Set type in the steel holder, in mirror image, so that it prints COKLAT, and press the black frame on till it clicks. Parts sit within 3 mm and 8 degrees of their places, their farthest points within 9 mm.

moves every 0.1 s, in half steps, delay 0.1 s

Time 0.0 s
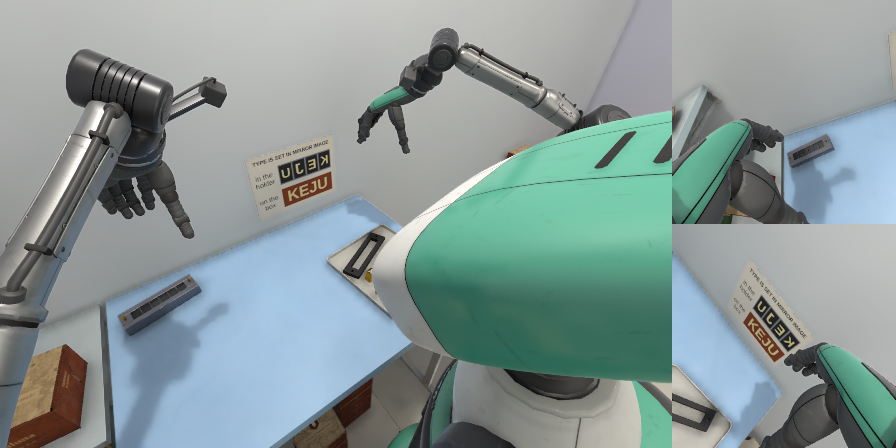C539 R526575418499600500419499559096t515488623i521606624m504606625r487607622l472604602e620564386 L434568342500600499581499441096t515512623i521394624m504394625r487393622l472396602e448558252

hold
B499500496
B498500486
B496500472
B493500458
B491500447
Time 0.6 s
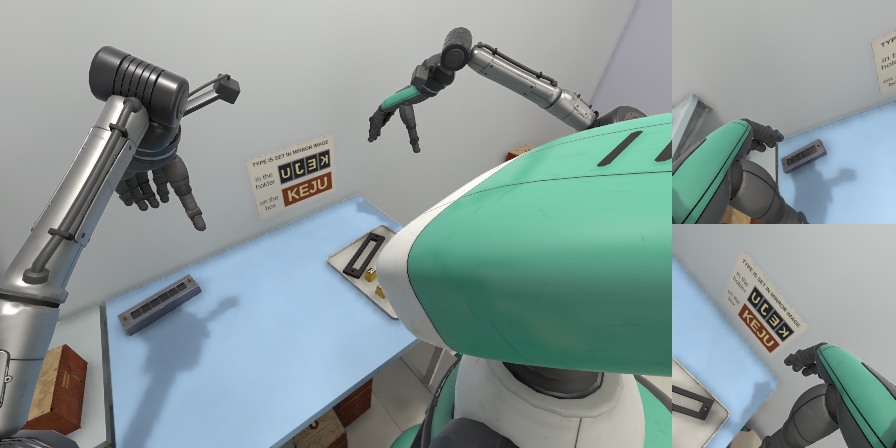C539 R535575419500600500423499563096t515488623i521606624m504606625r487607622l472604602e625564383 L439568349501600499577499437096t515512623i521394624m504394625r487393622l472396602e447558256

B490501437
L503498499 B489501430
B488501426
B488501426
B489501427
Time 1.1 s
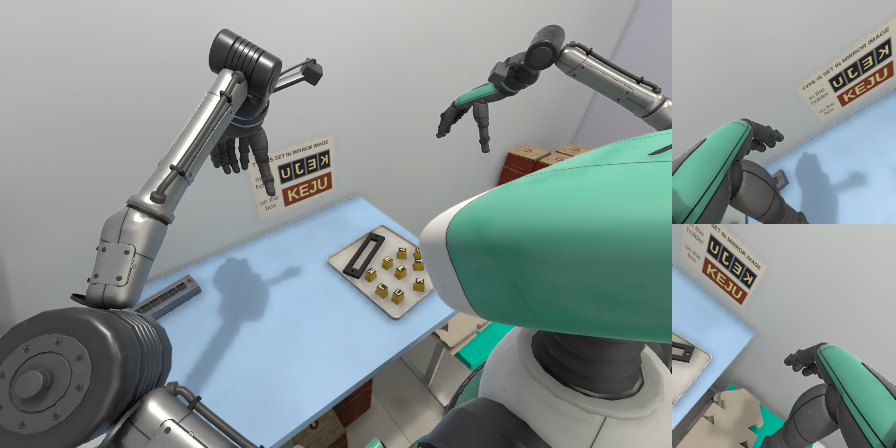C539 R576575418499600500441499581096t515488623i521606624m504606625r487607622l472604602e653564361 L466568373500600499559499419096t515512623i521394624m504394625r487393622l472396602e450558279

B490501431
B490500439
R498498499 B491500449
B494500460
B496500473
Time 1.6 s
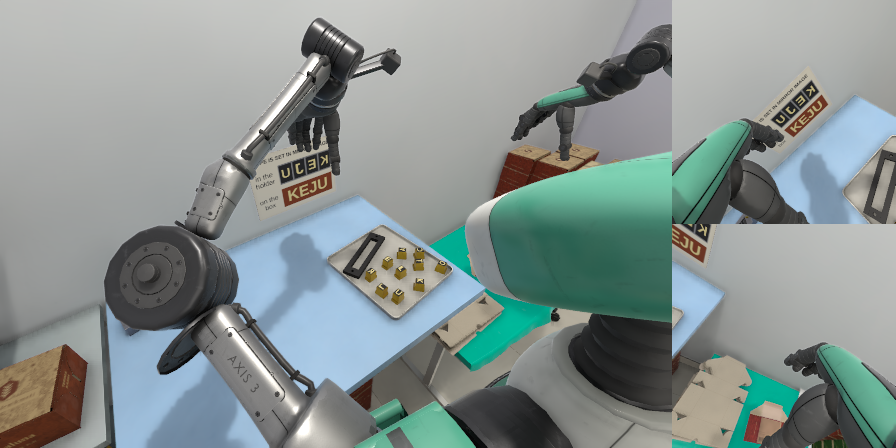C539 R613575407499600501461499592096t515488623i521606624m504606625r487607622l472604602e675564332 L495568388500600499539499408096t515512623i521394624m504394625r487393622l472396602e459558302

B498500487
hold
hold
hold
hold
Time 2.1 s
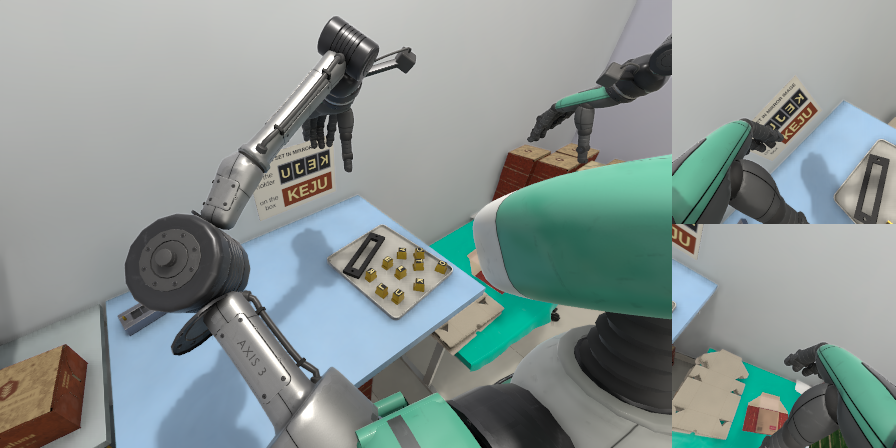C539 R617575404499600501464499593096t515488623i521606624m504606625r487607622l472604602e679564326 L499568390500600499536499407096t515512623i521394624m504394625r487393622l472396602e462558307

hold
Li499500500m500504500
Li498500500m500524497r500516501l500505503
Li496500500m501551480r500544493l502529507
Li495500500m502556456r502563465l507558492
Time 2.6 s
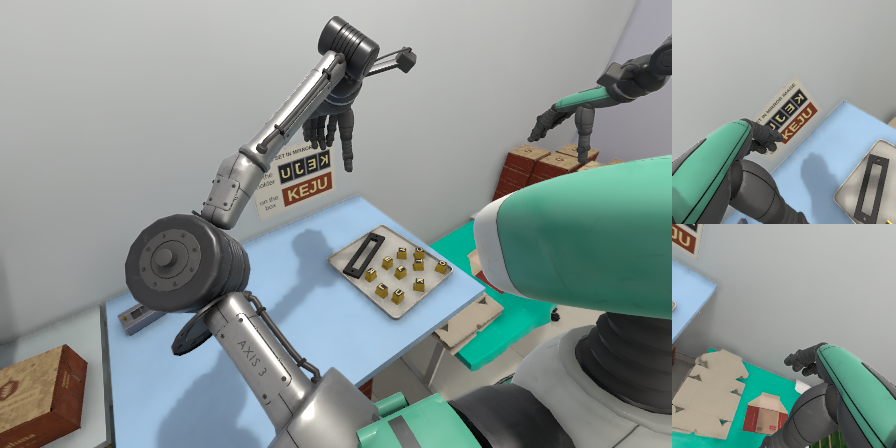C539 R618575404499600501464499593096t515488623i521606624m504606625r487607622l472604602e679564326 L499568390500600499536499407096t515512623i520394624m504409624r487402623l472398604e462558307

Lm502536456r503549448l507560463
Lm501513472r502521456l504536452
Lm501503491r501504479l501508465
Lm500501495l500499489
Lt500499500i500502500r500501495l500499496
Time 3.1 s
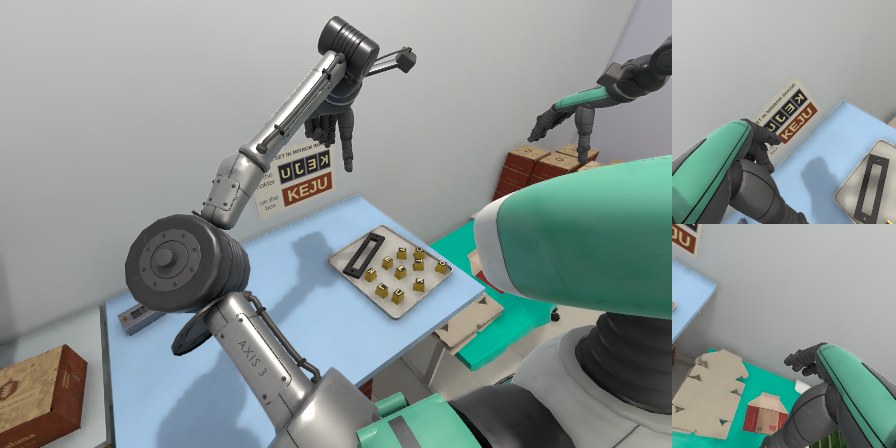C539 R618575404499600501464499593096t515488623i521606624m504606625r487607622l472604602e679564326 L499568390500600499536499407071t515512623i515396624m506456578r490460570l478461562e462558307

L505506498500508500500t500493501i500507501r500500496
L511516498500516500500t500488501i500512500
L526532495500534500500t500485501i500508499
L541546492500552500500t500487500
L549554491500560500500t500487500i500506499
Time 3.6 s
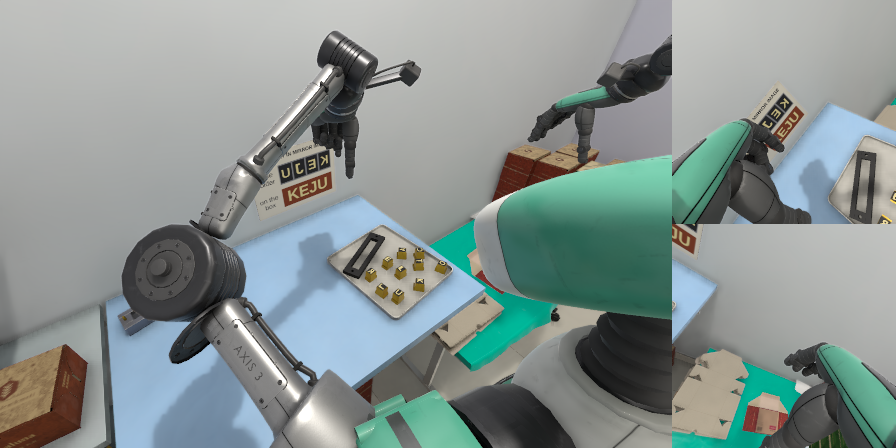C539 R618575404499600501464499593096t515488623i521606624m504606625r487607622l472604602e679564326 L504573390500600499518499402050t515499624i515410626m506456575r490460566l478461560e460561306

L549554491500562500500t500486500i500511500
L551556490500564500500t500487500i500514500e487542501
L551556490501564498500t500489500i500513500e490538503
L549556491501562498500t500491500i500512500
L550554491500562500500t500502500i500501500
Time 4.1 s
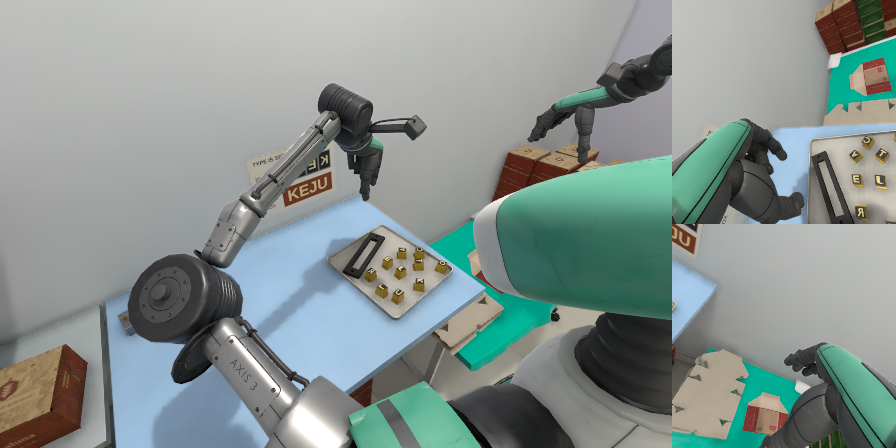C539 R618575404499600500464499593096t515488623i521606624m504606625r487607622l472604602e679564326 L517588387499600500460499408025t515480624i515425625m506456575r490460566l478461560e455572306

L550554491500562500500t501492498i501510498m500500498r500499498l501500498
L550556491500562500500t500499500i500503500m500500499r500499500l501500500
L550556491500564500500t499497500m501500500
L549556491500564500500t499500501m500500501r500500501l500500501
L549560491501562498500t501487497i501512497m500500499r500500498l500499498e530534528
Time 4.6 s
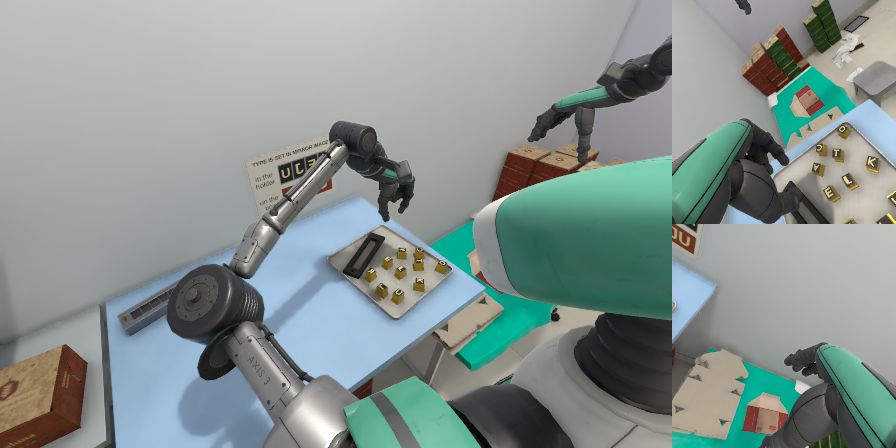C539 R618575404499600501464499593096t515488623i521606624m504606625r487607622l472604602e679564326 L531603384499600500416499446017t515476624i516432625m507457574r490459566l479461560e459583312

L550564491500562500500t500498500i499500500m499500500r500501500l500499500
L550570491500564500500l500500501
L549578491500562500500m500500501r500500501l500500501
L537568493500548500500
L526550495500532500500
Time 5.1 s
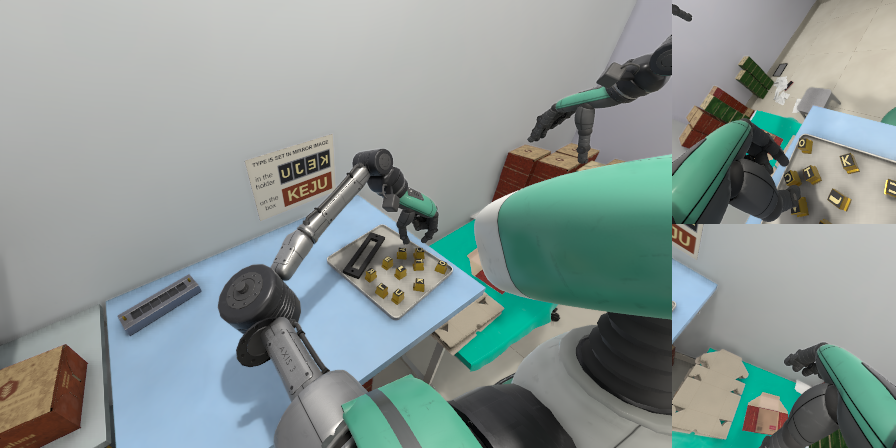C539 R618575404500600500464499593096t515488623i521606624m504606625r487607622l472604602e679563326 L544622382500600500400500500014t515474624i515432625m506457574r490460566l479461560e469594321

L512526496500516500500
hold
hold
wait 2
L502504501500498500500
L504510501500494500500
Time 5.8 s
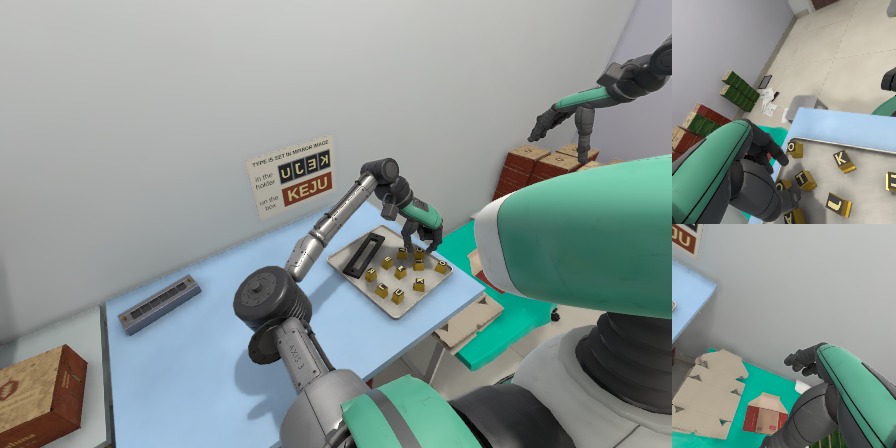C539 R618575404499600501464499593096t515488623i521606624m504606625r487607622l472604602e679563326 L546627381500600500401500510015t515474624i515432625m506457574r490460566l479460559e473597323

L506522502500494500500
L504532501501494498500e495510496
L502536501
L500534500500498500500
L500526500
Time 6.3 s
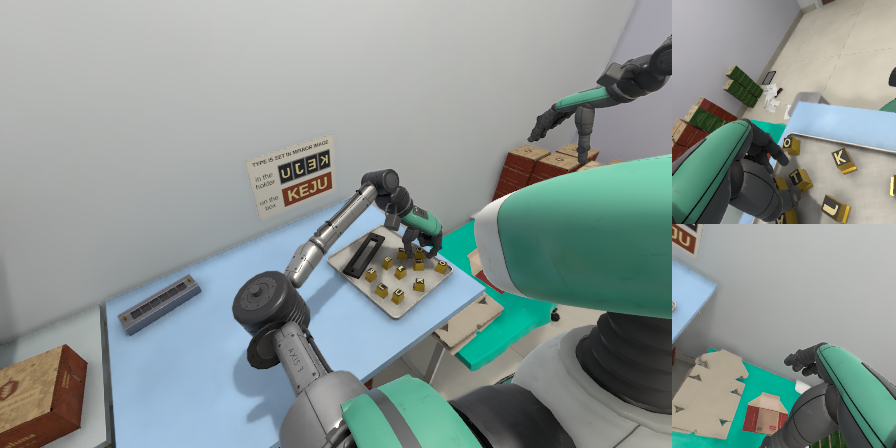C539 R618575404499600500464499593096t515488623i521606624m504606625r487607622l472604602e679564326 L547633382501600500400501506015t515474624i515432625m506457574r490460566l479460559e472600322

L502514501
hold
L500502500
hold
hold
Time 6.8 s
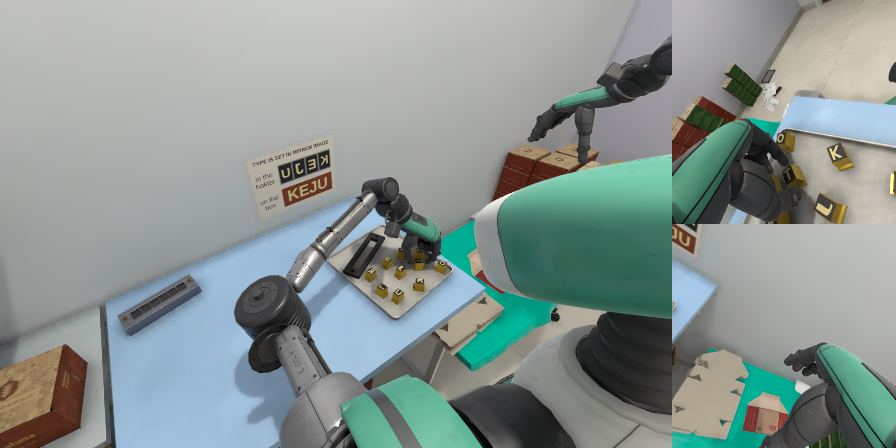C539 R618575404499600501464499593096t515488623i521606624m504606625r487607622l472604602e679563326 L547637382500600500400500505015t515474624i515432625m506457574r490460566l479460559e473601322

Lt500497500i500502500
L501502498t500495500i500504500
Li500505500
L500502500t500496500i500505500
Lt500496500i500505500
Li501505500
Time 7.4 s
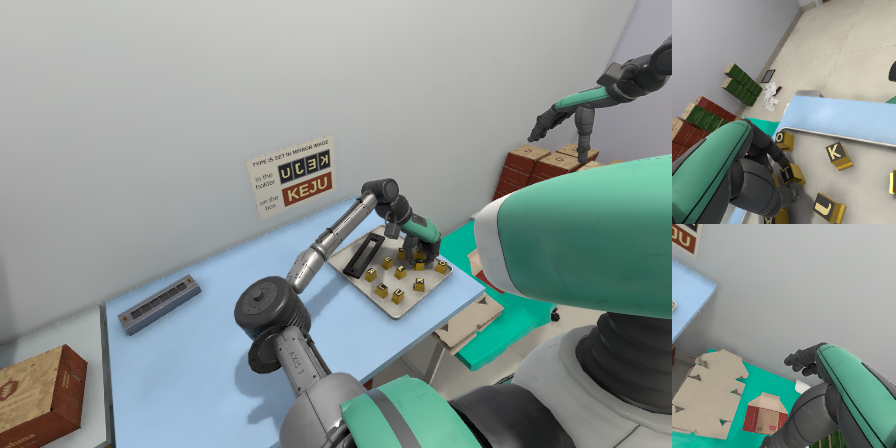C539 R618575404499600501464499593096t515488623i521606624m504606625r487607622l472604602e679563326 L547638382500600500400500505007t515469624i515437626m506457574r490460566l479460559e473602321

L500496500t500498499i500503499
L500494500t501494498i501507498m500500498r500500497l500500498
L501488498m500500497
L501480498t501492498i501507498r500500497l501500497
L498466499m500500497r500500497
L496456499m500500497r500500497l501499498
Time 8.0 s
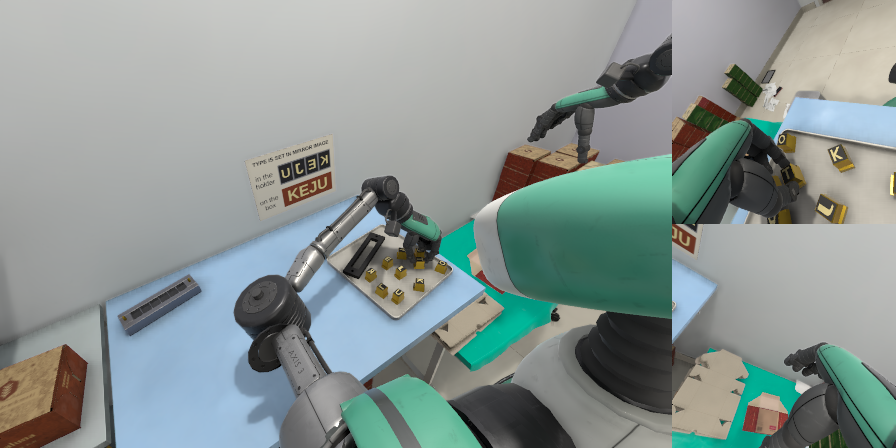C539 R618575404499600500464499593096t515488623i521606624m504606625r487607622l472604602e679564326 L547636382500600500400500505006t515469624i515438625m506456572r490460563l478460557e473601322

L484452496500494500500m500500497r500500497l500500498
L465456491500484500500
L427466483500470500500m500500497r500499497l500500498e434484454
L395478477500456500500e414488429
L381488474500450500500e413496413
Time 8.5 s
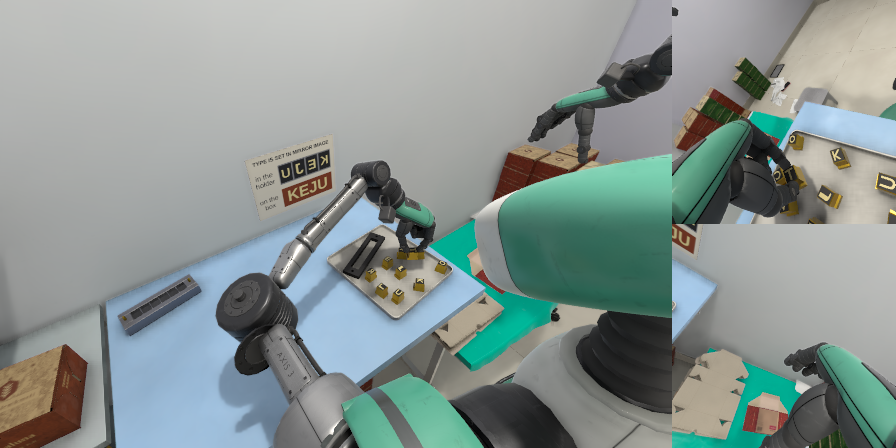C539 R618575405499600500464499593096t515488623i521606624m504606625r487607622l472604602e679564326 L539625380500600500400500493006t515469624i515438625m506456568r490460560l479460554e465596317

L381496474500450500500m500499498r499499499l500499499e423498409
L383500475498450499500e435496407
L383498477498450499500e445494404
L383498477500450500500e455492406
L383500475500450500500e464490409
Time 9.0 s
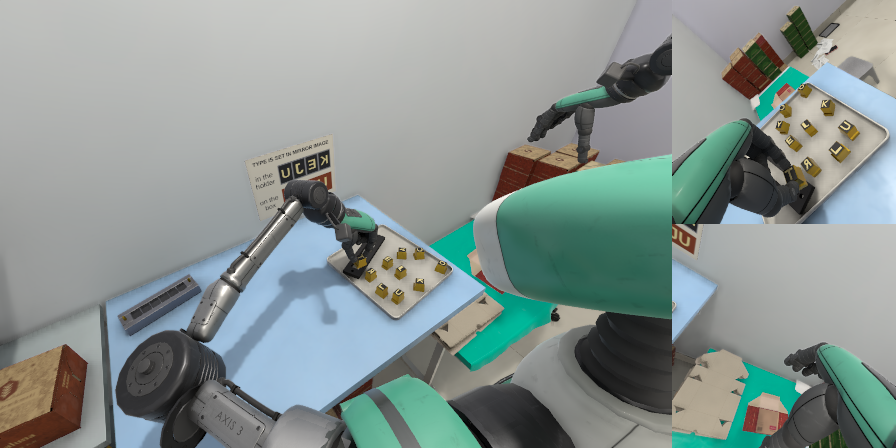C539 R618575404499600500464499593096t515488623i521606624m504606625r487607622l472604602e679564326 L507623374501600500414501449007t515469624i515438625m507455565r490458558l478459553e445595293

L383500475500450500500e472488410
L383498477499450502500e480486413
L383498475498450499500
L383498475498450499500
L383500477499450502500
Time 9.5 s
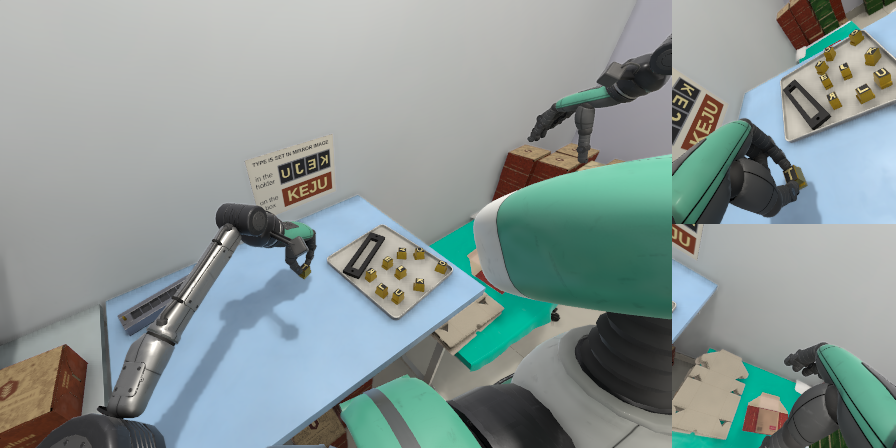C539 R618575404499600501464499593096t515488623i521606624m504606625r487607622l472604602e679563326 L475623367501600500447501415007t515469624i515438625m507455565r490458558l478459553e438592269

L383498477499450502500
L383498477500450500500
L383500477500450500500
L381500474499450502500
L383498475499450502500
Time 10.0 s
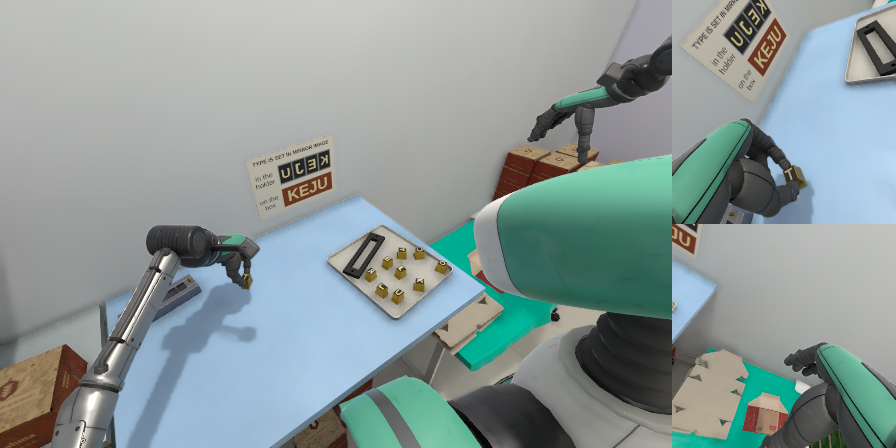C539 R617575404499600500464499593096t515488623i521606624m504606625r487607622l472604602e679564326 L443624361501600500492500400007t515469624i515438625m507455565r490458558l478459553e438589254

L383498477500450500500
L383498477500450500500
L383502477499450502500
L383504477499450502500
L383510477500450500500
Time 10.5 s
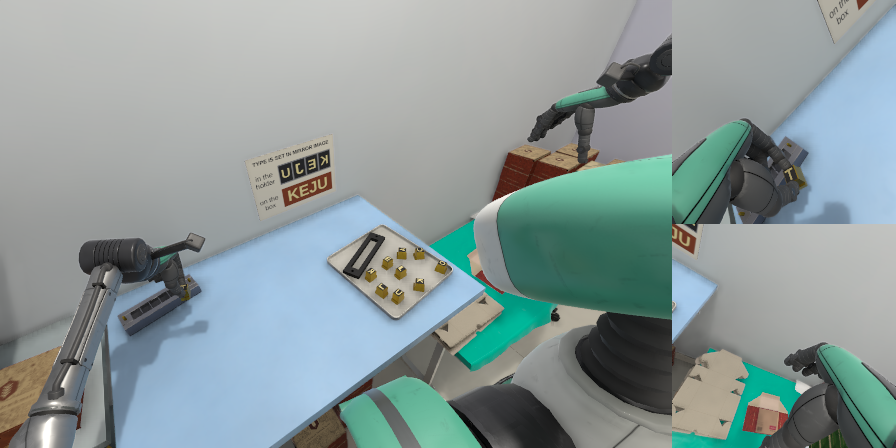C539 R617575404499600501464499593096t515488623i521606624m504606625r487607622l472604602e679564326 L411624355501600500538499407007t515469624i515438625m507455565r490458558l478459553e438589250

L389512477500452500500e497498520
L417512483499462502500
L448508491501476503500
L477506498
L496502500499498502500
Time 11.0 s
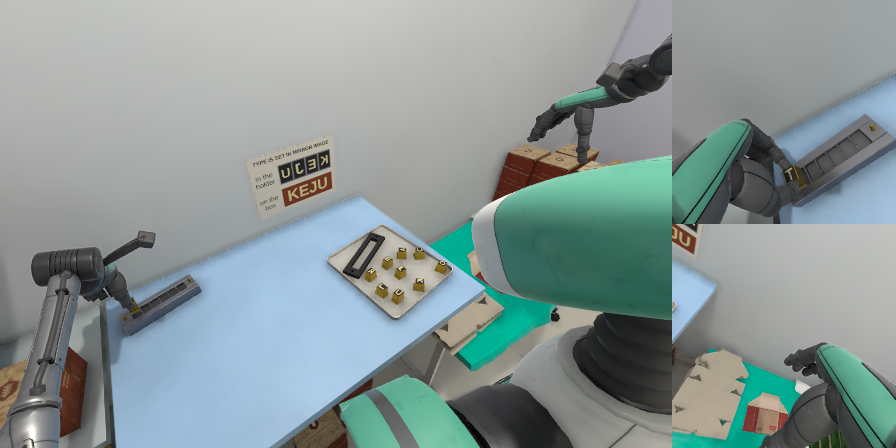C539 R617575404499600501464499593096t515488623i521606624m504606625r487607622l472604602e679564326 L386627350501600500569499428007t515469624i515438625m507455565r490458558l478459553e438589255

hold
hold
L500498500
hold
L500500500503500499500
L499502502508500497500
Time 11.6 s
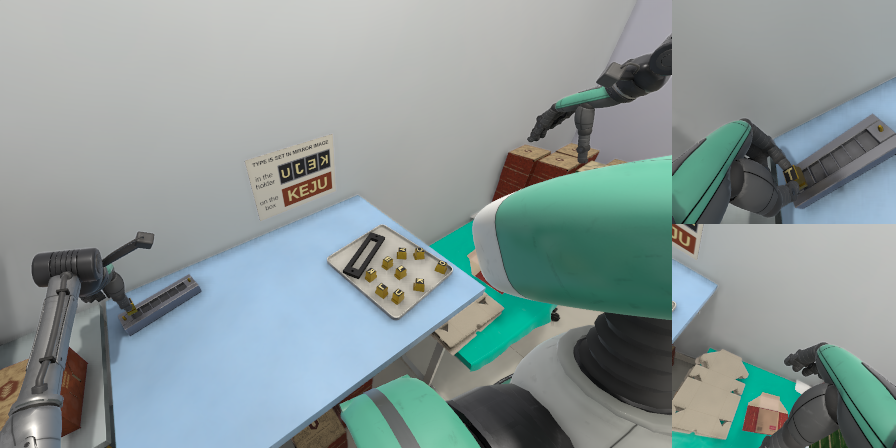C539 R617575404499600501464499593096t515488623i521606624m504606625r487607622l472604602e679564326 L385627350500600500570500428007t515469624i515438625m507455565r490458558l478459553e438589255

L497506501508500495500
L497508501506500496500
L499510502
L501510503503500499500
L502510501
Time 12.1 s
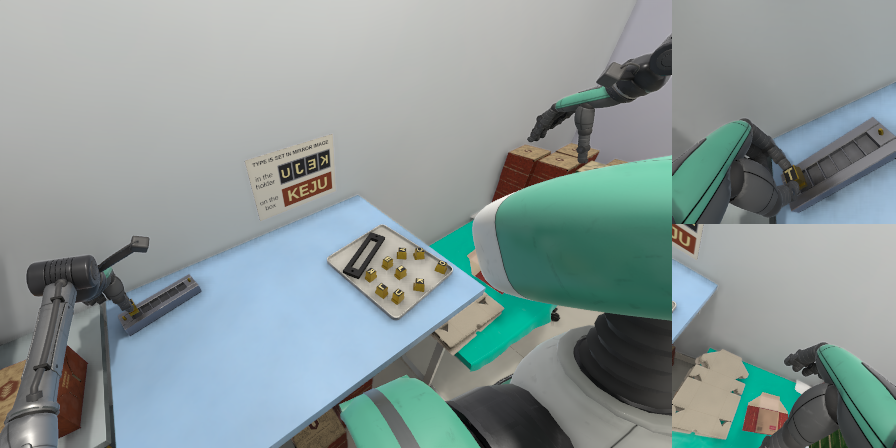C539 R617575404499600501464499593096t515488623i521606624m504606625r487607622l472604602e679564326 L385629350503600505570501429007t515469624i515438625m507455565r490458558l478459553e438589254

L501510498
L500510500
L500510500
L500510500
L501510498
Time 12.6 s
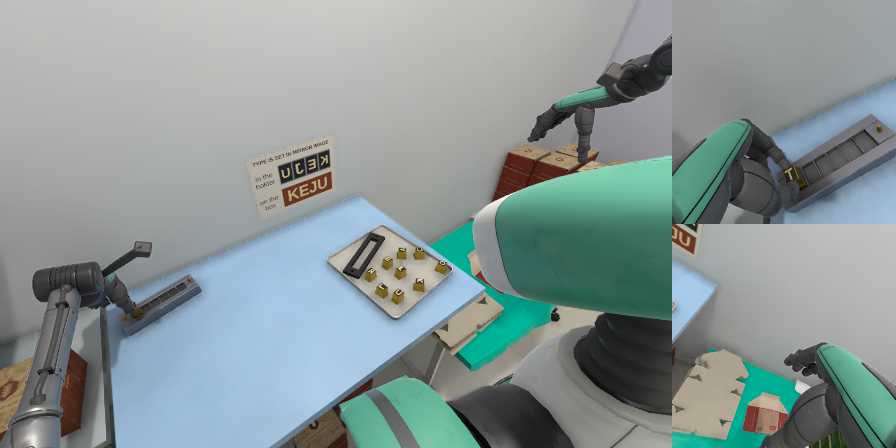C539 R617575404499600501464499593096t515488623i521606624m504606625r487607622l472604602e679564326 L385632351504600506570501429007t515469624i515438625m507455565r490458558l478459553e438590254

L501508498
hold
hold
L500498500t501495499i501505499
L500496500t500498500i500502500
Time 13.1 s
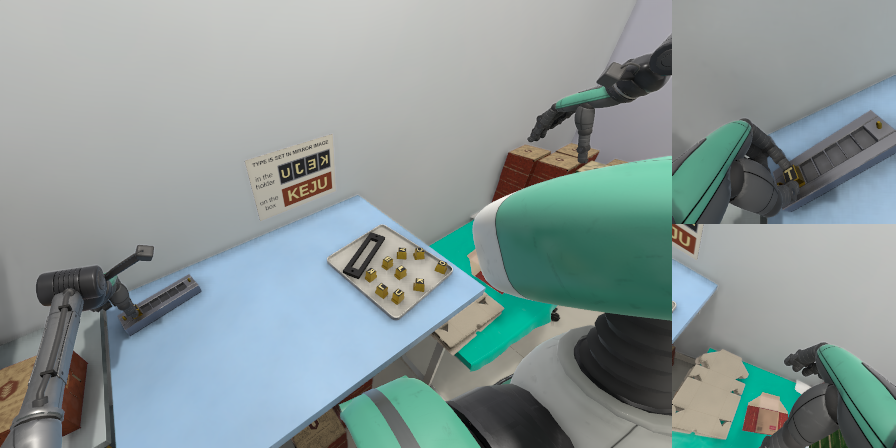C539 R617575404499600501464499593096t515488623i521606624m504606625r487607622l472604602e679564326 L385634350504600506570501429007t515468624i515438625m507455565r490458558l478459553e438590254

L500492500t500501500i500499500
L502488501t500501500i500499500
L500480500t500502500i500498500
L503474499t500503500i500496500m500500501r500500501l500500501
L516474504500498500500t500505500i500495500m500499503r500500503l501502503
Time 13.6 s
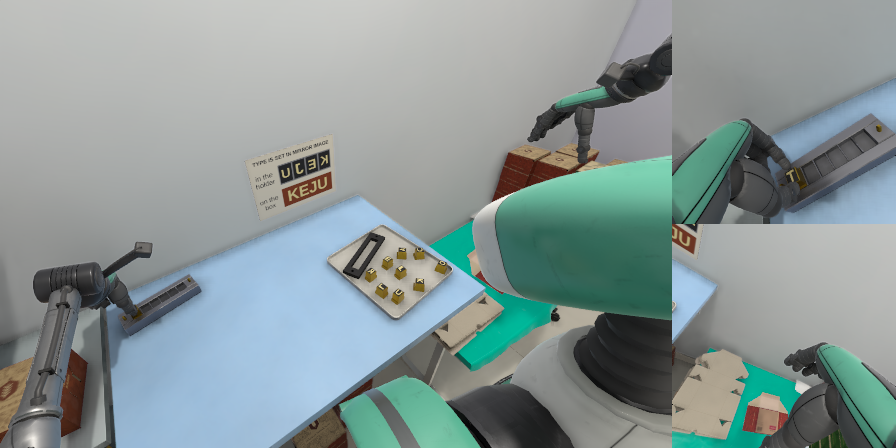C539 R617575404499600501464499593096t515488623i521606624m504606625r487607622l472604602e679564326 L385631350504600506570501429009t515470624i515437626m507455565r490458558l478459553e438590254

L535476509500496500500m500501506r500500504
L570482518497492501500m500501506r500501503l500500502
L599488527497490501500m500501503r500500502l500500502
L612494532498488499500m500500502r500500502
L612498532498486499500m500500502r500500502
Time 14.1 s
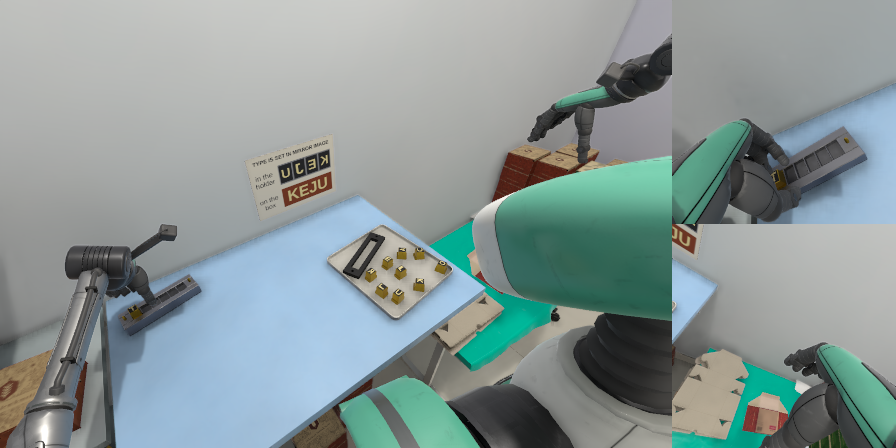C539 R617575404500600501464499593096t515488623i521606624m504606625r487607622l472604602e679564326 L399626354503600505574501432015t515474624i516432626m507456571r490459562l478460556e438589253

L612502532498488499500r500500502l500500502
L612502532498488499500m500500502r500500502
L613502530498488499500r500500502e500504551
L613502530498488499500l501500501e501504558
L612500532498488499500r500501501e504508568
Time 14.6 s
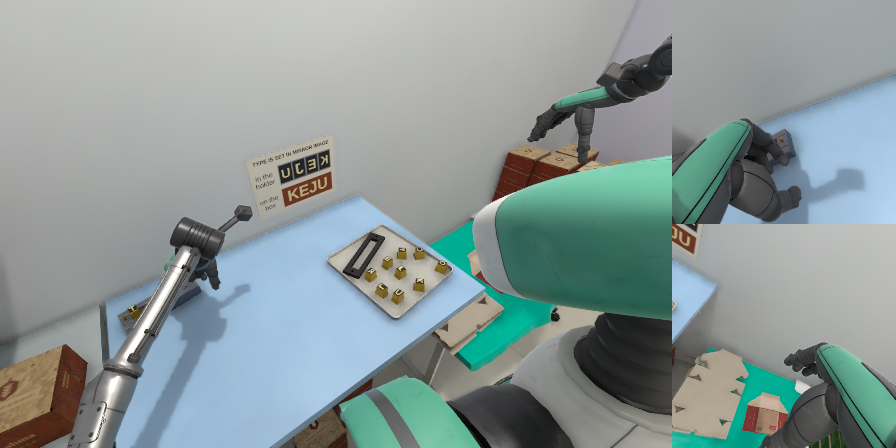C539 R617575404500600501464499593096t515488623i521606624m504606625r487607622l472604602e679564326 L429626362502600504581501442016t515475624i516432626m507456573r490459565l478460559e438591261

L612502532498488499500e510512581
L612502532498486499500e516510587
L612502532498486499500
L612500532498488499500
L612500532498488499500
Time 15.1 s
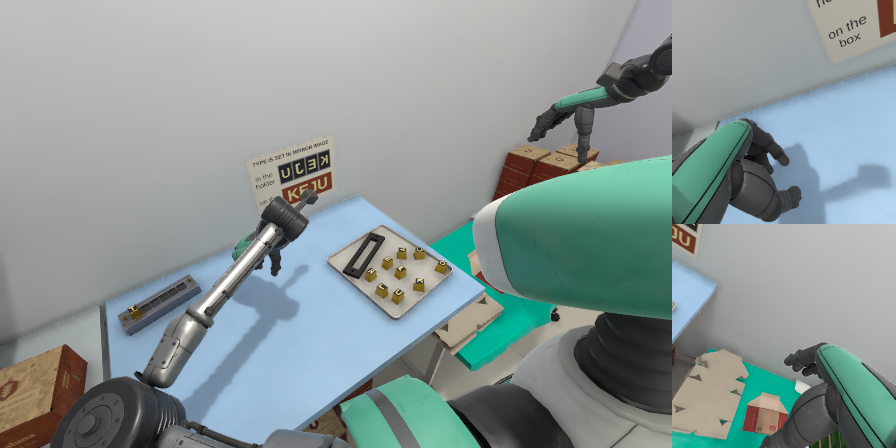C539 R617575404500600501464499593096t515488623i521606624m504606625r487607622l472604602e679564326 L460627371501600503588501452016t515475624i516432626m507456574r490460566l479460559e441593282

L613502530498488499500e547488595
L615502531498488499500e551458590
L612500532498488499500e559438587
L613502530498488499500e570434585
L612500532498488499500e581430578
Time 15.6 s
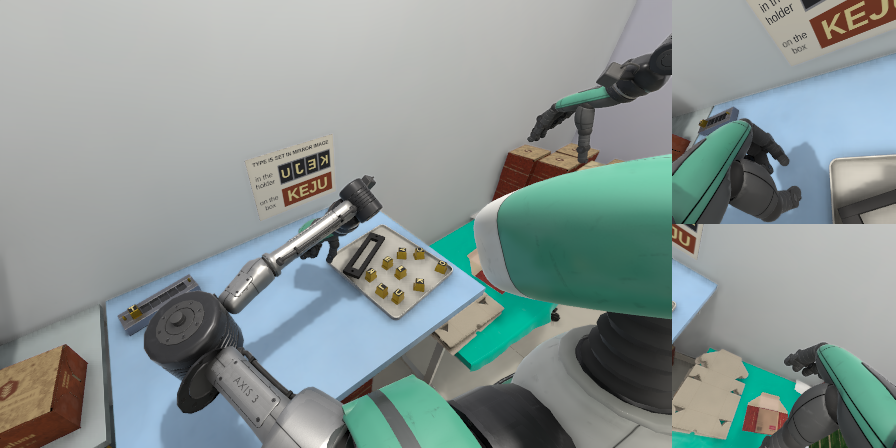C539 R618575404500600501464499593096t515488623i521606624m504606625r487607622l472604602e679563326 L490627379501600502593500463016t515475624i516432626m507456574r490460566l479460559e454587307

L612500532498488499500e593426570
L610502531498488499500e599446561
L611506529498488499500e606484560
L613510530498488499500e607508551
L608514531500488500500
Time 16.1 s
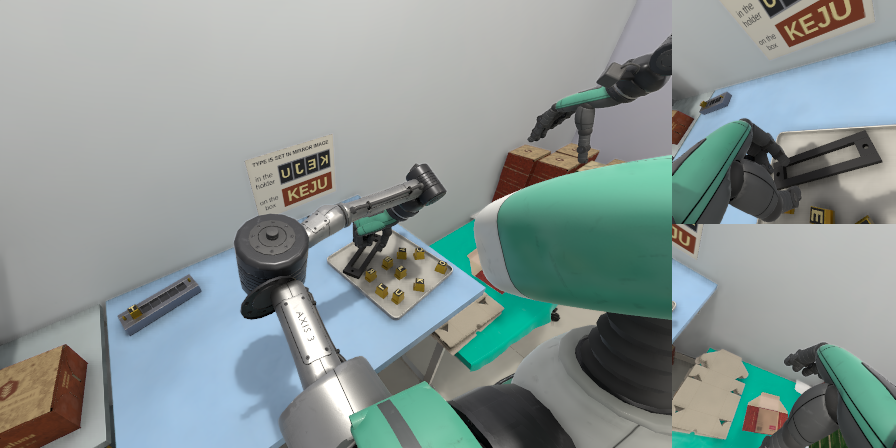C539 R618575404500600501464499593096t515488623i521606624m504606625r487607622l472604602e679564326 L520628387500600500597500474016t515475624i516432626m507456574r490460566l479460559e480573326

L581514522501490498500
L551512513501494498500
L521506506
hold
hold
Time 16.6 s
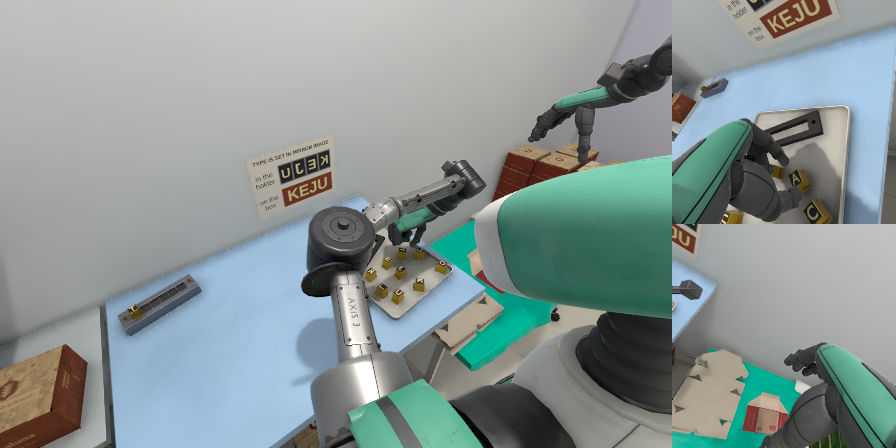C539 R618575404500600501464499593096t515488623i521606624m504606625r487607622l472604602e679564326 L539631392500600499598500482016t515475624i516432626m507456574r490460566l479460559e499577333

hold
L499506497
L500516496
L499522497
L498522499
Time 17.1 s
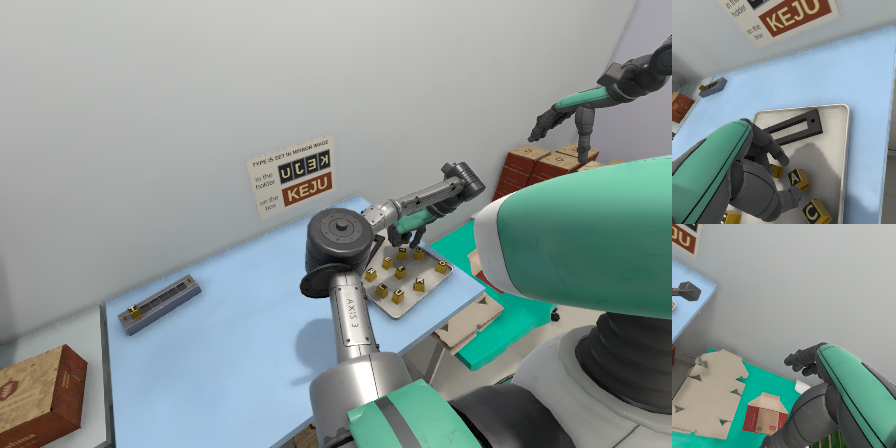C539 R618575404499600501464499593096t515488623i521606624m504606625r487607622l472604602e679564326 L539633392500600500598500481016t515475624i516432626m507456574r490460566l479460559e499578333

L498518499
L501512498
L501506498
hold
hold
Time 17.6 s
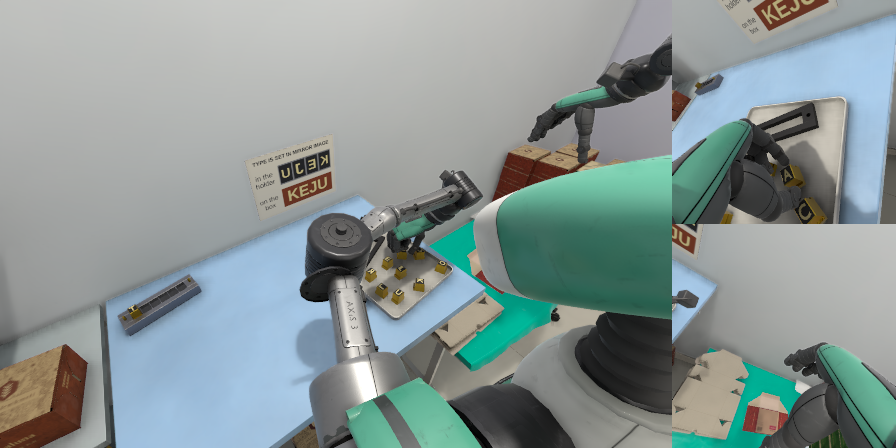C539 R618575404499600501464499593096t515488623i521606624m504606625r487607622l472604602e679564326 L539637392500600500598500481016t515475624i516432626m507456574r490460566l479460559e498580333

L498500499t500497500i500504500
L498502499t500495500i500506500
L500504500i500506500
Lt500496500i500506500
L500500500t500496500i500506500
L500498500t500499500i500503499
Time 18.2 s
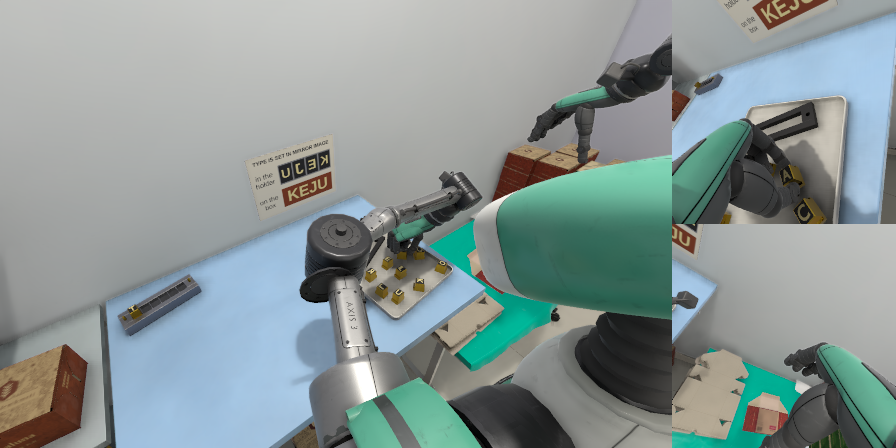C539 R618575404499600501464499593096t515488623i521606624m504606625r487607622l472604602e679564326 L539638392500600500598500481008t515470624i515438626m507456574r490460566l479460559e498581333

L500496500t500495499i501506498m500500499r500500499l500500499
L500494500t500493498i501507497m500500497r500500497l500500497
L500486500t500491498i501508498
L500480500t501491498m500500497r500500497
L499468497m500500497r500500497l501499498e503478499
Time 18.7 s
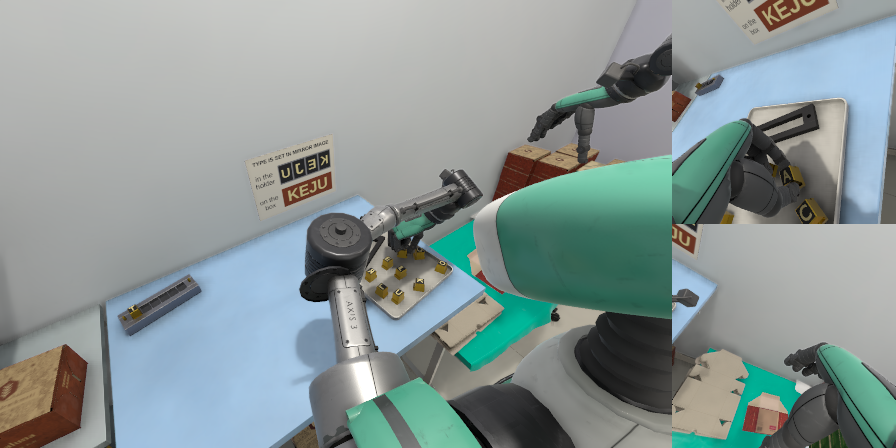C539 R618575404499600500464499593096t515488623i521606624m504606625r487607622l472604602e679564326 L539636392500600500598500481007t515470625i515440626m507456571r490460563l478460557e498580333

L497456497m500500497l501499498
L482452495500502500500t501492498m500500497r500500497l501499498
L463456490498504499500m500500497r500499497l500500498e464464486
L428466481500508500500e433438468
L397476473500512500500m500500497l500499498e405444453
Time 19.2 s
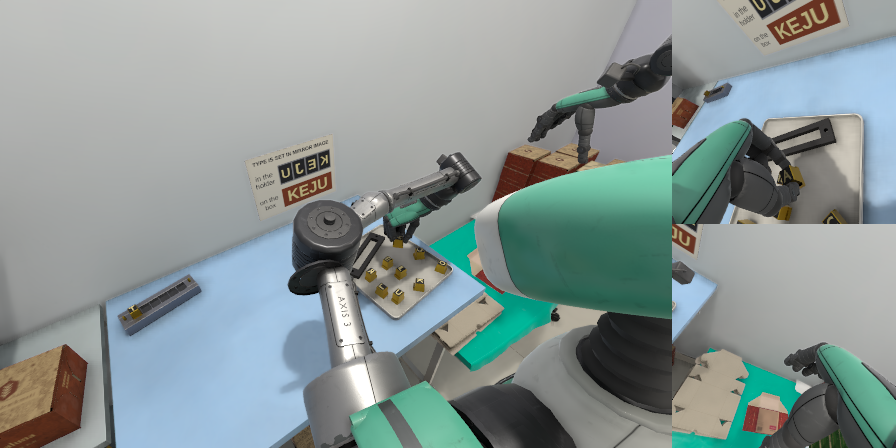C539 R618575404499600500464499593096t515488623i521606624m504606625r487607622l472604602e679564326 L533625390500600499598500479007t515469625i515439626m507456567r490460559l479459554e494573331

L382486468500514500500e396454441
L380496467498514499500r500499499e405464434
L382498468498514499500e411474430
L384500468499512502500
L383498470499512502500
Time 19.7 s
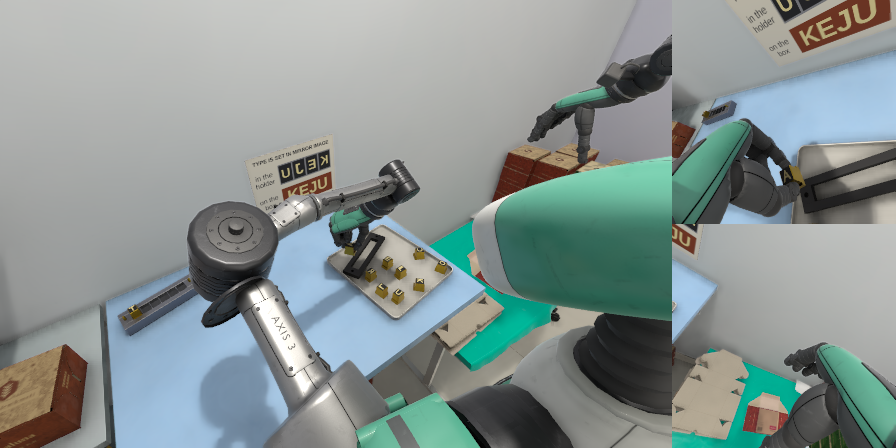C539 R618575404499600500464499593096t515488623i521606624m504606625r487607622l472604602e679564326 L501623382501600499594499467007t515469625i515439626m507456564r490458557l478458552e469561315

L381498470500514500500e424510418
L381498470500514500500e431512412
L384498468500514500500e437526412
L384498468500514500500e446530411
L383498470502512501500e457526411
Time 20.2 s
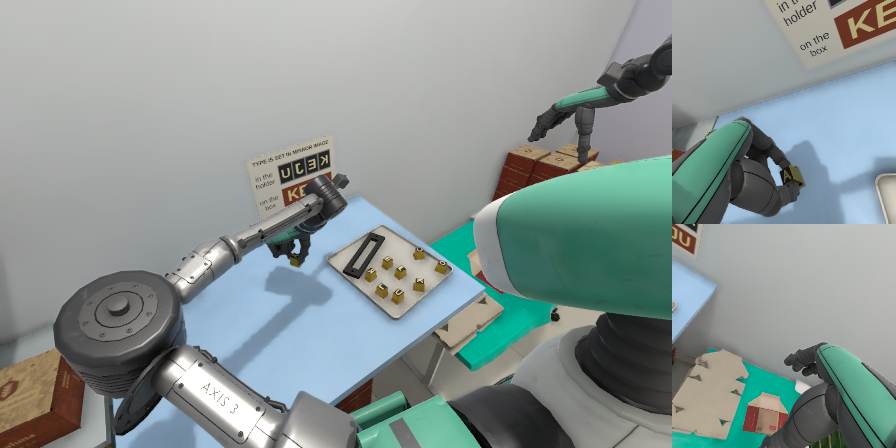C539 R618575404499600501464499593096t515488623i521606624m504606625r487607622l472604602e679564326 L469623374501600499589499455007t515469625i515439626m507456564r490458557l478458552e448565292

L381500470502512501500e467526417
L381498470499514502500
L383496470499514502500
L383500470500514500500
L383500470502514501500
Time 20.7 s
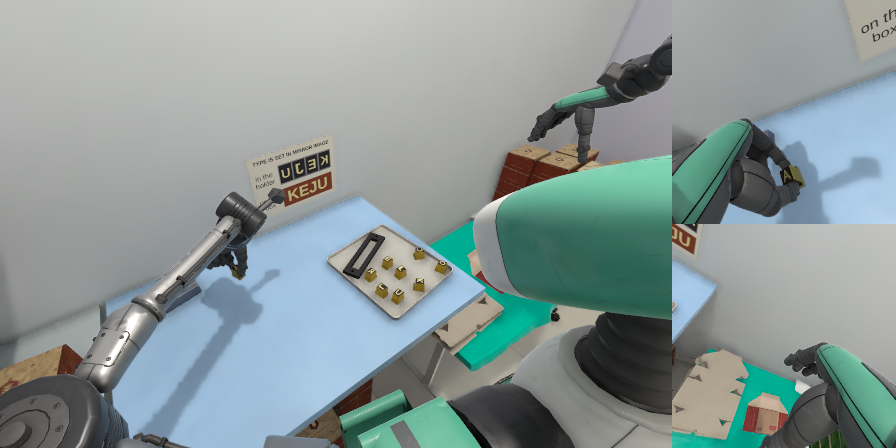C539 R617575404499600501464499593096t515488623i521606624m504606625r487607622l472604602e679564326 L437623367501600499583499444007t515469625i515439626m507456564r490458557l478458552e440573270

L381498470502512501500e497520452
L382500468500512500500e498514461
L384504468499514502500e500512472
L383510470501514503500e498512482
L387512472502514501500e500508494
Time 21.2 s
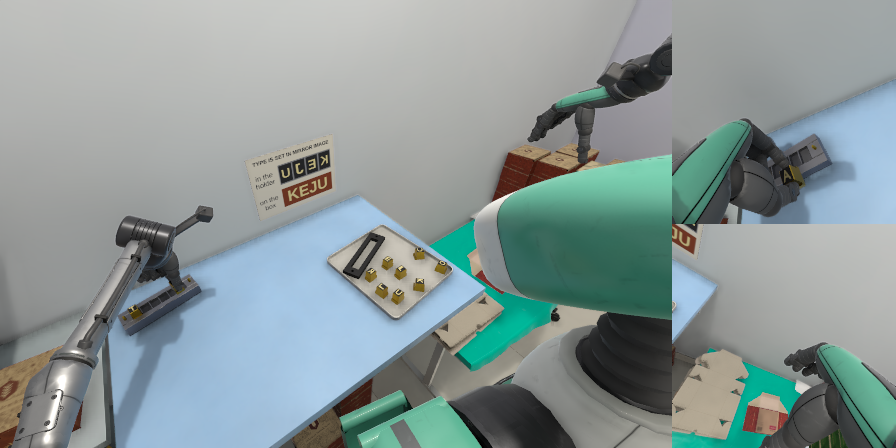C539 R618575404499600501464499593096t515488623i521606624m504606625r487607622l472604602e679564326 L402624358501600499574499433007t515469625i515439626m507456564r490458557l478458552e438579258

L414512478500510500500
L447508486499506502500
L479504494
hold
hold
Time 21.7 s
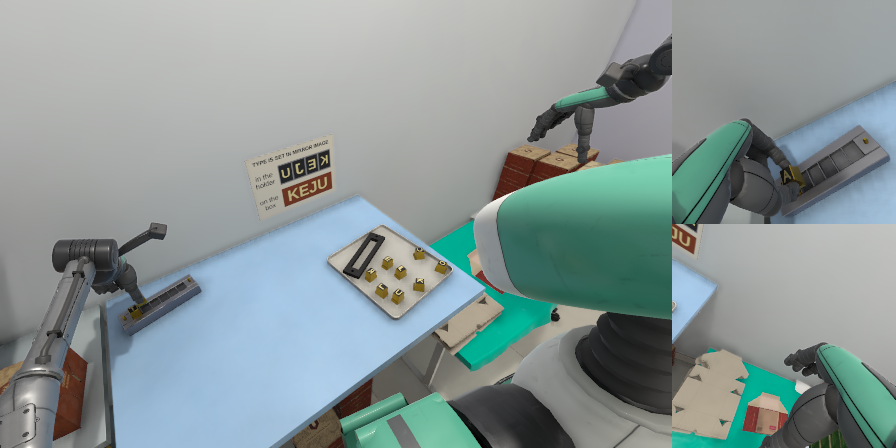C539 R617575404499600501464499593096t515488623i521606624m504606625r487607622l472604602e679563326 L389627354501600499570499429007t515469625i515439626m507456564r490458557l478458552e438579258

hold
L500498500
L499502502
L499504502502498501500
L498508499
L498508499
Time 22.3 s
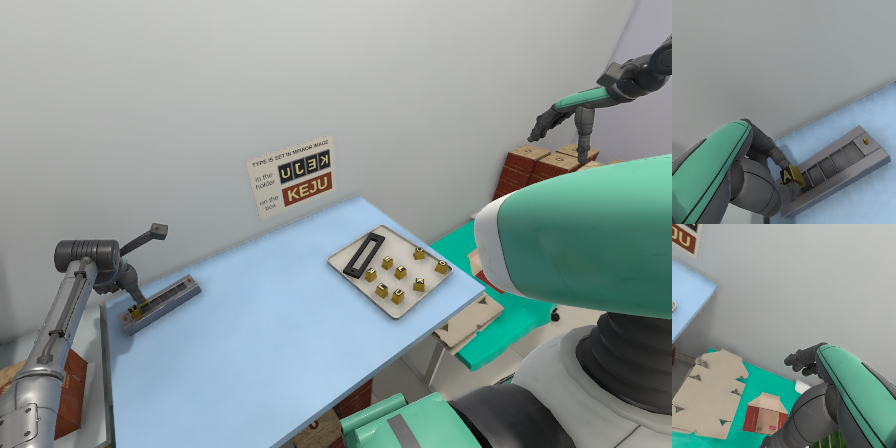C539 R617575404499600501464499593096t515488623i521606624m504606625r487607622l472604602e679563326 L389627355500600499571499430007t515469625i515439626m507456564r490458557l478458552e438580258

L500508500
L500508500
L500510500
L501510498
L501508498
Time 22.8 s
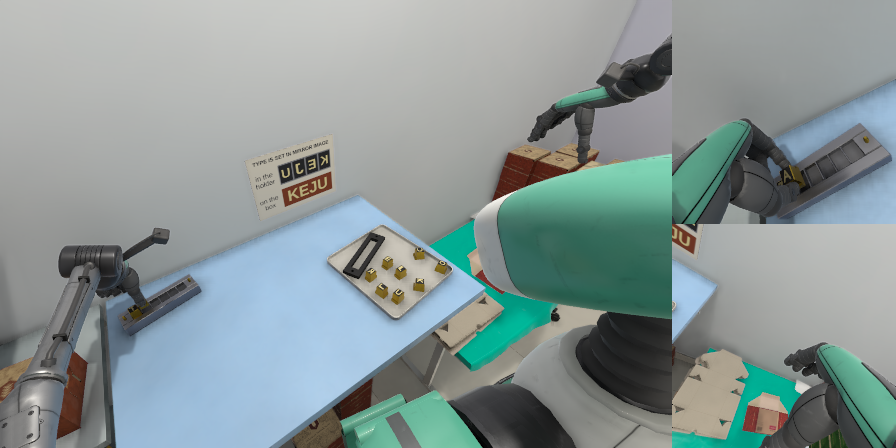C539 R617575404499600501464499593096t515488623i521606624m504606625r487607622l472604602e679563326 L388630355500600500571500430007t515469625i515439626m507456564r490458557l478458552e438580258

L500508500
L500508500
L500508500
L500508500
L500510500
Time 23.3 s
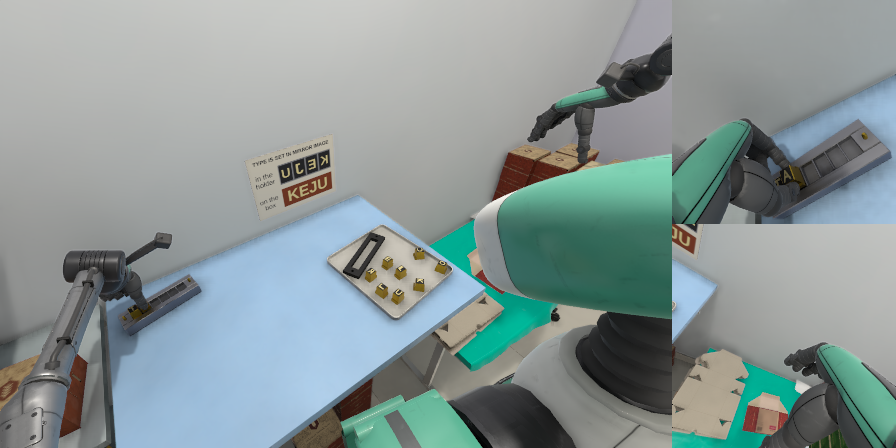C539 R617575404499600501464499593096t515488623i521606624m504606625r487607622l472604602e679563326 L388633355500600500571500430007t515469625i515439626m507456564r490458557l478458552e438581258

L501510498
L501508498
L500504500
hold
hold
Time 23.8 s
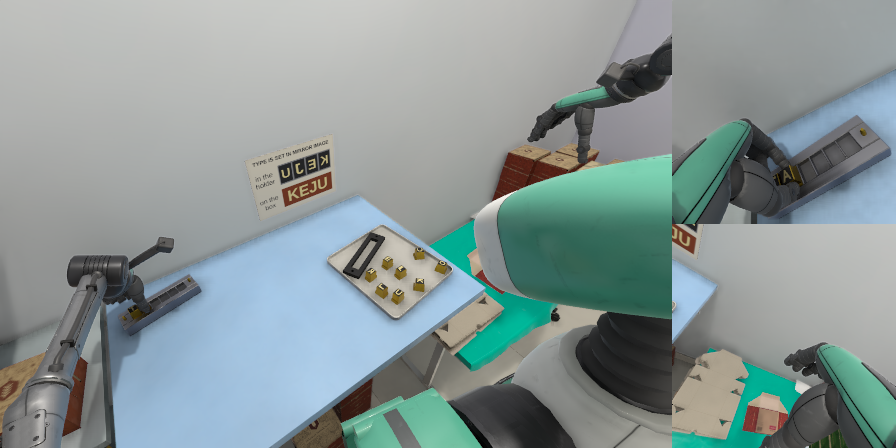C539 R618575404499600501464499593096t515488623i521606624m504606625r487607622l472604602e679563326 L388635354500600499571500430007t515469625i515439626m507456564r490458557l478458552e438581258

Lt501494498i501506498r500499500
L500496500t500498500i500502500r500499500
L501492498t500501500i500499500r500501500
L500484500t500501500i500499500r500501500
L500474500t500502500i500498500
L504468500500502500500t500502500i500498500
L515466499500510500500t500505500i499493500m500500502r500500502l500501501
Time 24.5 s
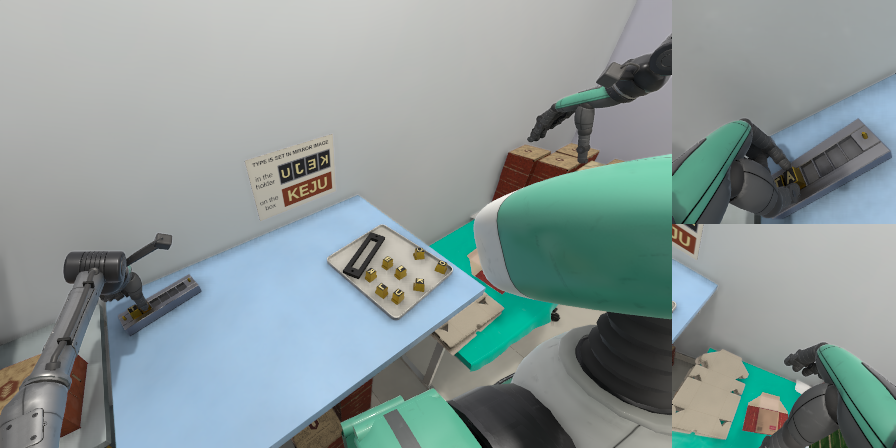C539 R617575404499600501464499593096t515488623i521606624m504606625r487607622l472604602e679563326 L388632355500600500571500430009t515471625i515438626m507456564r490459558l479458552e438581258

L530468501500520500500t500503500r500501504l500502503
L559476503500540500500i500496500m499501507l500501503
L586486505500556500500l501502503
L597494505500564500500i500501499m499500504r500500502l501502503
L599498505500566500500m500500502r500500502
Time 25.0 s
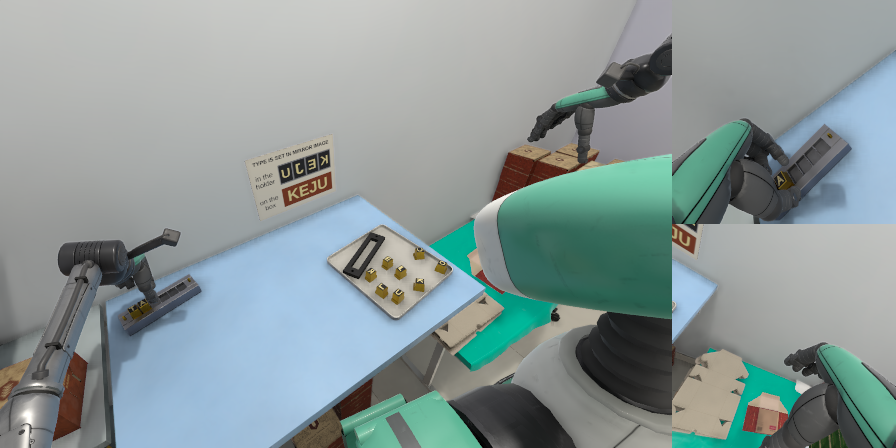C539 R617575404499600500464499593096t515488623i521606624m504606625r487607622l472604602e679563326 L400625355500600500549500413016t515475625i515431626m506457570r490460561l478460555e438581253

L598500507500568500500m500500502r500500502l500500502
L598502507501568498500m500500502r500500502
L599504505501566498500m500500502r500500502l500500501
L600504506501566498500r500500502l500500501e498492512
L600502506501566498500l500500501e497488520
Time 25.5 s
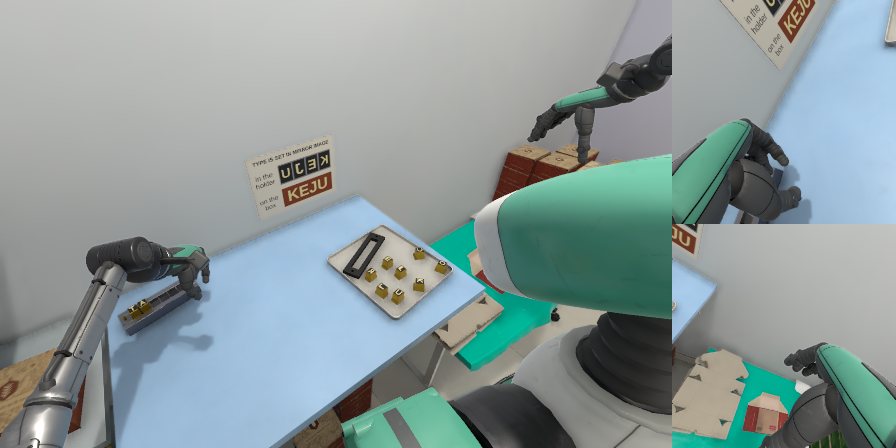C539 R617575404500600500464499593096t515488623i521606624m504606625r487607622l472604602e679563326 L427625357499600500490500401015t515475625i515432625m506457573r490460564l479461558e438583251

L598502507498566499500m500499501e495486530
L598504507498566499500l500499501e498490538
L598502507501566498500e498488544
L599502505501568498500
L599502505498566499500
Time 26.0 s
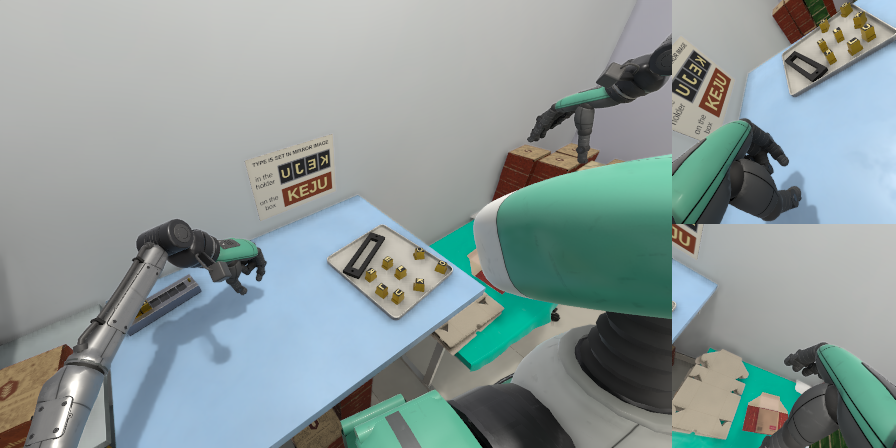C539 R617575405499600500464499593096t515488623i521606624m504606625r487607622l472604602e679563326 L453626359500600500434500424016t515475625i515432625m506456574r490460566l478461559e438580258

L600502508498566499500
L598502507501566498500
L596502507501566498500e513486571
L596502507498564499500e521482581
L598502507498564499500
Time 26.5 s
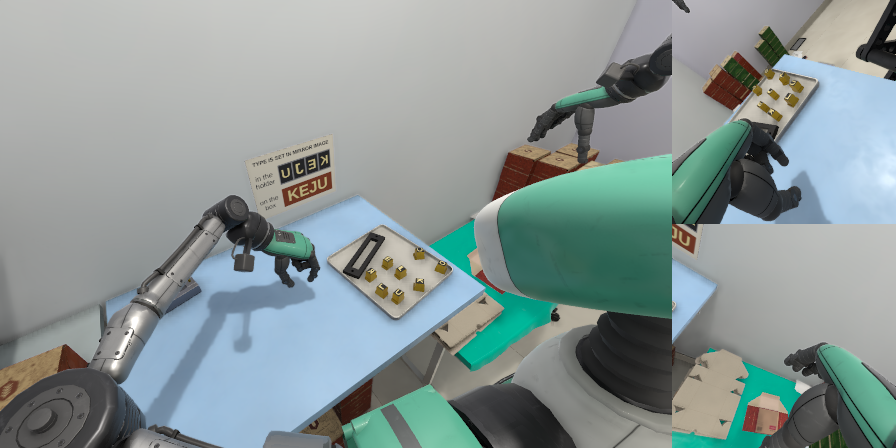C539 R617575404500600500464499593096t515488623i521606624m504606625r487607622l472604602e679563326 L479626360500600500403500477016t515475625i515432625m506456574r490460566l478461560e440577276

L599504505500566500500
L596504507500566500500
L596506507500564500500e549494589
L598512507500564500500e558496589
L592516505500562500500e564502584
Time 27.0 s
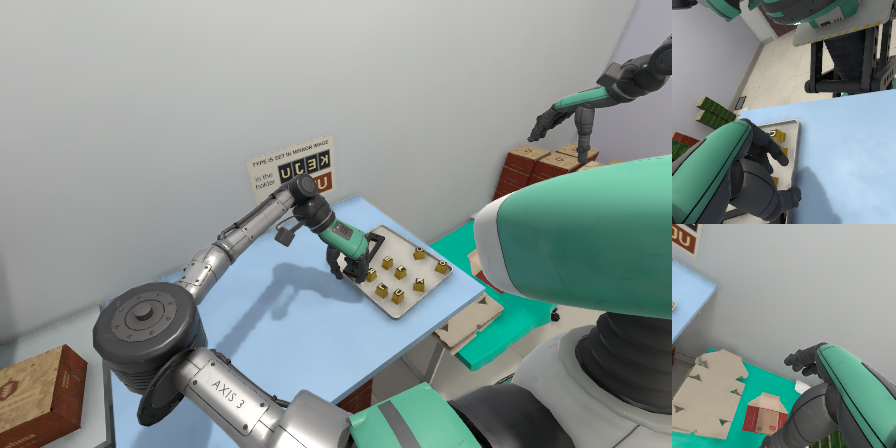C539 R617575404500600501464499593096t515488623i521606624m504606625r487607622l472604602e679563326 L506628362500600499407500537016t515475625i515432625m506456574r490460566l478461560e450575300

L571514504498546499500
L544510502500528500500
L519506501501514498500
hold
L498500499
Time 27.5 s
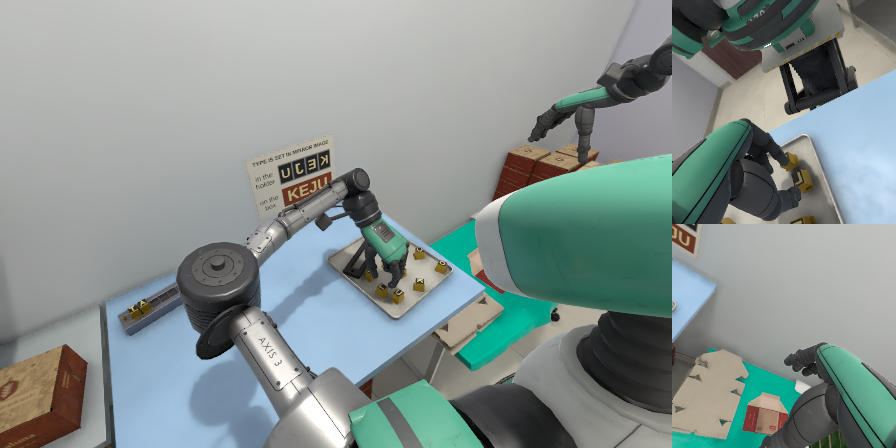C539 R618575404499600500464499593096t515488623i521606624m504606625r487607622l472604602e679563326 L522631363500600499427501569016t515475625i515432625m506456574r490460566l478461560e462576314

hold
L500502500
L500508500500502500500
L497516501501504503500
L497522501
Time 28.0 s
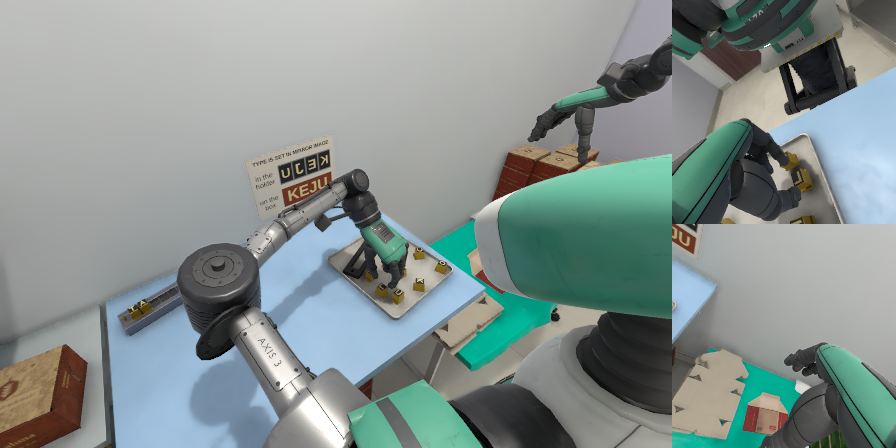C539 R618575404499600501464499593096t515488623i521606624m504606625r487607622l472604602e679563326 L522632363501600499428501569016t515475625i515432625m506456574r490460566l478461560e462577314

L500522500500502500500
L500518500
L500512500
L500506500
hold
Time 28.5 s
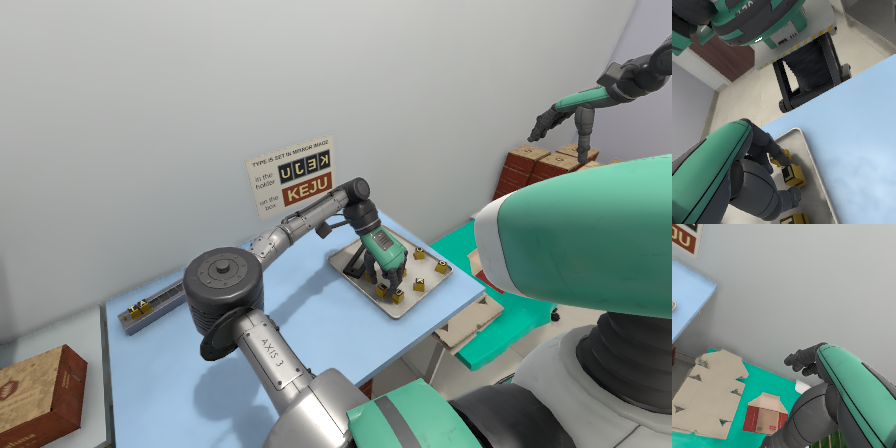C539 R618575404499600501464499593096t515488623i521606624m504606625r487607622l472604602e679563326 L522637363500600499429501571016t515475625i515432625m506456574r490460566l478461560e462579315

hold
L501500498t500496500i500502500
L501502498t500494500i500504500
L501502498t500494500i500504500
L501502498t500495500i500504500
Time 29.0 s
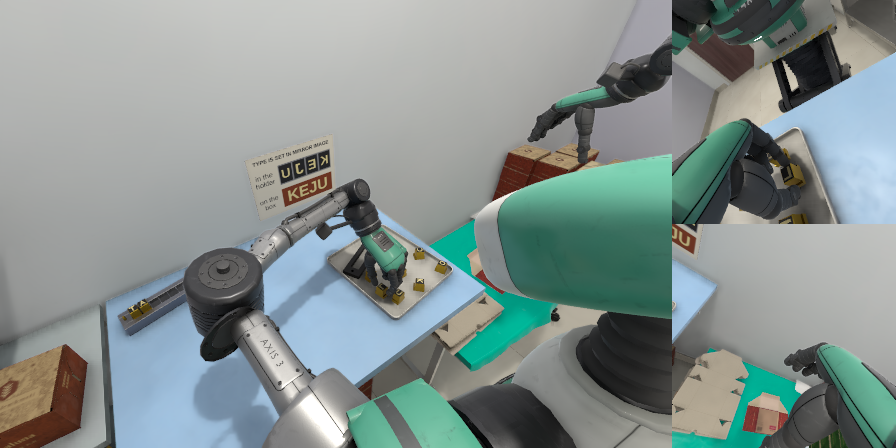C539 R618575404499600501464499593096t515488623i521606624m504606625r487607622l472604602e679563326 L522637363500600499429501571012t515472625i515433625m506456574r490460566l478461560e462579315

L501500498t500495500i500505500e500492500
L501498498t500499500
L500496500t501496499i501503499
L500492500t501492497i501506498m500500497r500500498l500500498
L500486500r500500497l501500497
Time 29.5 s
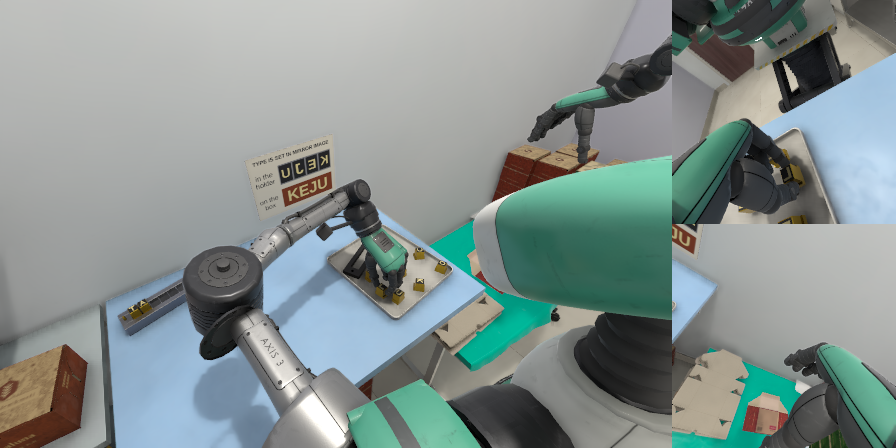C539 R618575404499600501464499593096t515488623i521606624m504606625r487607622l472604602e679564326 L522637363500600499429500571007t515469625i515437626m506456574r490460566l478461560e462578315

L501480498t501491498i501508498m500500497
L501468498t500492498m500500497r500500497l501499497
L496458499500498500500m500500497r500500497
L485454499500490500500m500500497l500500498
L471456497500480500500m500500497r499500497l500500498e478476472
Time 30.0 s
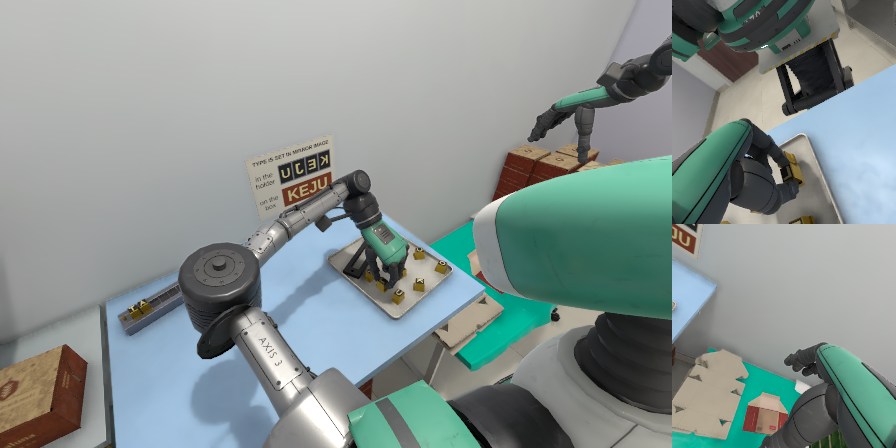C539 R618575404499600501464499593096t515488623i521606624m504606625r487607622l472604602e679564326 L522631363500600499429501570005t515467624i515437625m506456570r491460561l479460556e462576314

L444466496500460500500
L418478496500442500500t501492498m500500497r500499498l500499498
L403490495500436500500
L403494495500434500500e446502411
L406498494500434500500m500500499r499499499e455498410
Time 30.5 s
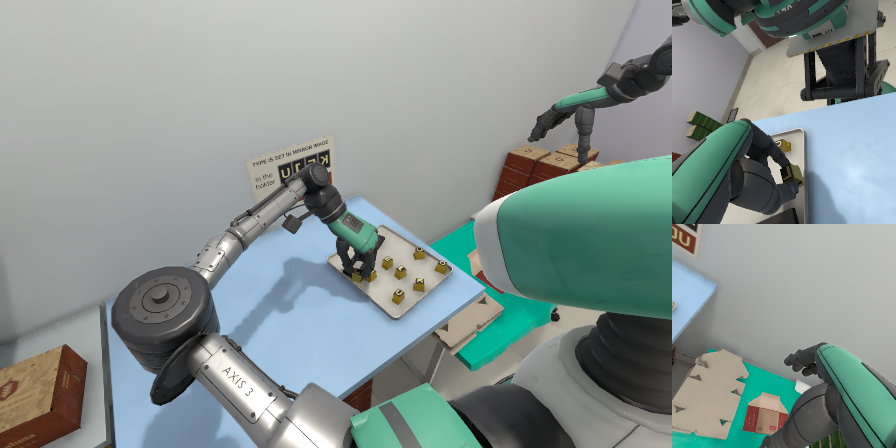C539 R617575404499600500464499593096t515488623i521606624m504606625r487607622l472604602e679564326 L505623362500600499407500537006t515467624i515437625m507456566r490459558l479459553e450574299

L408498495500434500500
L408498495500434500500
L405498496500434500500
L405498496502434501500
L405500496502434501500e487506429
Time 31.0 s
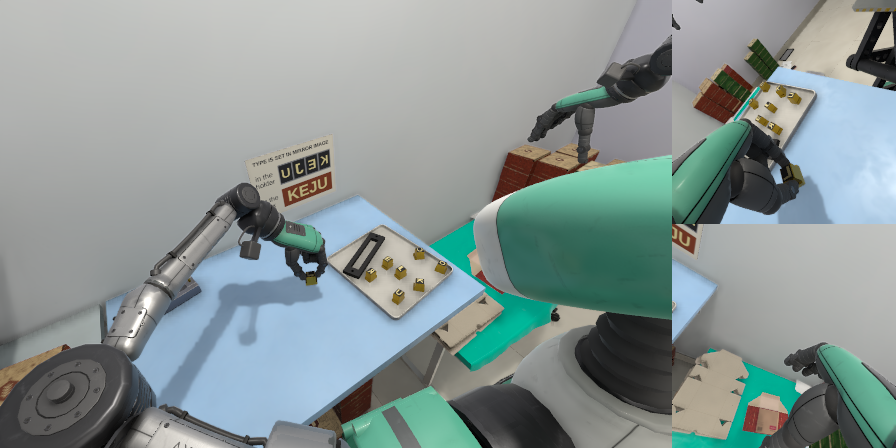C539 R618575404499600500464499593096t515488623i521606624m504606625r487607622l472604602e679564326 L479623361500600499403500475006t515467624i515437625m507456565r490459558l478459553e440576277

L408500495500434500500
L408498495500434500500
L405498496499434502500
L405498496499434502500
L405498496500434500500
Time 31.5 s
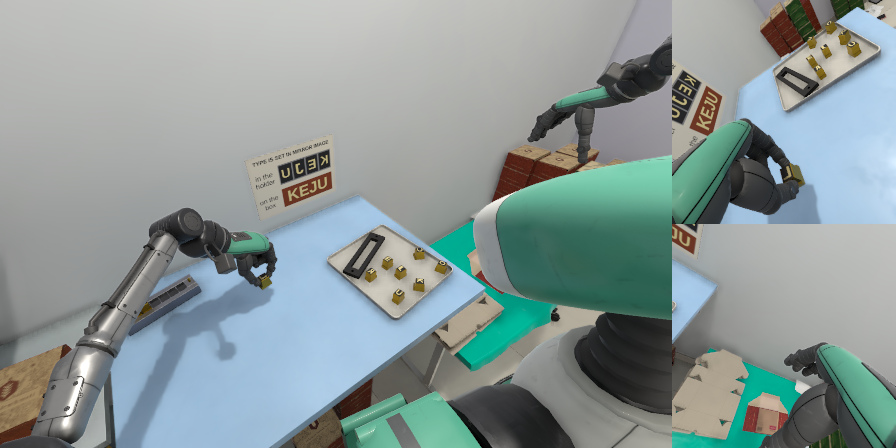C539 R618575404499600501464499593096t515488623i521606624m504606625r487607622l472604602e679564326 L454623360500600500436500423006t515467624i515437625m507456565r490459558l478459553e438579260

L407498497500434500500
L407498497499434502500
L405500496499434502500
L405498496499434502500e500498489
L407500497499434502500e499494497
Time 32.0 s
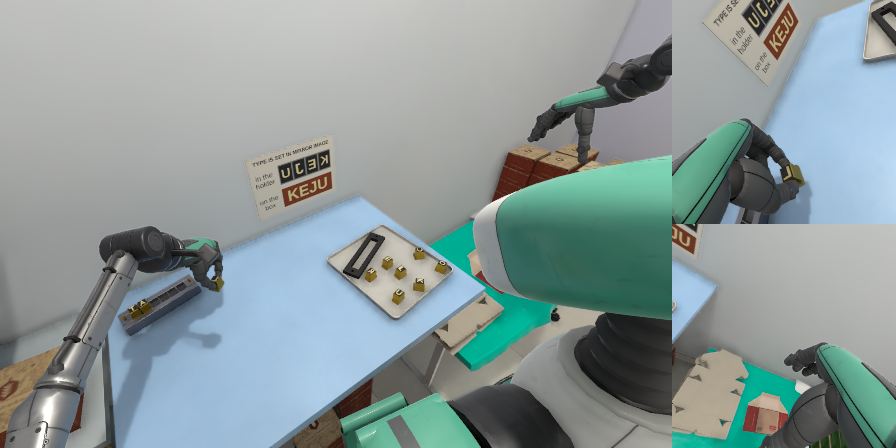C539 R618575404499600501464499593096t515488623i521606624m504606625r487607622l472604602e679564326 L428623359501600500493500400006t515467624i515437625m507456565r490459558l478459553e438581253

L407500497499434502500e498492506
L407506497499434502500e498492516
L406508499499434502500e497490525
L411512498499436502500e498488533
L432512498499452502500
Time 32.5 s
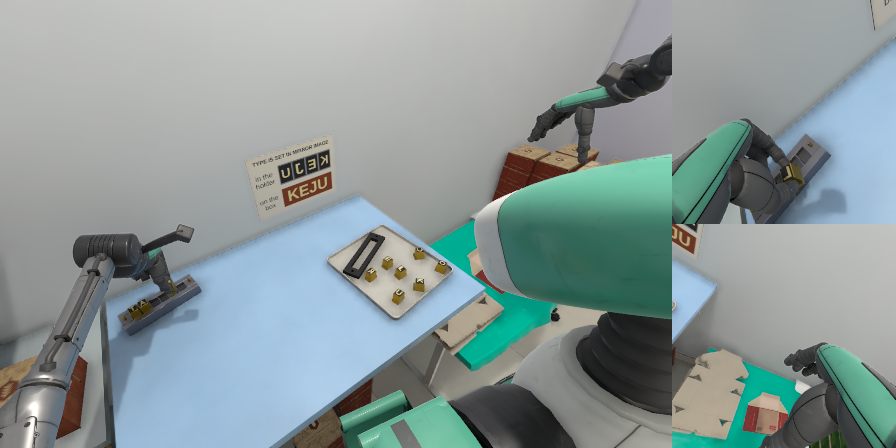C539 R617575404499600501464499593096t515488623i521606624m504606625r487607622l472604602e679563326 L403624358501600499552499414006t515467624i515437625m507456565r490459558l478459553e438579255

L458508499499470502500
L481504499499486502500
L496502500
hold
hold
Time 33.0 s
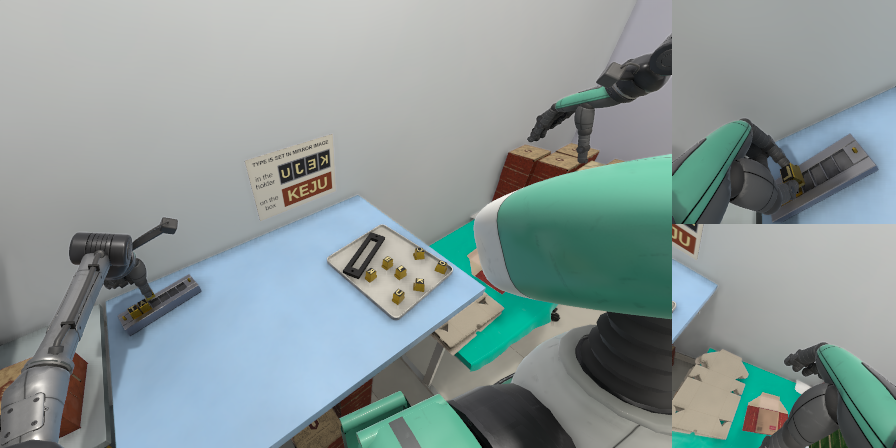C539 R617575404499600501464499593096t515488623i521606624m504606625r487607622l472604602e679563326 L392626358500600500572500431006t515467624i515437625m507456565r490459558l478459553e438578260

hold
hold
hold
L502496501
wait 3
L501500498501498498500
L501504498
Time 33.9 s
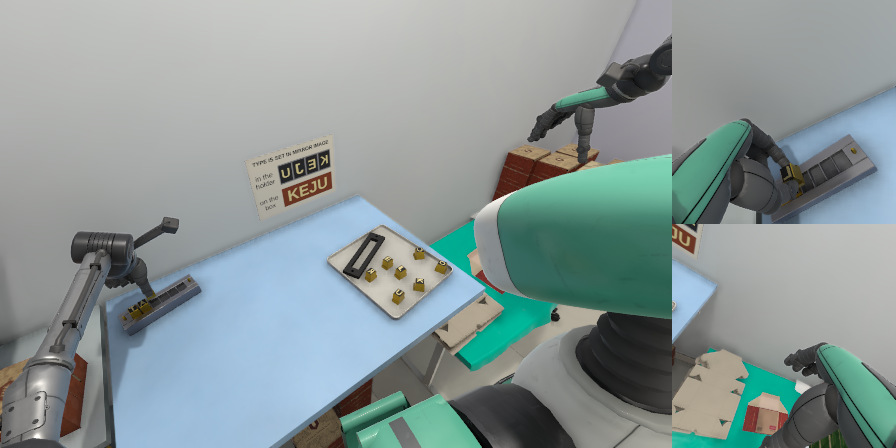C539 R617575404499600501464499593096t515488623i521606624m504606625r487607622l472604602e679563326 L392626358500600499572500430006t515467624i515437625m507456565r490459558l478459553e438578260

L501506496500498500500
L501508498
L501508498500498500500
L500510500
L500510500
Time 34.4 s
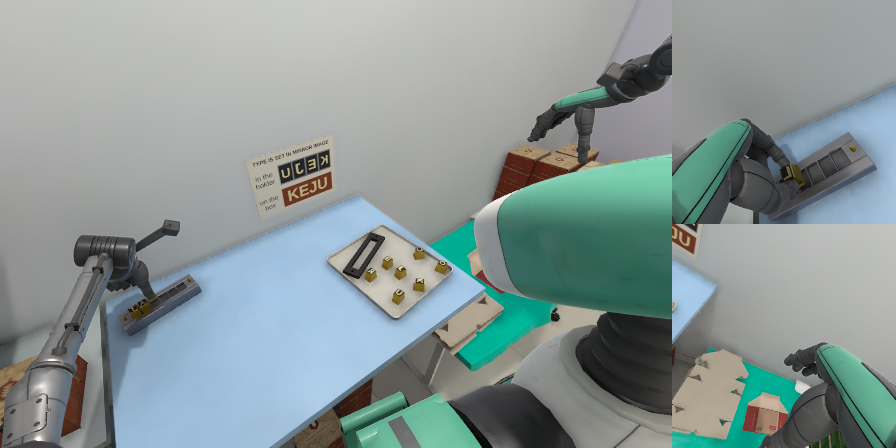C539 R617575404499600501464499593096t515488623i521606624m504606625r487607622l472604602e679563326 L392628357500600500573500432006t515467624i515437625m507456565r490459558l478459553e438579260

L500508500
L501508498
L501508498
L500508500
L500508500
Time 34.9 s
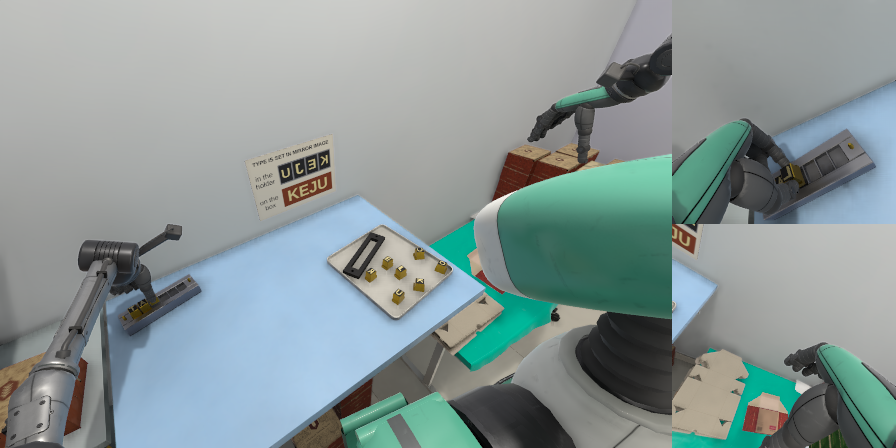C539 R617575404499600501464499593096t515488623i521606624m504606625r487607622l472604602e679563326 L392631357500600500573499432006t515467624i515437625m507456565r490459558l478459553e438579259

L500510500
L500510500
L500508500
L503508499
L503506499
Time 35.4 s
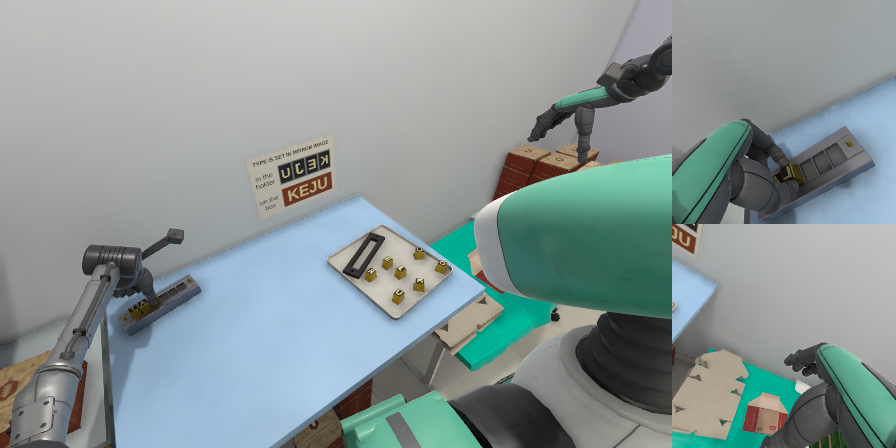C539 R617575404499600501464499593096t515488623i521606624m504606625r487607622l472604602e679563326 L392634357500600500573500432005t515467624i515437625m507456565r490459558l478459553e438580260

hold
hold
hold
Lt501497499i501504499
L500496500t500501500i500501500
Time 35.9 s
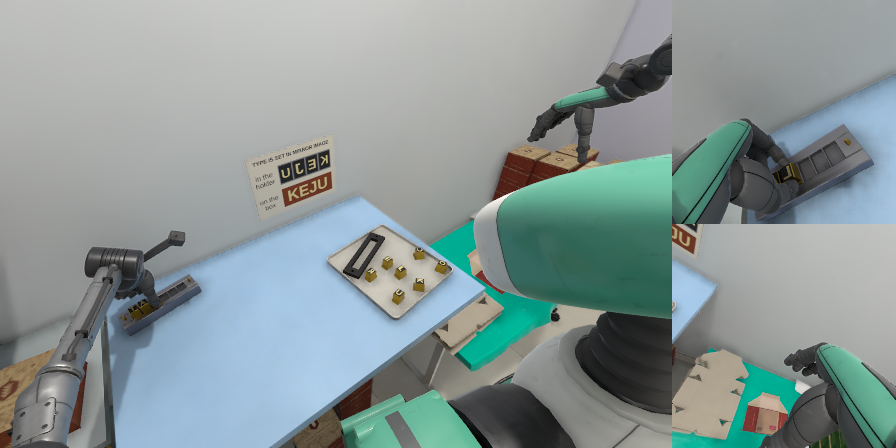C539 R617575404499600501464499593096t515488623i521606624m504606625r487607622l472604602e679563326 L392635357500600500573500432005t515467624i515437626m507456565r490459558l478459553e438580260

L500490500i500499500
L501484498t500501500i500498500
L501476498t500502500i500498500
L503470499t500503500i500497500
L517468500500498500500t500506500i500496500m500501503r500500502l500501502
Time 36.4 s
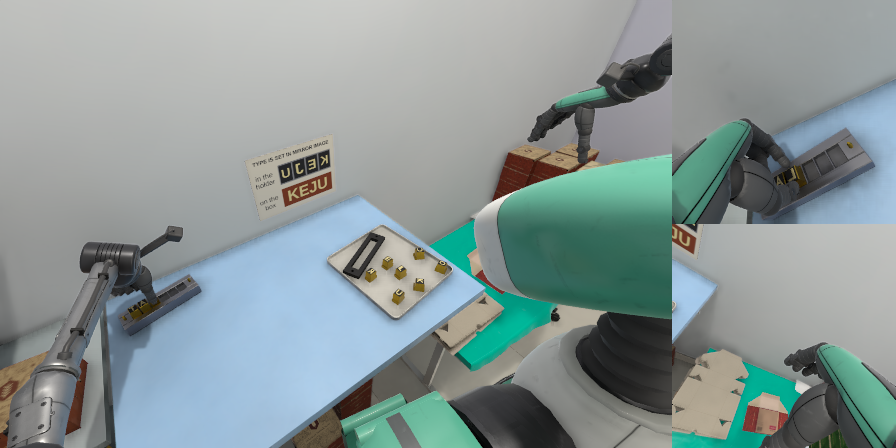C539 R618575404499600501464499593096t515488623i521606624m504606625r487607622l472604602e679563326 L393631357500600500573500432009t515469625i516434626m507456565r490459558l478459553e438580259

L537468503500496500500i499498500m500502504r500500504l500501504
L573476504500492500500m500500506r500501503
L605486506500490500500m500500506r500500502l500500503e501492487
L619494507500490500500m500499504r500500502e500492496
Re498500499 L621498508500488500500r500500502l500500502e502488507
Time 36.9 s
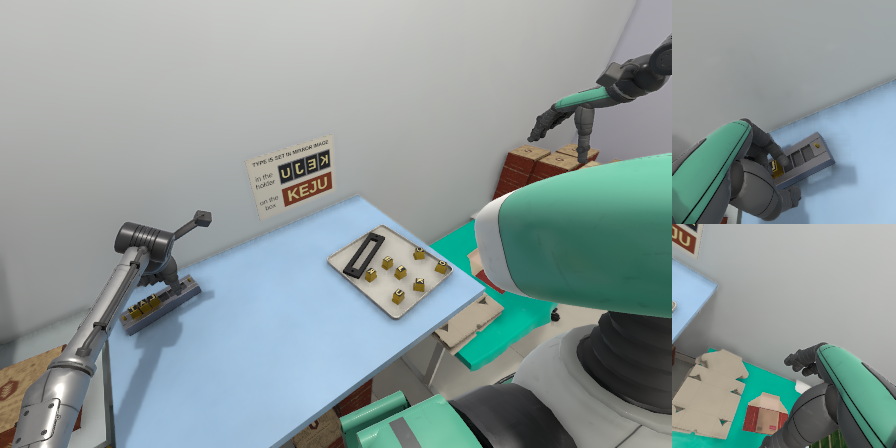C539 R617575404500600501464499593096t515488623i521606624m504606625r487607622l472604602e679563326 L410625358500600500577500437015t515474625i515431626m507457572r490459561l478460557e438579257

L621504508498488499500m500500502r500500502
L621502510498488499500r500500502l501500501
L621502508499488497500r500500502
L622502506499488497500r500500502l501500501
L622502506498488499500l500501501e511466562
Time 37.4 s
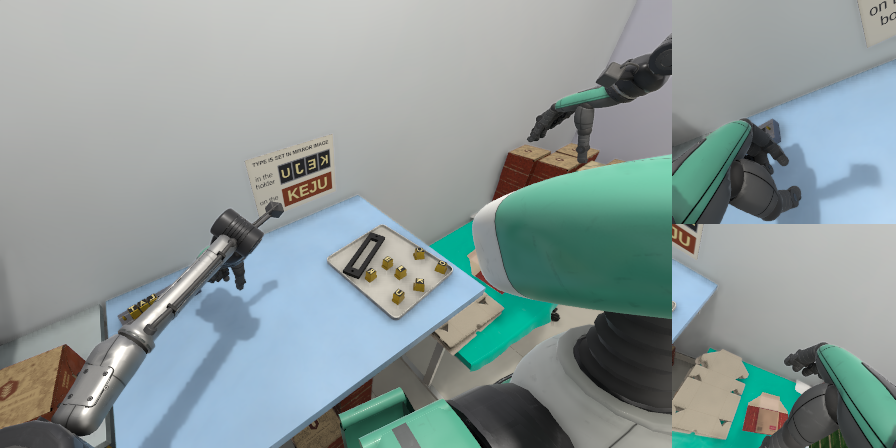C539 R617575404500600500464499593096t515488623i521606624m504606625r487607622l472604602e679563325 L443625360500600500584500446015t515474625i515431626m507457574r490459565l478460558e438575262

L621502508498488499500r500501501l500501501e516460570
L621502510498488499500e520464576
L619504507498490499500e529472586
L619502507498490499500e539470590
L619500507501488498500
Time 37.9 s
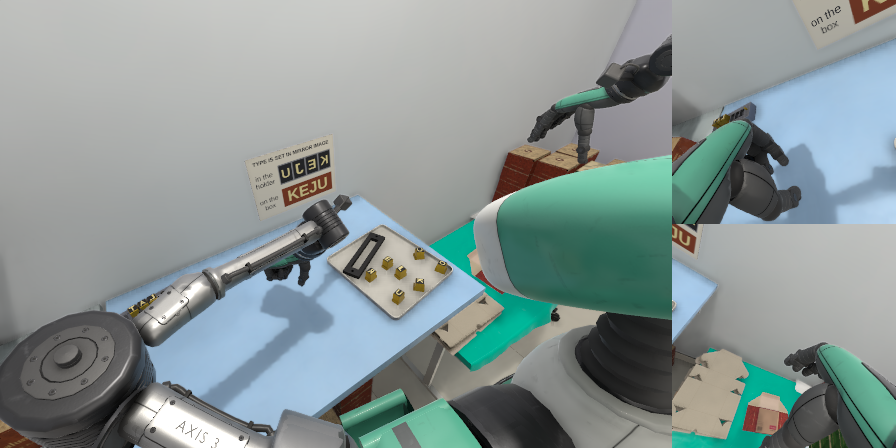C539 R617575404500600500464499593096t515488623i521606624m504606625r487607622l472604602e679563325 L475626362499600500589501455015t515474625i515431626m507457574r490460566l478461560e444567282

L619502507501488498500
L619502507499488497500e567484594
L621502508498488499500e578472588
L621502508498488499500e595464581
L621502508500488500500e605456568
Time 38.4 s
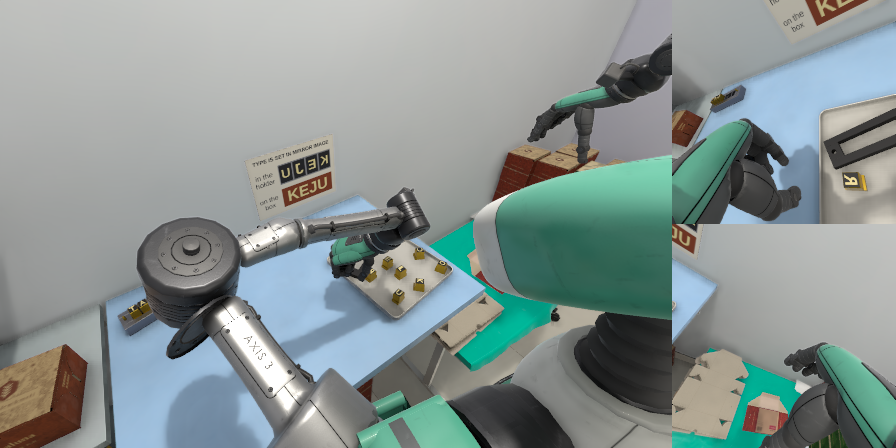C539 R617575404500600500464499593096t515488623i521606624m504606625r487607622l472604602e679563325 L508627364499600500594500466015t515474625i515431626m507457574r490460566l478461560e460560307

L619506507501488498500e607474562
L619512507501488498500e604498559
L613516507499490497500e602516554
L586516505498492499500e576516536
L552512503
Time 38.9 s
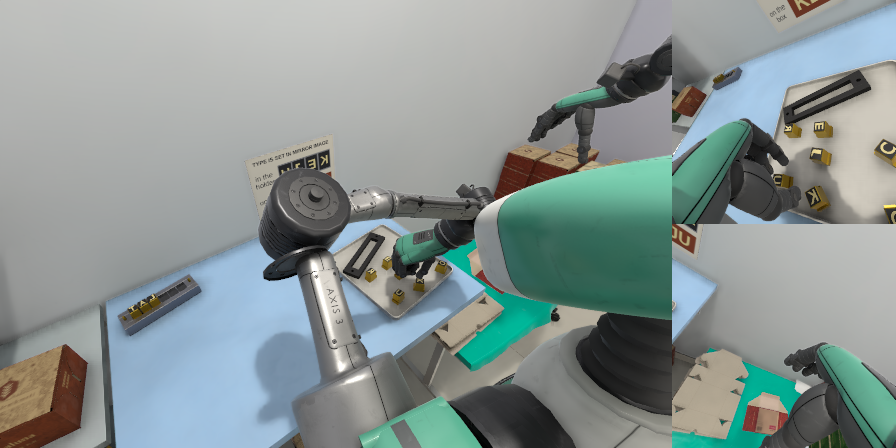C539 R618575404500600500464499593096t515488623i521606624m504606625r487607622l472604602e679563325 L539630365500600499597500476015t515474625i515431626m507457574r490460566l478461560e489556324

L523504502
L504500500501500498500
hold
hold
hold
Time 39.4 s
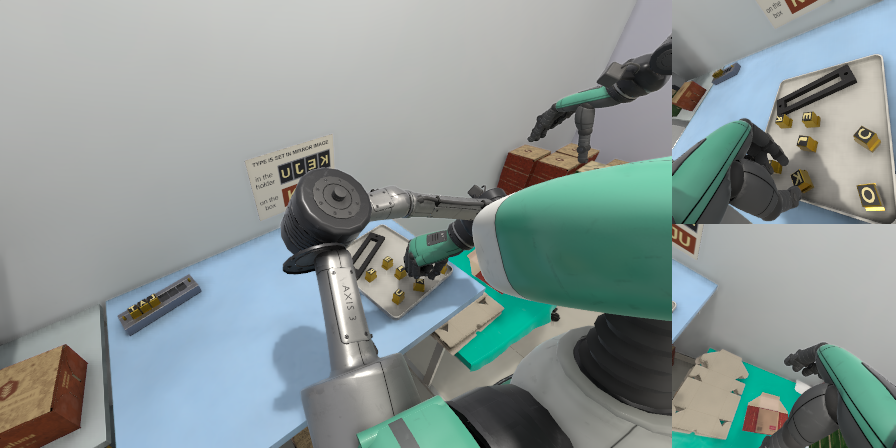C539 R617575404499600501464499593096t515488623i521606624m504606625r487607622l472604602e679563325 L544631366500600499597500477015t515474625i515431626m507457574r490460566l478461560e495558326

hold
L500508500
L500516500
L500522500
L500522500e496524509
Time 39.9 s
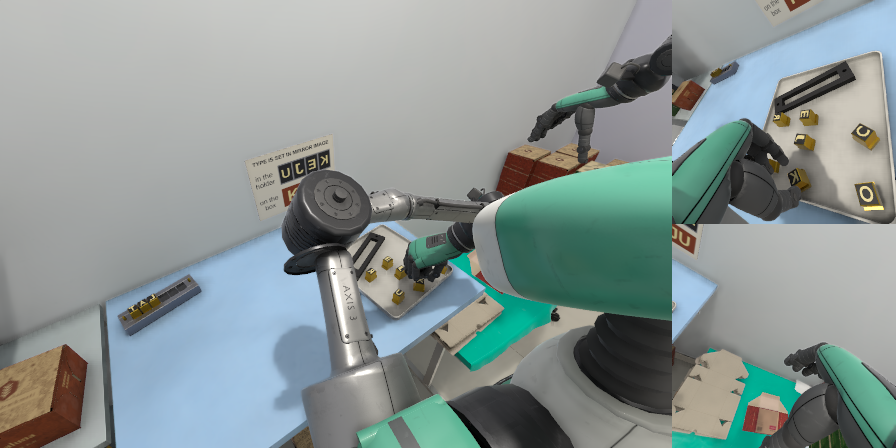C539 R618575404499600501464499593096t515488623i521606624m504606625r487607622l472604602e679563325 L544633366500600499597500477015t515474625i515431626m507457574r490460566l478461560e495559327

L500518500e495524509
L500512500e493522506
L500506500
L500502500
hold
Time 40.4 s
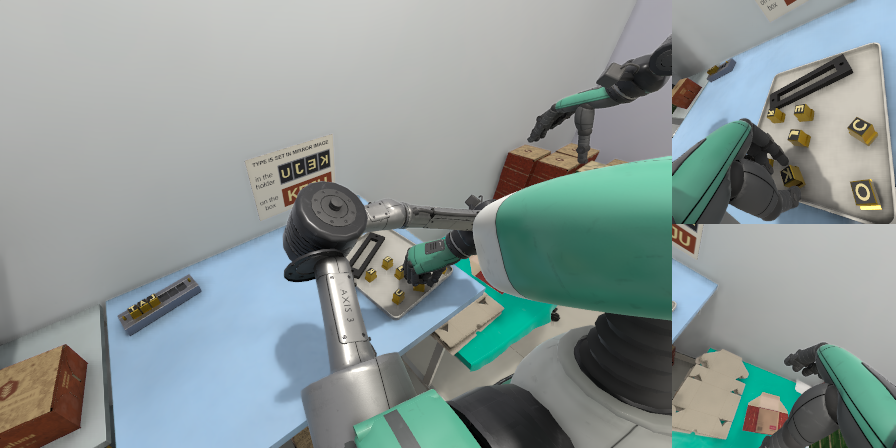C539 R617575404499600500464499593096t515488623i521606624m504606625r487607622l472604602e679563325 L544637366500600499597500477015t515474625i515431626m507457574r490460566l478461560e494564328

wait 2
L499502497t500497500i500505500
Lt500494500i501507500
L500504500i501507500
L500504500t500495500i501507500
Lt500499500i500504500
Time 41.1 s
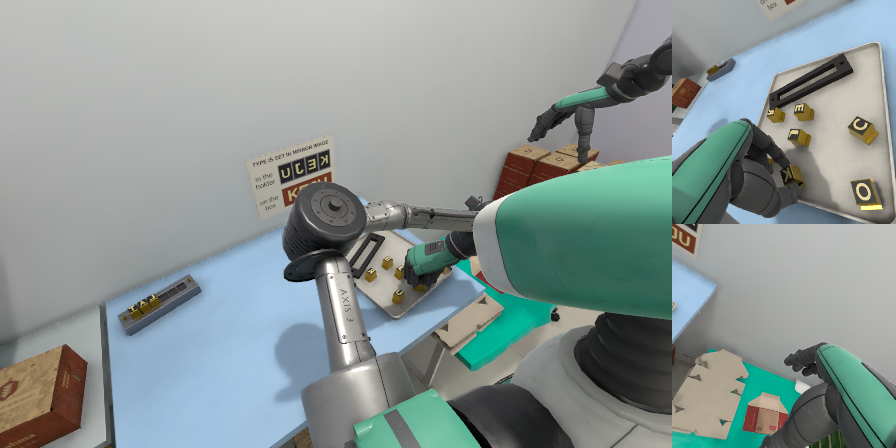C539 R618575404499600501464499593096t515488623i521606624m504606625r487607622l472604602e679563325 L544637366500600499597500477008t515470625i515437626m507457574r490460566l478461560e494564328

L499498497t501495499i501506498m499499499l501500499
L501496498t501492498i501508497m500500497r500500497l501500497
L500494500
L500488500t501490497i501509497m500500497r500500497
L500480500i501509498m500500497r500500497l501500497
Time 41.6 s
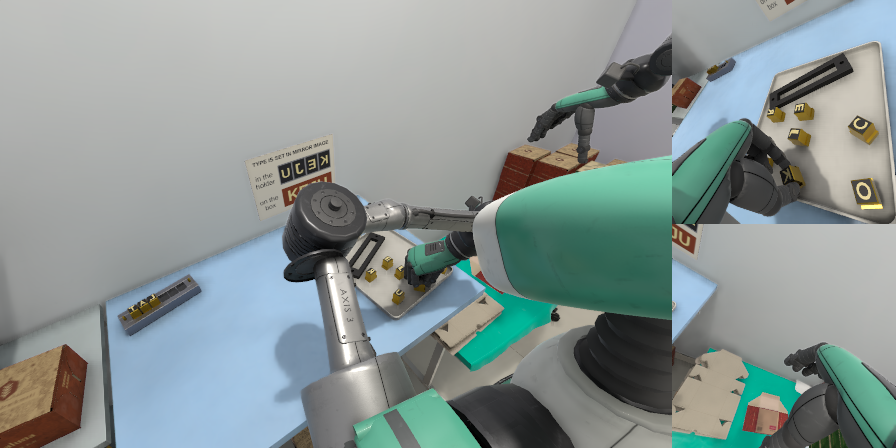C539 R618575404499600500464499593096t515488623i521606624m504606625r487607622l472604602e679563325 L544637366500600499597500477006t515470625i515439626m507457572r490460564l479461557e494564328

L500468500m500500497e505474491
L496456499m500500497r500500497e505454482
L484452498500502500500m500500497l500499498e489458479
L465456497500504500500e466470476
L429468496500508500500t500491498m500500497r500499498e436480467
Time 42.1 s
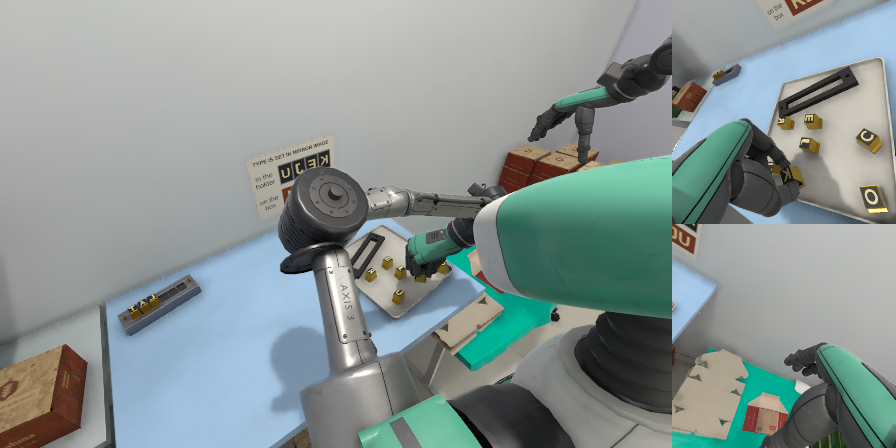C539 R618575404499600501464499593096t515488623i521606624m504606625r487607622l472604602e679563325 L543628366500600500597500477006t515469624i515439626m507456568r490461560l479461554e494556325

L396476497500510500500e412476449
L382490496500512500500m500499498r500499499l500499499e415470437
L382494496500512500500e416474429
L384498494499512502500e416492429
L384498494499512502500r500498499e416508427
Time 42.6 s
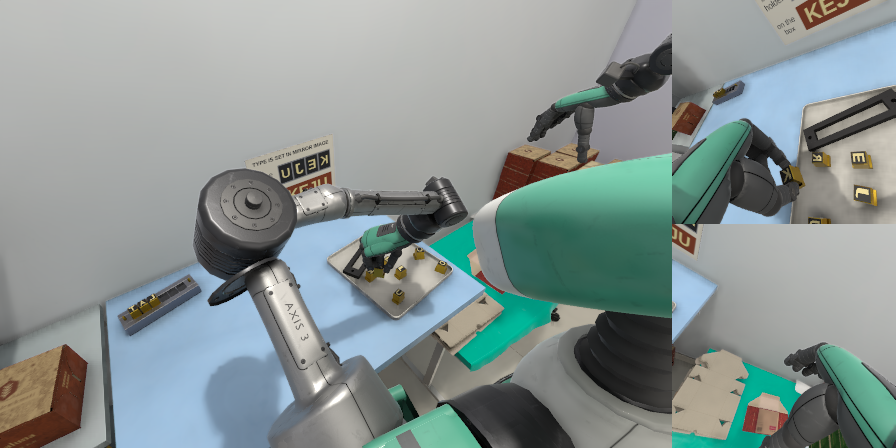C539 R617575404499600501464499593096t515488623i521606624m504606625r487607622l472604602e679563325 L517623365501600500595499468007t515469625i515439626m507455564r490459558l478459553e473550311

L384498496500512500500e418522424
L382500496500512500500e423532421
L382498496501512503500e433532419
L384496496501512503500e442530416
L386498495502514501500e452534418
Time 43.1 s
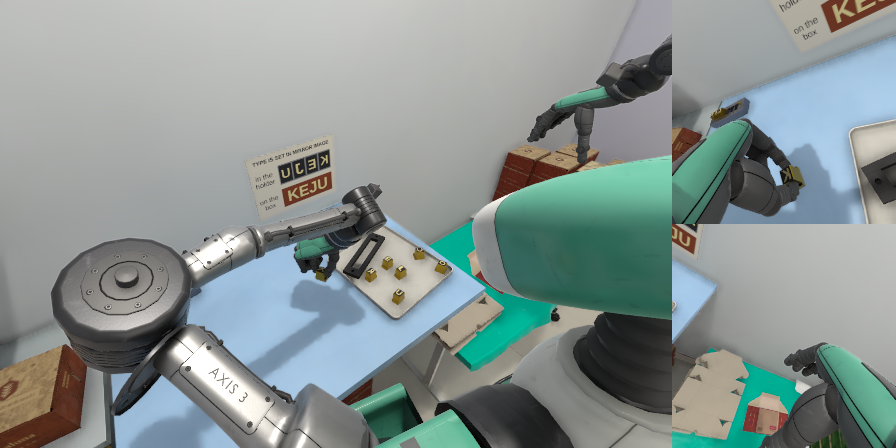C539 R617575404499600501464499593096t515488623i521606624m504606625r487607622l472604602e679563325 L482623364500600499590499456007t515469625i515439626m507455564r490458557l478459552e449557286

L384500494500512500500e460536420
L384498496499512502500e470534428
L383498498501512503500
L384500496502512501500
L383498494500512500500
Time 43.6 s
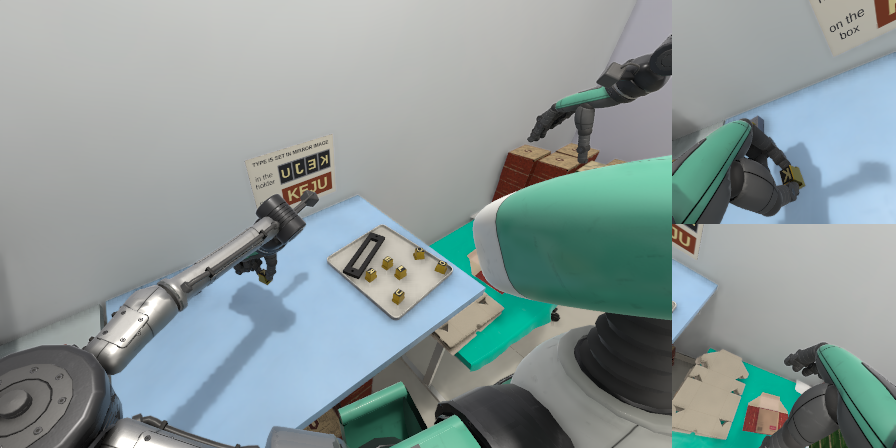C539 R617575404499600500464499593096t515488623i521606624m504606625r487607622l472604602e679563325 L453623363500600499584499446007t515469625i515439626m507455564r490458557l478459552e441565270

L382498496500512500500
L384498496501512503500
L384500496501514503500
L384504496502514501500
L384508496502512501500
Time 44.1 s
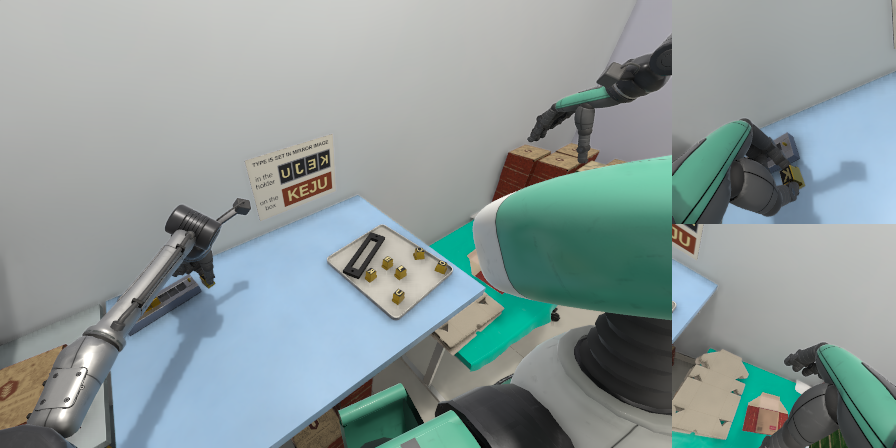C539 R617575404499600501464499593096t515488623i521606624m504606625r487607622l472604602e679563325 L421623362500600499577499437007t515469625i515439626m507455564r490458557l478459552e439574260

L389510498501512503500
L416510500
L449510500500506500500
L478504500e502496505
Le502492501
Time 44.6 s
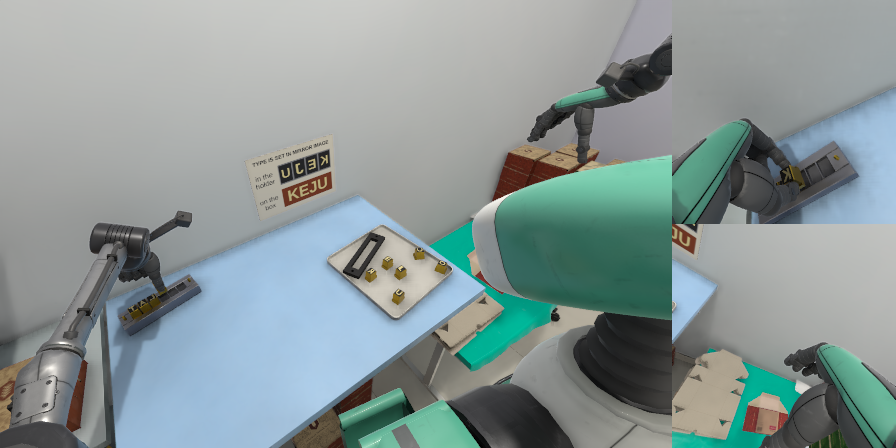C539 R617575404499600501464499593096t515488623i521606624m504606625r487607622l472604602e679563325 L396626361500600499571499430007t515469625i515439626m507455564r490458557l478459552e438576262

hold
hold
hold
L501502503502498501500
L499504502502496501500
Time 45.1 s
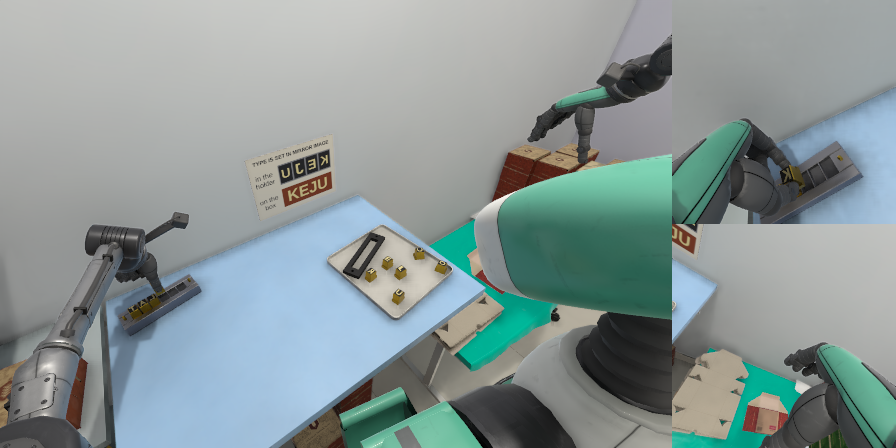C539 R617575404500600500464499593096t515488623i521606624m504606625r487607622l472604602e679563325 L396626361500600499571499430007t515469625i515439626m507455564r490458557l478459552e438575263

L500506500500496500500
L500508500
L502510501500498500500
L501510498
L501508498
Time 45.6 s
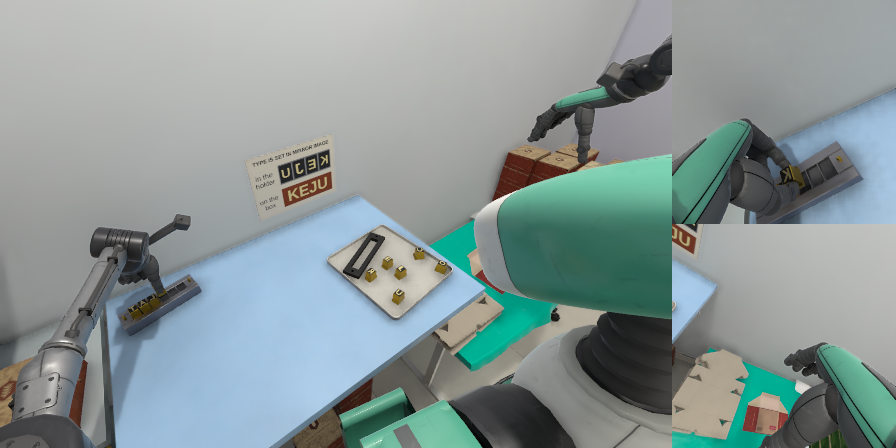C539 R617575404499600500464499593096t515488623i521606624m504606625r487607622l472604602e679563325 L396629362500600500573500432007t515469625i515439626m507455564r490458557l478459552e438576263

L500508500
L500508500
L500510500
L500510500t502491498
L500508500
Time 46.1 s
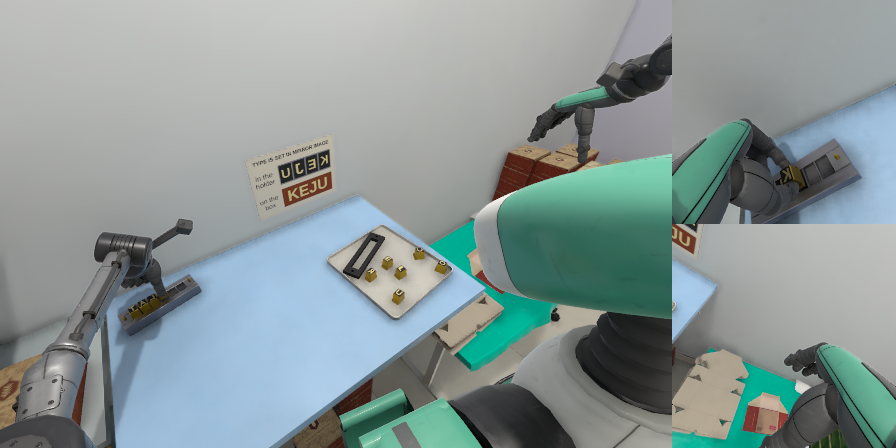C539 R617575404499600501464499593096t515488623i521606624m504606625r487607622l472604602e679563325 L396631362500600500573500432007t515469625i515439626m507455564r490458557l478459552e438576263

L501508498
L503508499
L502510501
L500508500
L500504500
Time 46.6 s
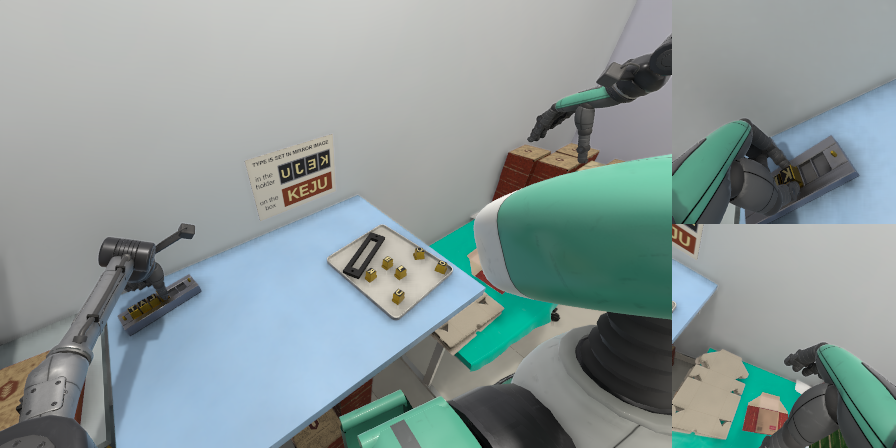C539 R617575404499600501464499593096t515488623i521606624m504606625r487607622l472604602e679563325 L396634362500600500573500432007t515469625i515439626m507455564r490458557l478459552e438577263

hold
hold
Lt501496499i501505499
L500496500t501500500i500501500
L500492500t500501500i500499500
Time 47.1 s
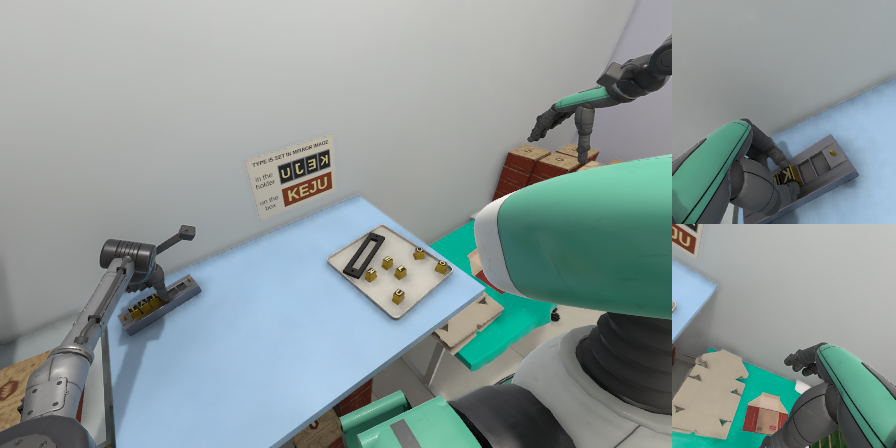C539 R617575404499600501464499593096t515488623i521606624m504606625r487607622l472604602e679563325 L396635362500600500573500432007t515469625i515439626m507455564r490458557l478459552e438577263

L500486500t500502500i500498500
L501476498t500502500i500498500
L503468499t500503500i499497500
L517466500t500506500i499493499m500500502r500501502l500501502
L539470504t500503500i500494499r500501504l501502503
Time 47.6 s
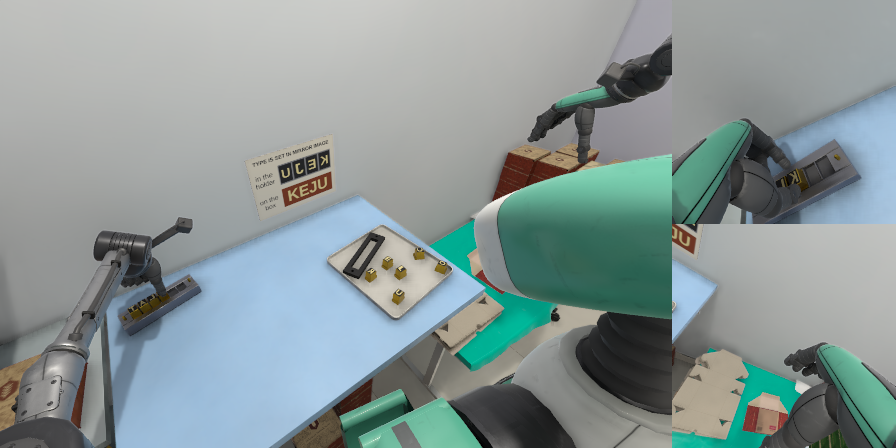C539 R618575404499600501464499593096t515488623i521606624m504606625r487607622l472604602e679563325 L396629362500600500573500432012t515473625i515436627m507455564r490458557l478459552e438576263

L574478509498498499500i500496499m500503505l501503503
L605486512498496499500i500499500m500502505l500501505
L619492513500496500500i500501500m500500503r500500502
L622498512500496500500m500500502e503488510
L621502514498496499500m500500502r500500502e504480523
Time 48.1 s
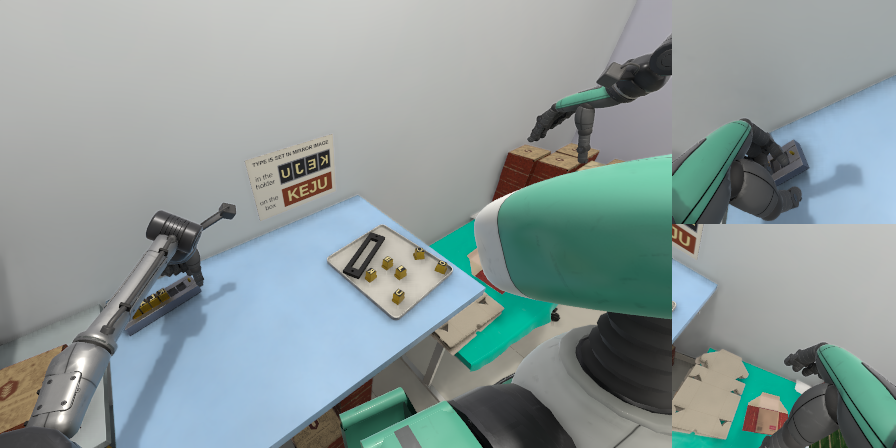C539 R618575404499600500464499593096t515488623i521606624m504606625r487607622l472604602e679563325 L420625364500600500575500434016t515475625i515431626m507457570r490459562l478461558e438576261

L619504513498496499500m500501503r499500502l501500501e505480532
L621504514e507480539
L621502514500496500500m499500502r500500502e511472549
L621502514m499499501
L619502513499496497500r500501501
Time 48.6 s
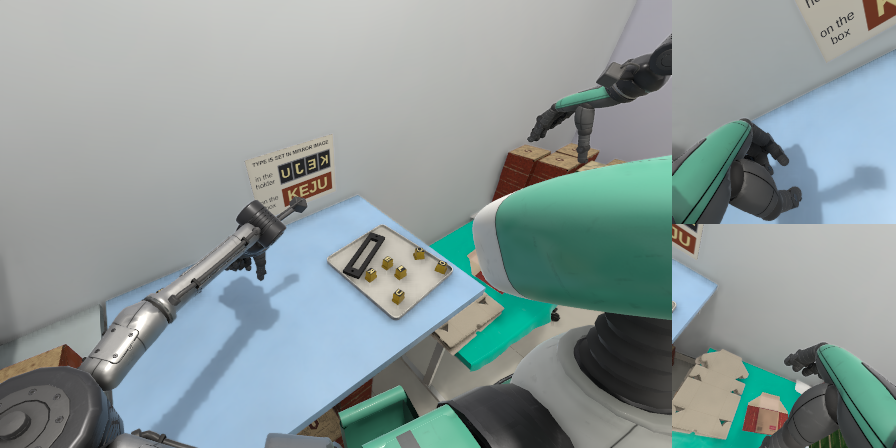C539 R617575404500600501464499593096t515488623i521606624m504606625r487607622l472604602e679563325 L453626368499600500577501437016t515475625i515431626m506458573r490459565l479461560e440570270

L620502511499496497500m500499501r500501501
L619502513e535470577
L619502513500496500500e542468580
L619502513e551472584
L621504514498496499500e557482586
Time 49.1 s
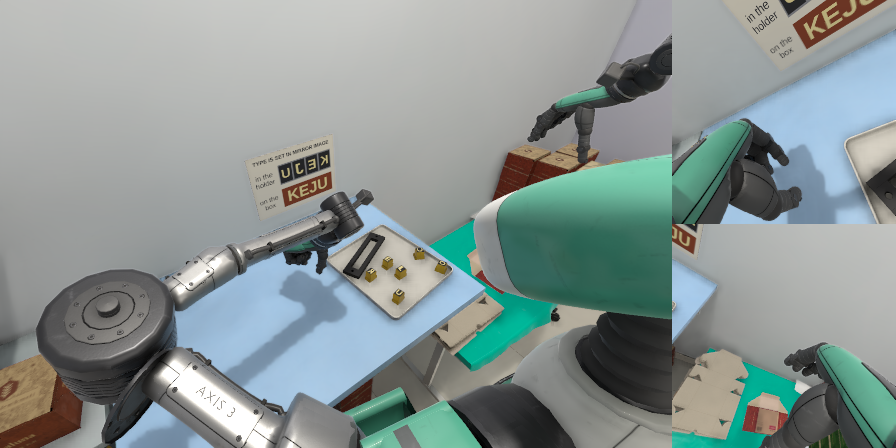C539 R617575404500600501464499593096t515488623i521606624m504606625r487607622l472604602e679563325 L485626371499600500580501439016t515475625i515431626m506457574r490460566l479461560e448562290

L621500514e567482583
L619502513501496498500e574486580
L617502513501496498500e578494575
L619500513500496500500e586498571
L619502513500496500500e591502565
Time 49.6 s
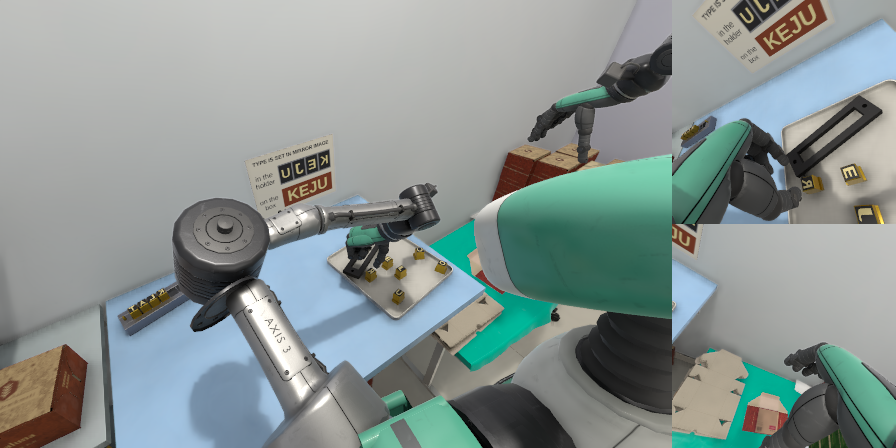C539 R618575404500600501464499593096t515488623i521606624m504606625r487607622l472604602e679563325 L518627375499600500582500442016t515475625i515431626m506457574r490460566l479461560e467558312

L621506514e596508558
L621508514501498498500e599512550
L619512513501496498500e604528548
L613514511500496500500e591556543
L587518508500498500500e564566533
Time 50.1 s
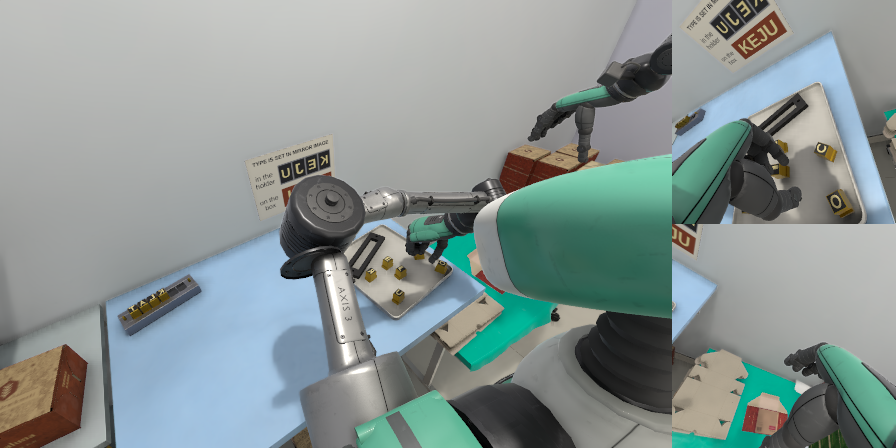C539 R618575404500600501464499593096t515488623i521606624m504606625r487607622l472604602e679563325 L550629378499600500584500445016t515475625i515431626m506457574r490460566l479461560e494561327

L553512507e539544517
L522506504e521522508
Le503512503
hold
hold
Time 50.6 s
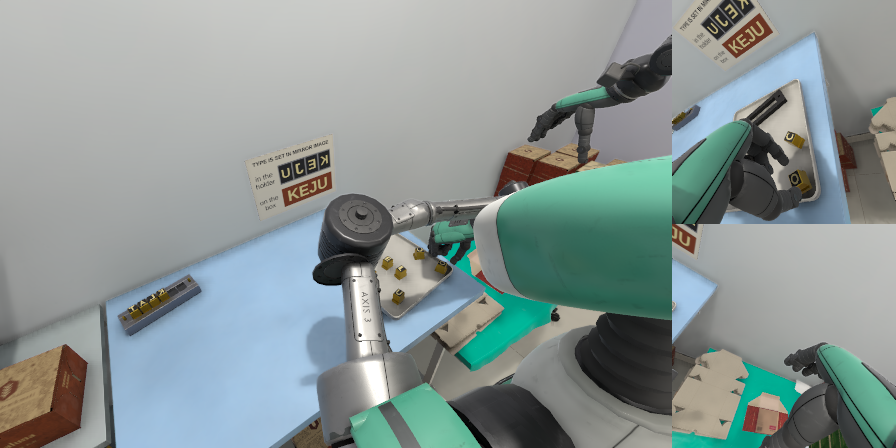C539 R618575404499600500464499593096t515488623i521606624m504606625r487607622l472604602e679563325 L561632379499600500584500446016t515475625i515431626m506457574r490460566l479461560e505572332

hold
hold
L499500497
hold
L498500499
hold
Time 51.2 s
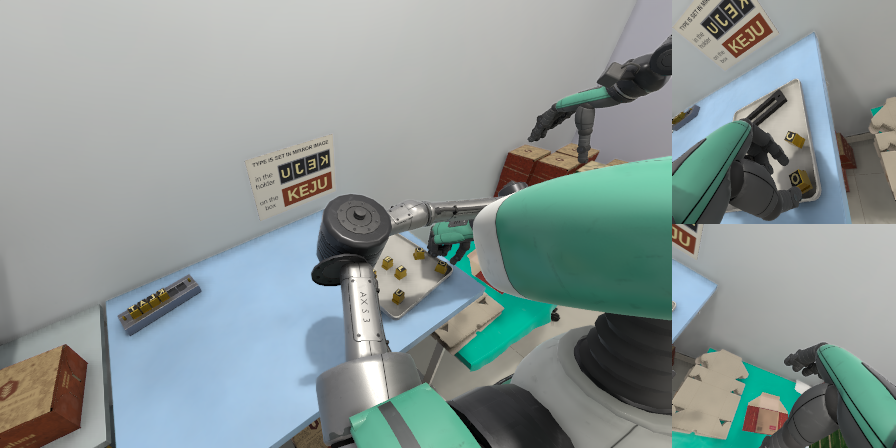C539 R618575404499600501464499593096t515488623i521606624m504606625r487607622l472604602e679563325 L560632379500600500584500446016t515475625i515431626m506457574r490460566l479461560e504572332

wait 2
L501506498
L501516498e497520503
L501520498e500524504
L500520500500498500500e497526503
L500516500e499518502
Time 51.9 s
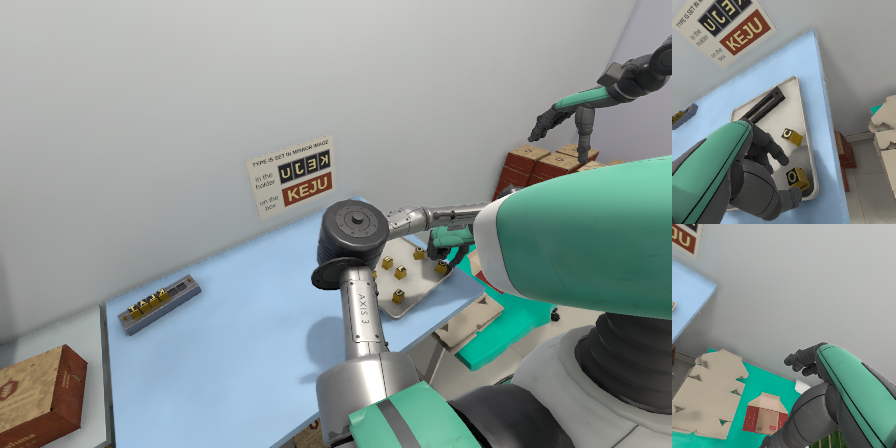C539 R618575404499600501464499593096t515488623i521606624m504606625r487607622l472604602e679563325 L560634379500600500584500446016t515475625i515431626m506457574r490460566l479461560e504575333

L500512500
L500506500
hold
hold
hold
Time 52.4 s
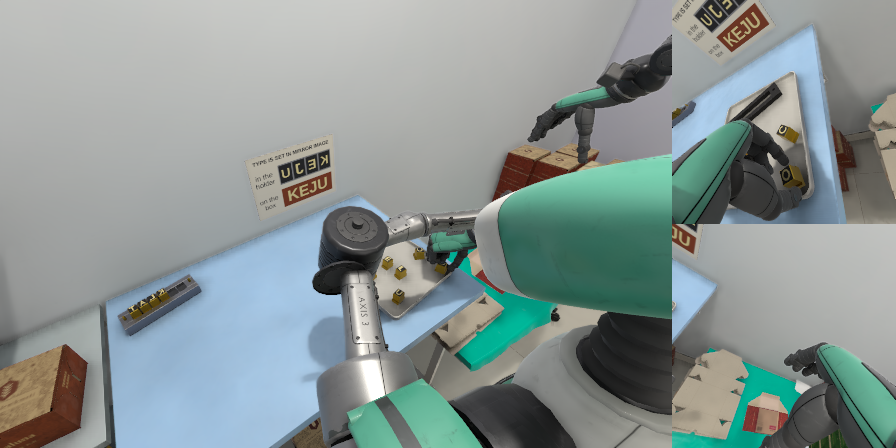C539 R618575404499600500464499593096t515488623i521606624m504606625r487607622l472604602e679563325 L560637379500600500584500446016t515475625i515431626m506457574r490460566l479461560e504578333

Lt500493500i500506500
L500500500
L500502500t500493500i500506500
L501502498t500494500i501506500
Lt500498499i500502499
Lt500494498i501506498m500500499r500500499l500500499
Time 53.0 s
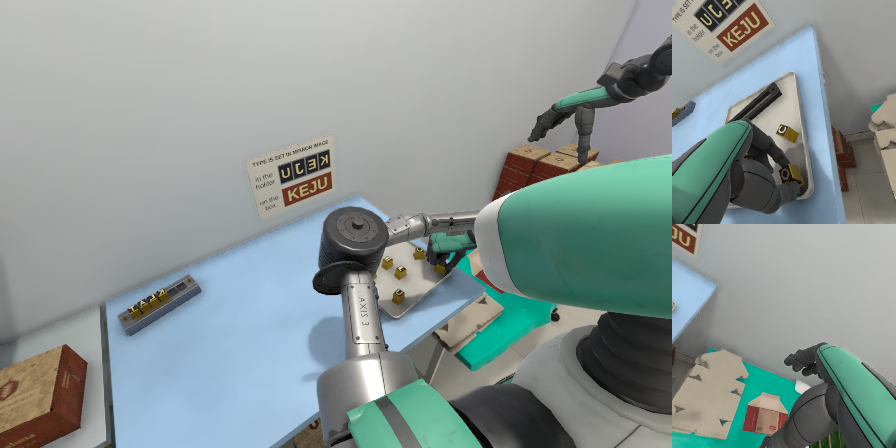C539 R618575404499600501464499593096t515488623i521606624m504606625r487607622l472604602e679563325 L560638379500600500584500446006t515468625i515437626m506457574r490460566l479461560e504578333

L498498499t501492497i501508497m500500497r500500497l500500497
L498494499
L500486500i501508498m500500497r500500497
L500478500m500500497r500500497l501499497
L500468500m500500497
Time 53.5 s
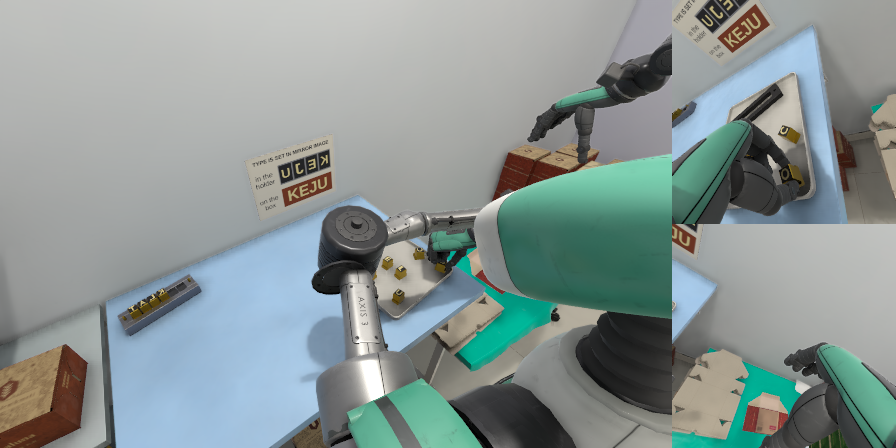C539 R618575404499600500464499593096t515488623i521606624m504606625r487607622l472604602e679563325 L560636379500600500584500446006t515468624i516438625m506457571r490460562l479461557e504577333

L498456499m500500497r500500497
L484454498m500500497l500499498
L464456495500502500500
L428466492500504500500m500500497r500499498e431458478
L397478491498504499500e411432459
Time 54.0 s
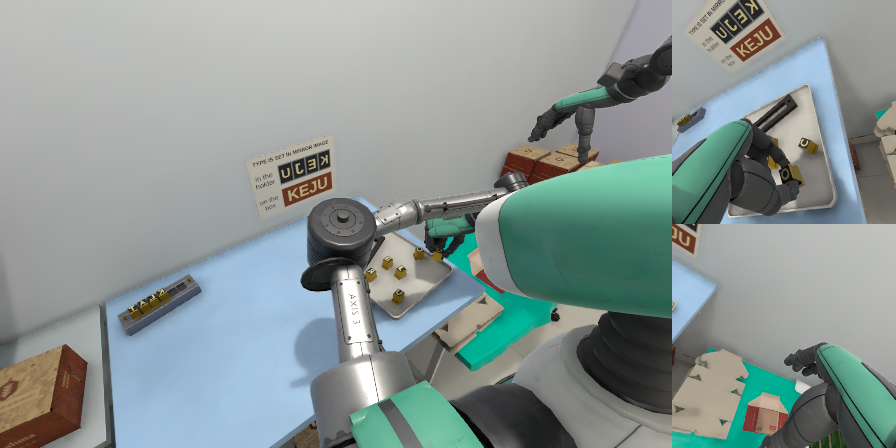C539 R618575404499600500464499593096t515488623i521606624m504606625r487607622l472604602e679563325 L555625378500600500584500446006t515468624i516438625m506456566r490460559l479459553e499573332

L382488489498504499500e400442449
L383492487500504500500e400472447
L384500486500504500500m500499500r499499499l500499499e405496447
L382498489500504500500
L382498489500504500500
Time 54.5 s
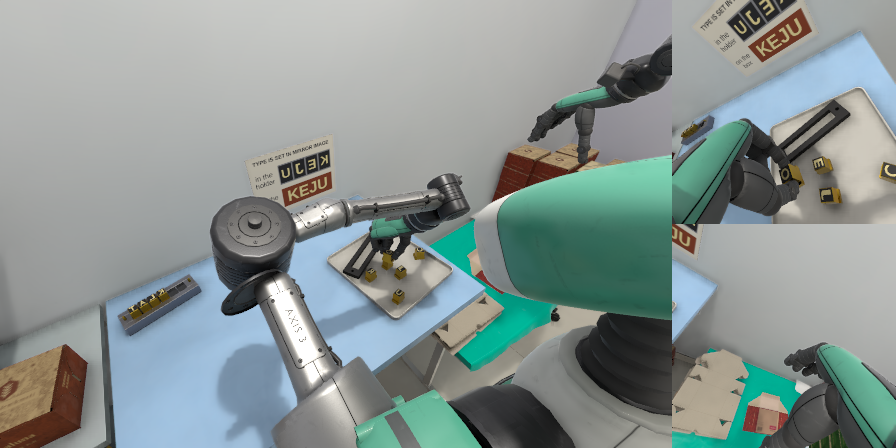C539 R618575404499600500464499593096t515488623i521606624m504606625r487607622l472604602e679563325 L524623376500600500582500442006t515468624i516438625m506456565r490459558l478459552e474563319

L382500489499504502500
L384500490499504502500e432508427
L385498488500504500500e436510420
L385498488500504500500e439522419
L382500489499504502500
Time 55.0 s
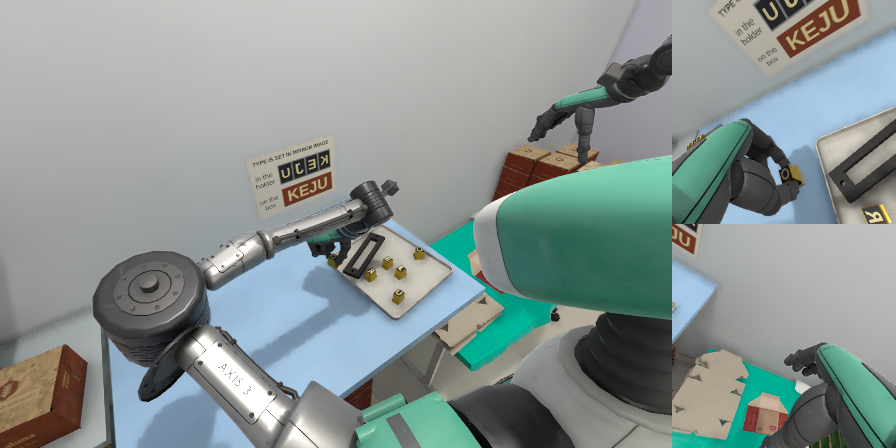C539 R618575404499600500464499593096t515488623i521606624m504606625r487607622l472604602e679563325 L492623373501600500579499439006t515468624i516438625m507456565r490458557l478458552e452565299

L382498489499504502500
L383500487500504500500
L384498490500504500500
L384498490500504500500e479518436
L382498489502504501500e486514441
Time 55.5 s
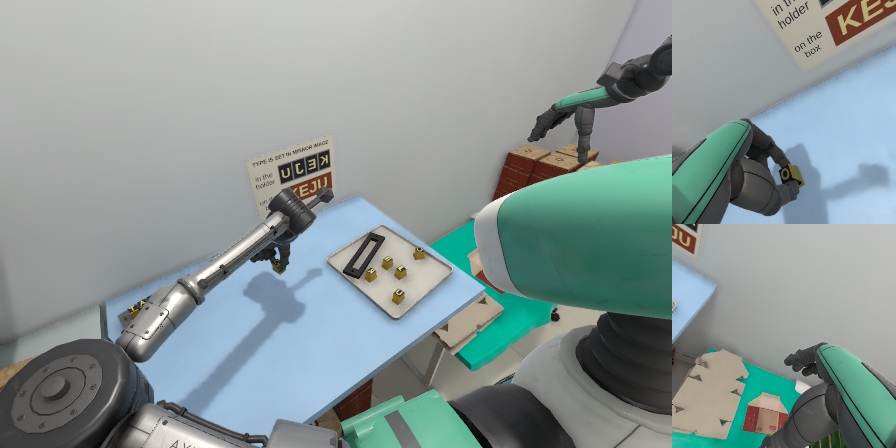C539 R617575404499600500464499593096t515488623i521606624m504606625r487607622l472604602e679563325 L460623370501600499577499436006t515468624i516438625m507456565r490458557l478458552e441573279

L383498487502504501500e490516449
L383498487499504502500e493516457
L385500488499504502500e495516468
L384500490502504501500e497512475
L382504489502504501500e498508484
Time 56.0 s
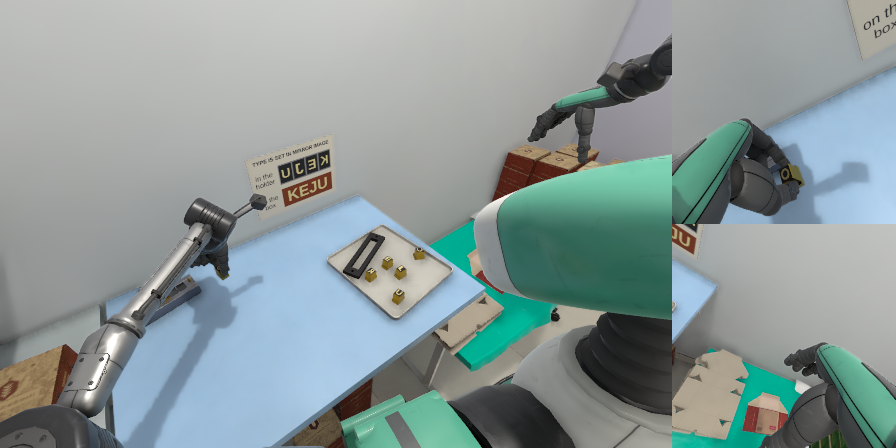C539 R617575404499600501464499593096t515488623i521606624m504606625r487607622l472604602e679563325 L428624367500600498574499433006t515468624i516438625m507456565r490458557l478458552e438577266

L382508489502504501500
L388510490502504501500
L417512492
L450510496
L478504500
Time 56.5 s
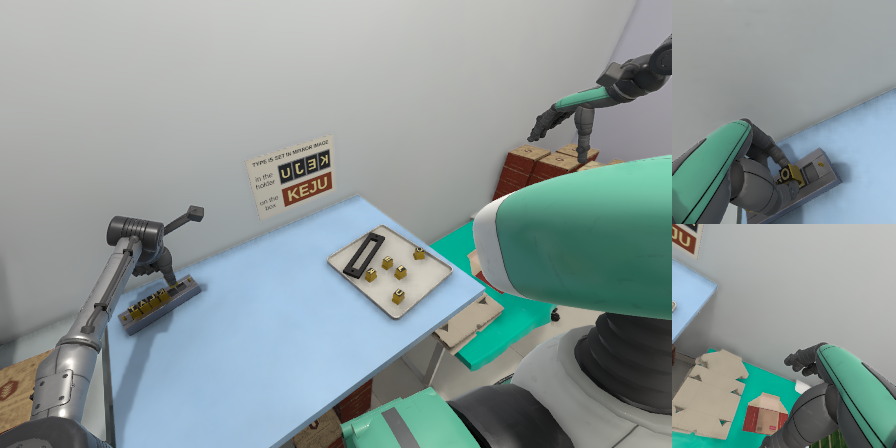C539 R617575404499600501464499593096t515488623i521606624m504606625r487607622l472604602e679563325 L401627365501600499572499430006t515468624i516438626m507456565r490458557l478458552e438579264

L494500500499500502500
hold
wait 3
L502498501
hold
L502498501
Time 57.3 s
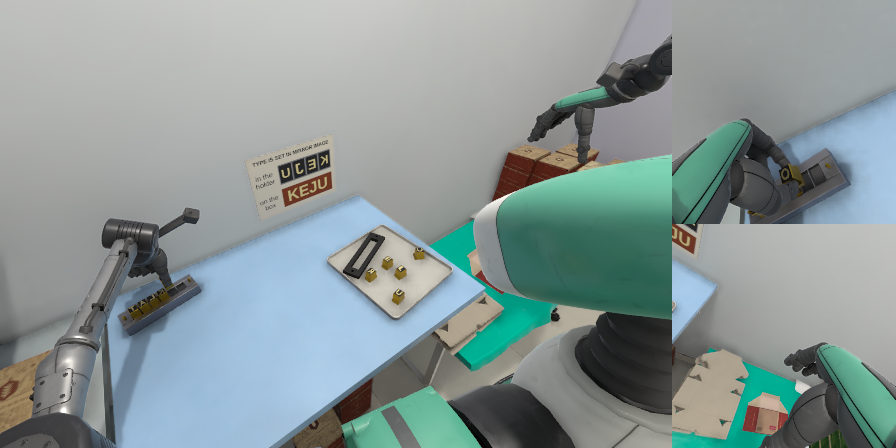C539 R617575404499600501464499593096t515488623i521606624m504606625r487607622l472604602e679563325 L399627365500600499572499430006t515468624i516438626m507456565r490458557l478458552e438580265

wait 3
L500500500
L503504499
L503508499
L500510500
L500508500
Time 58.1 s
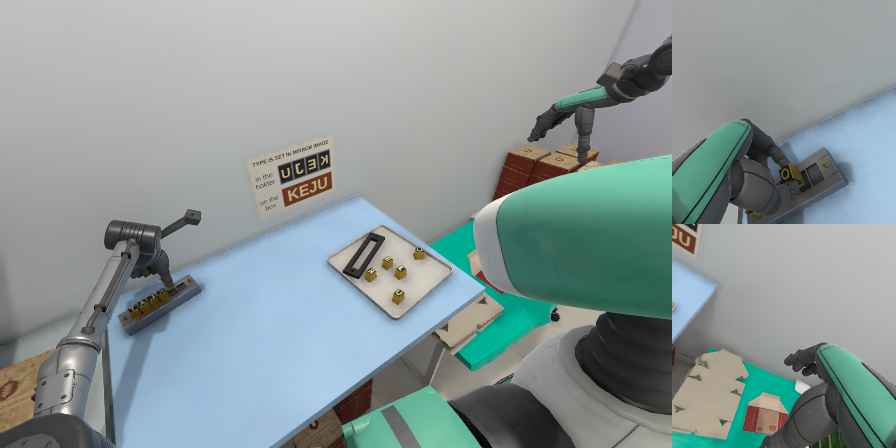C539 R617575404499600501464499593096t515488623i521606624m504606625r487607622l472604602e679563325 L400628365500600499572499430006t515468624i516438626m507456565r490458557l478458552e438580265

L500508500
L501510498
L501510498
L500508500
L500508500
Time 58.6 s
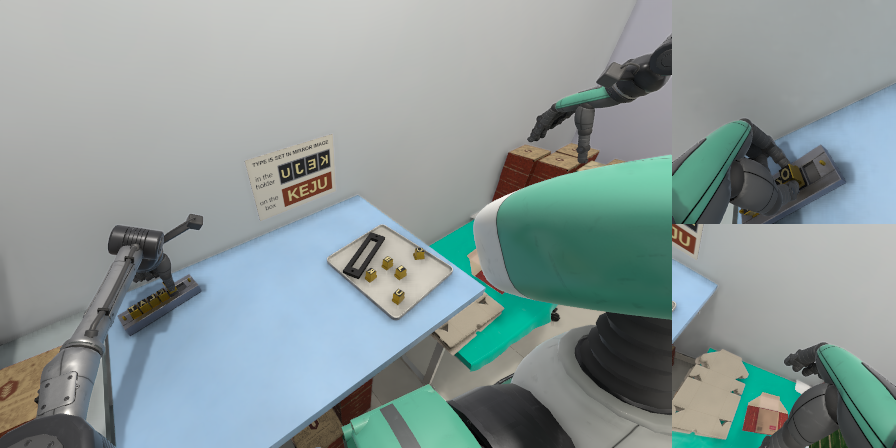C539 R617575404499600501464499593096t515488623i521606624m504606625r487607622l472604602e679563325 L400631365500600499572499430006t515468624i516438626m507456565r490458557l478458552e438581265

L500508500
L500508500
L500508500
L501510498
L501510498
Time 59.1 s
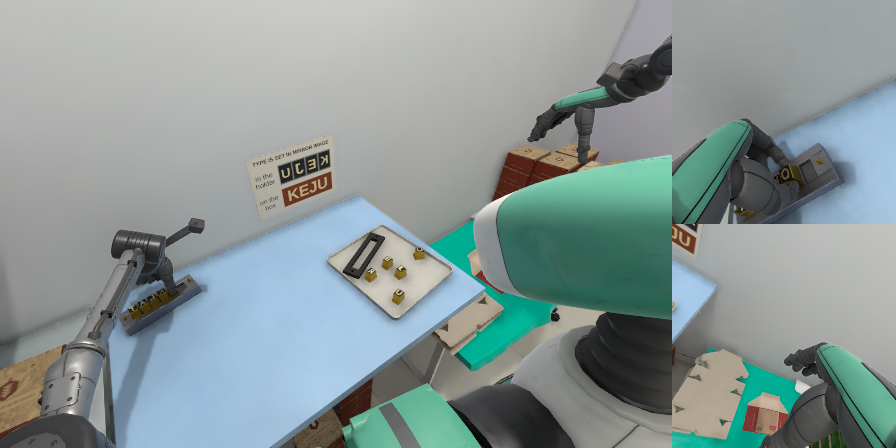C539 R617575404499600501464499593096t515488623i521606624m504606625r487607622l472604602e679563325 L400634365500600499572499430006t515468624i516438626m507456565r490458557l478458552e438581265

L500508500
L500504500
hold
hold
hold
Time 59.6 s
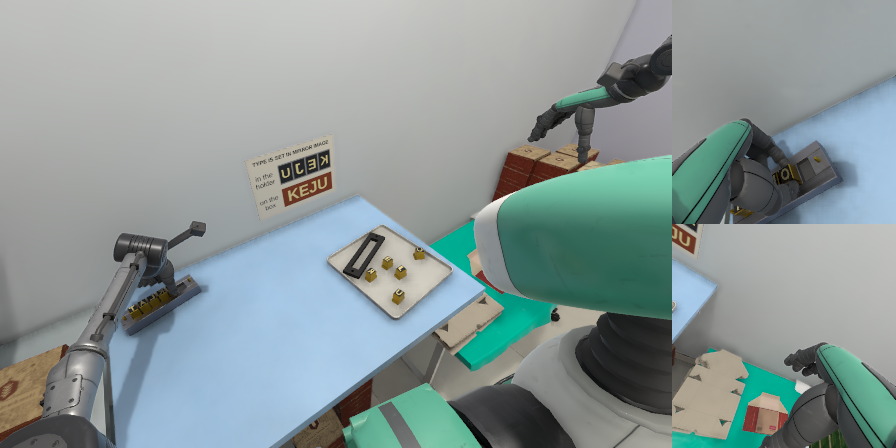C539 R618575404499600501464499593096t515488623i521606624m504606625r487607622l472604602e679563325 L400635365500600499572499430006t515468624i515438625m507456565r490458557l478458552e438582265

Lt501495499i501506498
L500496500t500498500i500502500
L500492500t500501500i500499500
L500484500t500501500i500498500
L501474498t500502500i500498500
L503466499502502501500t500502500i500498500
L516466502502508501500t500505500i500496500m500500502r500500502l500501502
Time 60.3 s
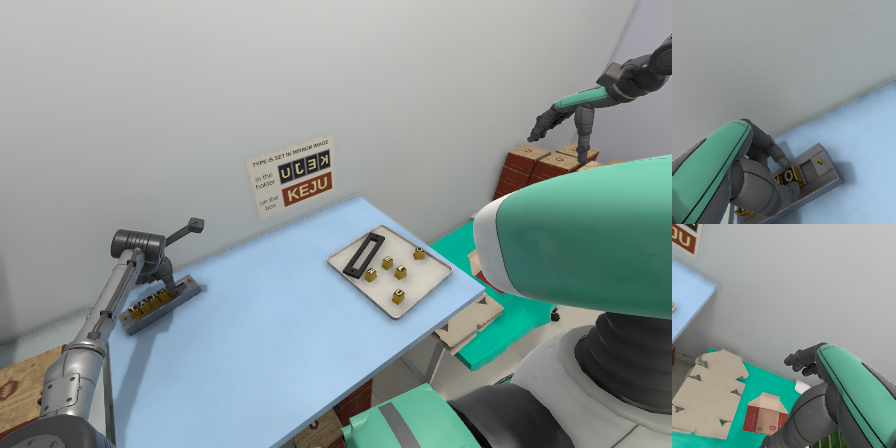C539 R617575404499600500464499593096t515488623i521606624m504606625r487607622l472604602e679563325 L400632365500600499572499430009t515470625i516436626m507455565r490458557l478458552e438581265

L536468505500516500500m500502504r500500504e500488489
L572476513498532499500m500501504r500501503l501502503e501488485
L604484518500544500500m500500502r501503504l500501502
L619494520500550500500m500500502r500502504
L621502520500554500500m500500502r500501503l500500502
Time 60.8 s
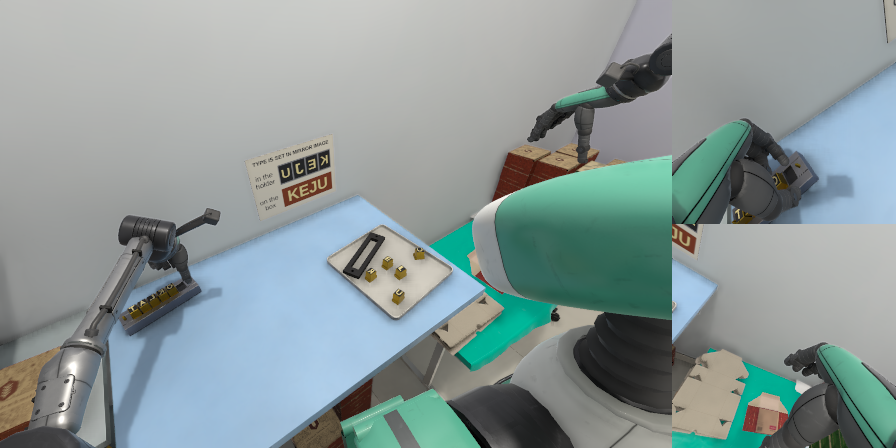C539 R618575404499600501464499593096t515488623i521606624m504606625r487607622l472604602e679563325 L417625368499600500551500414015t515474625i516432626m507456569r490460562l478460555e438580262

L620504522501554498500r500500502
L620502522501552498500m500500502r500499502
L619502520500552500500m500500502l500500502e502492524
L621502520500554500500m500500502e503486531
L620502522501554498500m500500502
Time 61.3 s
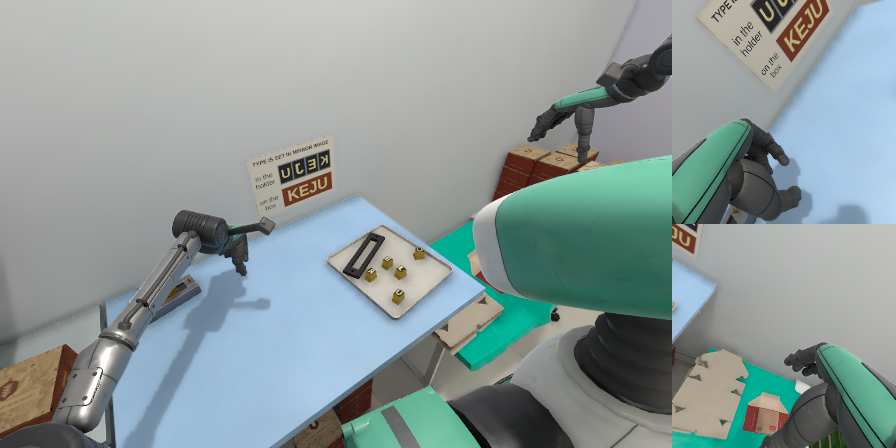C539 R617575404500600500464499593096t515488623i521606624m504606625r487607622l472604602e679563325 L446626373499600500509500400015t515474625i516432626m507457571r490460565l478460557e438579264

L618504521499552497500m500500502l501500501
L618504521501552498500
L619502520501552498500
L619502520500552500500l500501501e516492564
L618502521500552500500e522490571
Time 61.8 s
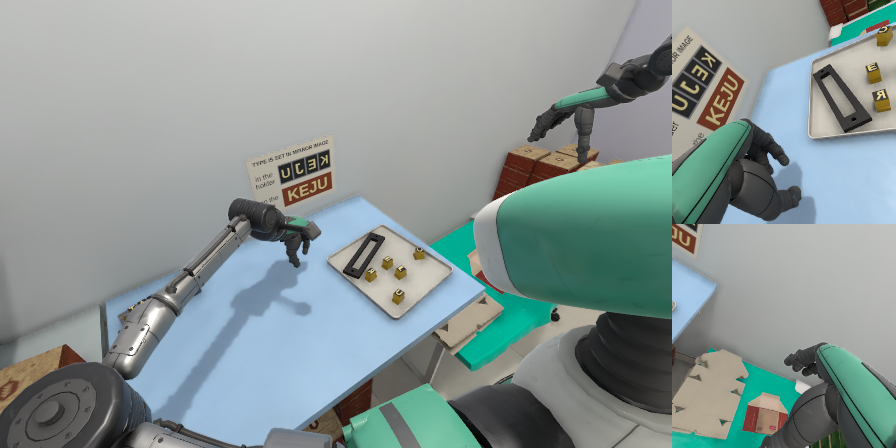C539 R617575404500600500464499593096t515488623i521606624m504606625r487607622l472604602e679563325 L479626379500600500460500408015t515474625i516432626m507457574r490460566l479460559e440578277

L618502521501552498500e528498577
L618502521501552498500e534504579
L618504521500552500500e543508585
L618502521500552500500e551510586
L618506521501552498500e560514585
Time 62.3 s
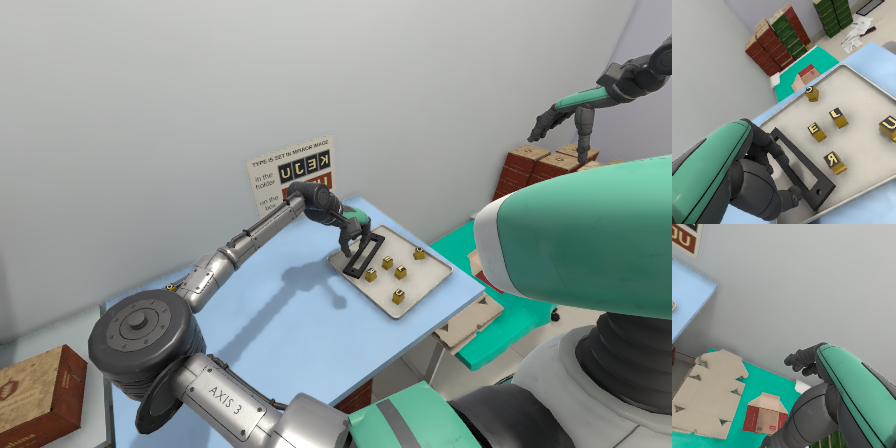C539 R617575404500600501464499593096t515488623i521606624m504606625r487607622l472604602e679563325 L514627385500600499419499442015t515474625i516432626m507457574r490460566l478461560e452578303

L618508521501552498500e570518585
L618510521500552500500e584520583
L612516519500550500500e590522577
L587514514500538500500e574518554
L553512507501522498500e548512531
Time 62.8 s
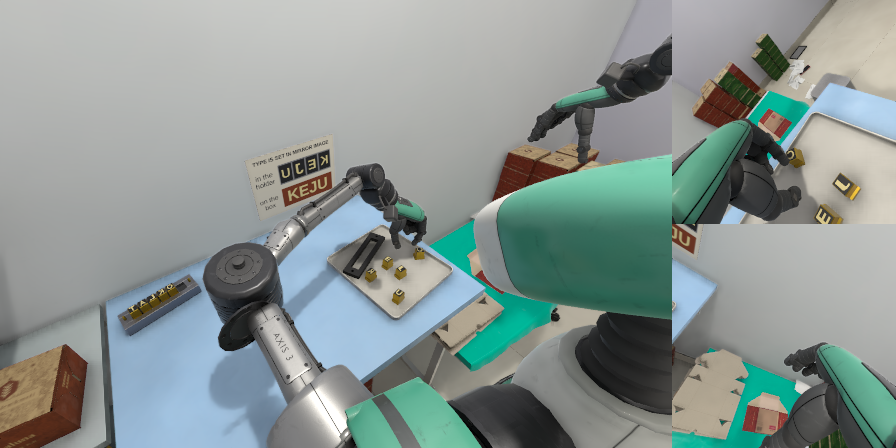C539 R618575404500600501464499593096t515488623i521606624m504606625r487607622l472604602e679563325 L543630390500600499402500482015t515474625i516432626m507457574r490460566l478461560e469582321

L522504504503510499500e521506512
hold
L498502499500500500500
L500500500
hold
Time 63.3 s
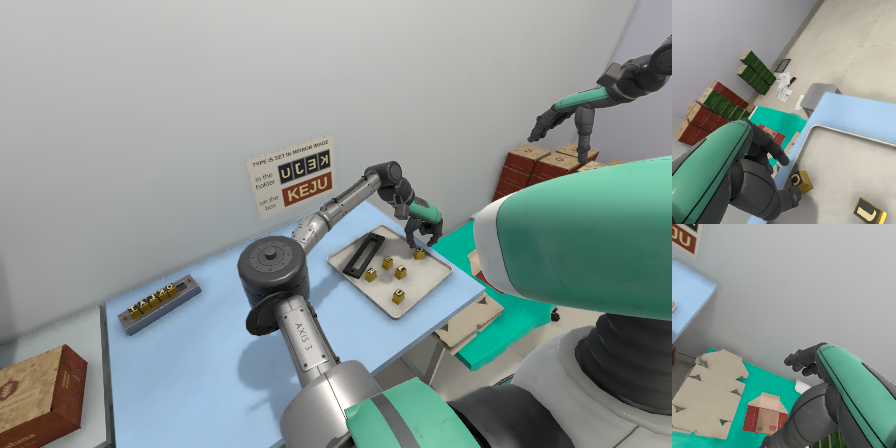C539 R617575404500600501464499593096t515488623i521606624m504606625r487607622l472604602e679563325 L550632391500600499400500493015t515474625i516432626m507457574r490460566l478461560e476584325

L500506500
L497514501
L498520499
L500520500
L500516500
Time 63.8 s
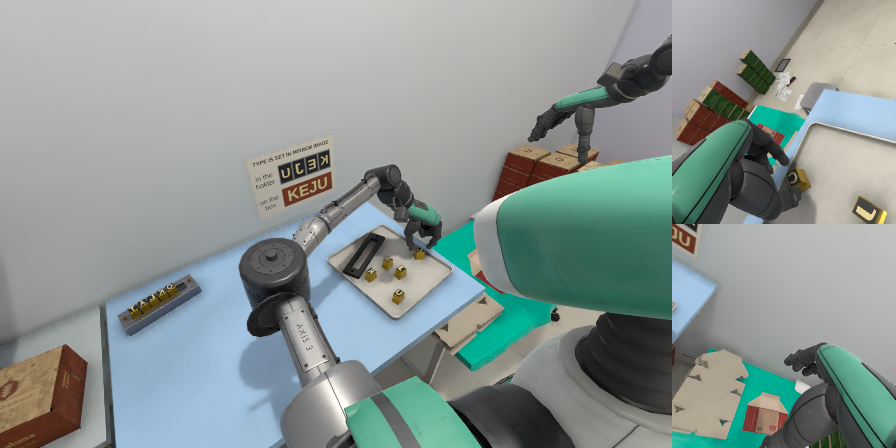C539 R618575404499600501464499593096t515488623i521606624m504606625r487607622l472604602e679563325 L550634391500600499400500493015t515474625i516432626m507457574r490460566l478461560e476585325

L500512500
hold
L500502500
hold
hold
L500500500t500496500i499503500
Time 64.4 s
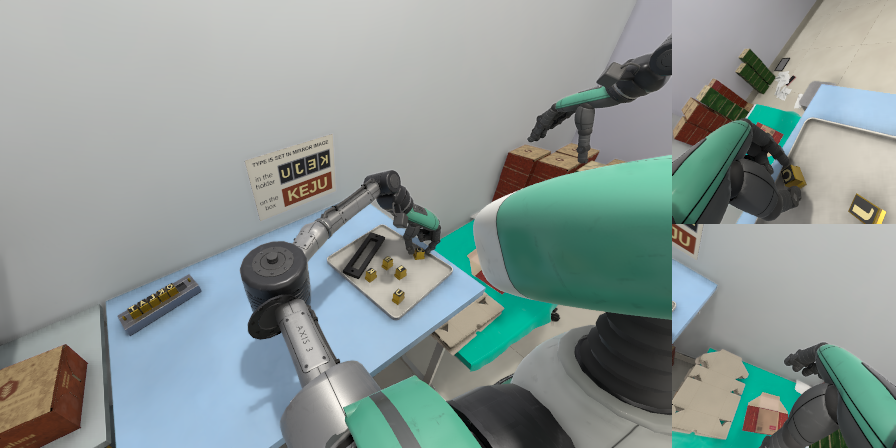C539 R618575404499600501464499593096t515488623i521606624m504606625r487607622l472604602e679563325 L550637391500600499400500493015t515474625i516432626m507457574r490460566l478461560e476587325

L498502499t500494500i500505500
Li500506500
L501502498t500495500i501506500
Lt500495500i500506500
L500498500t500498499i500503499
L500496500t501493498i501507498m500500499r500500499l501499498
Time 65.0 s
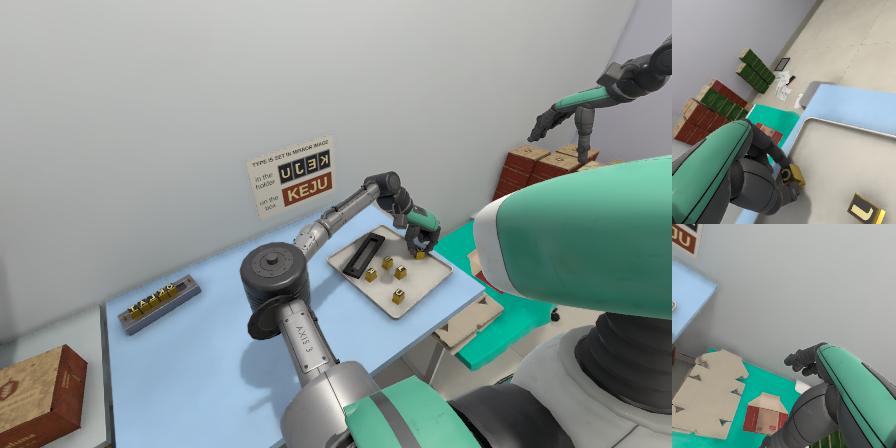C539 R618575404499600501464499593096t515488623i521606624m504606625r487607622l472604602e679563325 L550638391500600499400500493007t515469625i516438626m507457574r490460566l478461560e476587325

L500494500t501492497i501508497m500500497r500500497
L500488500t501490498i501508498l501500497
L501480498t501491498m500500497r500500497l500500497
L501468498m500500497r500500497
L496456499500498500500m500500497r500500497l500500498e497474497
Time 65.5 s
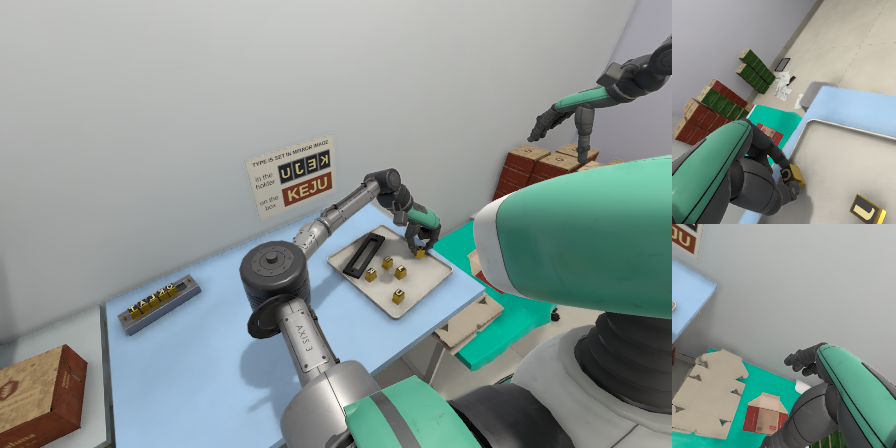C539 R618575404499600500464499593096t515488623i521606624m504606625r487607622l472604602e679563325 L550635391500600499400500493006t515468625i515438626m507457571r490460563l479461557e476586325

L482452497500492500500m500500497r500500497l500499498e485470490
L464456493500484500500e467472479
L430466488500470500500m500500497r500499498l500499498e439480458
L398476482500456500500e418478434
L384488479500448500500e416482423
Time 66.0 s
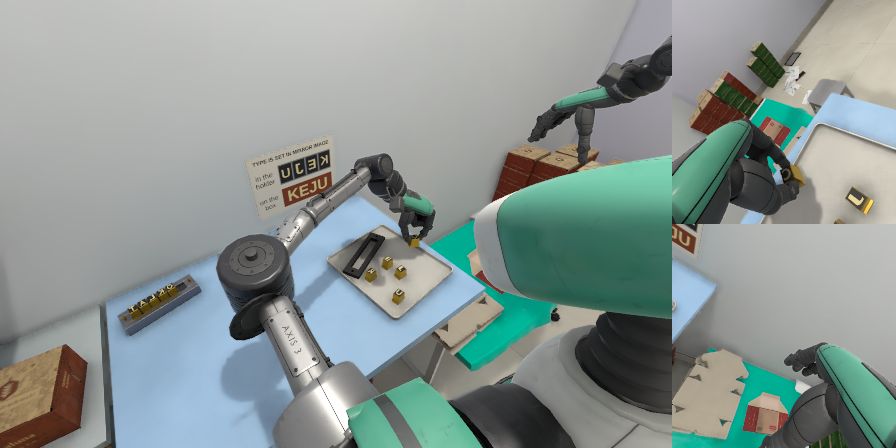C539 R618575405499600500464499593096t515488623i521606624m504606625r487607622l472604602e679563325 L541625390500600500402500480006t515468625i515438626m507457567r490460559l478460554e468580320

L384494479500448500500m500499499r500499499l500499499e424486418
L386500480500448500500e435488417
L385498482500448500500e444492417
L385498482500448500500e455492421
L385498482498448499500e463492422
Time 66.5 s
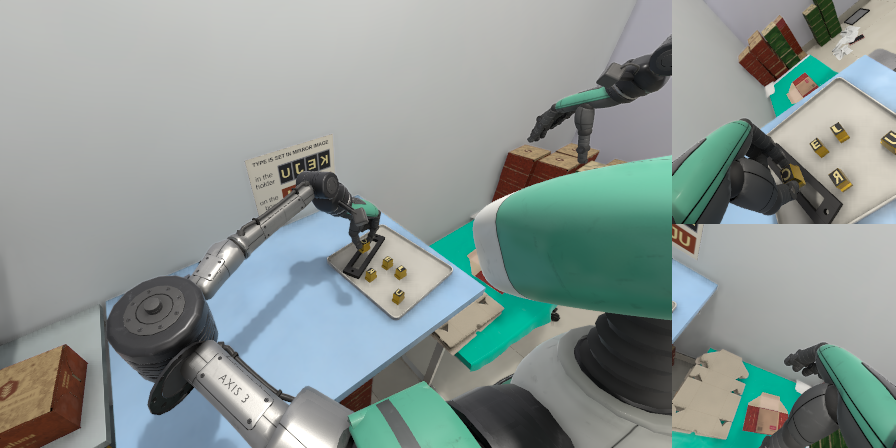C539 R618575404499600500464499593096t515488623i521606624m504606625r487607622l472604602e679563325 L510623385500600500423500436006t515468625i515438626m507456565r490459558l478458552e449576298

L386498480497448501500
L386498480499448502500
L385500482499448502500
L385500482500450500500
L385500482500448500500e488502446
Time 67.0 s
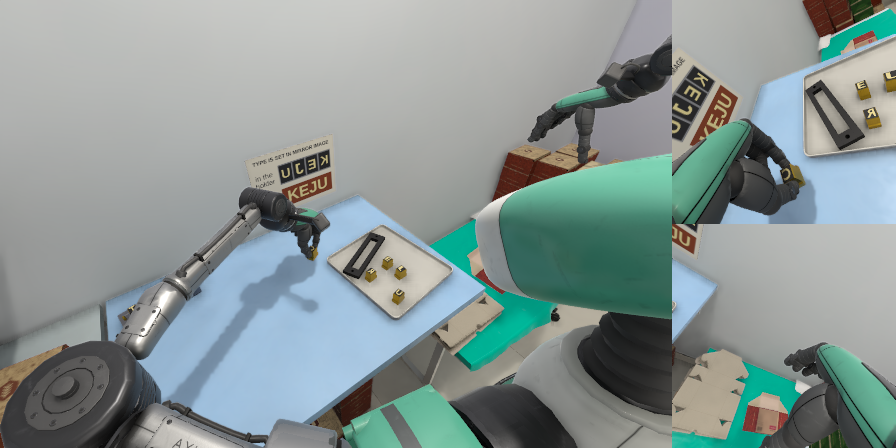C539 R618575404499600500464499593096t515488623i521606624m504606625r487607622l472604602e679563325 L479623380500600500462500407006t515468625i515438626m507456565r490459558l478458552e441576278

L385498482499448502500e493500457
L385496482499448502500e495502464
L385498482499448502500e497504469
L385500482499448502500e498504478
L385498482500448500500e499502487
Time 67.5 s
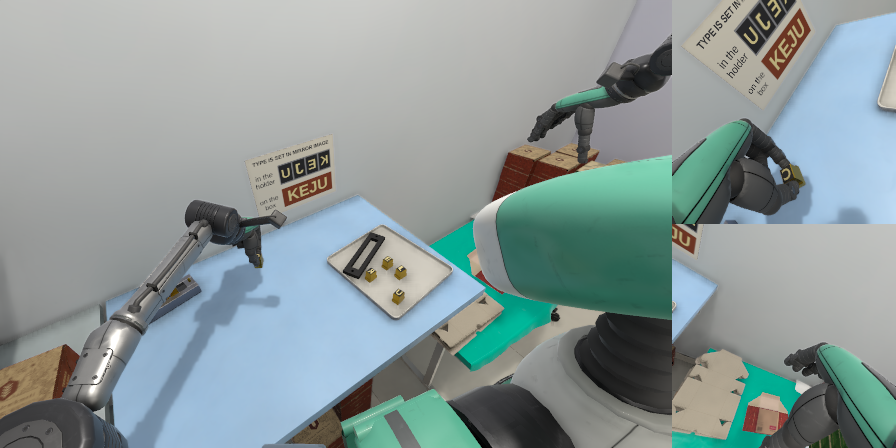C539 R618575404499600500464499593096t515488623i521606624m504606625r487607622l472604602e679563325 L447623375500600500510500401006t515468625i515438626m507456565r490459558l478458552e438577267

L383502481500448500500e499502491
L385504482499448502500
L385508482499448502500
L391510484499452502500
L419512488499464502500
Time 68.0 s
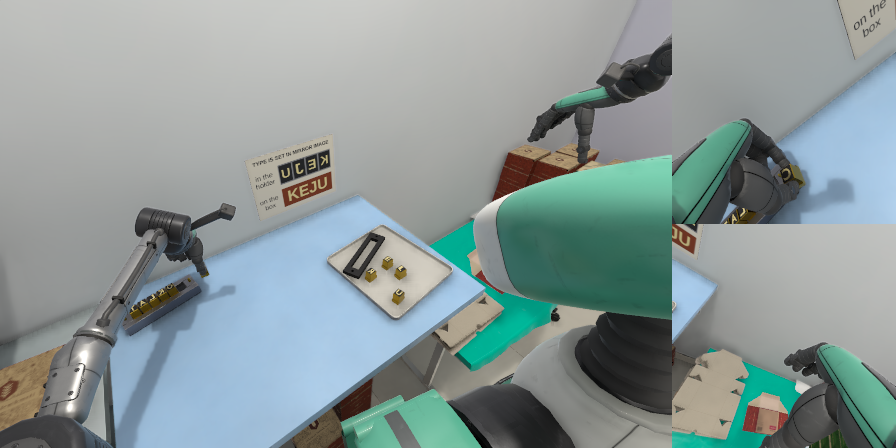C539 R617575404499600500464499593096t515488623i521606624m504606625r487607622l472604602e679563325 L416624370501600500556499417006t515468625i515438626m507456565r490459558l478458552e438578265

L451510494499476502500
L477504498
L494500500
L502498501500500500500
hold
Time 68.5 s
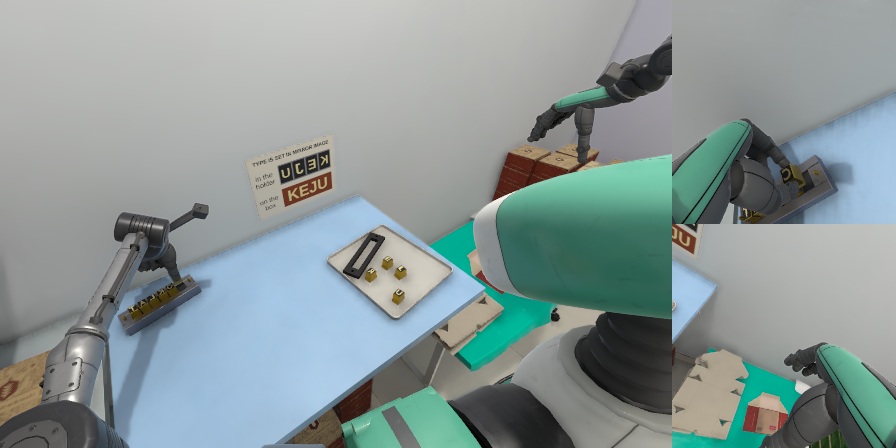C539 R617575404499600501464499593096t515488623i521606624m504606625r487607622l472604602e679563325 L403627368500600499571499429006t515468625i515438626m507456565r490459558l478458552e438579267

hold
L500502500t500492498i502509497r499499500
L500504500
L501506498
L501508498
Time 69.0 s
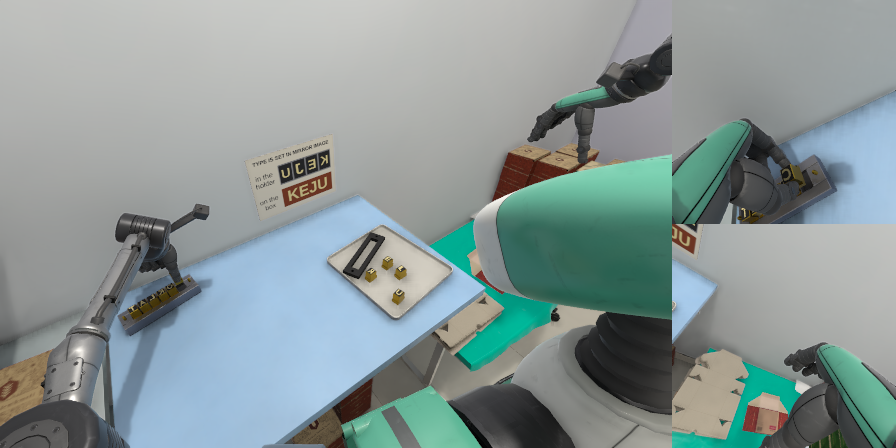C539 R617575404499600500464499593096t515488623i521606624m504606625r487607622l472604602e679563325 L403627368500600499571499430006t515468625i516438626m507456565r490458558l478458552e438579267

L500510500
L500508500
L500508500
L501510498
L501510498
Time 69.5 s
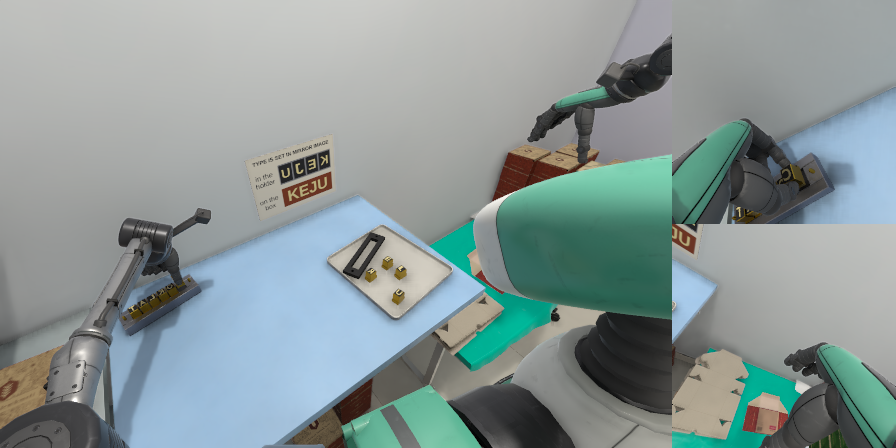C539 R617575404499600500464499593096t515488623i521606624m504606625r487607622l472604602e679563325 L403630368500600499571499429006t515468625i516438626m507456565r490458558l478458552e438580267

L500508500
L500508500e501494498
L500508500
L502508501
L500508500
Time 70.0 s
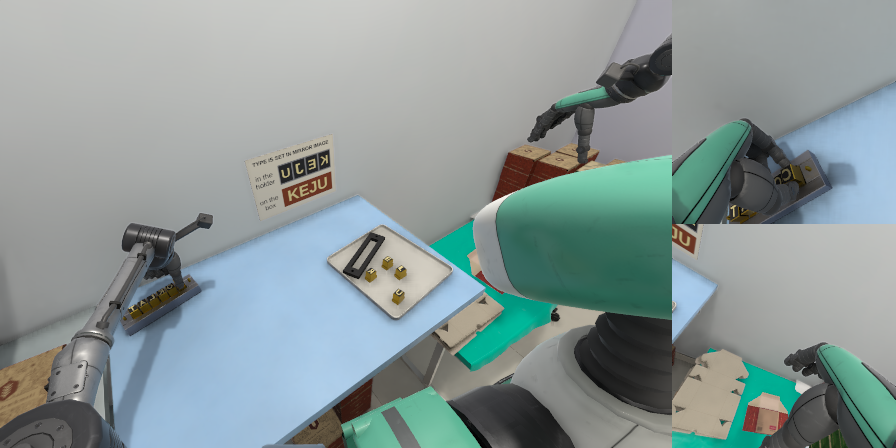C539 R617575404499600500464499593096t515488623i521606624m504606625r487607622l472604602e679563325 L403633368500600499571499429006t515468625i516438626m507456565r490458558l478458552e438579267

L501508498
L503510499
L502506501t502492498
hold
hold
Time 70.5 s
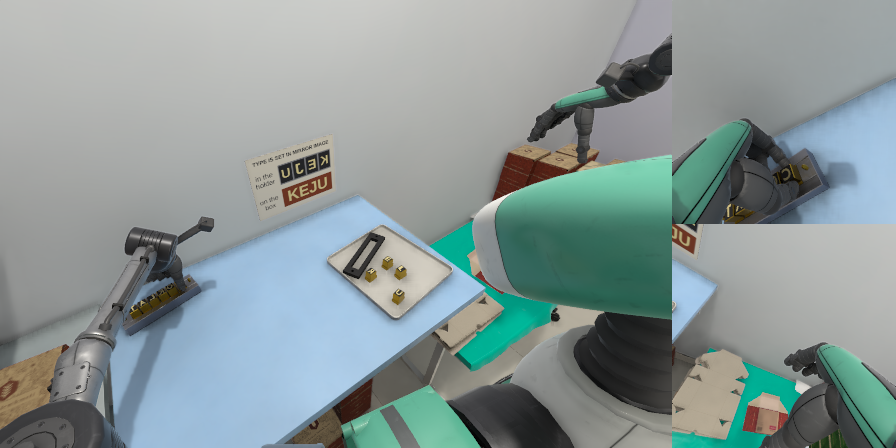C539 R617575404499600500464499593096t515488623i521606624m504606625r487607622l472604602e679563325 L403635368500600499571499430006t515468625i516438626m507456565r490458558l478458552e438580267

hold
L500498500t500494498i500507498
L501496498t500498500i500502500
L501492498t500501500i500499500
L500484500t500501500
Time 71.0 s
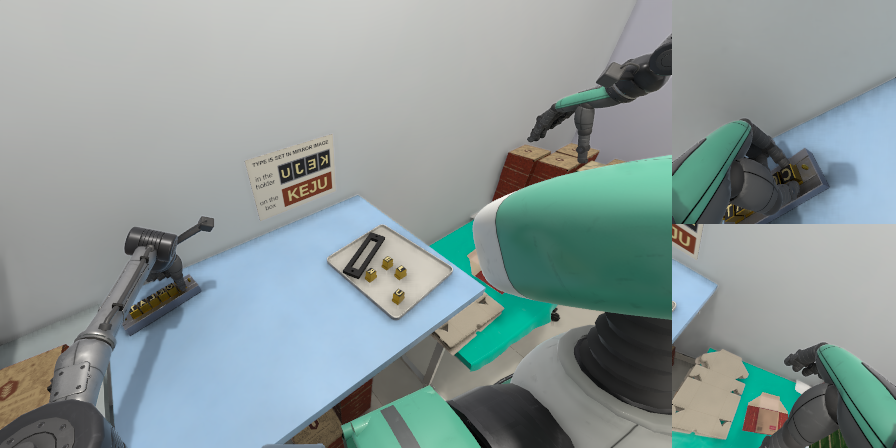C539 R617575404500600500464499593096t515488623i521606624m504606625r487607622l472604602e679563325 L403635368500600499571499429007t515468625i515437626m507456565r490458558l478458552e438580267

L500474500t500502500i500498500
L504468500t500502500i500498500
L516468502t500506500i500494500m500500502r500500502l500500502
L538472508500498500500t500511500i500490500m500499504r500500503l500502504
L573480517500496500500t500515500i499486500m499500506r500500504l500501503
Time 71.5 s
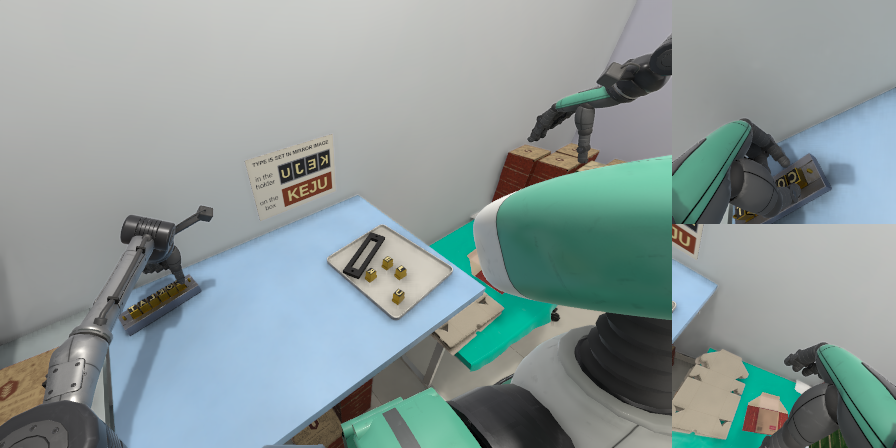C539 R617575404499600501464499593096t515488623i521606624m504606625r487607622l472604602e679563325 L406628369500600499571499430014t515473625i516433626m507456566r490458559l478458553e438579267

L604488525500494500500t500513500i499488500m499500506r500500503l501502503
L620498529498492499500m499501505l501501503e505482532
L620504529498492499500t500503499r500500502e508482540
L620506529500492500500m500501502r500500502e511480545
L620506527500492500500l500500502
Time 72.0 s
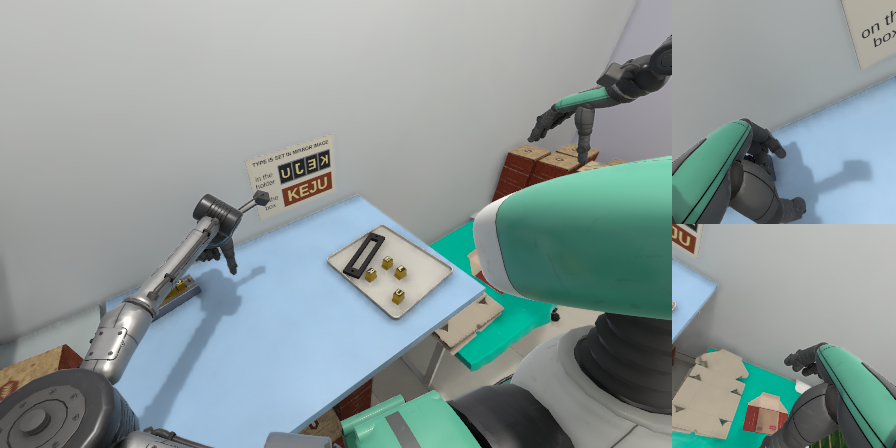C539 R618575404499600500464499593096t515488623i521606624m504606625r487607622l472604602e679563325 L434626376500600499575500434034t515487625i515419626m506456573r490458563l478461558e439575273

L620506527500492500500r500500501
L618508528498492499500r500501501
L620506529498492499500e532482574
L620506529500492500500r500501501l501500500e538480574
L618506528500492500500e547486580
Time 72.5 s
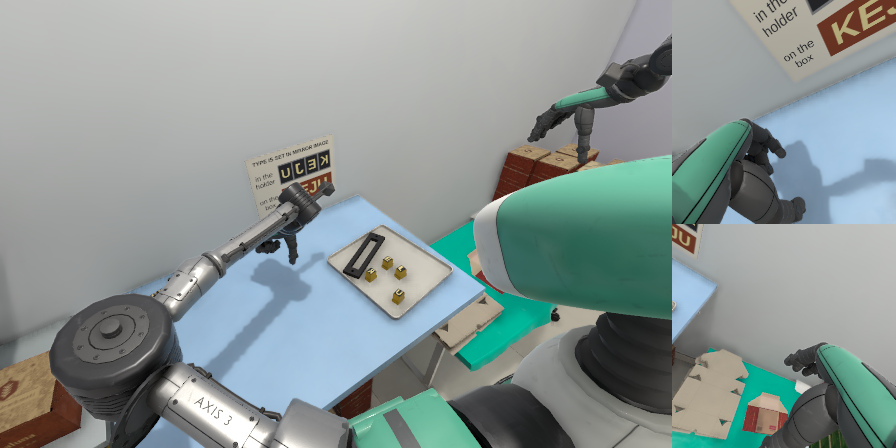C539 R617575404500600500464499593096t515488623i521606624m504606625r487607622l472604602e679563325 L466628383499600499580500440034t515487624i515419626m506457574r490459565l478461560e445571290

L618506528499492497500r500501501e552490578
L618508528501492498500e562492579
L620512529500492500500
L620518527500492500500
L614518526500494500500
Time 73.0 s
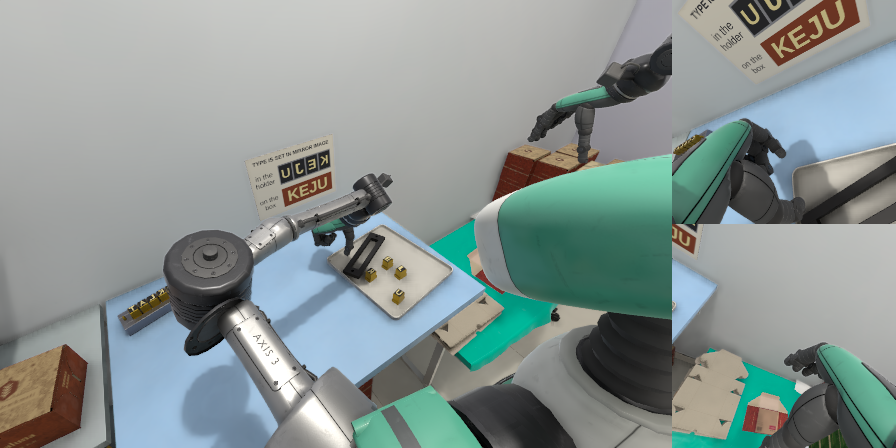C539 R618575404500600501464499593096t515488623i521606624m504606625r487607622l472604602e679563325 L499631390500600499585500447034t515487624i515419626m506457574r490460566l479461560e461569312

L585516519500496500500e563506548
L553514512500496500500
L523506507
hold
hold
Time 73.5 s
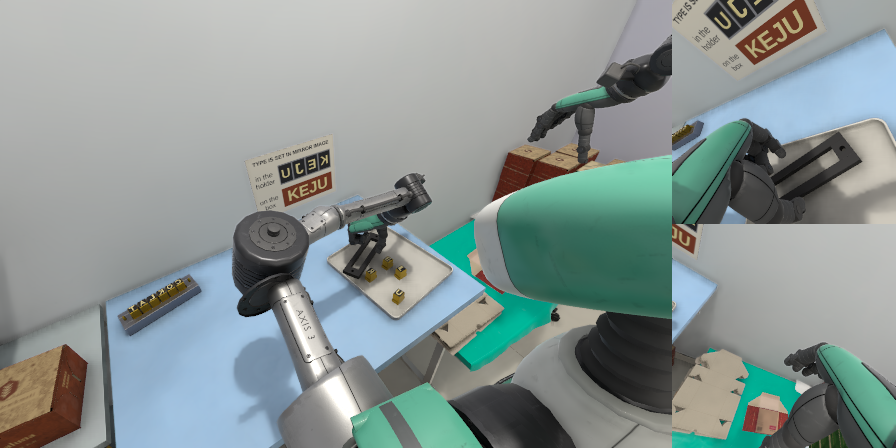C539 R618575404499600500464499593096t515488623i521606624m504606625r487607622l472604602e679563325 L515634394499600499587500450034t515487624i515419626m506457574r490460566l479461560e476571323

hold
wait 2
L498508499
L498516499
L498520499
L500520500
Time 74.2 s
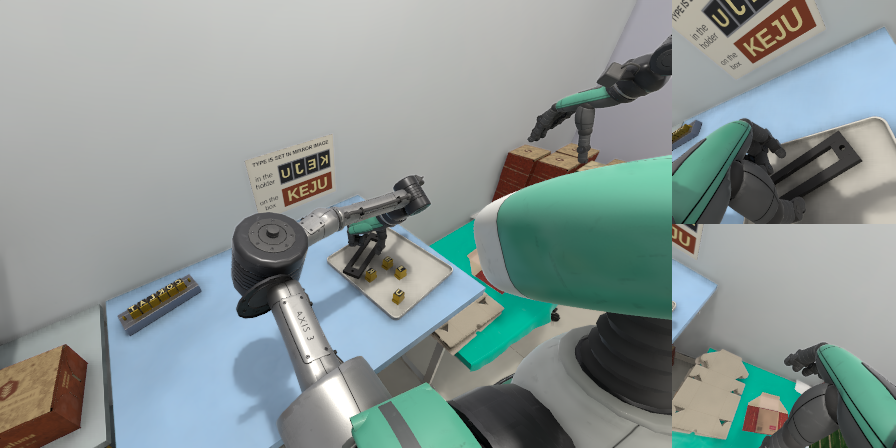C539 R618575404499600501464499593096t515488623i521606624m504606625r487607622l472604602e679563325 L515636394499600499587500450034t515487624i515419626m506457574r490460566l479461560e476572323

L500516500
L500512500
hold
hold
hold
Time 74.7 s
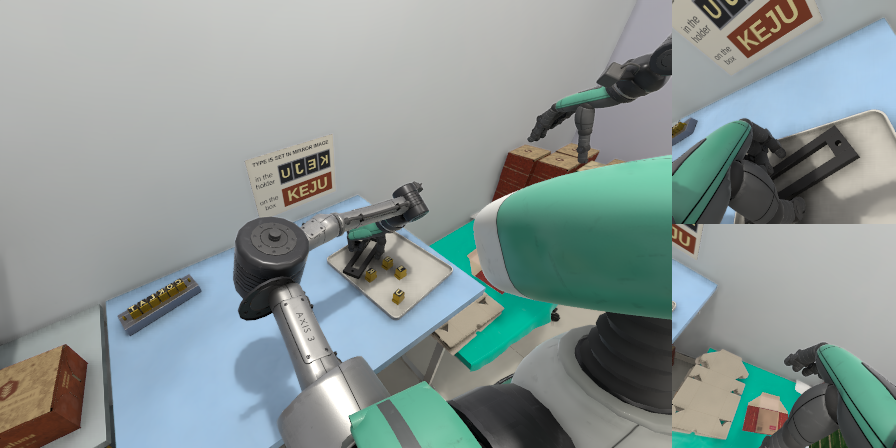C539 R618575404499600501464499593096t515488623i521606624m504606625r487607622l472604602e679563325 L515640394499600499587500450034t515487624i515419626m506457574r490460566l479461560e476574324

L500500500t500495500i500505499
L499502502
L499504502i500505500
Lt500496500i500504500
Li500504500
L500498500t500501500i500502500
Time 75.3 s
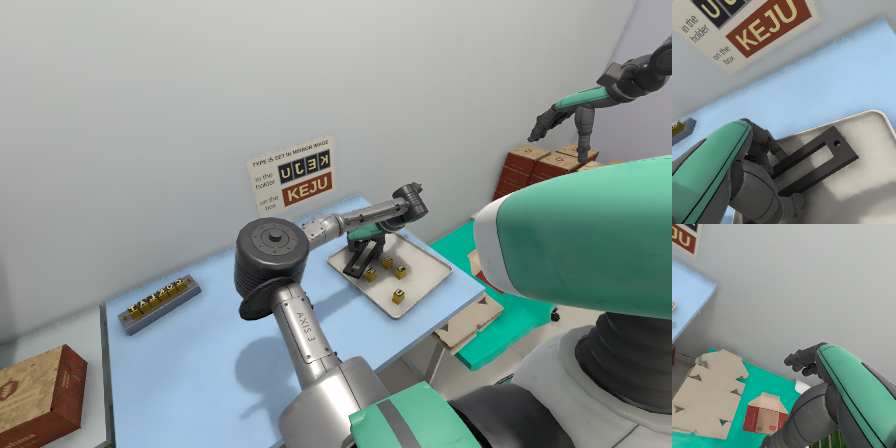C539 R618575404499600500464499593096t515488623i521606624m504606625r487607622l472604602e679563325 L515640395499600499587500450026t515482624i515424625m506457574r490460566l479461560e476574324

L500496500t500493499i501508499m500500499r500500499l500500499
L500492500t501484497i502516497m500500497r500500497l500500497
L500486500t502477495i503522495l501500497
L501478498m500500497r500500497
L501464498t502477495i503523494m500500497r500500497l501499497
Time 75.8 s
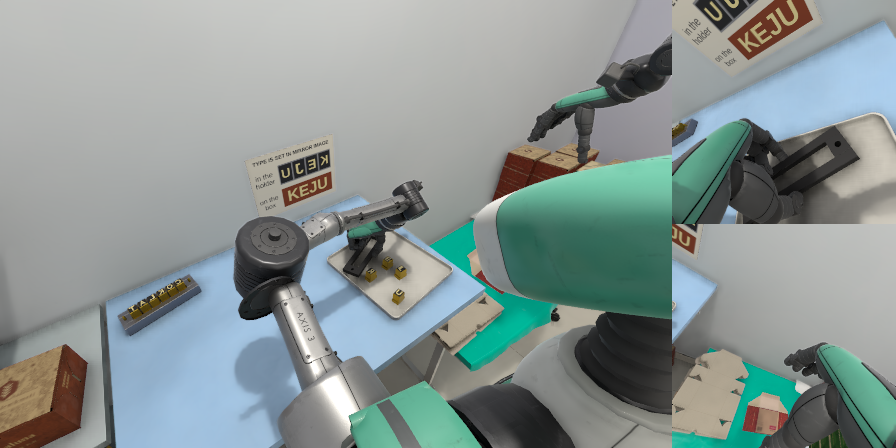C539 R618575404499600500464499593096t515488623i521606624m504606625r487607622l472604602e679563325 L515639395499600499587500450024t515481624i516427625m506457571r490460563l479461557e476574324

L498450499m500500497e498476493
L483446494501502498500i502522494m500500497r500500497e487468484
L464450488m500500497r500499497l500500498
L429464477500504500500
L400474470500506500500m500500497r500499497l500500498
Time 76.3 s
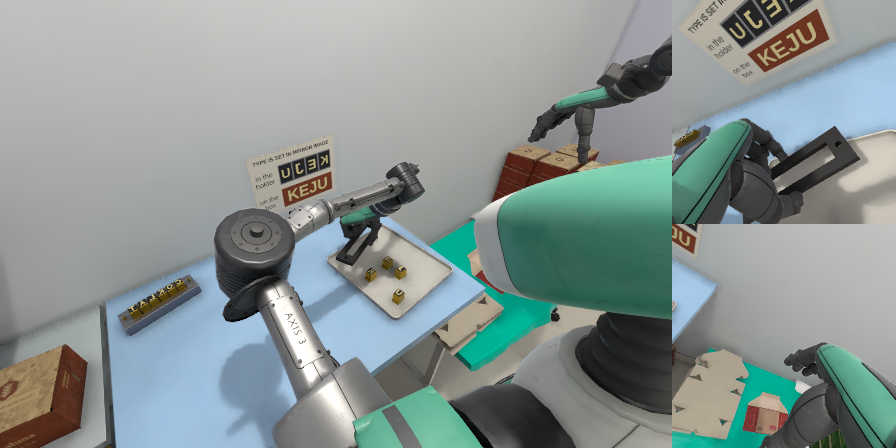C539 R618575404499600500464499593096t515488623i521606624m504606625r487607622l472604602e679563325 L507626392500600500586500448024t515481624i516427625m506457566r490459559l479460553e469567317

L384488467498508499500e421498427
L383496464498508499500e429500424
L385498465499506502500m500499498r500499499l500499499e434506419
L385500465499506502500e440516417
L386498467500508500500e449512416
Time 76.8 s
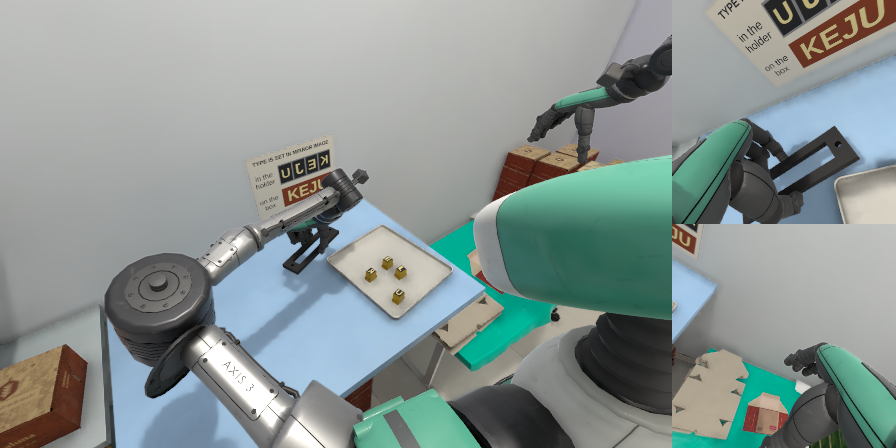C539 R618575404499600500464499593096t515488623i521606624m504606625r487607622l472604602e679563325 L479624384500600499582500443024t515481624i515427625m506456564r490459557l478459552e453568301

L385502465500508500500m500499499r499498499l500499499
L385500465499506502500
L384498467499506502500
L386498467500506500500
L384500467502506501500e483516433
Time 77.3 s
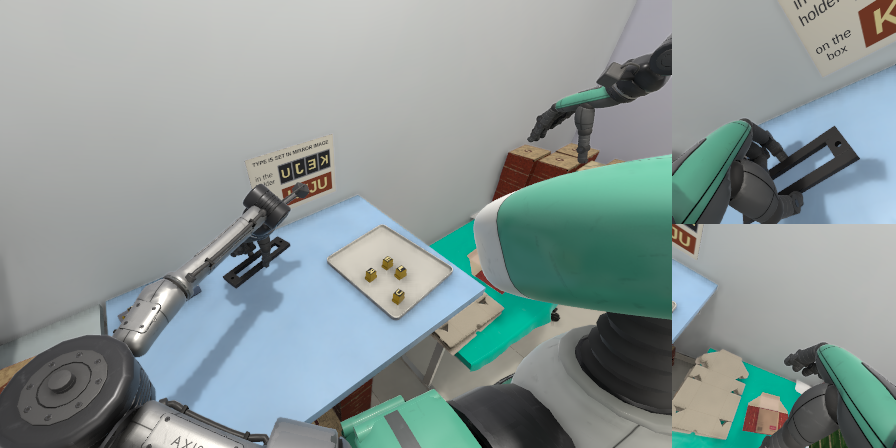C539 R617575404499600500464499593096t515488623i521606624m504606625r487607622l472604602e679563325 L447624375500600499578499438025t515481624i515427625m506455562r489457556l478458551e441573280

L385500465502506501500e489514440
L385498465500508500500e491514450
L387502465500508500500e495516457
L386506467501506503500e496514464
L384510467501506503500
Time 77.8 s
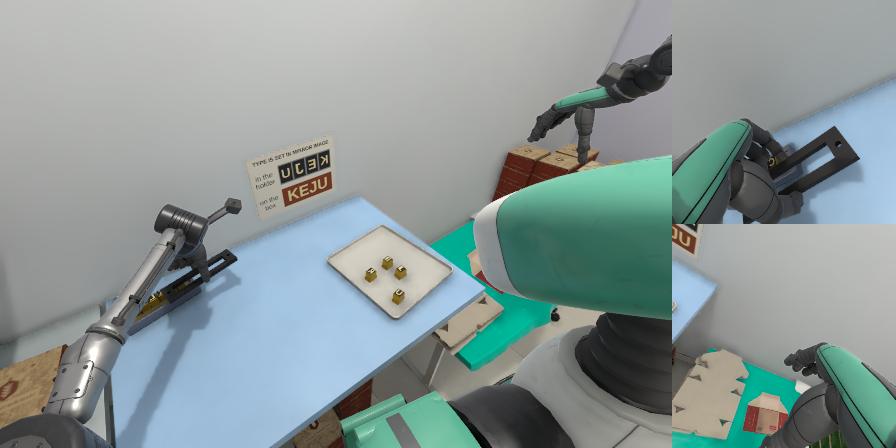C539 R617575404499600500464499593096t515488623i521606624m504606625r487607622l472604602e679563325 L416625366500600499574499433025t515481624i515427625m506455562r489457556l478458551e438577265

L391512467500506500500
L418514475500506500500
L448512484
L477506493
Lt503477494
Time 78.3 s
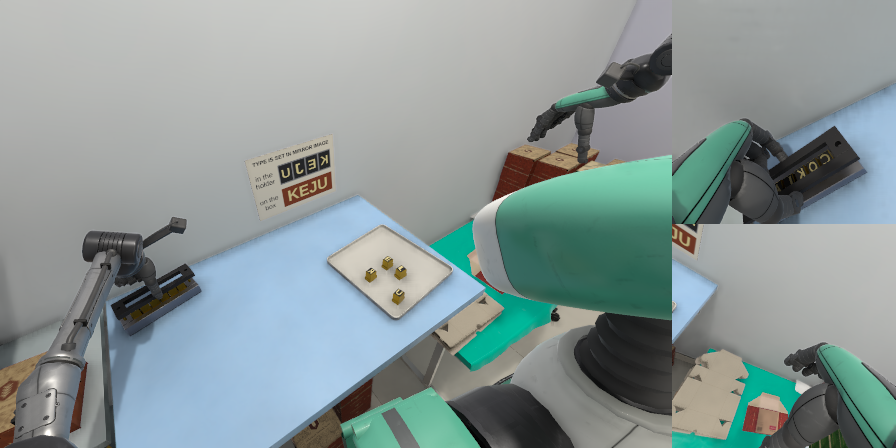C539 R617575404499600501464499593096t515488623i521606624m504606625r487607622l472604602e679563325 L394628360500600499571499430025t515481624i515427625m506455562r489457556l478458551e438580261

hold
hold
L500500500
L500502500
L500506500499500502500
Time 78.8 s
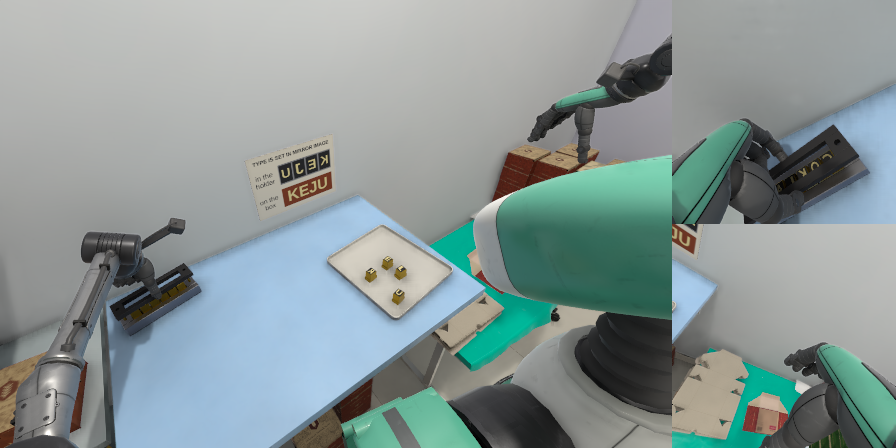C539 R617575404499600501464499593096t515488623i521606624m504606625r487607622l472604602e679563325 L394628360500600499571500430024t516480624i515427625m506455562r489457556l478458551e438580261

L500508500
L500508500499498502500
L500510500
L502510501500500500500
L502510501
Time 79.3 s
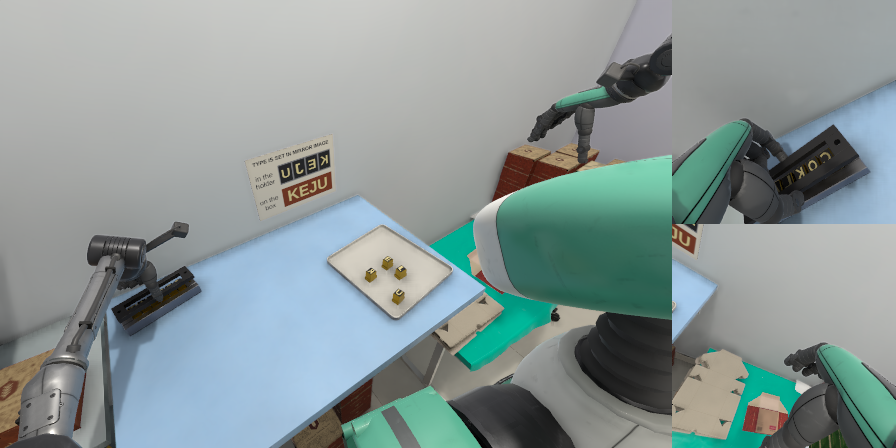C539 R617575404499600501464499593096t515488623i521606624m504606625r487607622l472604602e679563325 L394631360498600499572500430024t516480624i515427625m506455562r489457556l478458551e438581261

L500508500
L500510500
L500510500
L500510500
L500510500
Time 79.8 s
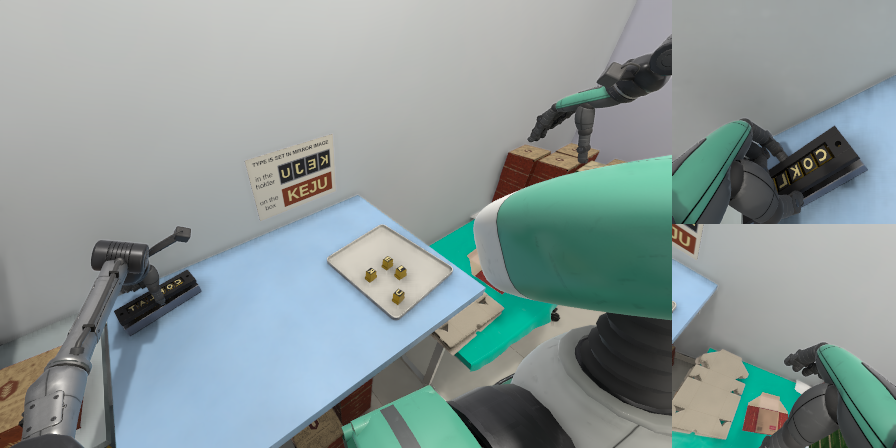C539 R618575404499600501464499593096t515488623i521606624m504606625r487607622l472604602e679563325 L394634360499600499571500430024t516480624i515427625m506455562r489457556l478458551e438582261

L500510500
L500508500
hold
L500500500
hold
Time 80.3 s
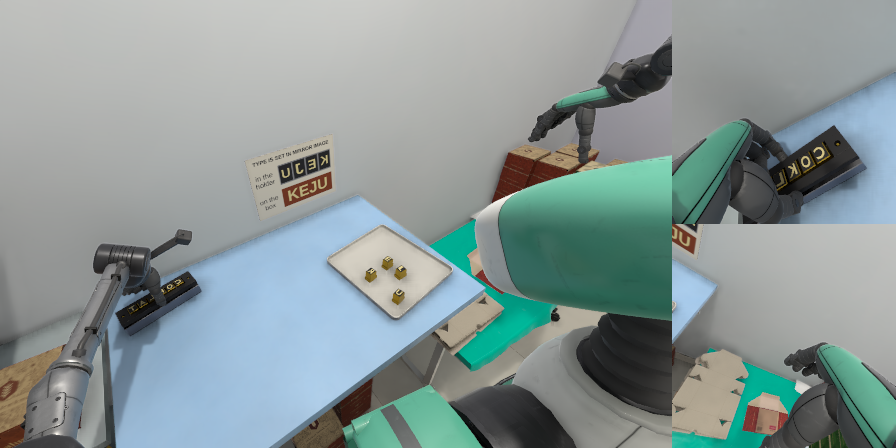C539 R618575404499600501464499593096t515488623i521606624m504606625r487607622l472604602e679563325 L394635360499600499571500430024t516480624i515427625m506455562r489457556l478458551e438582261

hold
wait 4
L499504502t502476494i502523494
L499510502
L500516500
L498522499
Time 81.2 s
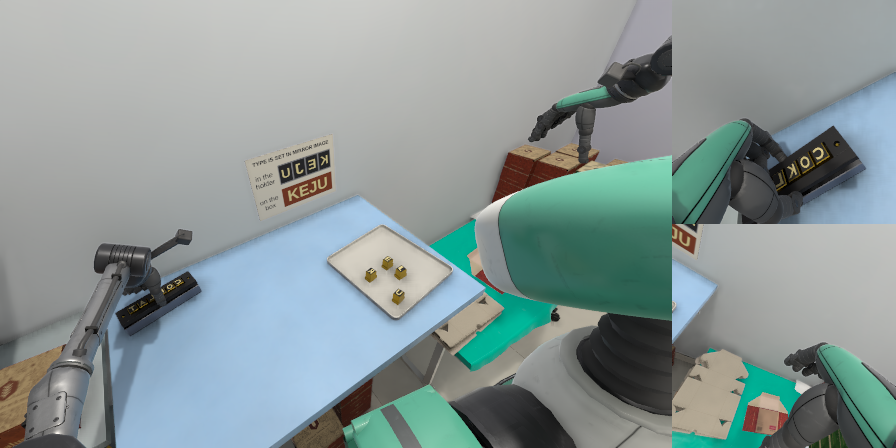C539 R618575404499600501464499593096t515488623i521606624m504606625r487607622l472604602e679563325 L394635360498600499571500430024t515480624i514427625m506455562r489457556l478458551e438582262

L498526499
L498532499
L498536499t503476494i504524493
L496538499
L496540499
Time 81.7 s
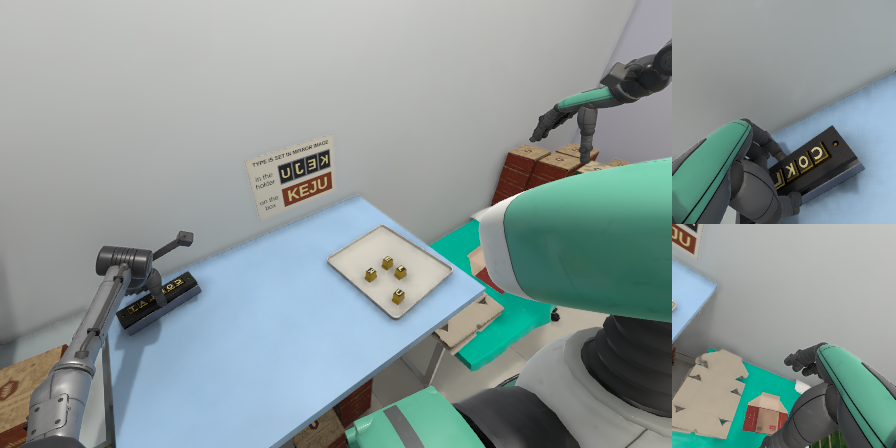C539 R618575404499600501464499593096t515488623i521606624m504606625r487607622l472604602e679563325 L394636360498600500571502430024t514480624i514427625m506455562r489457556l478458551e438582262

L496540499
L498540499
L498542499
L496544499
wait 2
L495514502498500499500
L497518501496500499500
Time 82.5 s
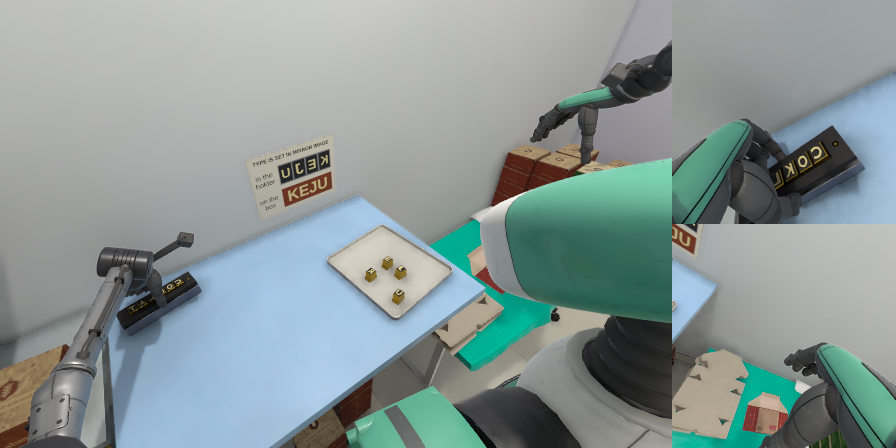C539 R618575404499600501464499593096t515488623i521606624m504606625r487607622l472604602e679563325 L394636360498600500571502430024t514481623i514428624m506455562r489457556l478458551e438583262

L498516499
L498508499
L498508499
L500508500
hold
hold
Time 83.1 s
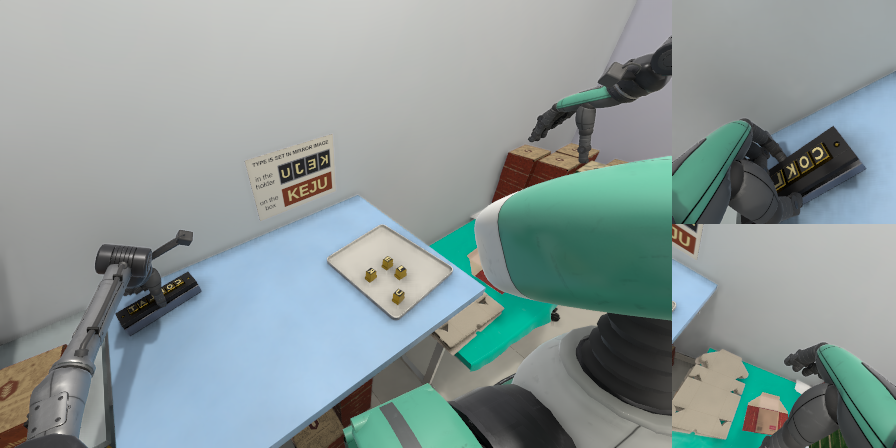C539 R618575404499600501464499593096t515488623i521606624m504606625r487607622l472604602e679563325 L394636360498600499571500430025t514481624i514428624m506455562r489457556l478458551e438583262

L500502500
L500496500
L499492502
L499488502
L500488500
hold
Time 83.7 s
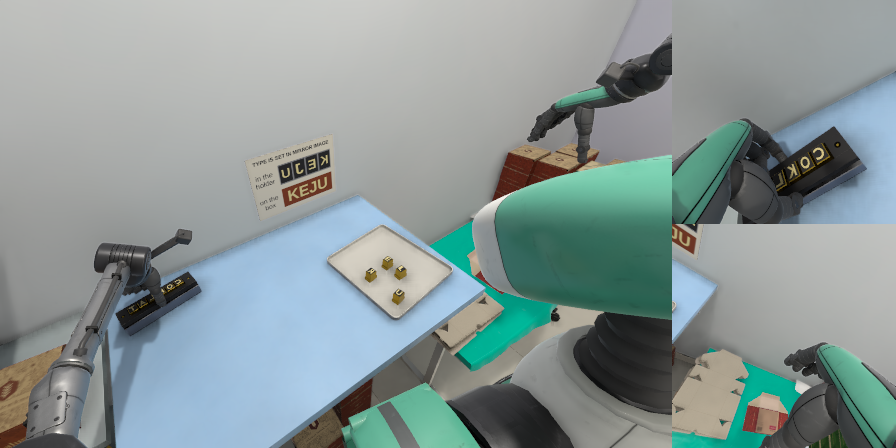C539 R617575404500600500464499593096t515488623i521606624m504606625r487607622l472604602e679563325 L394635360499600498571500430025t515482624i515428625m506455562r489457556l478458551e438582262

hold
Lt501487498i502512498
L500488500t500499500i500499500
L502486501t500501500
L502486501t500501500i500498500
L501494498t500503500i500496500m500500501r500501501l500500501
L499490497t500508500i500490500m500501505r500502504l501502504
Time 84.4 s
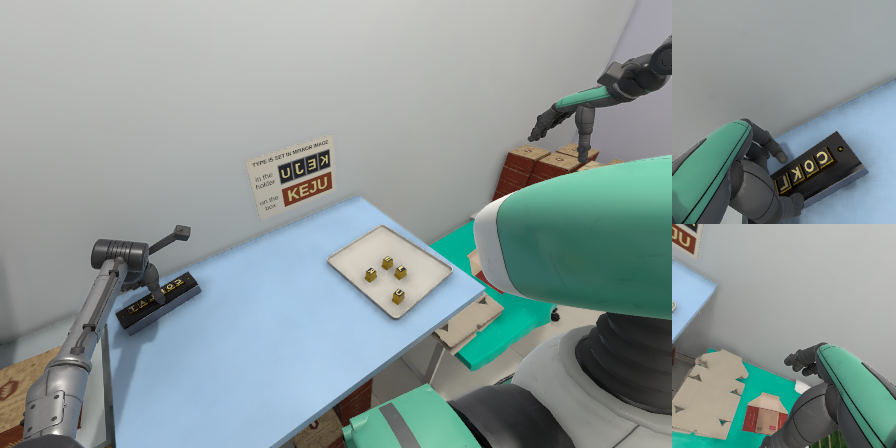C539 R618575404499600501464499593096t515488623i521606624m504606625r487607622l472604602e679563325 L394633360498600499571501430027t515483624i515427625m506455562r489457556l478458551e438582262

L500470494t500510500i500487500m500502507r500501503l500501503
L504450484m500501508r500502506l500501504
L509432471m500500506r500501504
L512426457m500500505r500500504l502502504
L514428447r500499503l501502503
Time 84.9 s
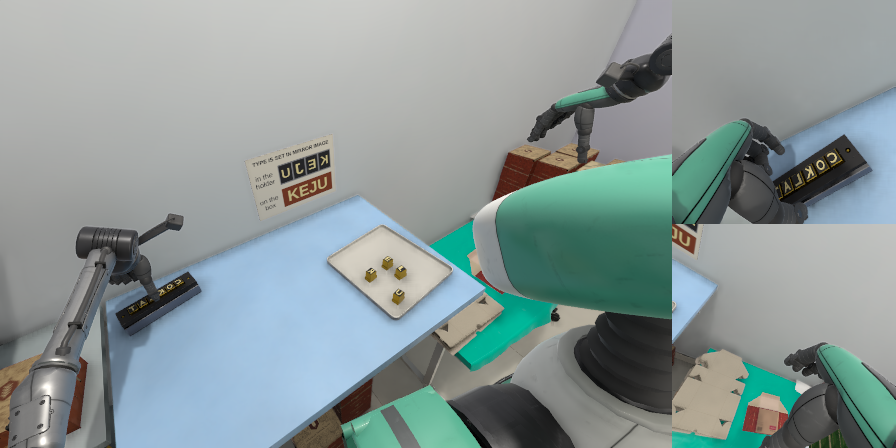C539 R617575404499600500464499593096t515488623i521606624m504606625r487607622l472604602e679563325 L394622357498600499571500430043t515493624i515414625m506456571r490459562l478460555e438581259

L513436443r500500502l501501503
L510454452r500500502
L509472465
L505486482r500501501l500500501
hold
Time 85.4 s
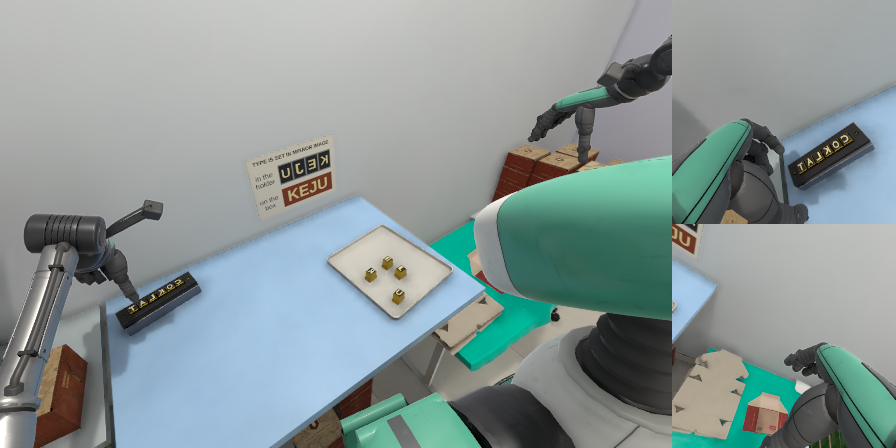C539 R618575404499600501464499593096t515488623i521606624m504606625r487607622l472604602e679563325 L397608345498600499572501430044t515494624i515413625m506457574r490459565l479461559e439582248

L500500500
hold
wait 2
L499500497
hold
hold
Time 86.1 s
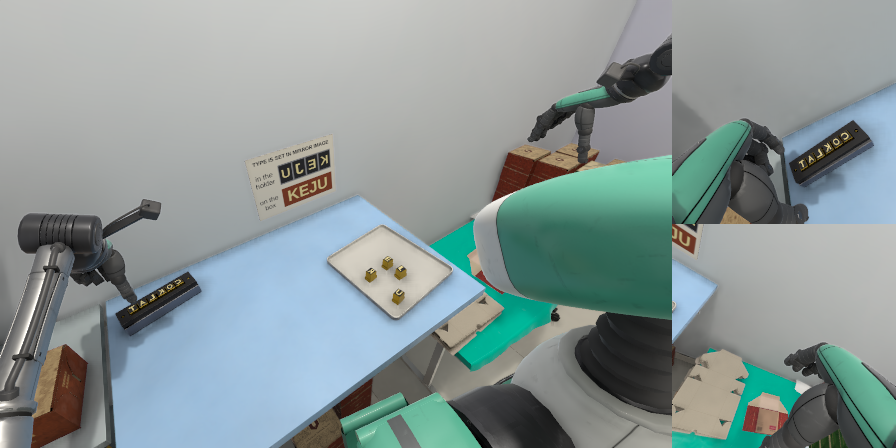C539 R618575404499600501464499593096t515488623i521606624m504606625r487607622l472604602e679563325 L397607344499600499572500430044t515494624i515413625m506457574r490460566l478461560e439582248

hold
L500500500
hold
hold
hold
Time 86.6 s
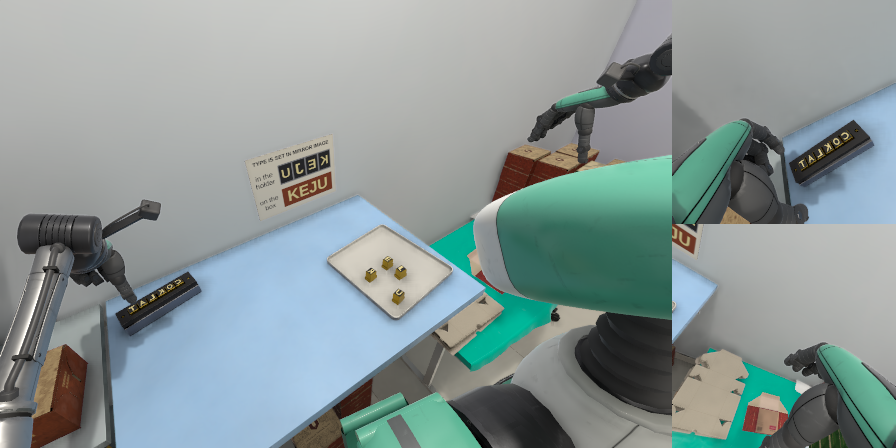C539 R618575404499600501464499593096t515488623i521606624m504606625r487607622l472604602e679563325 L397607344499600499571500430044t515494624i515413625m506457574r490460566l478461560e439582248

hold
hold
hold
hold
hold
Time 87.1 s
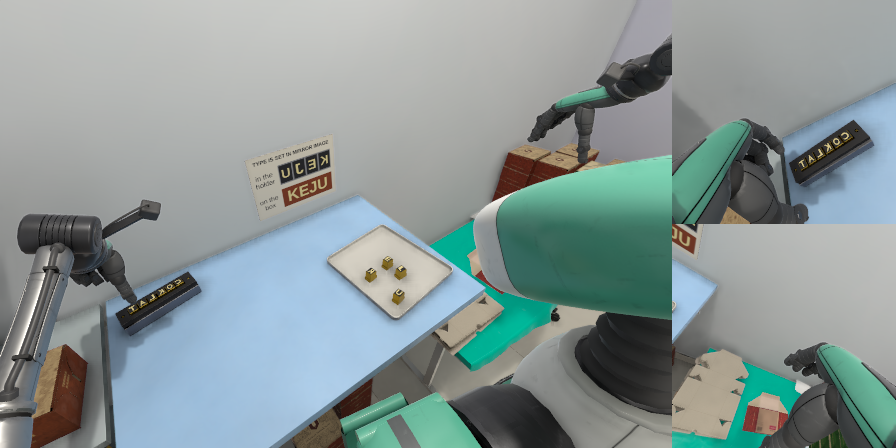C539 R617575404499600501464499593096t515488623i521606624m504606625r487607622l472604602e679563325 L397607344499600499572500430044t515494624i515413625m506457574r490460566l478461560e439582248

done
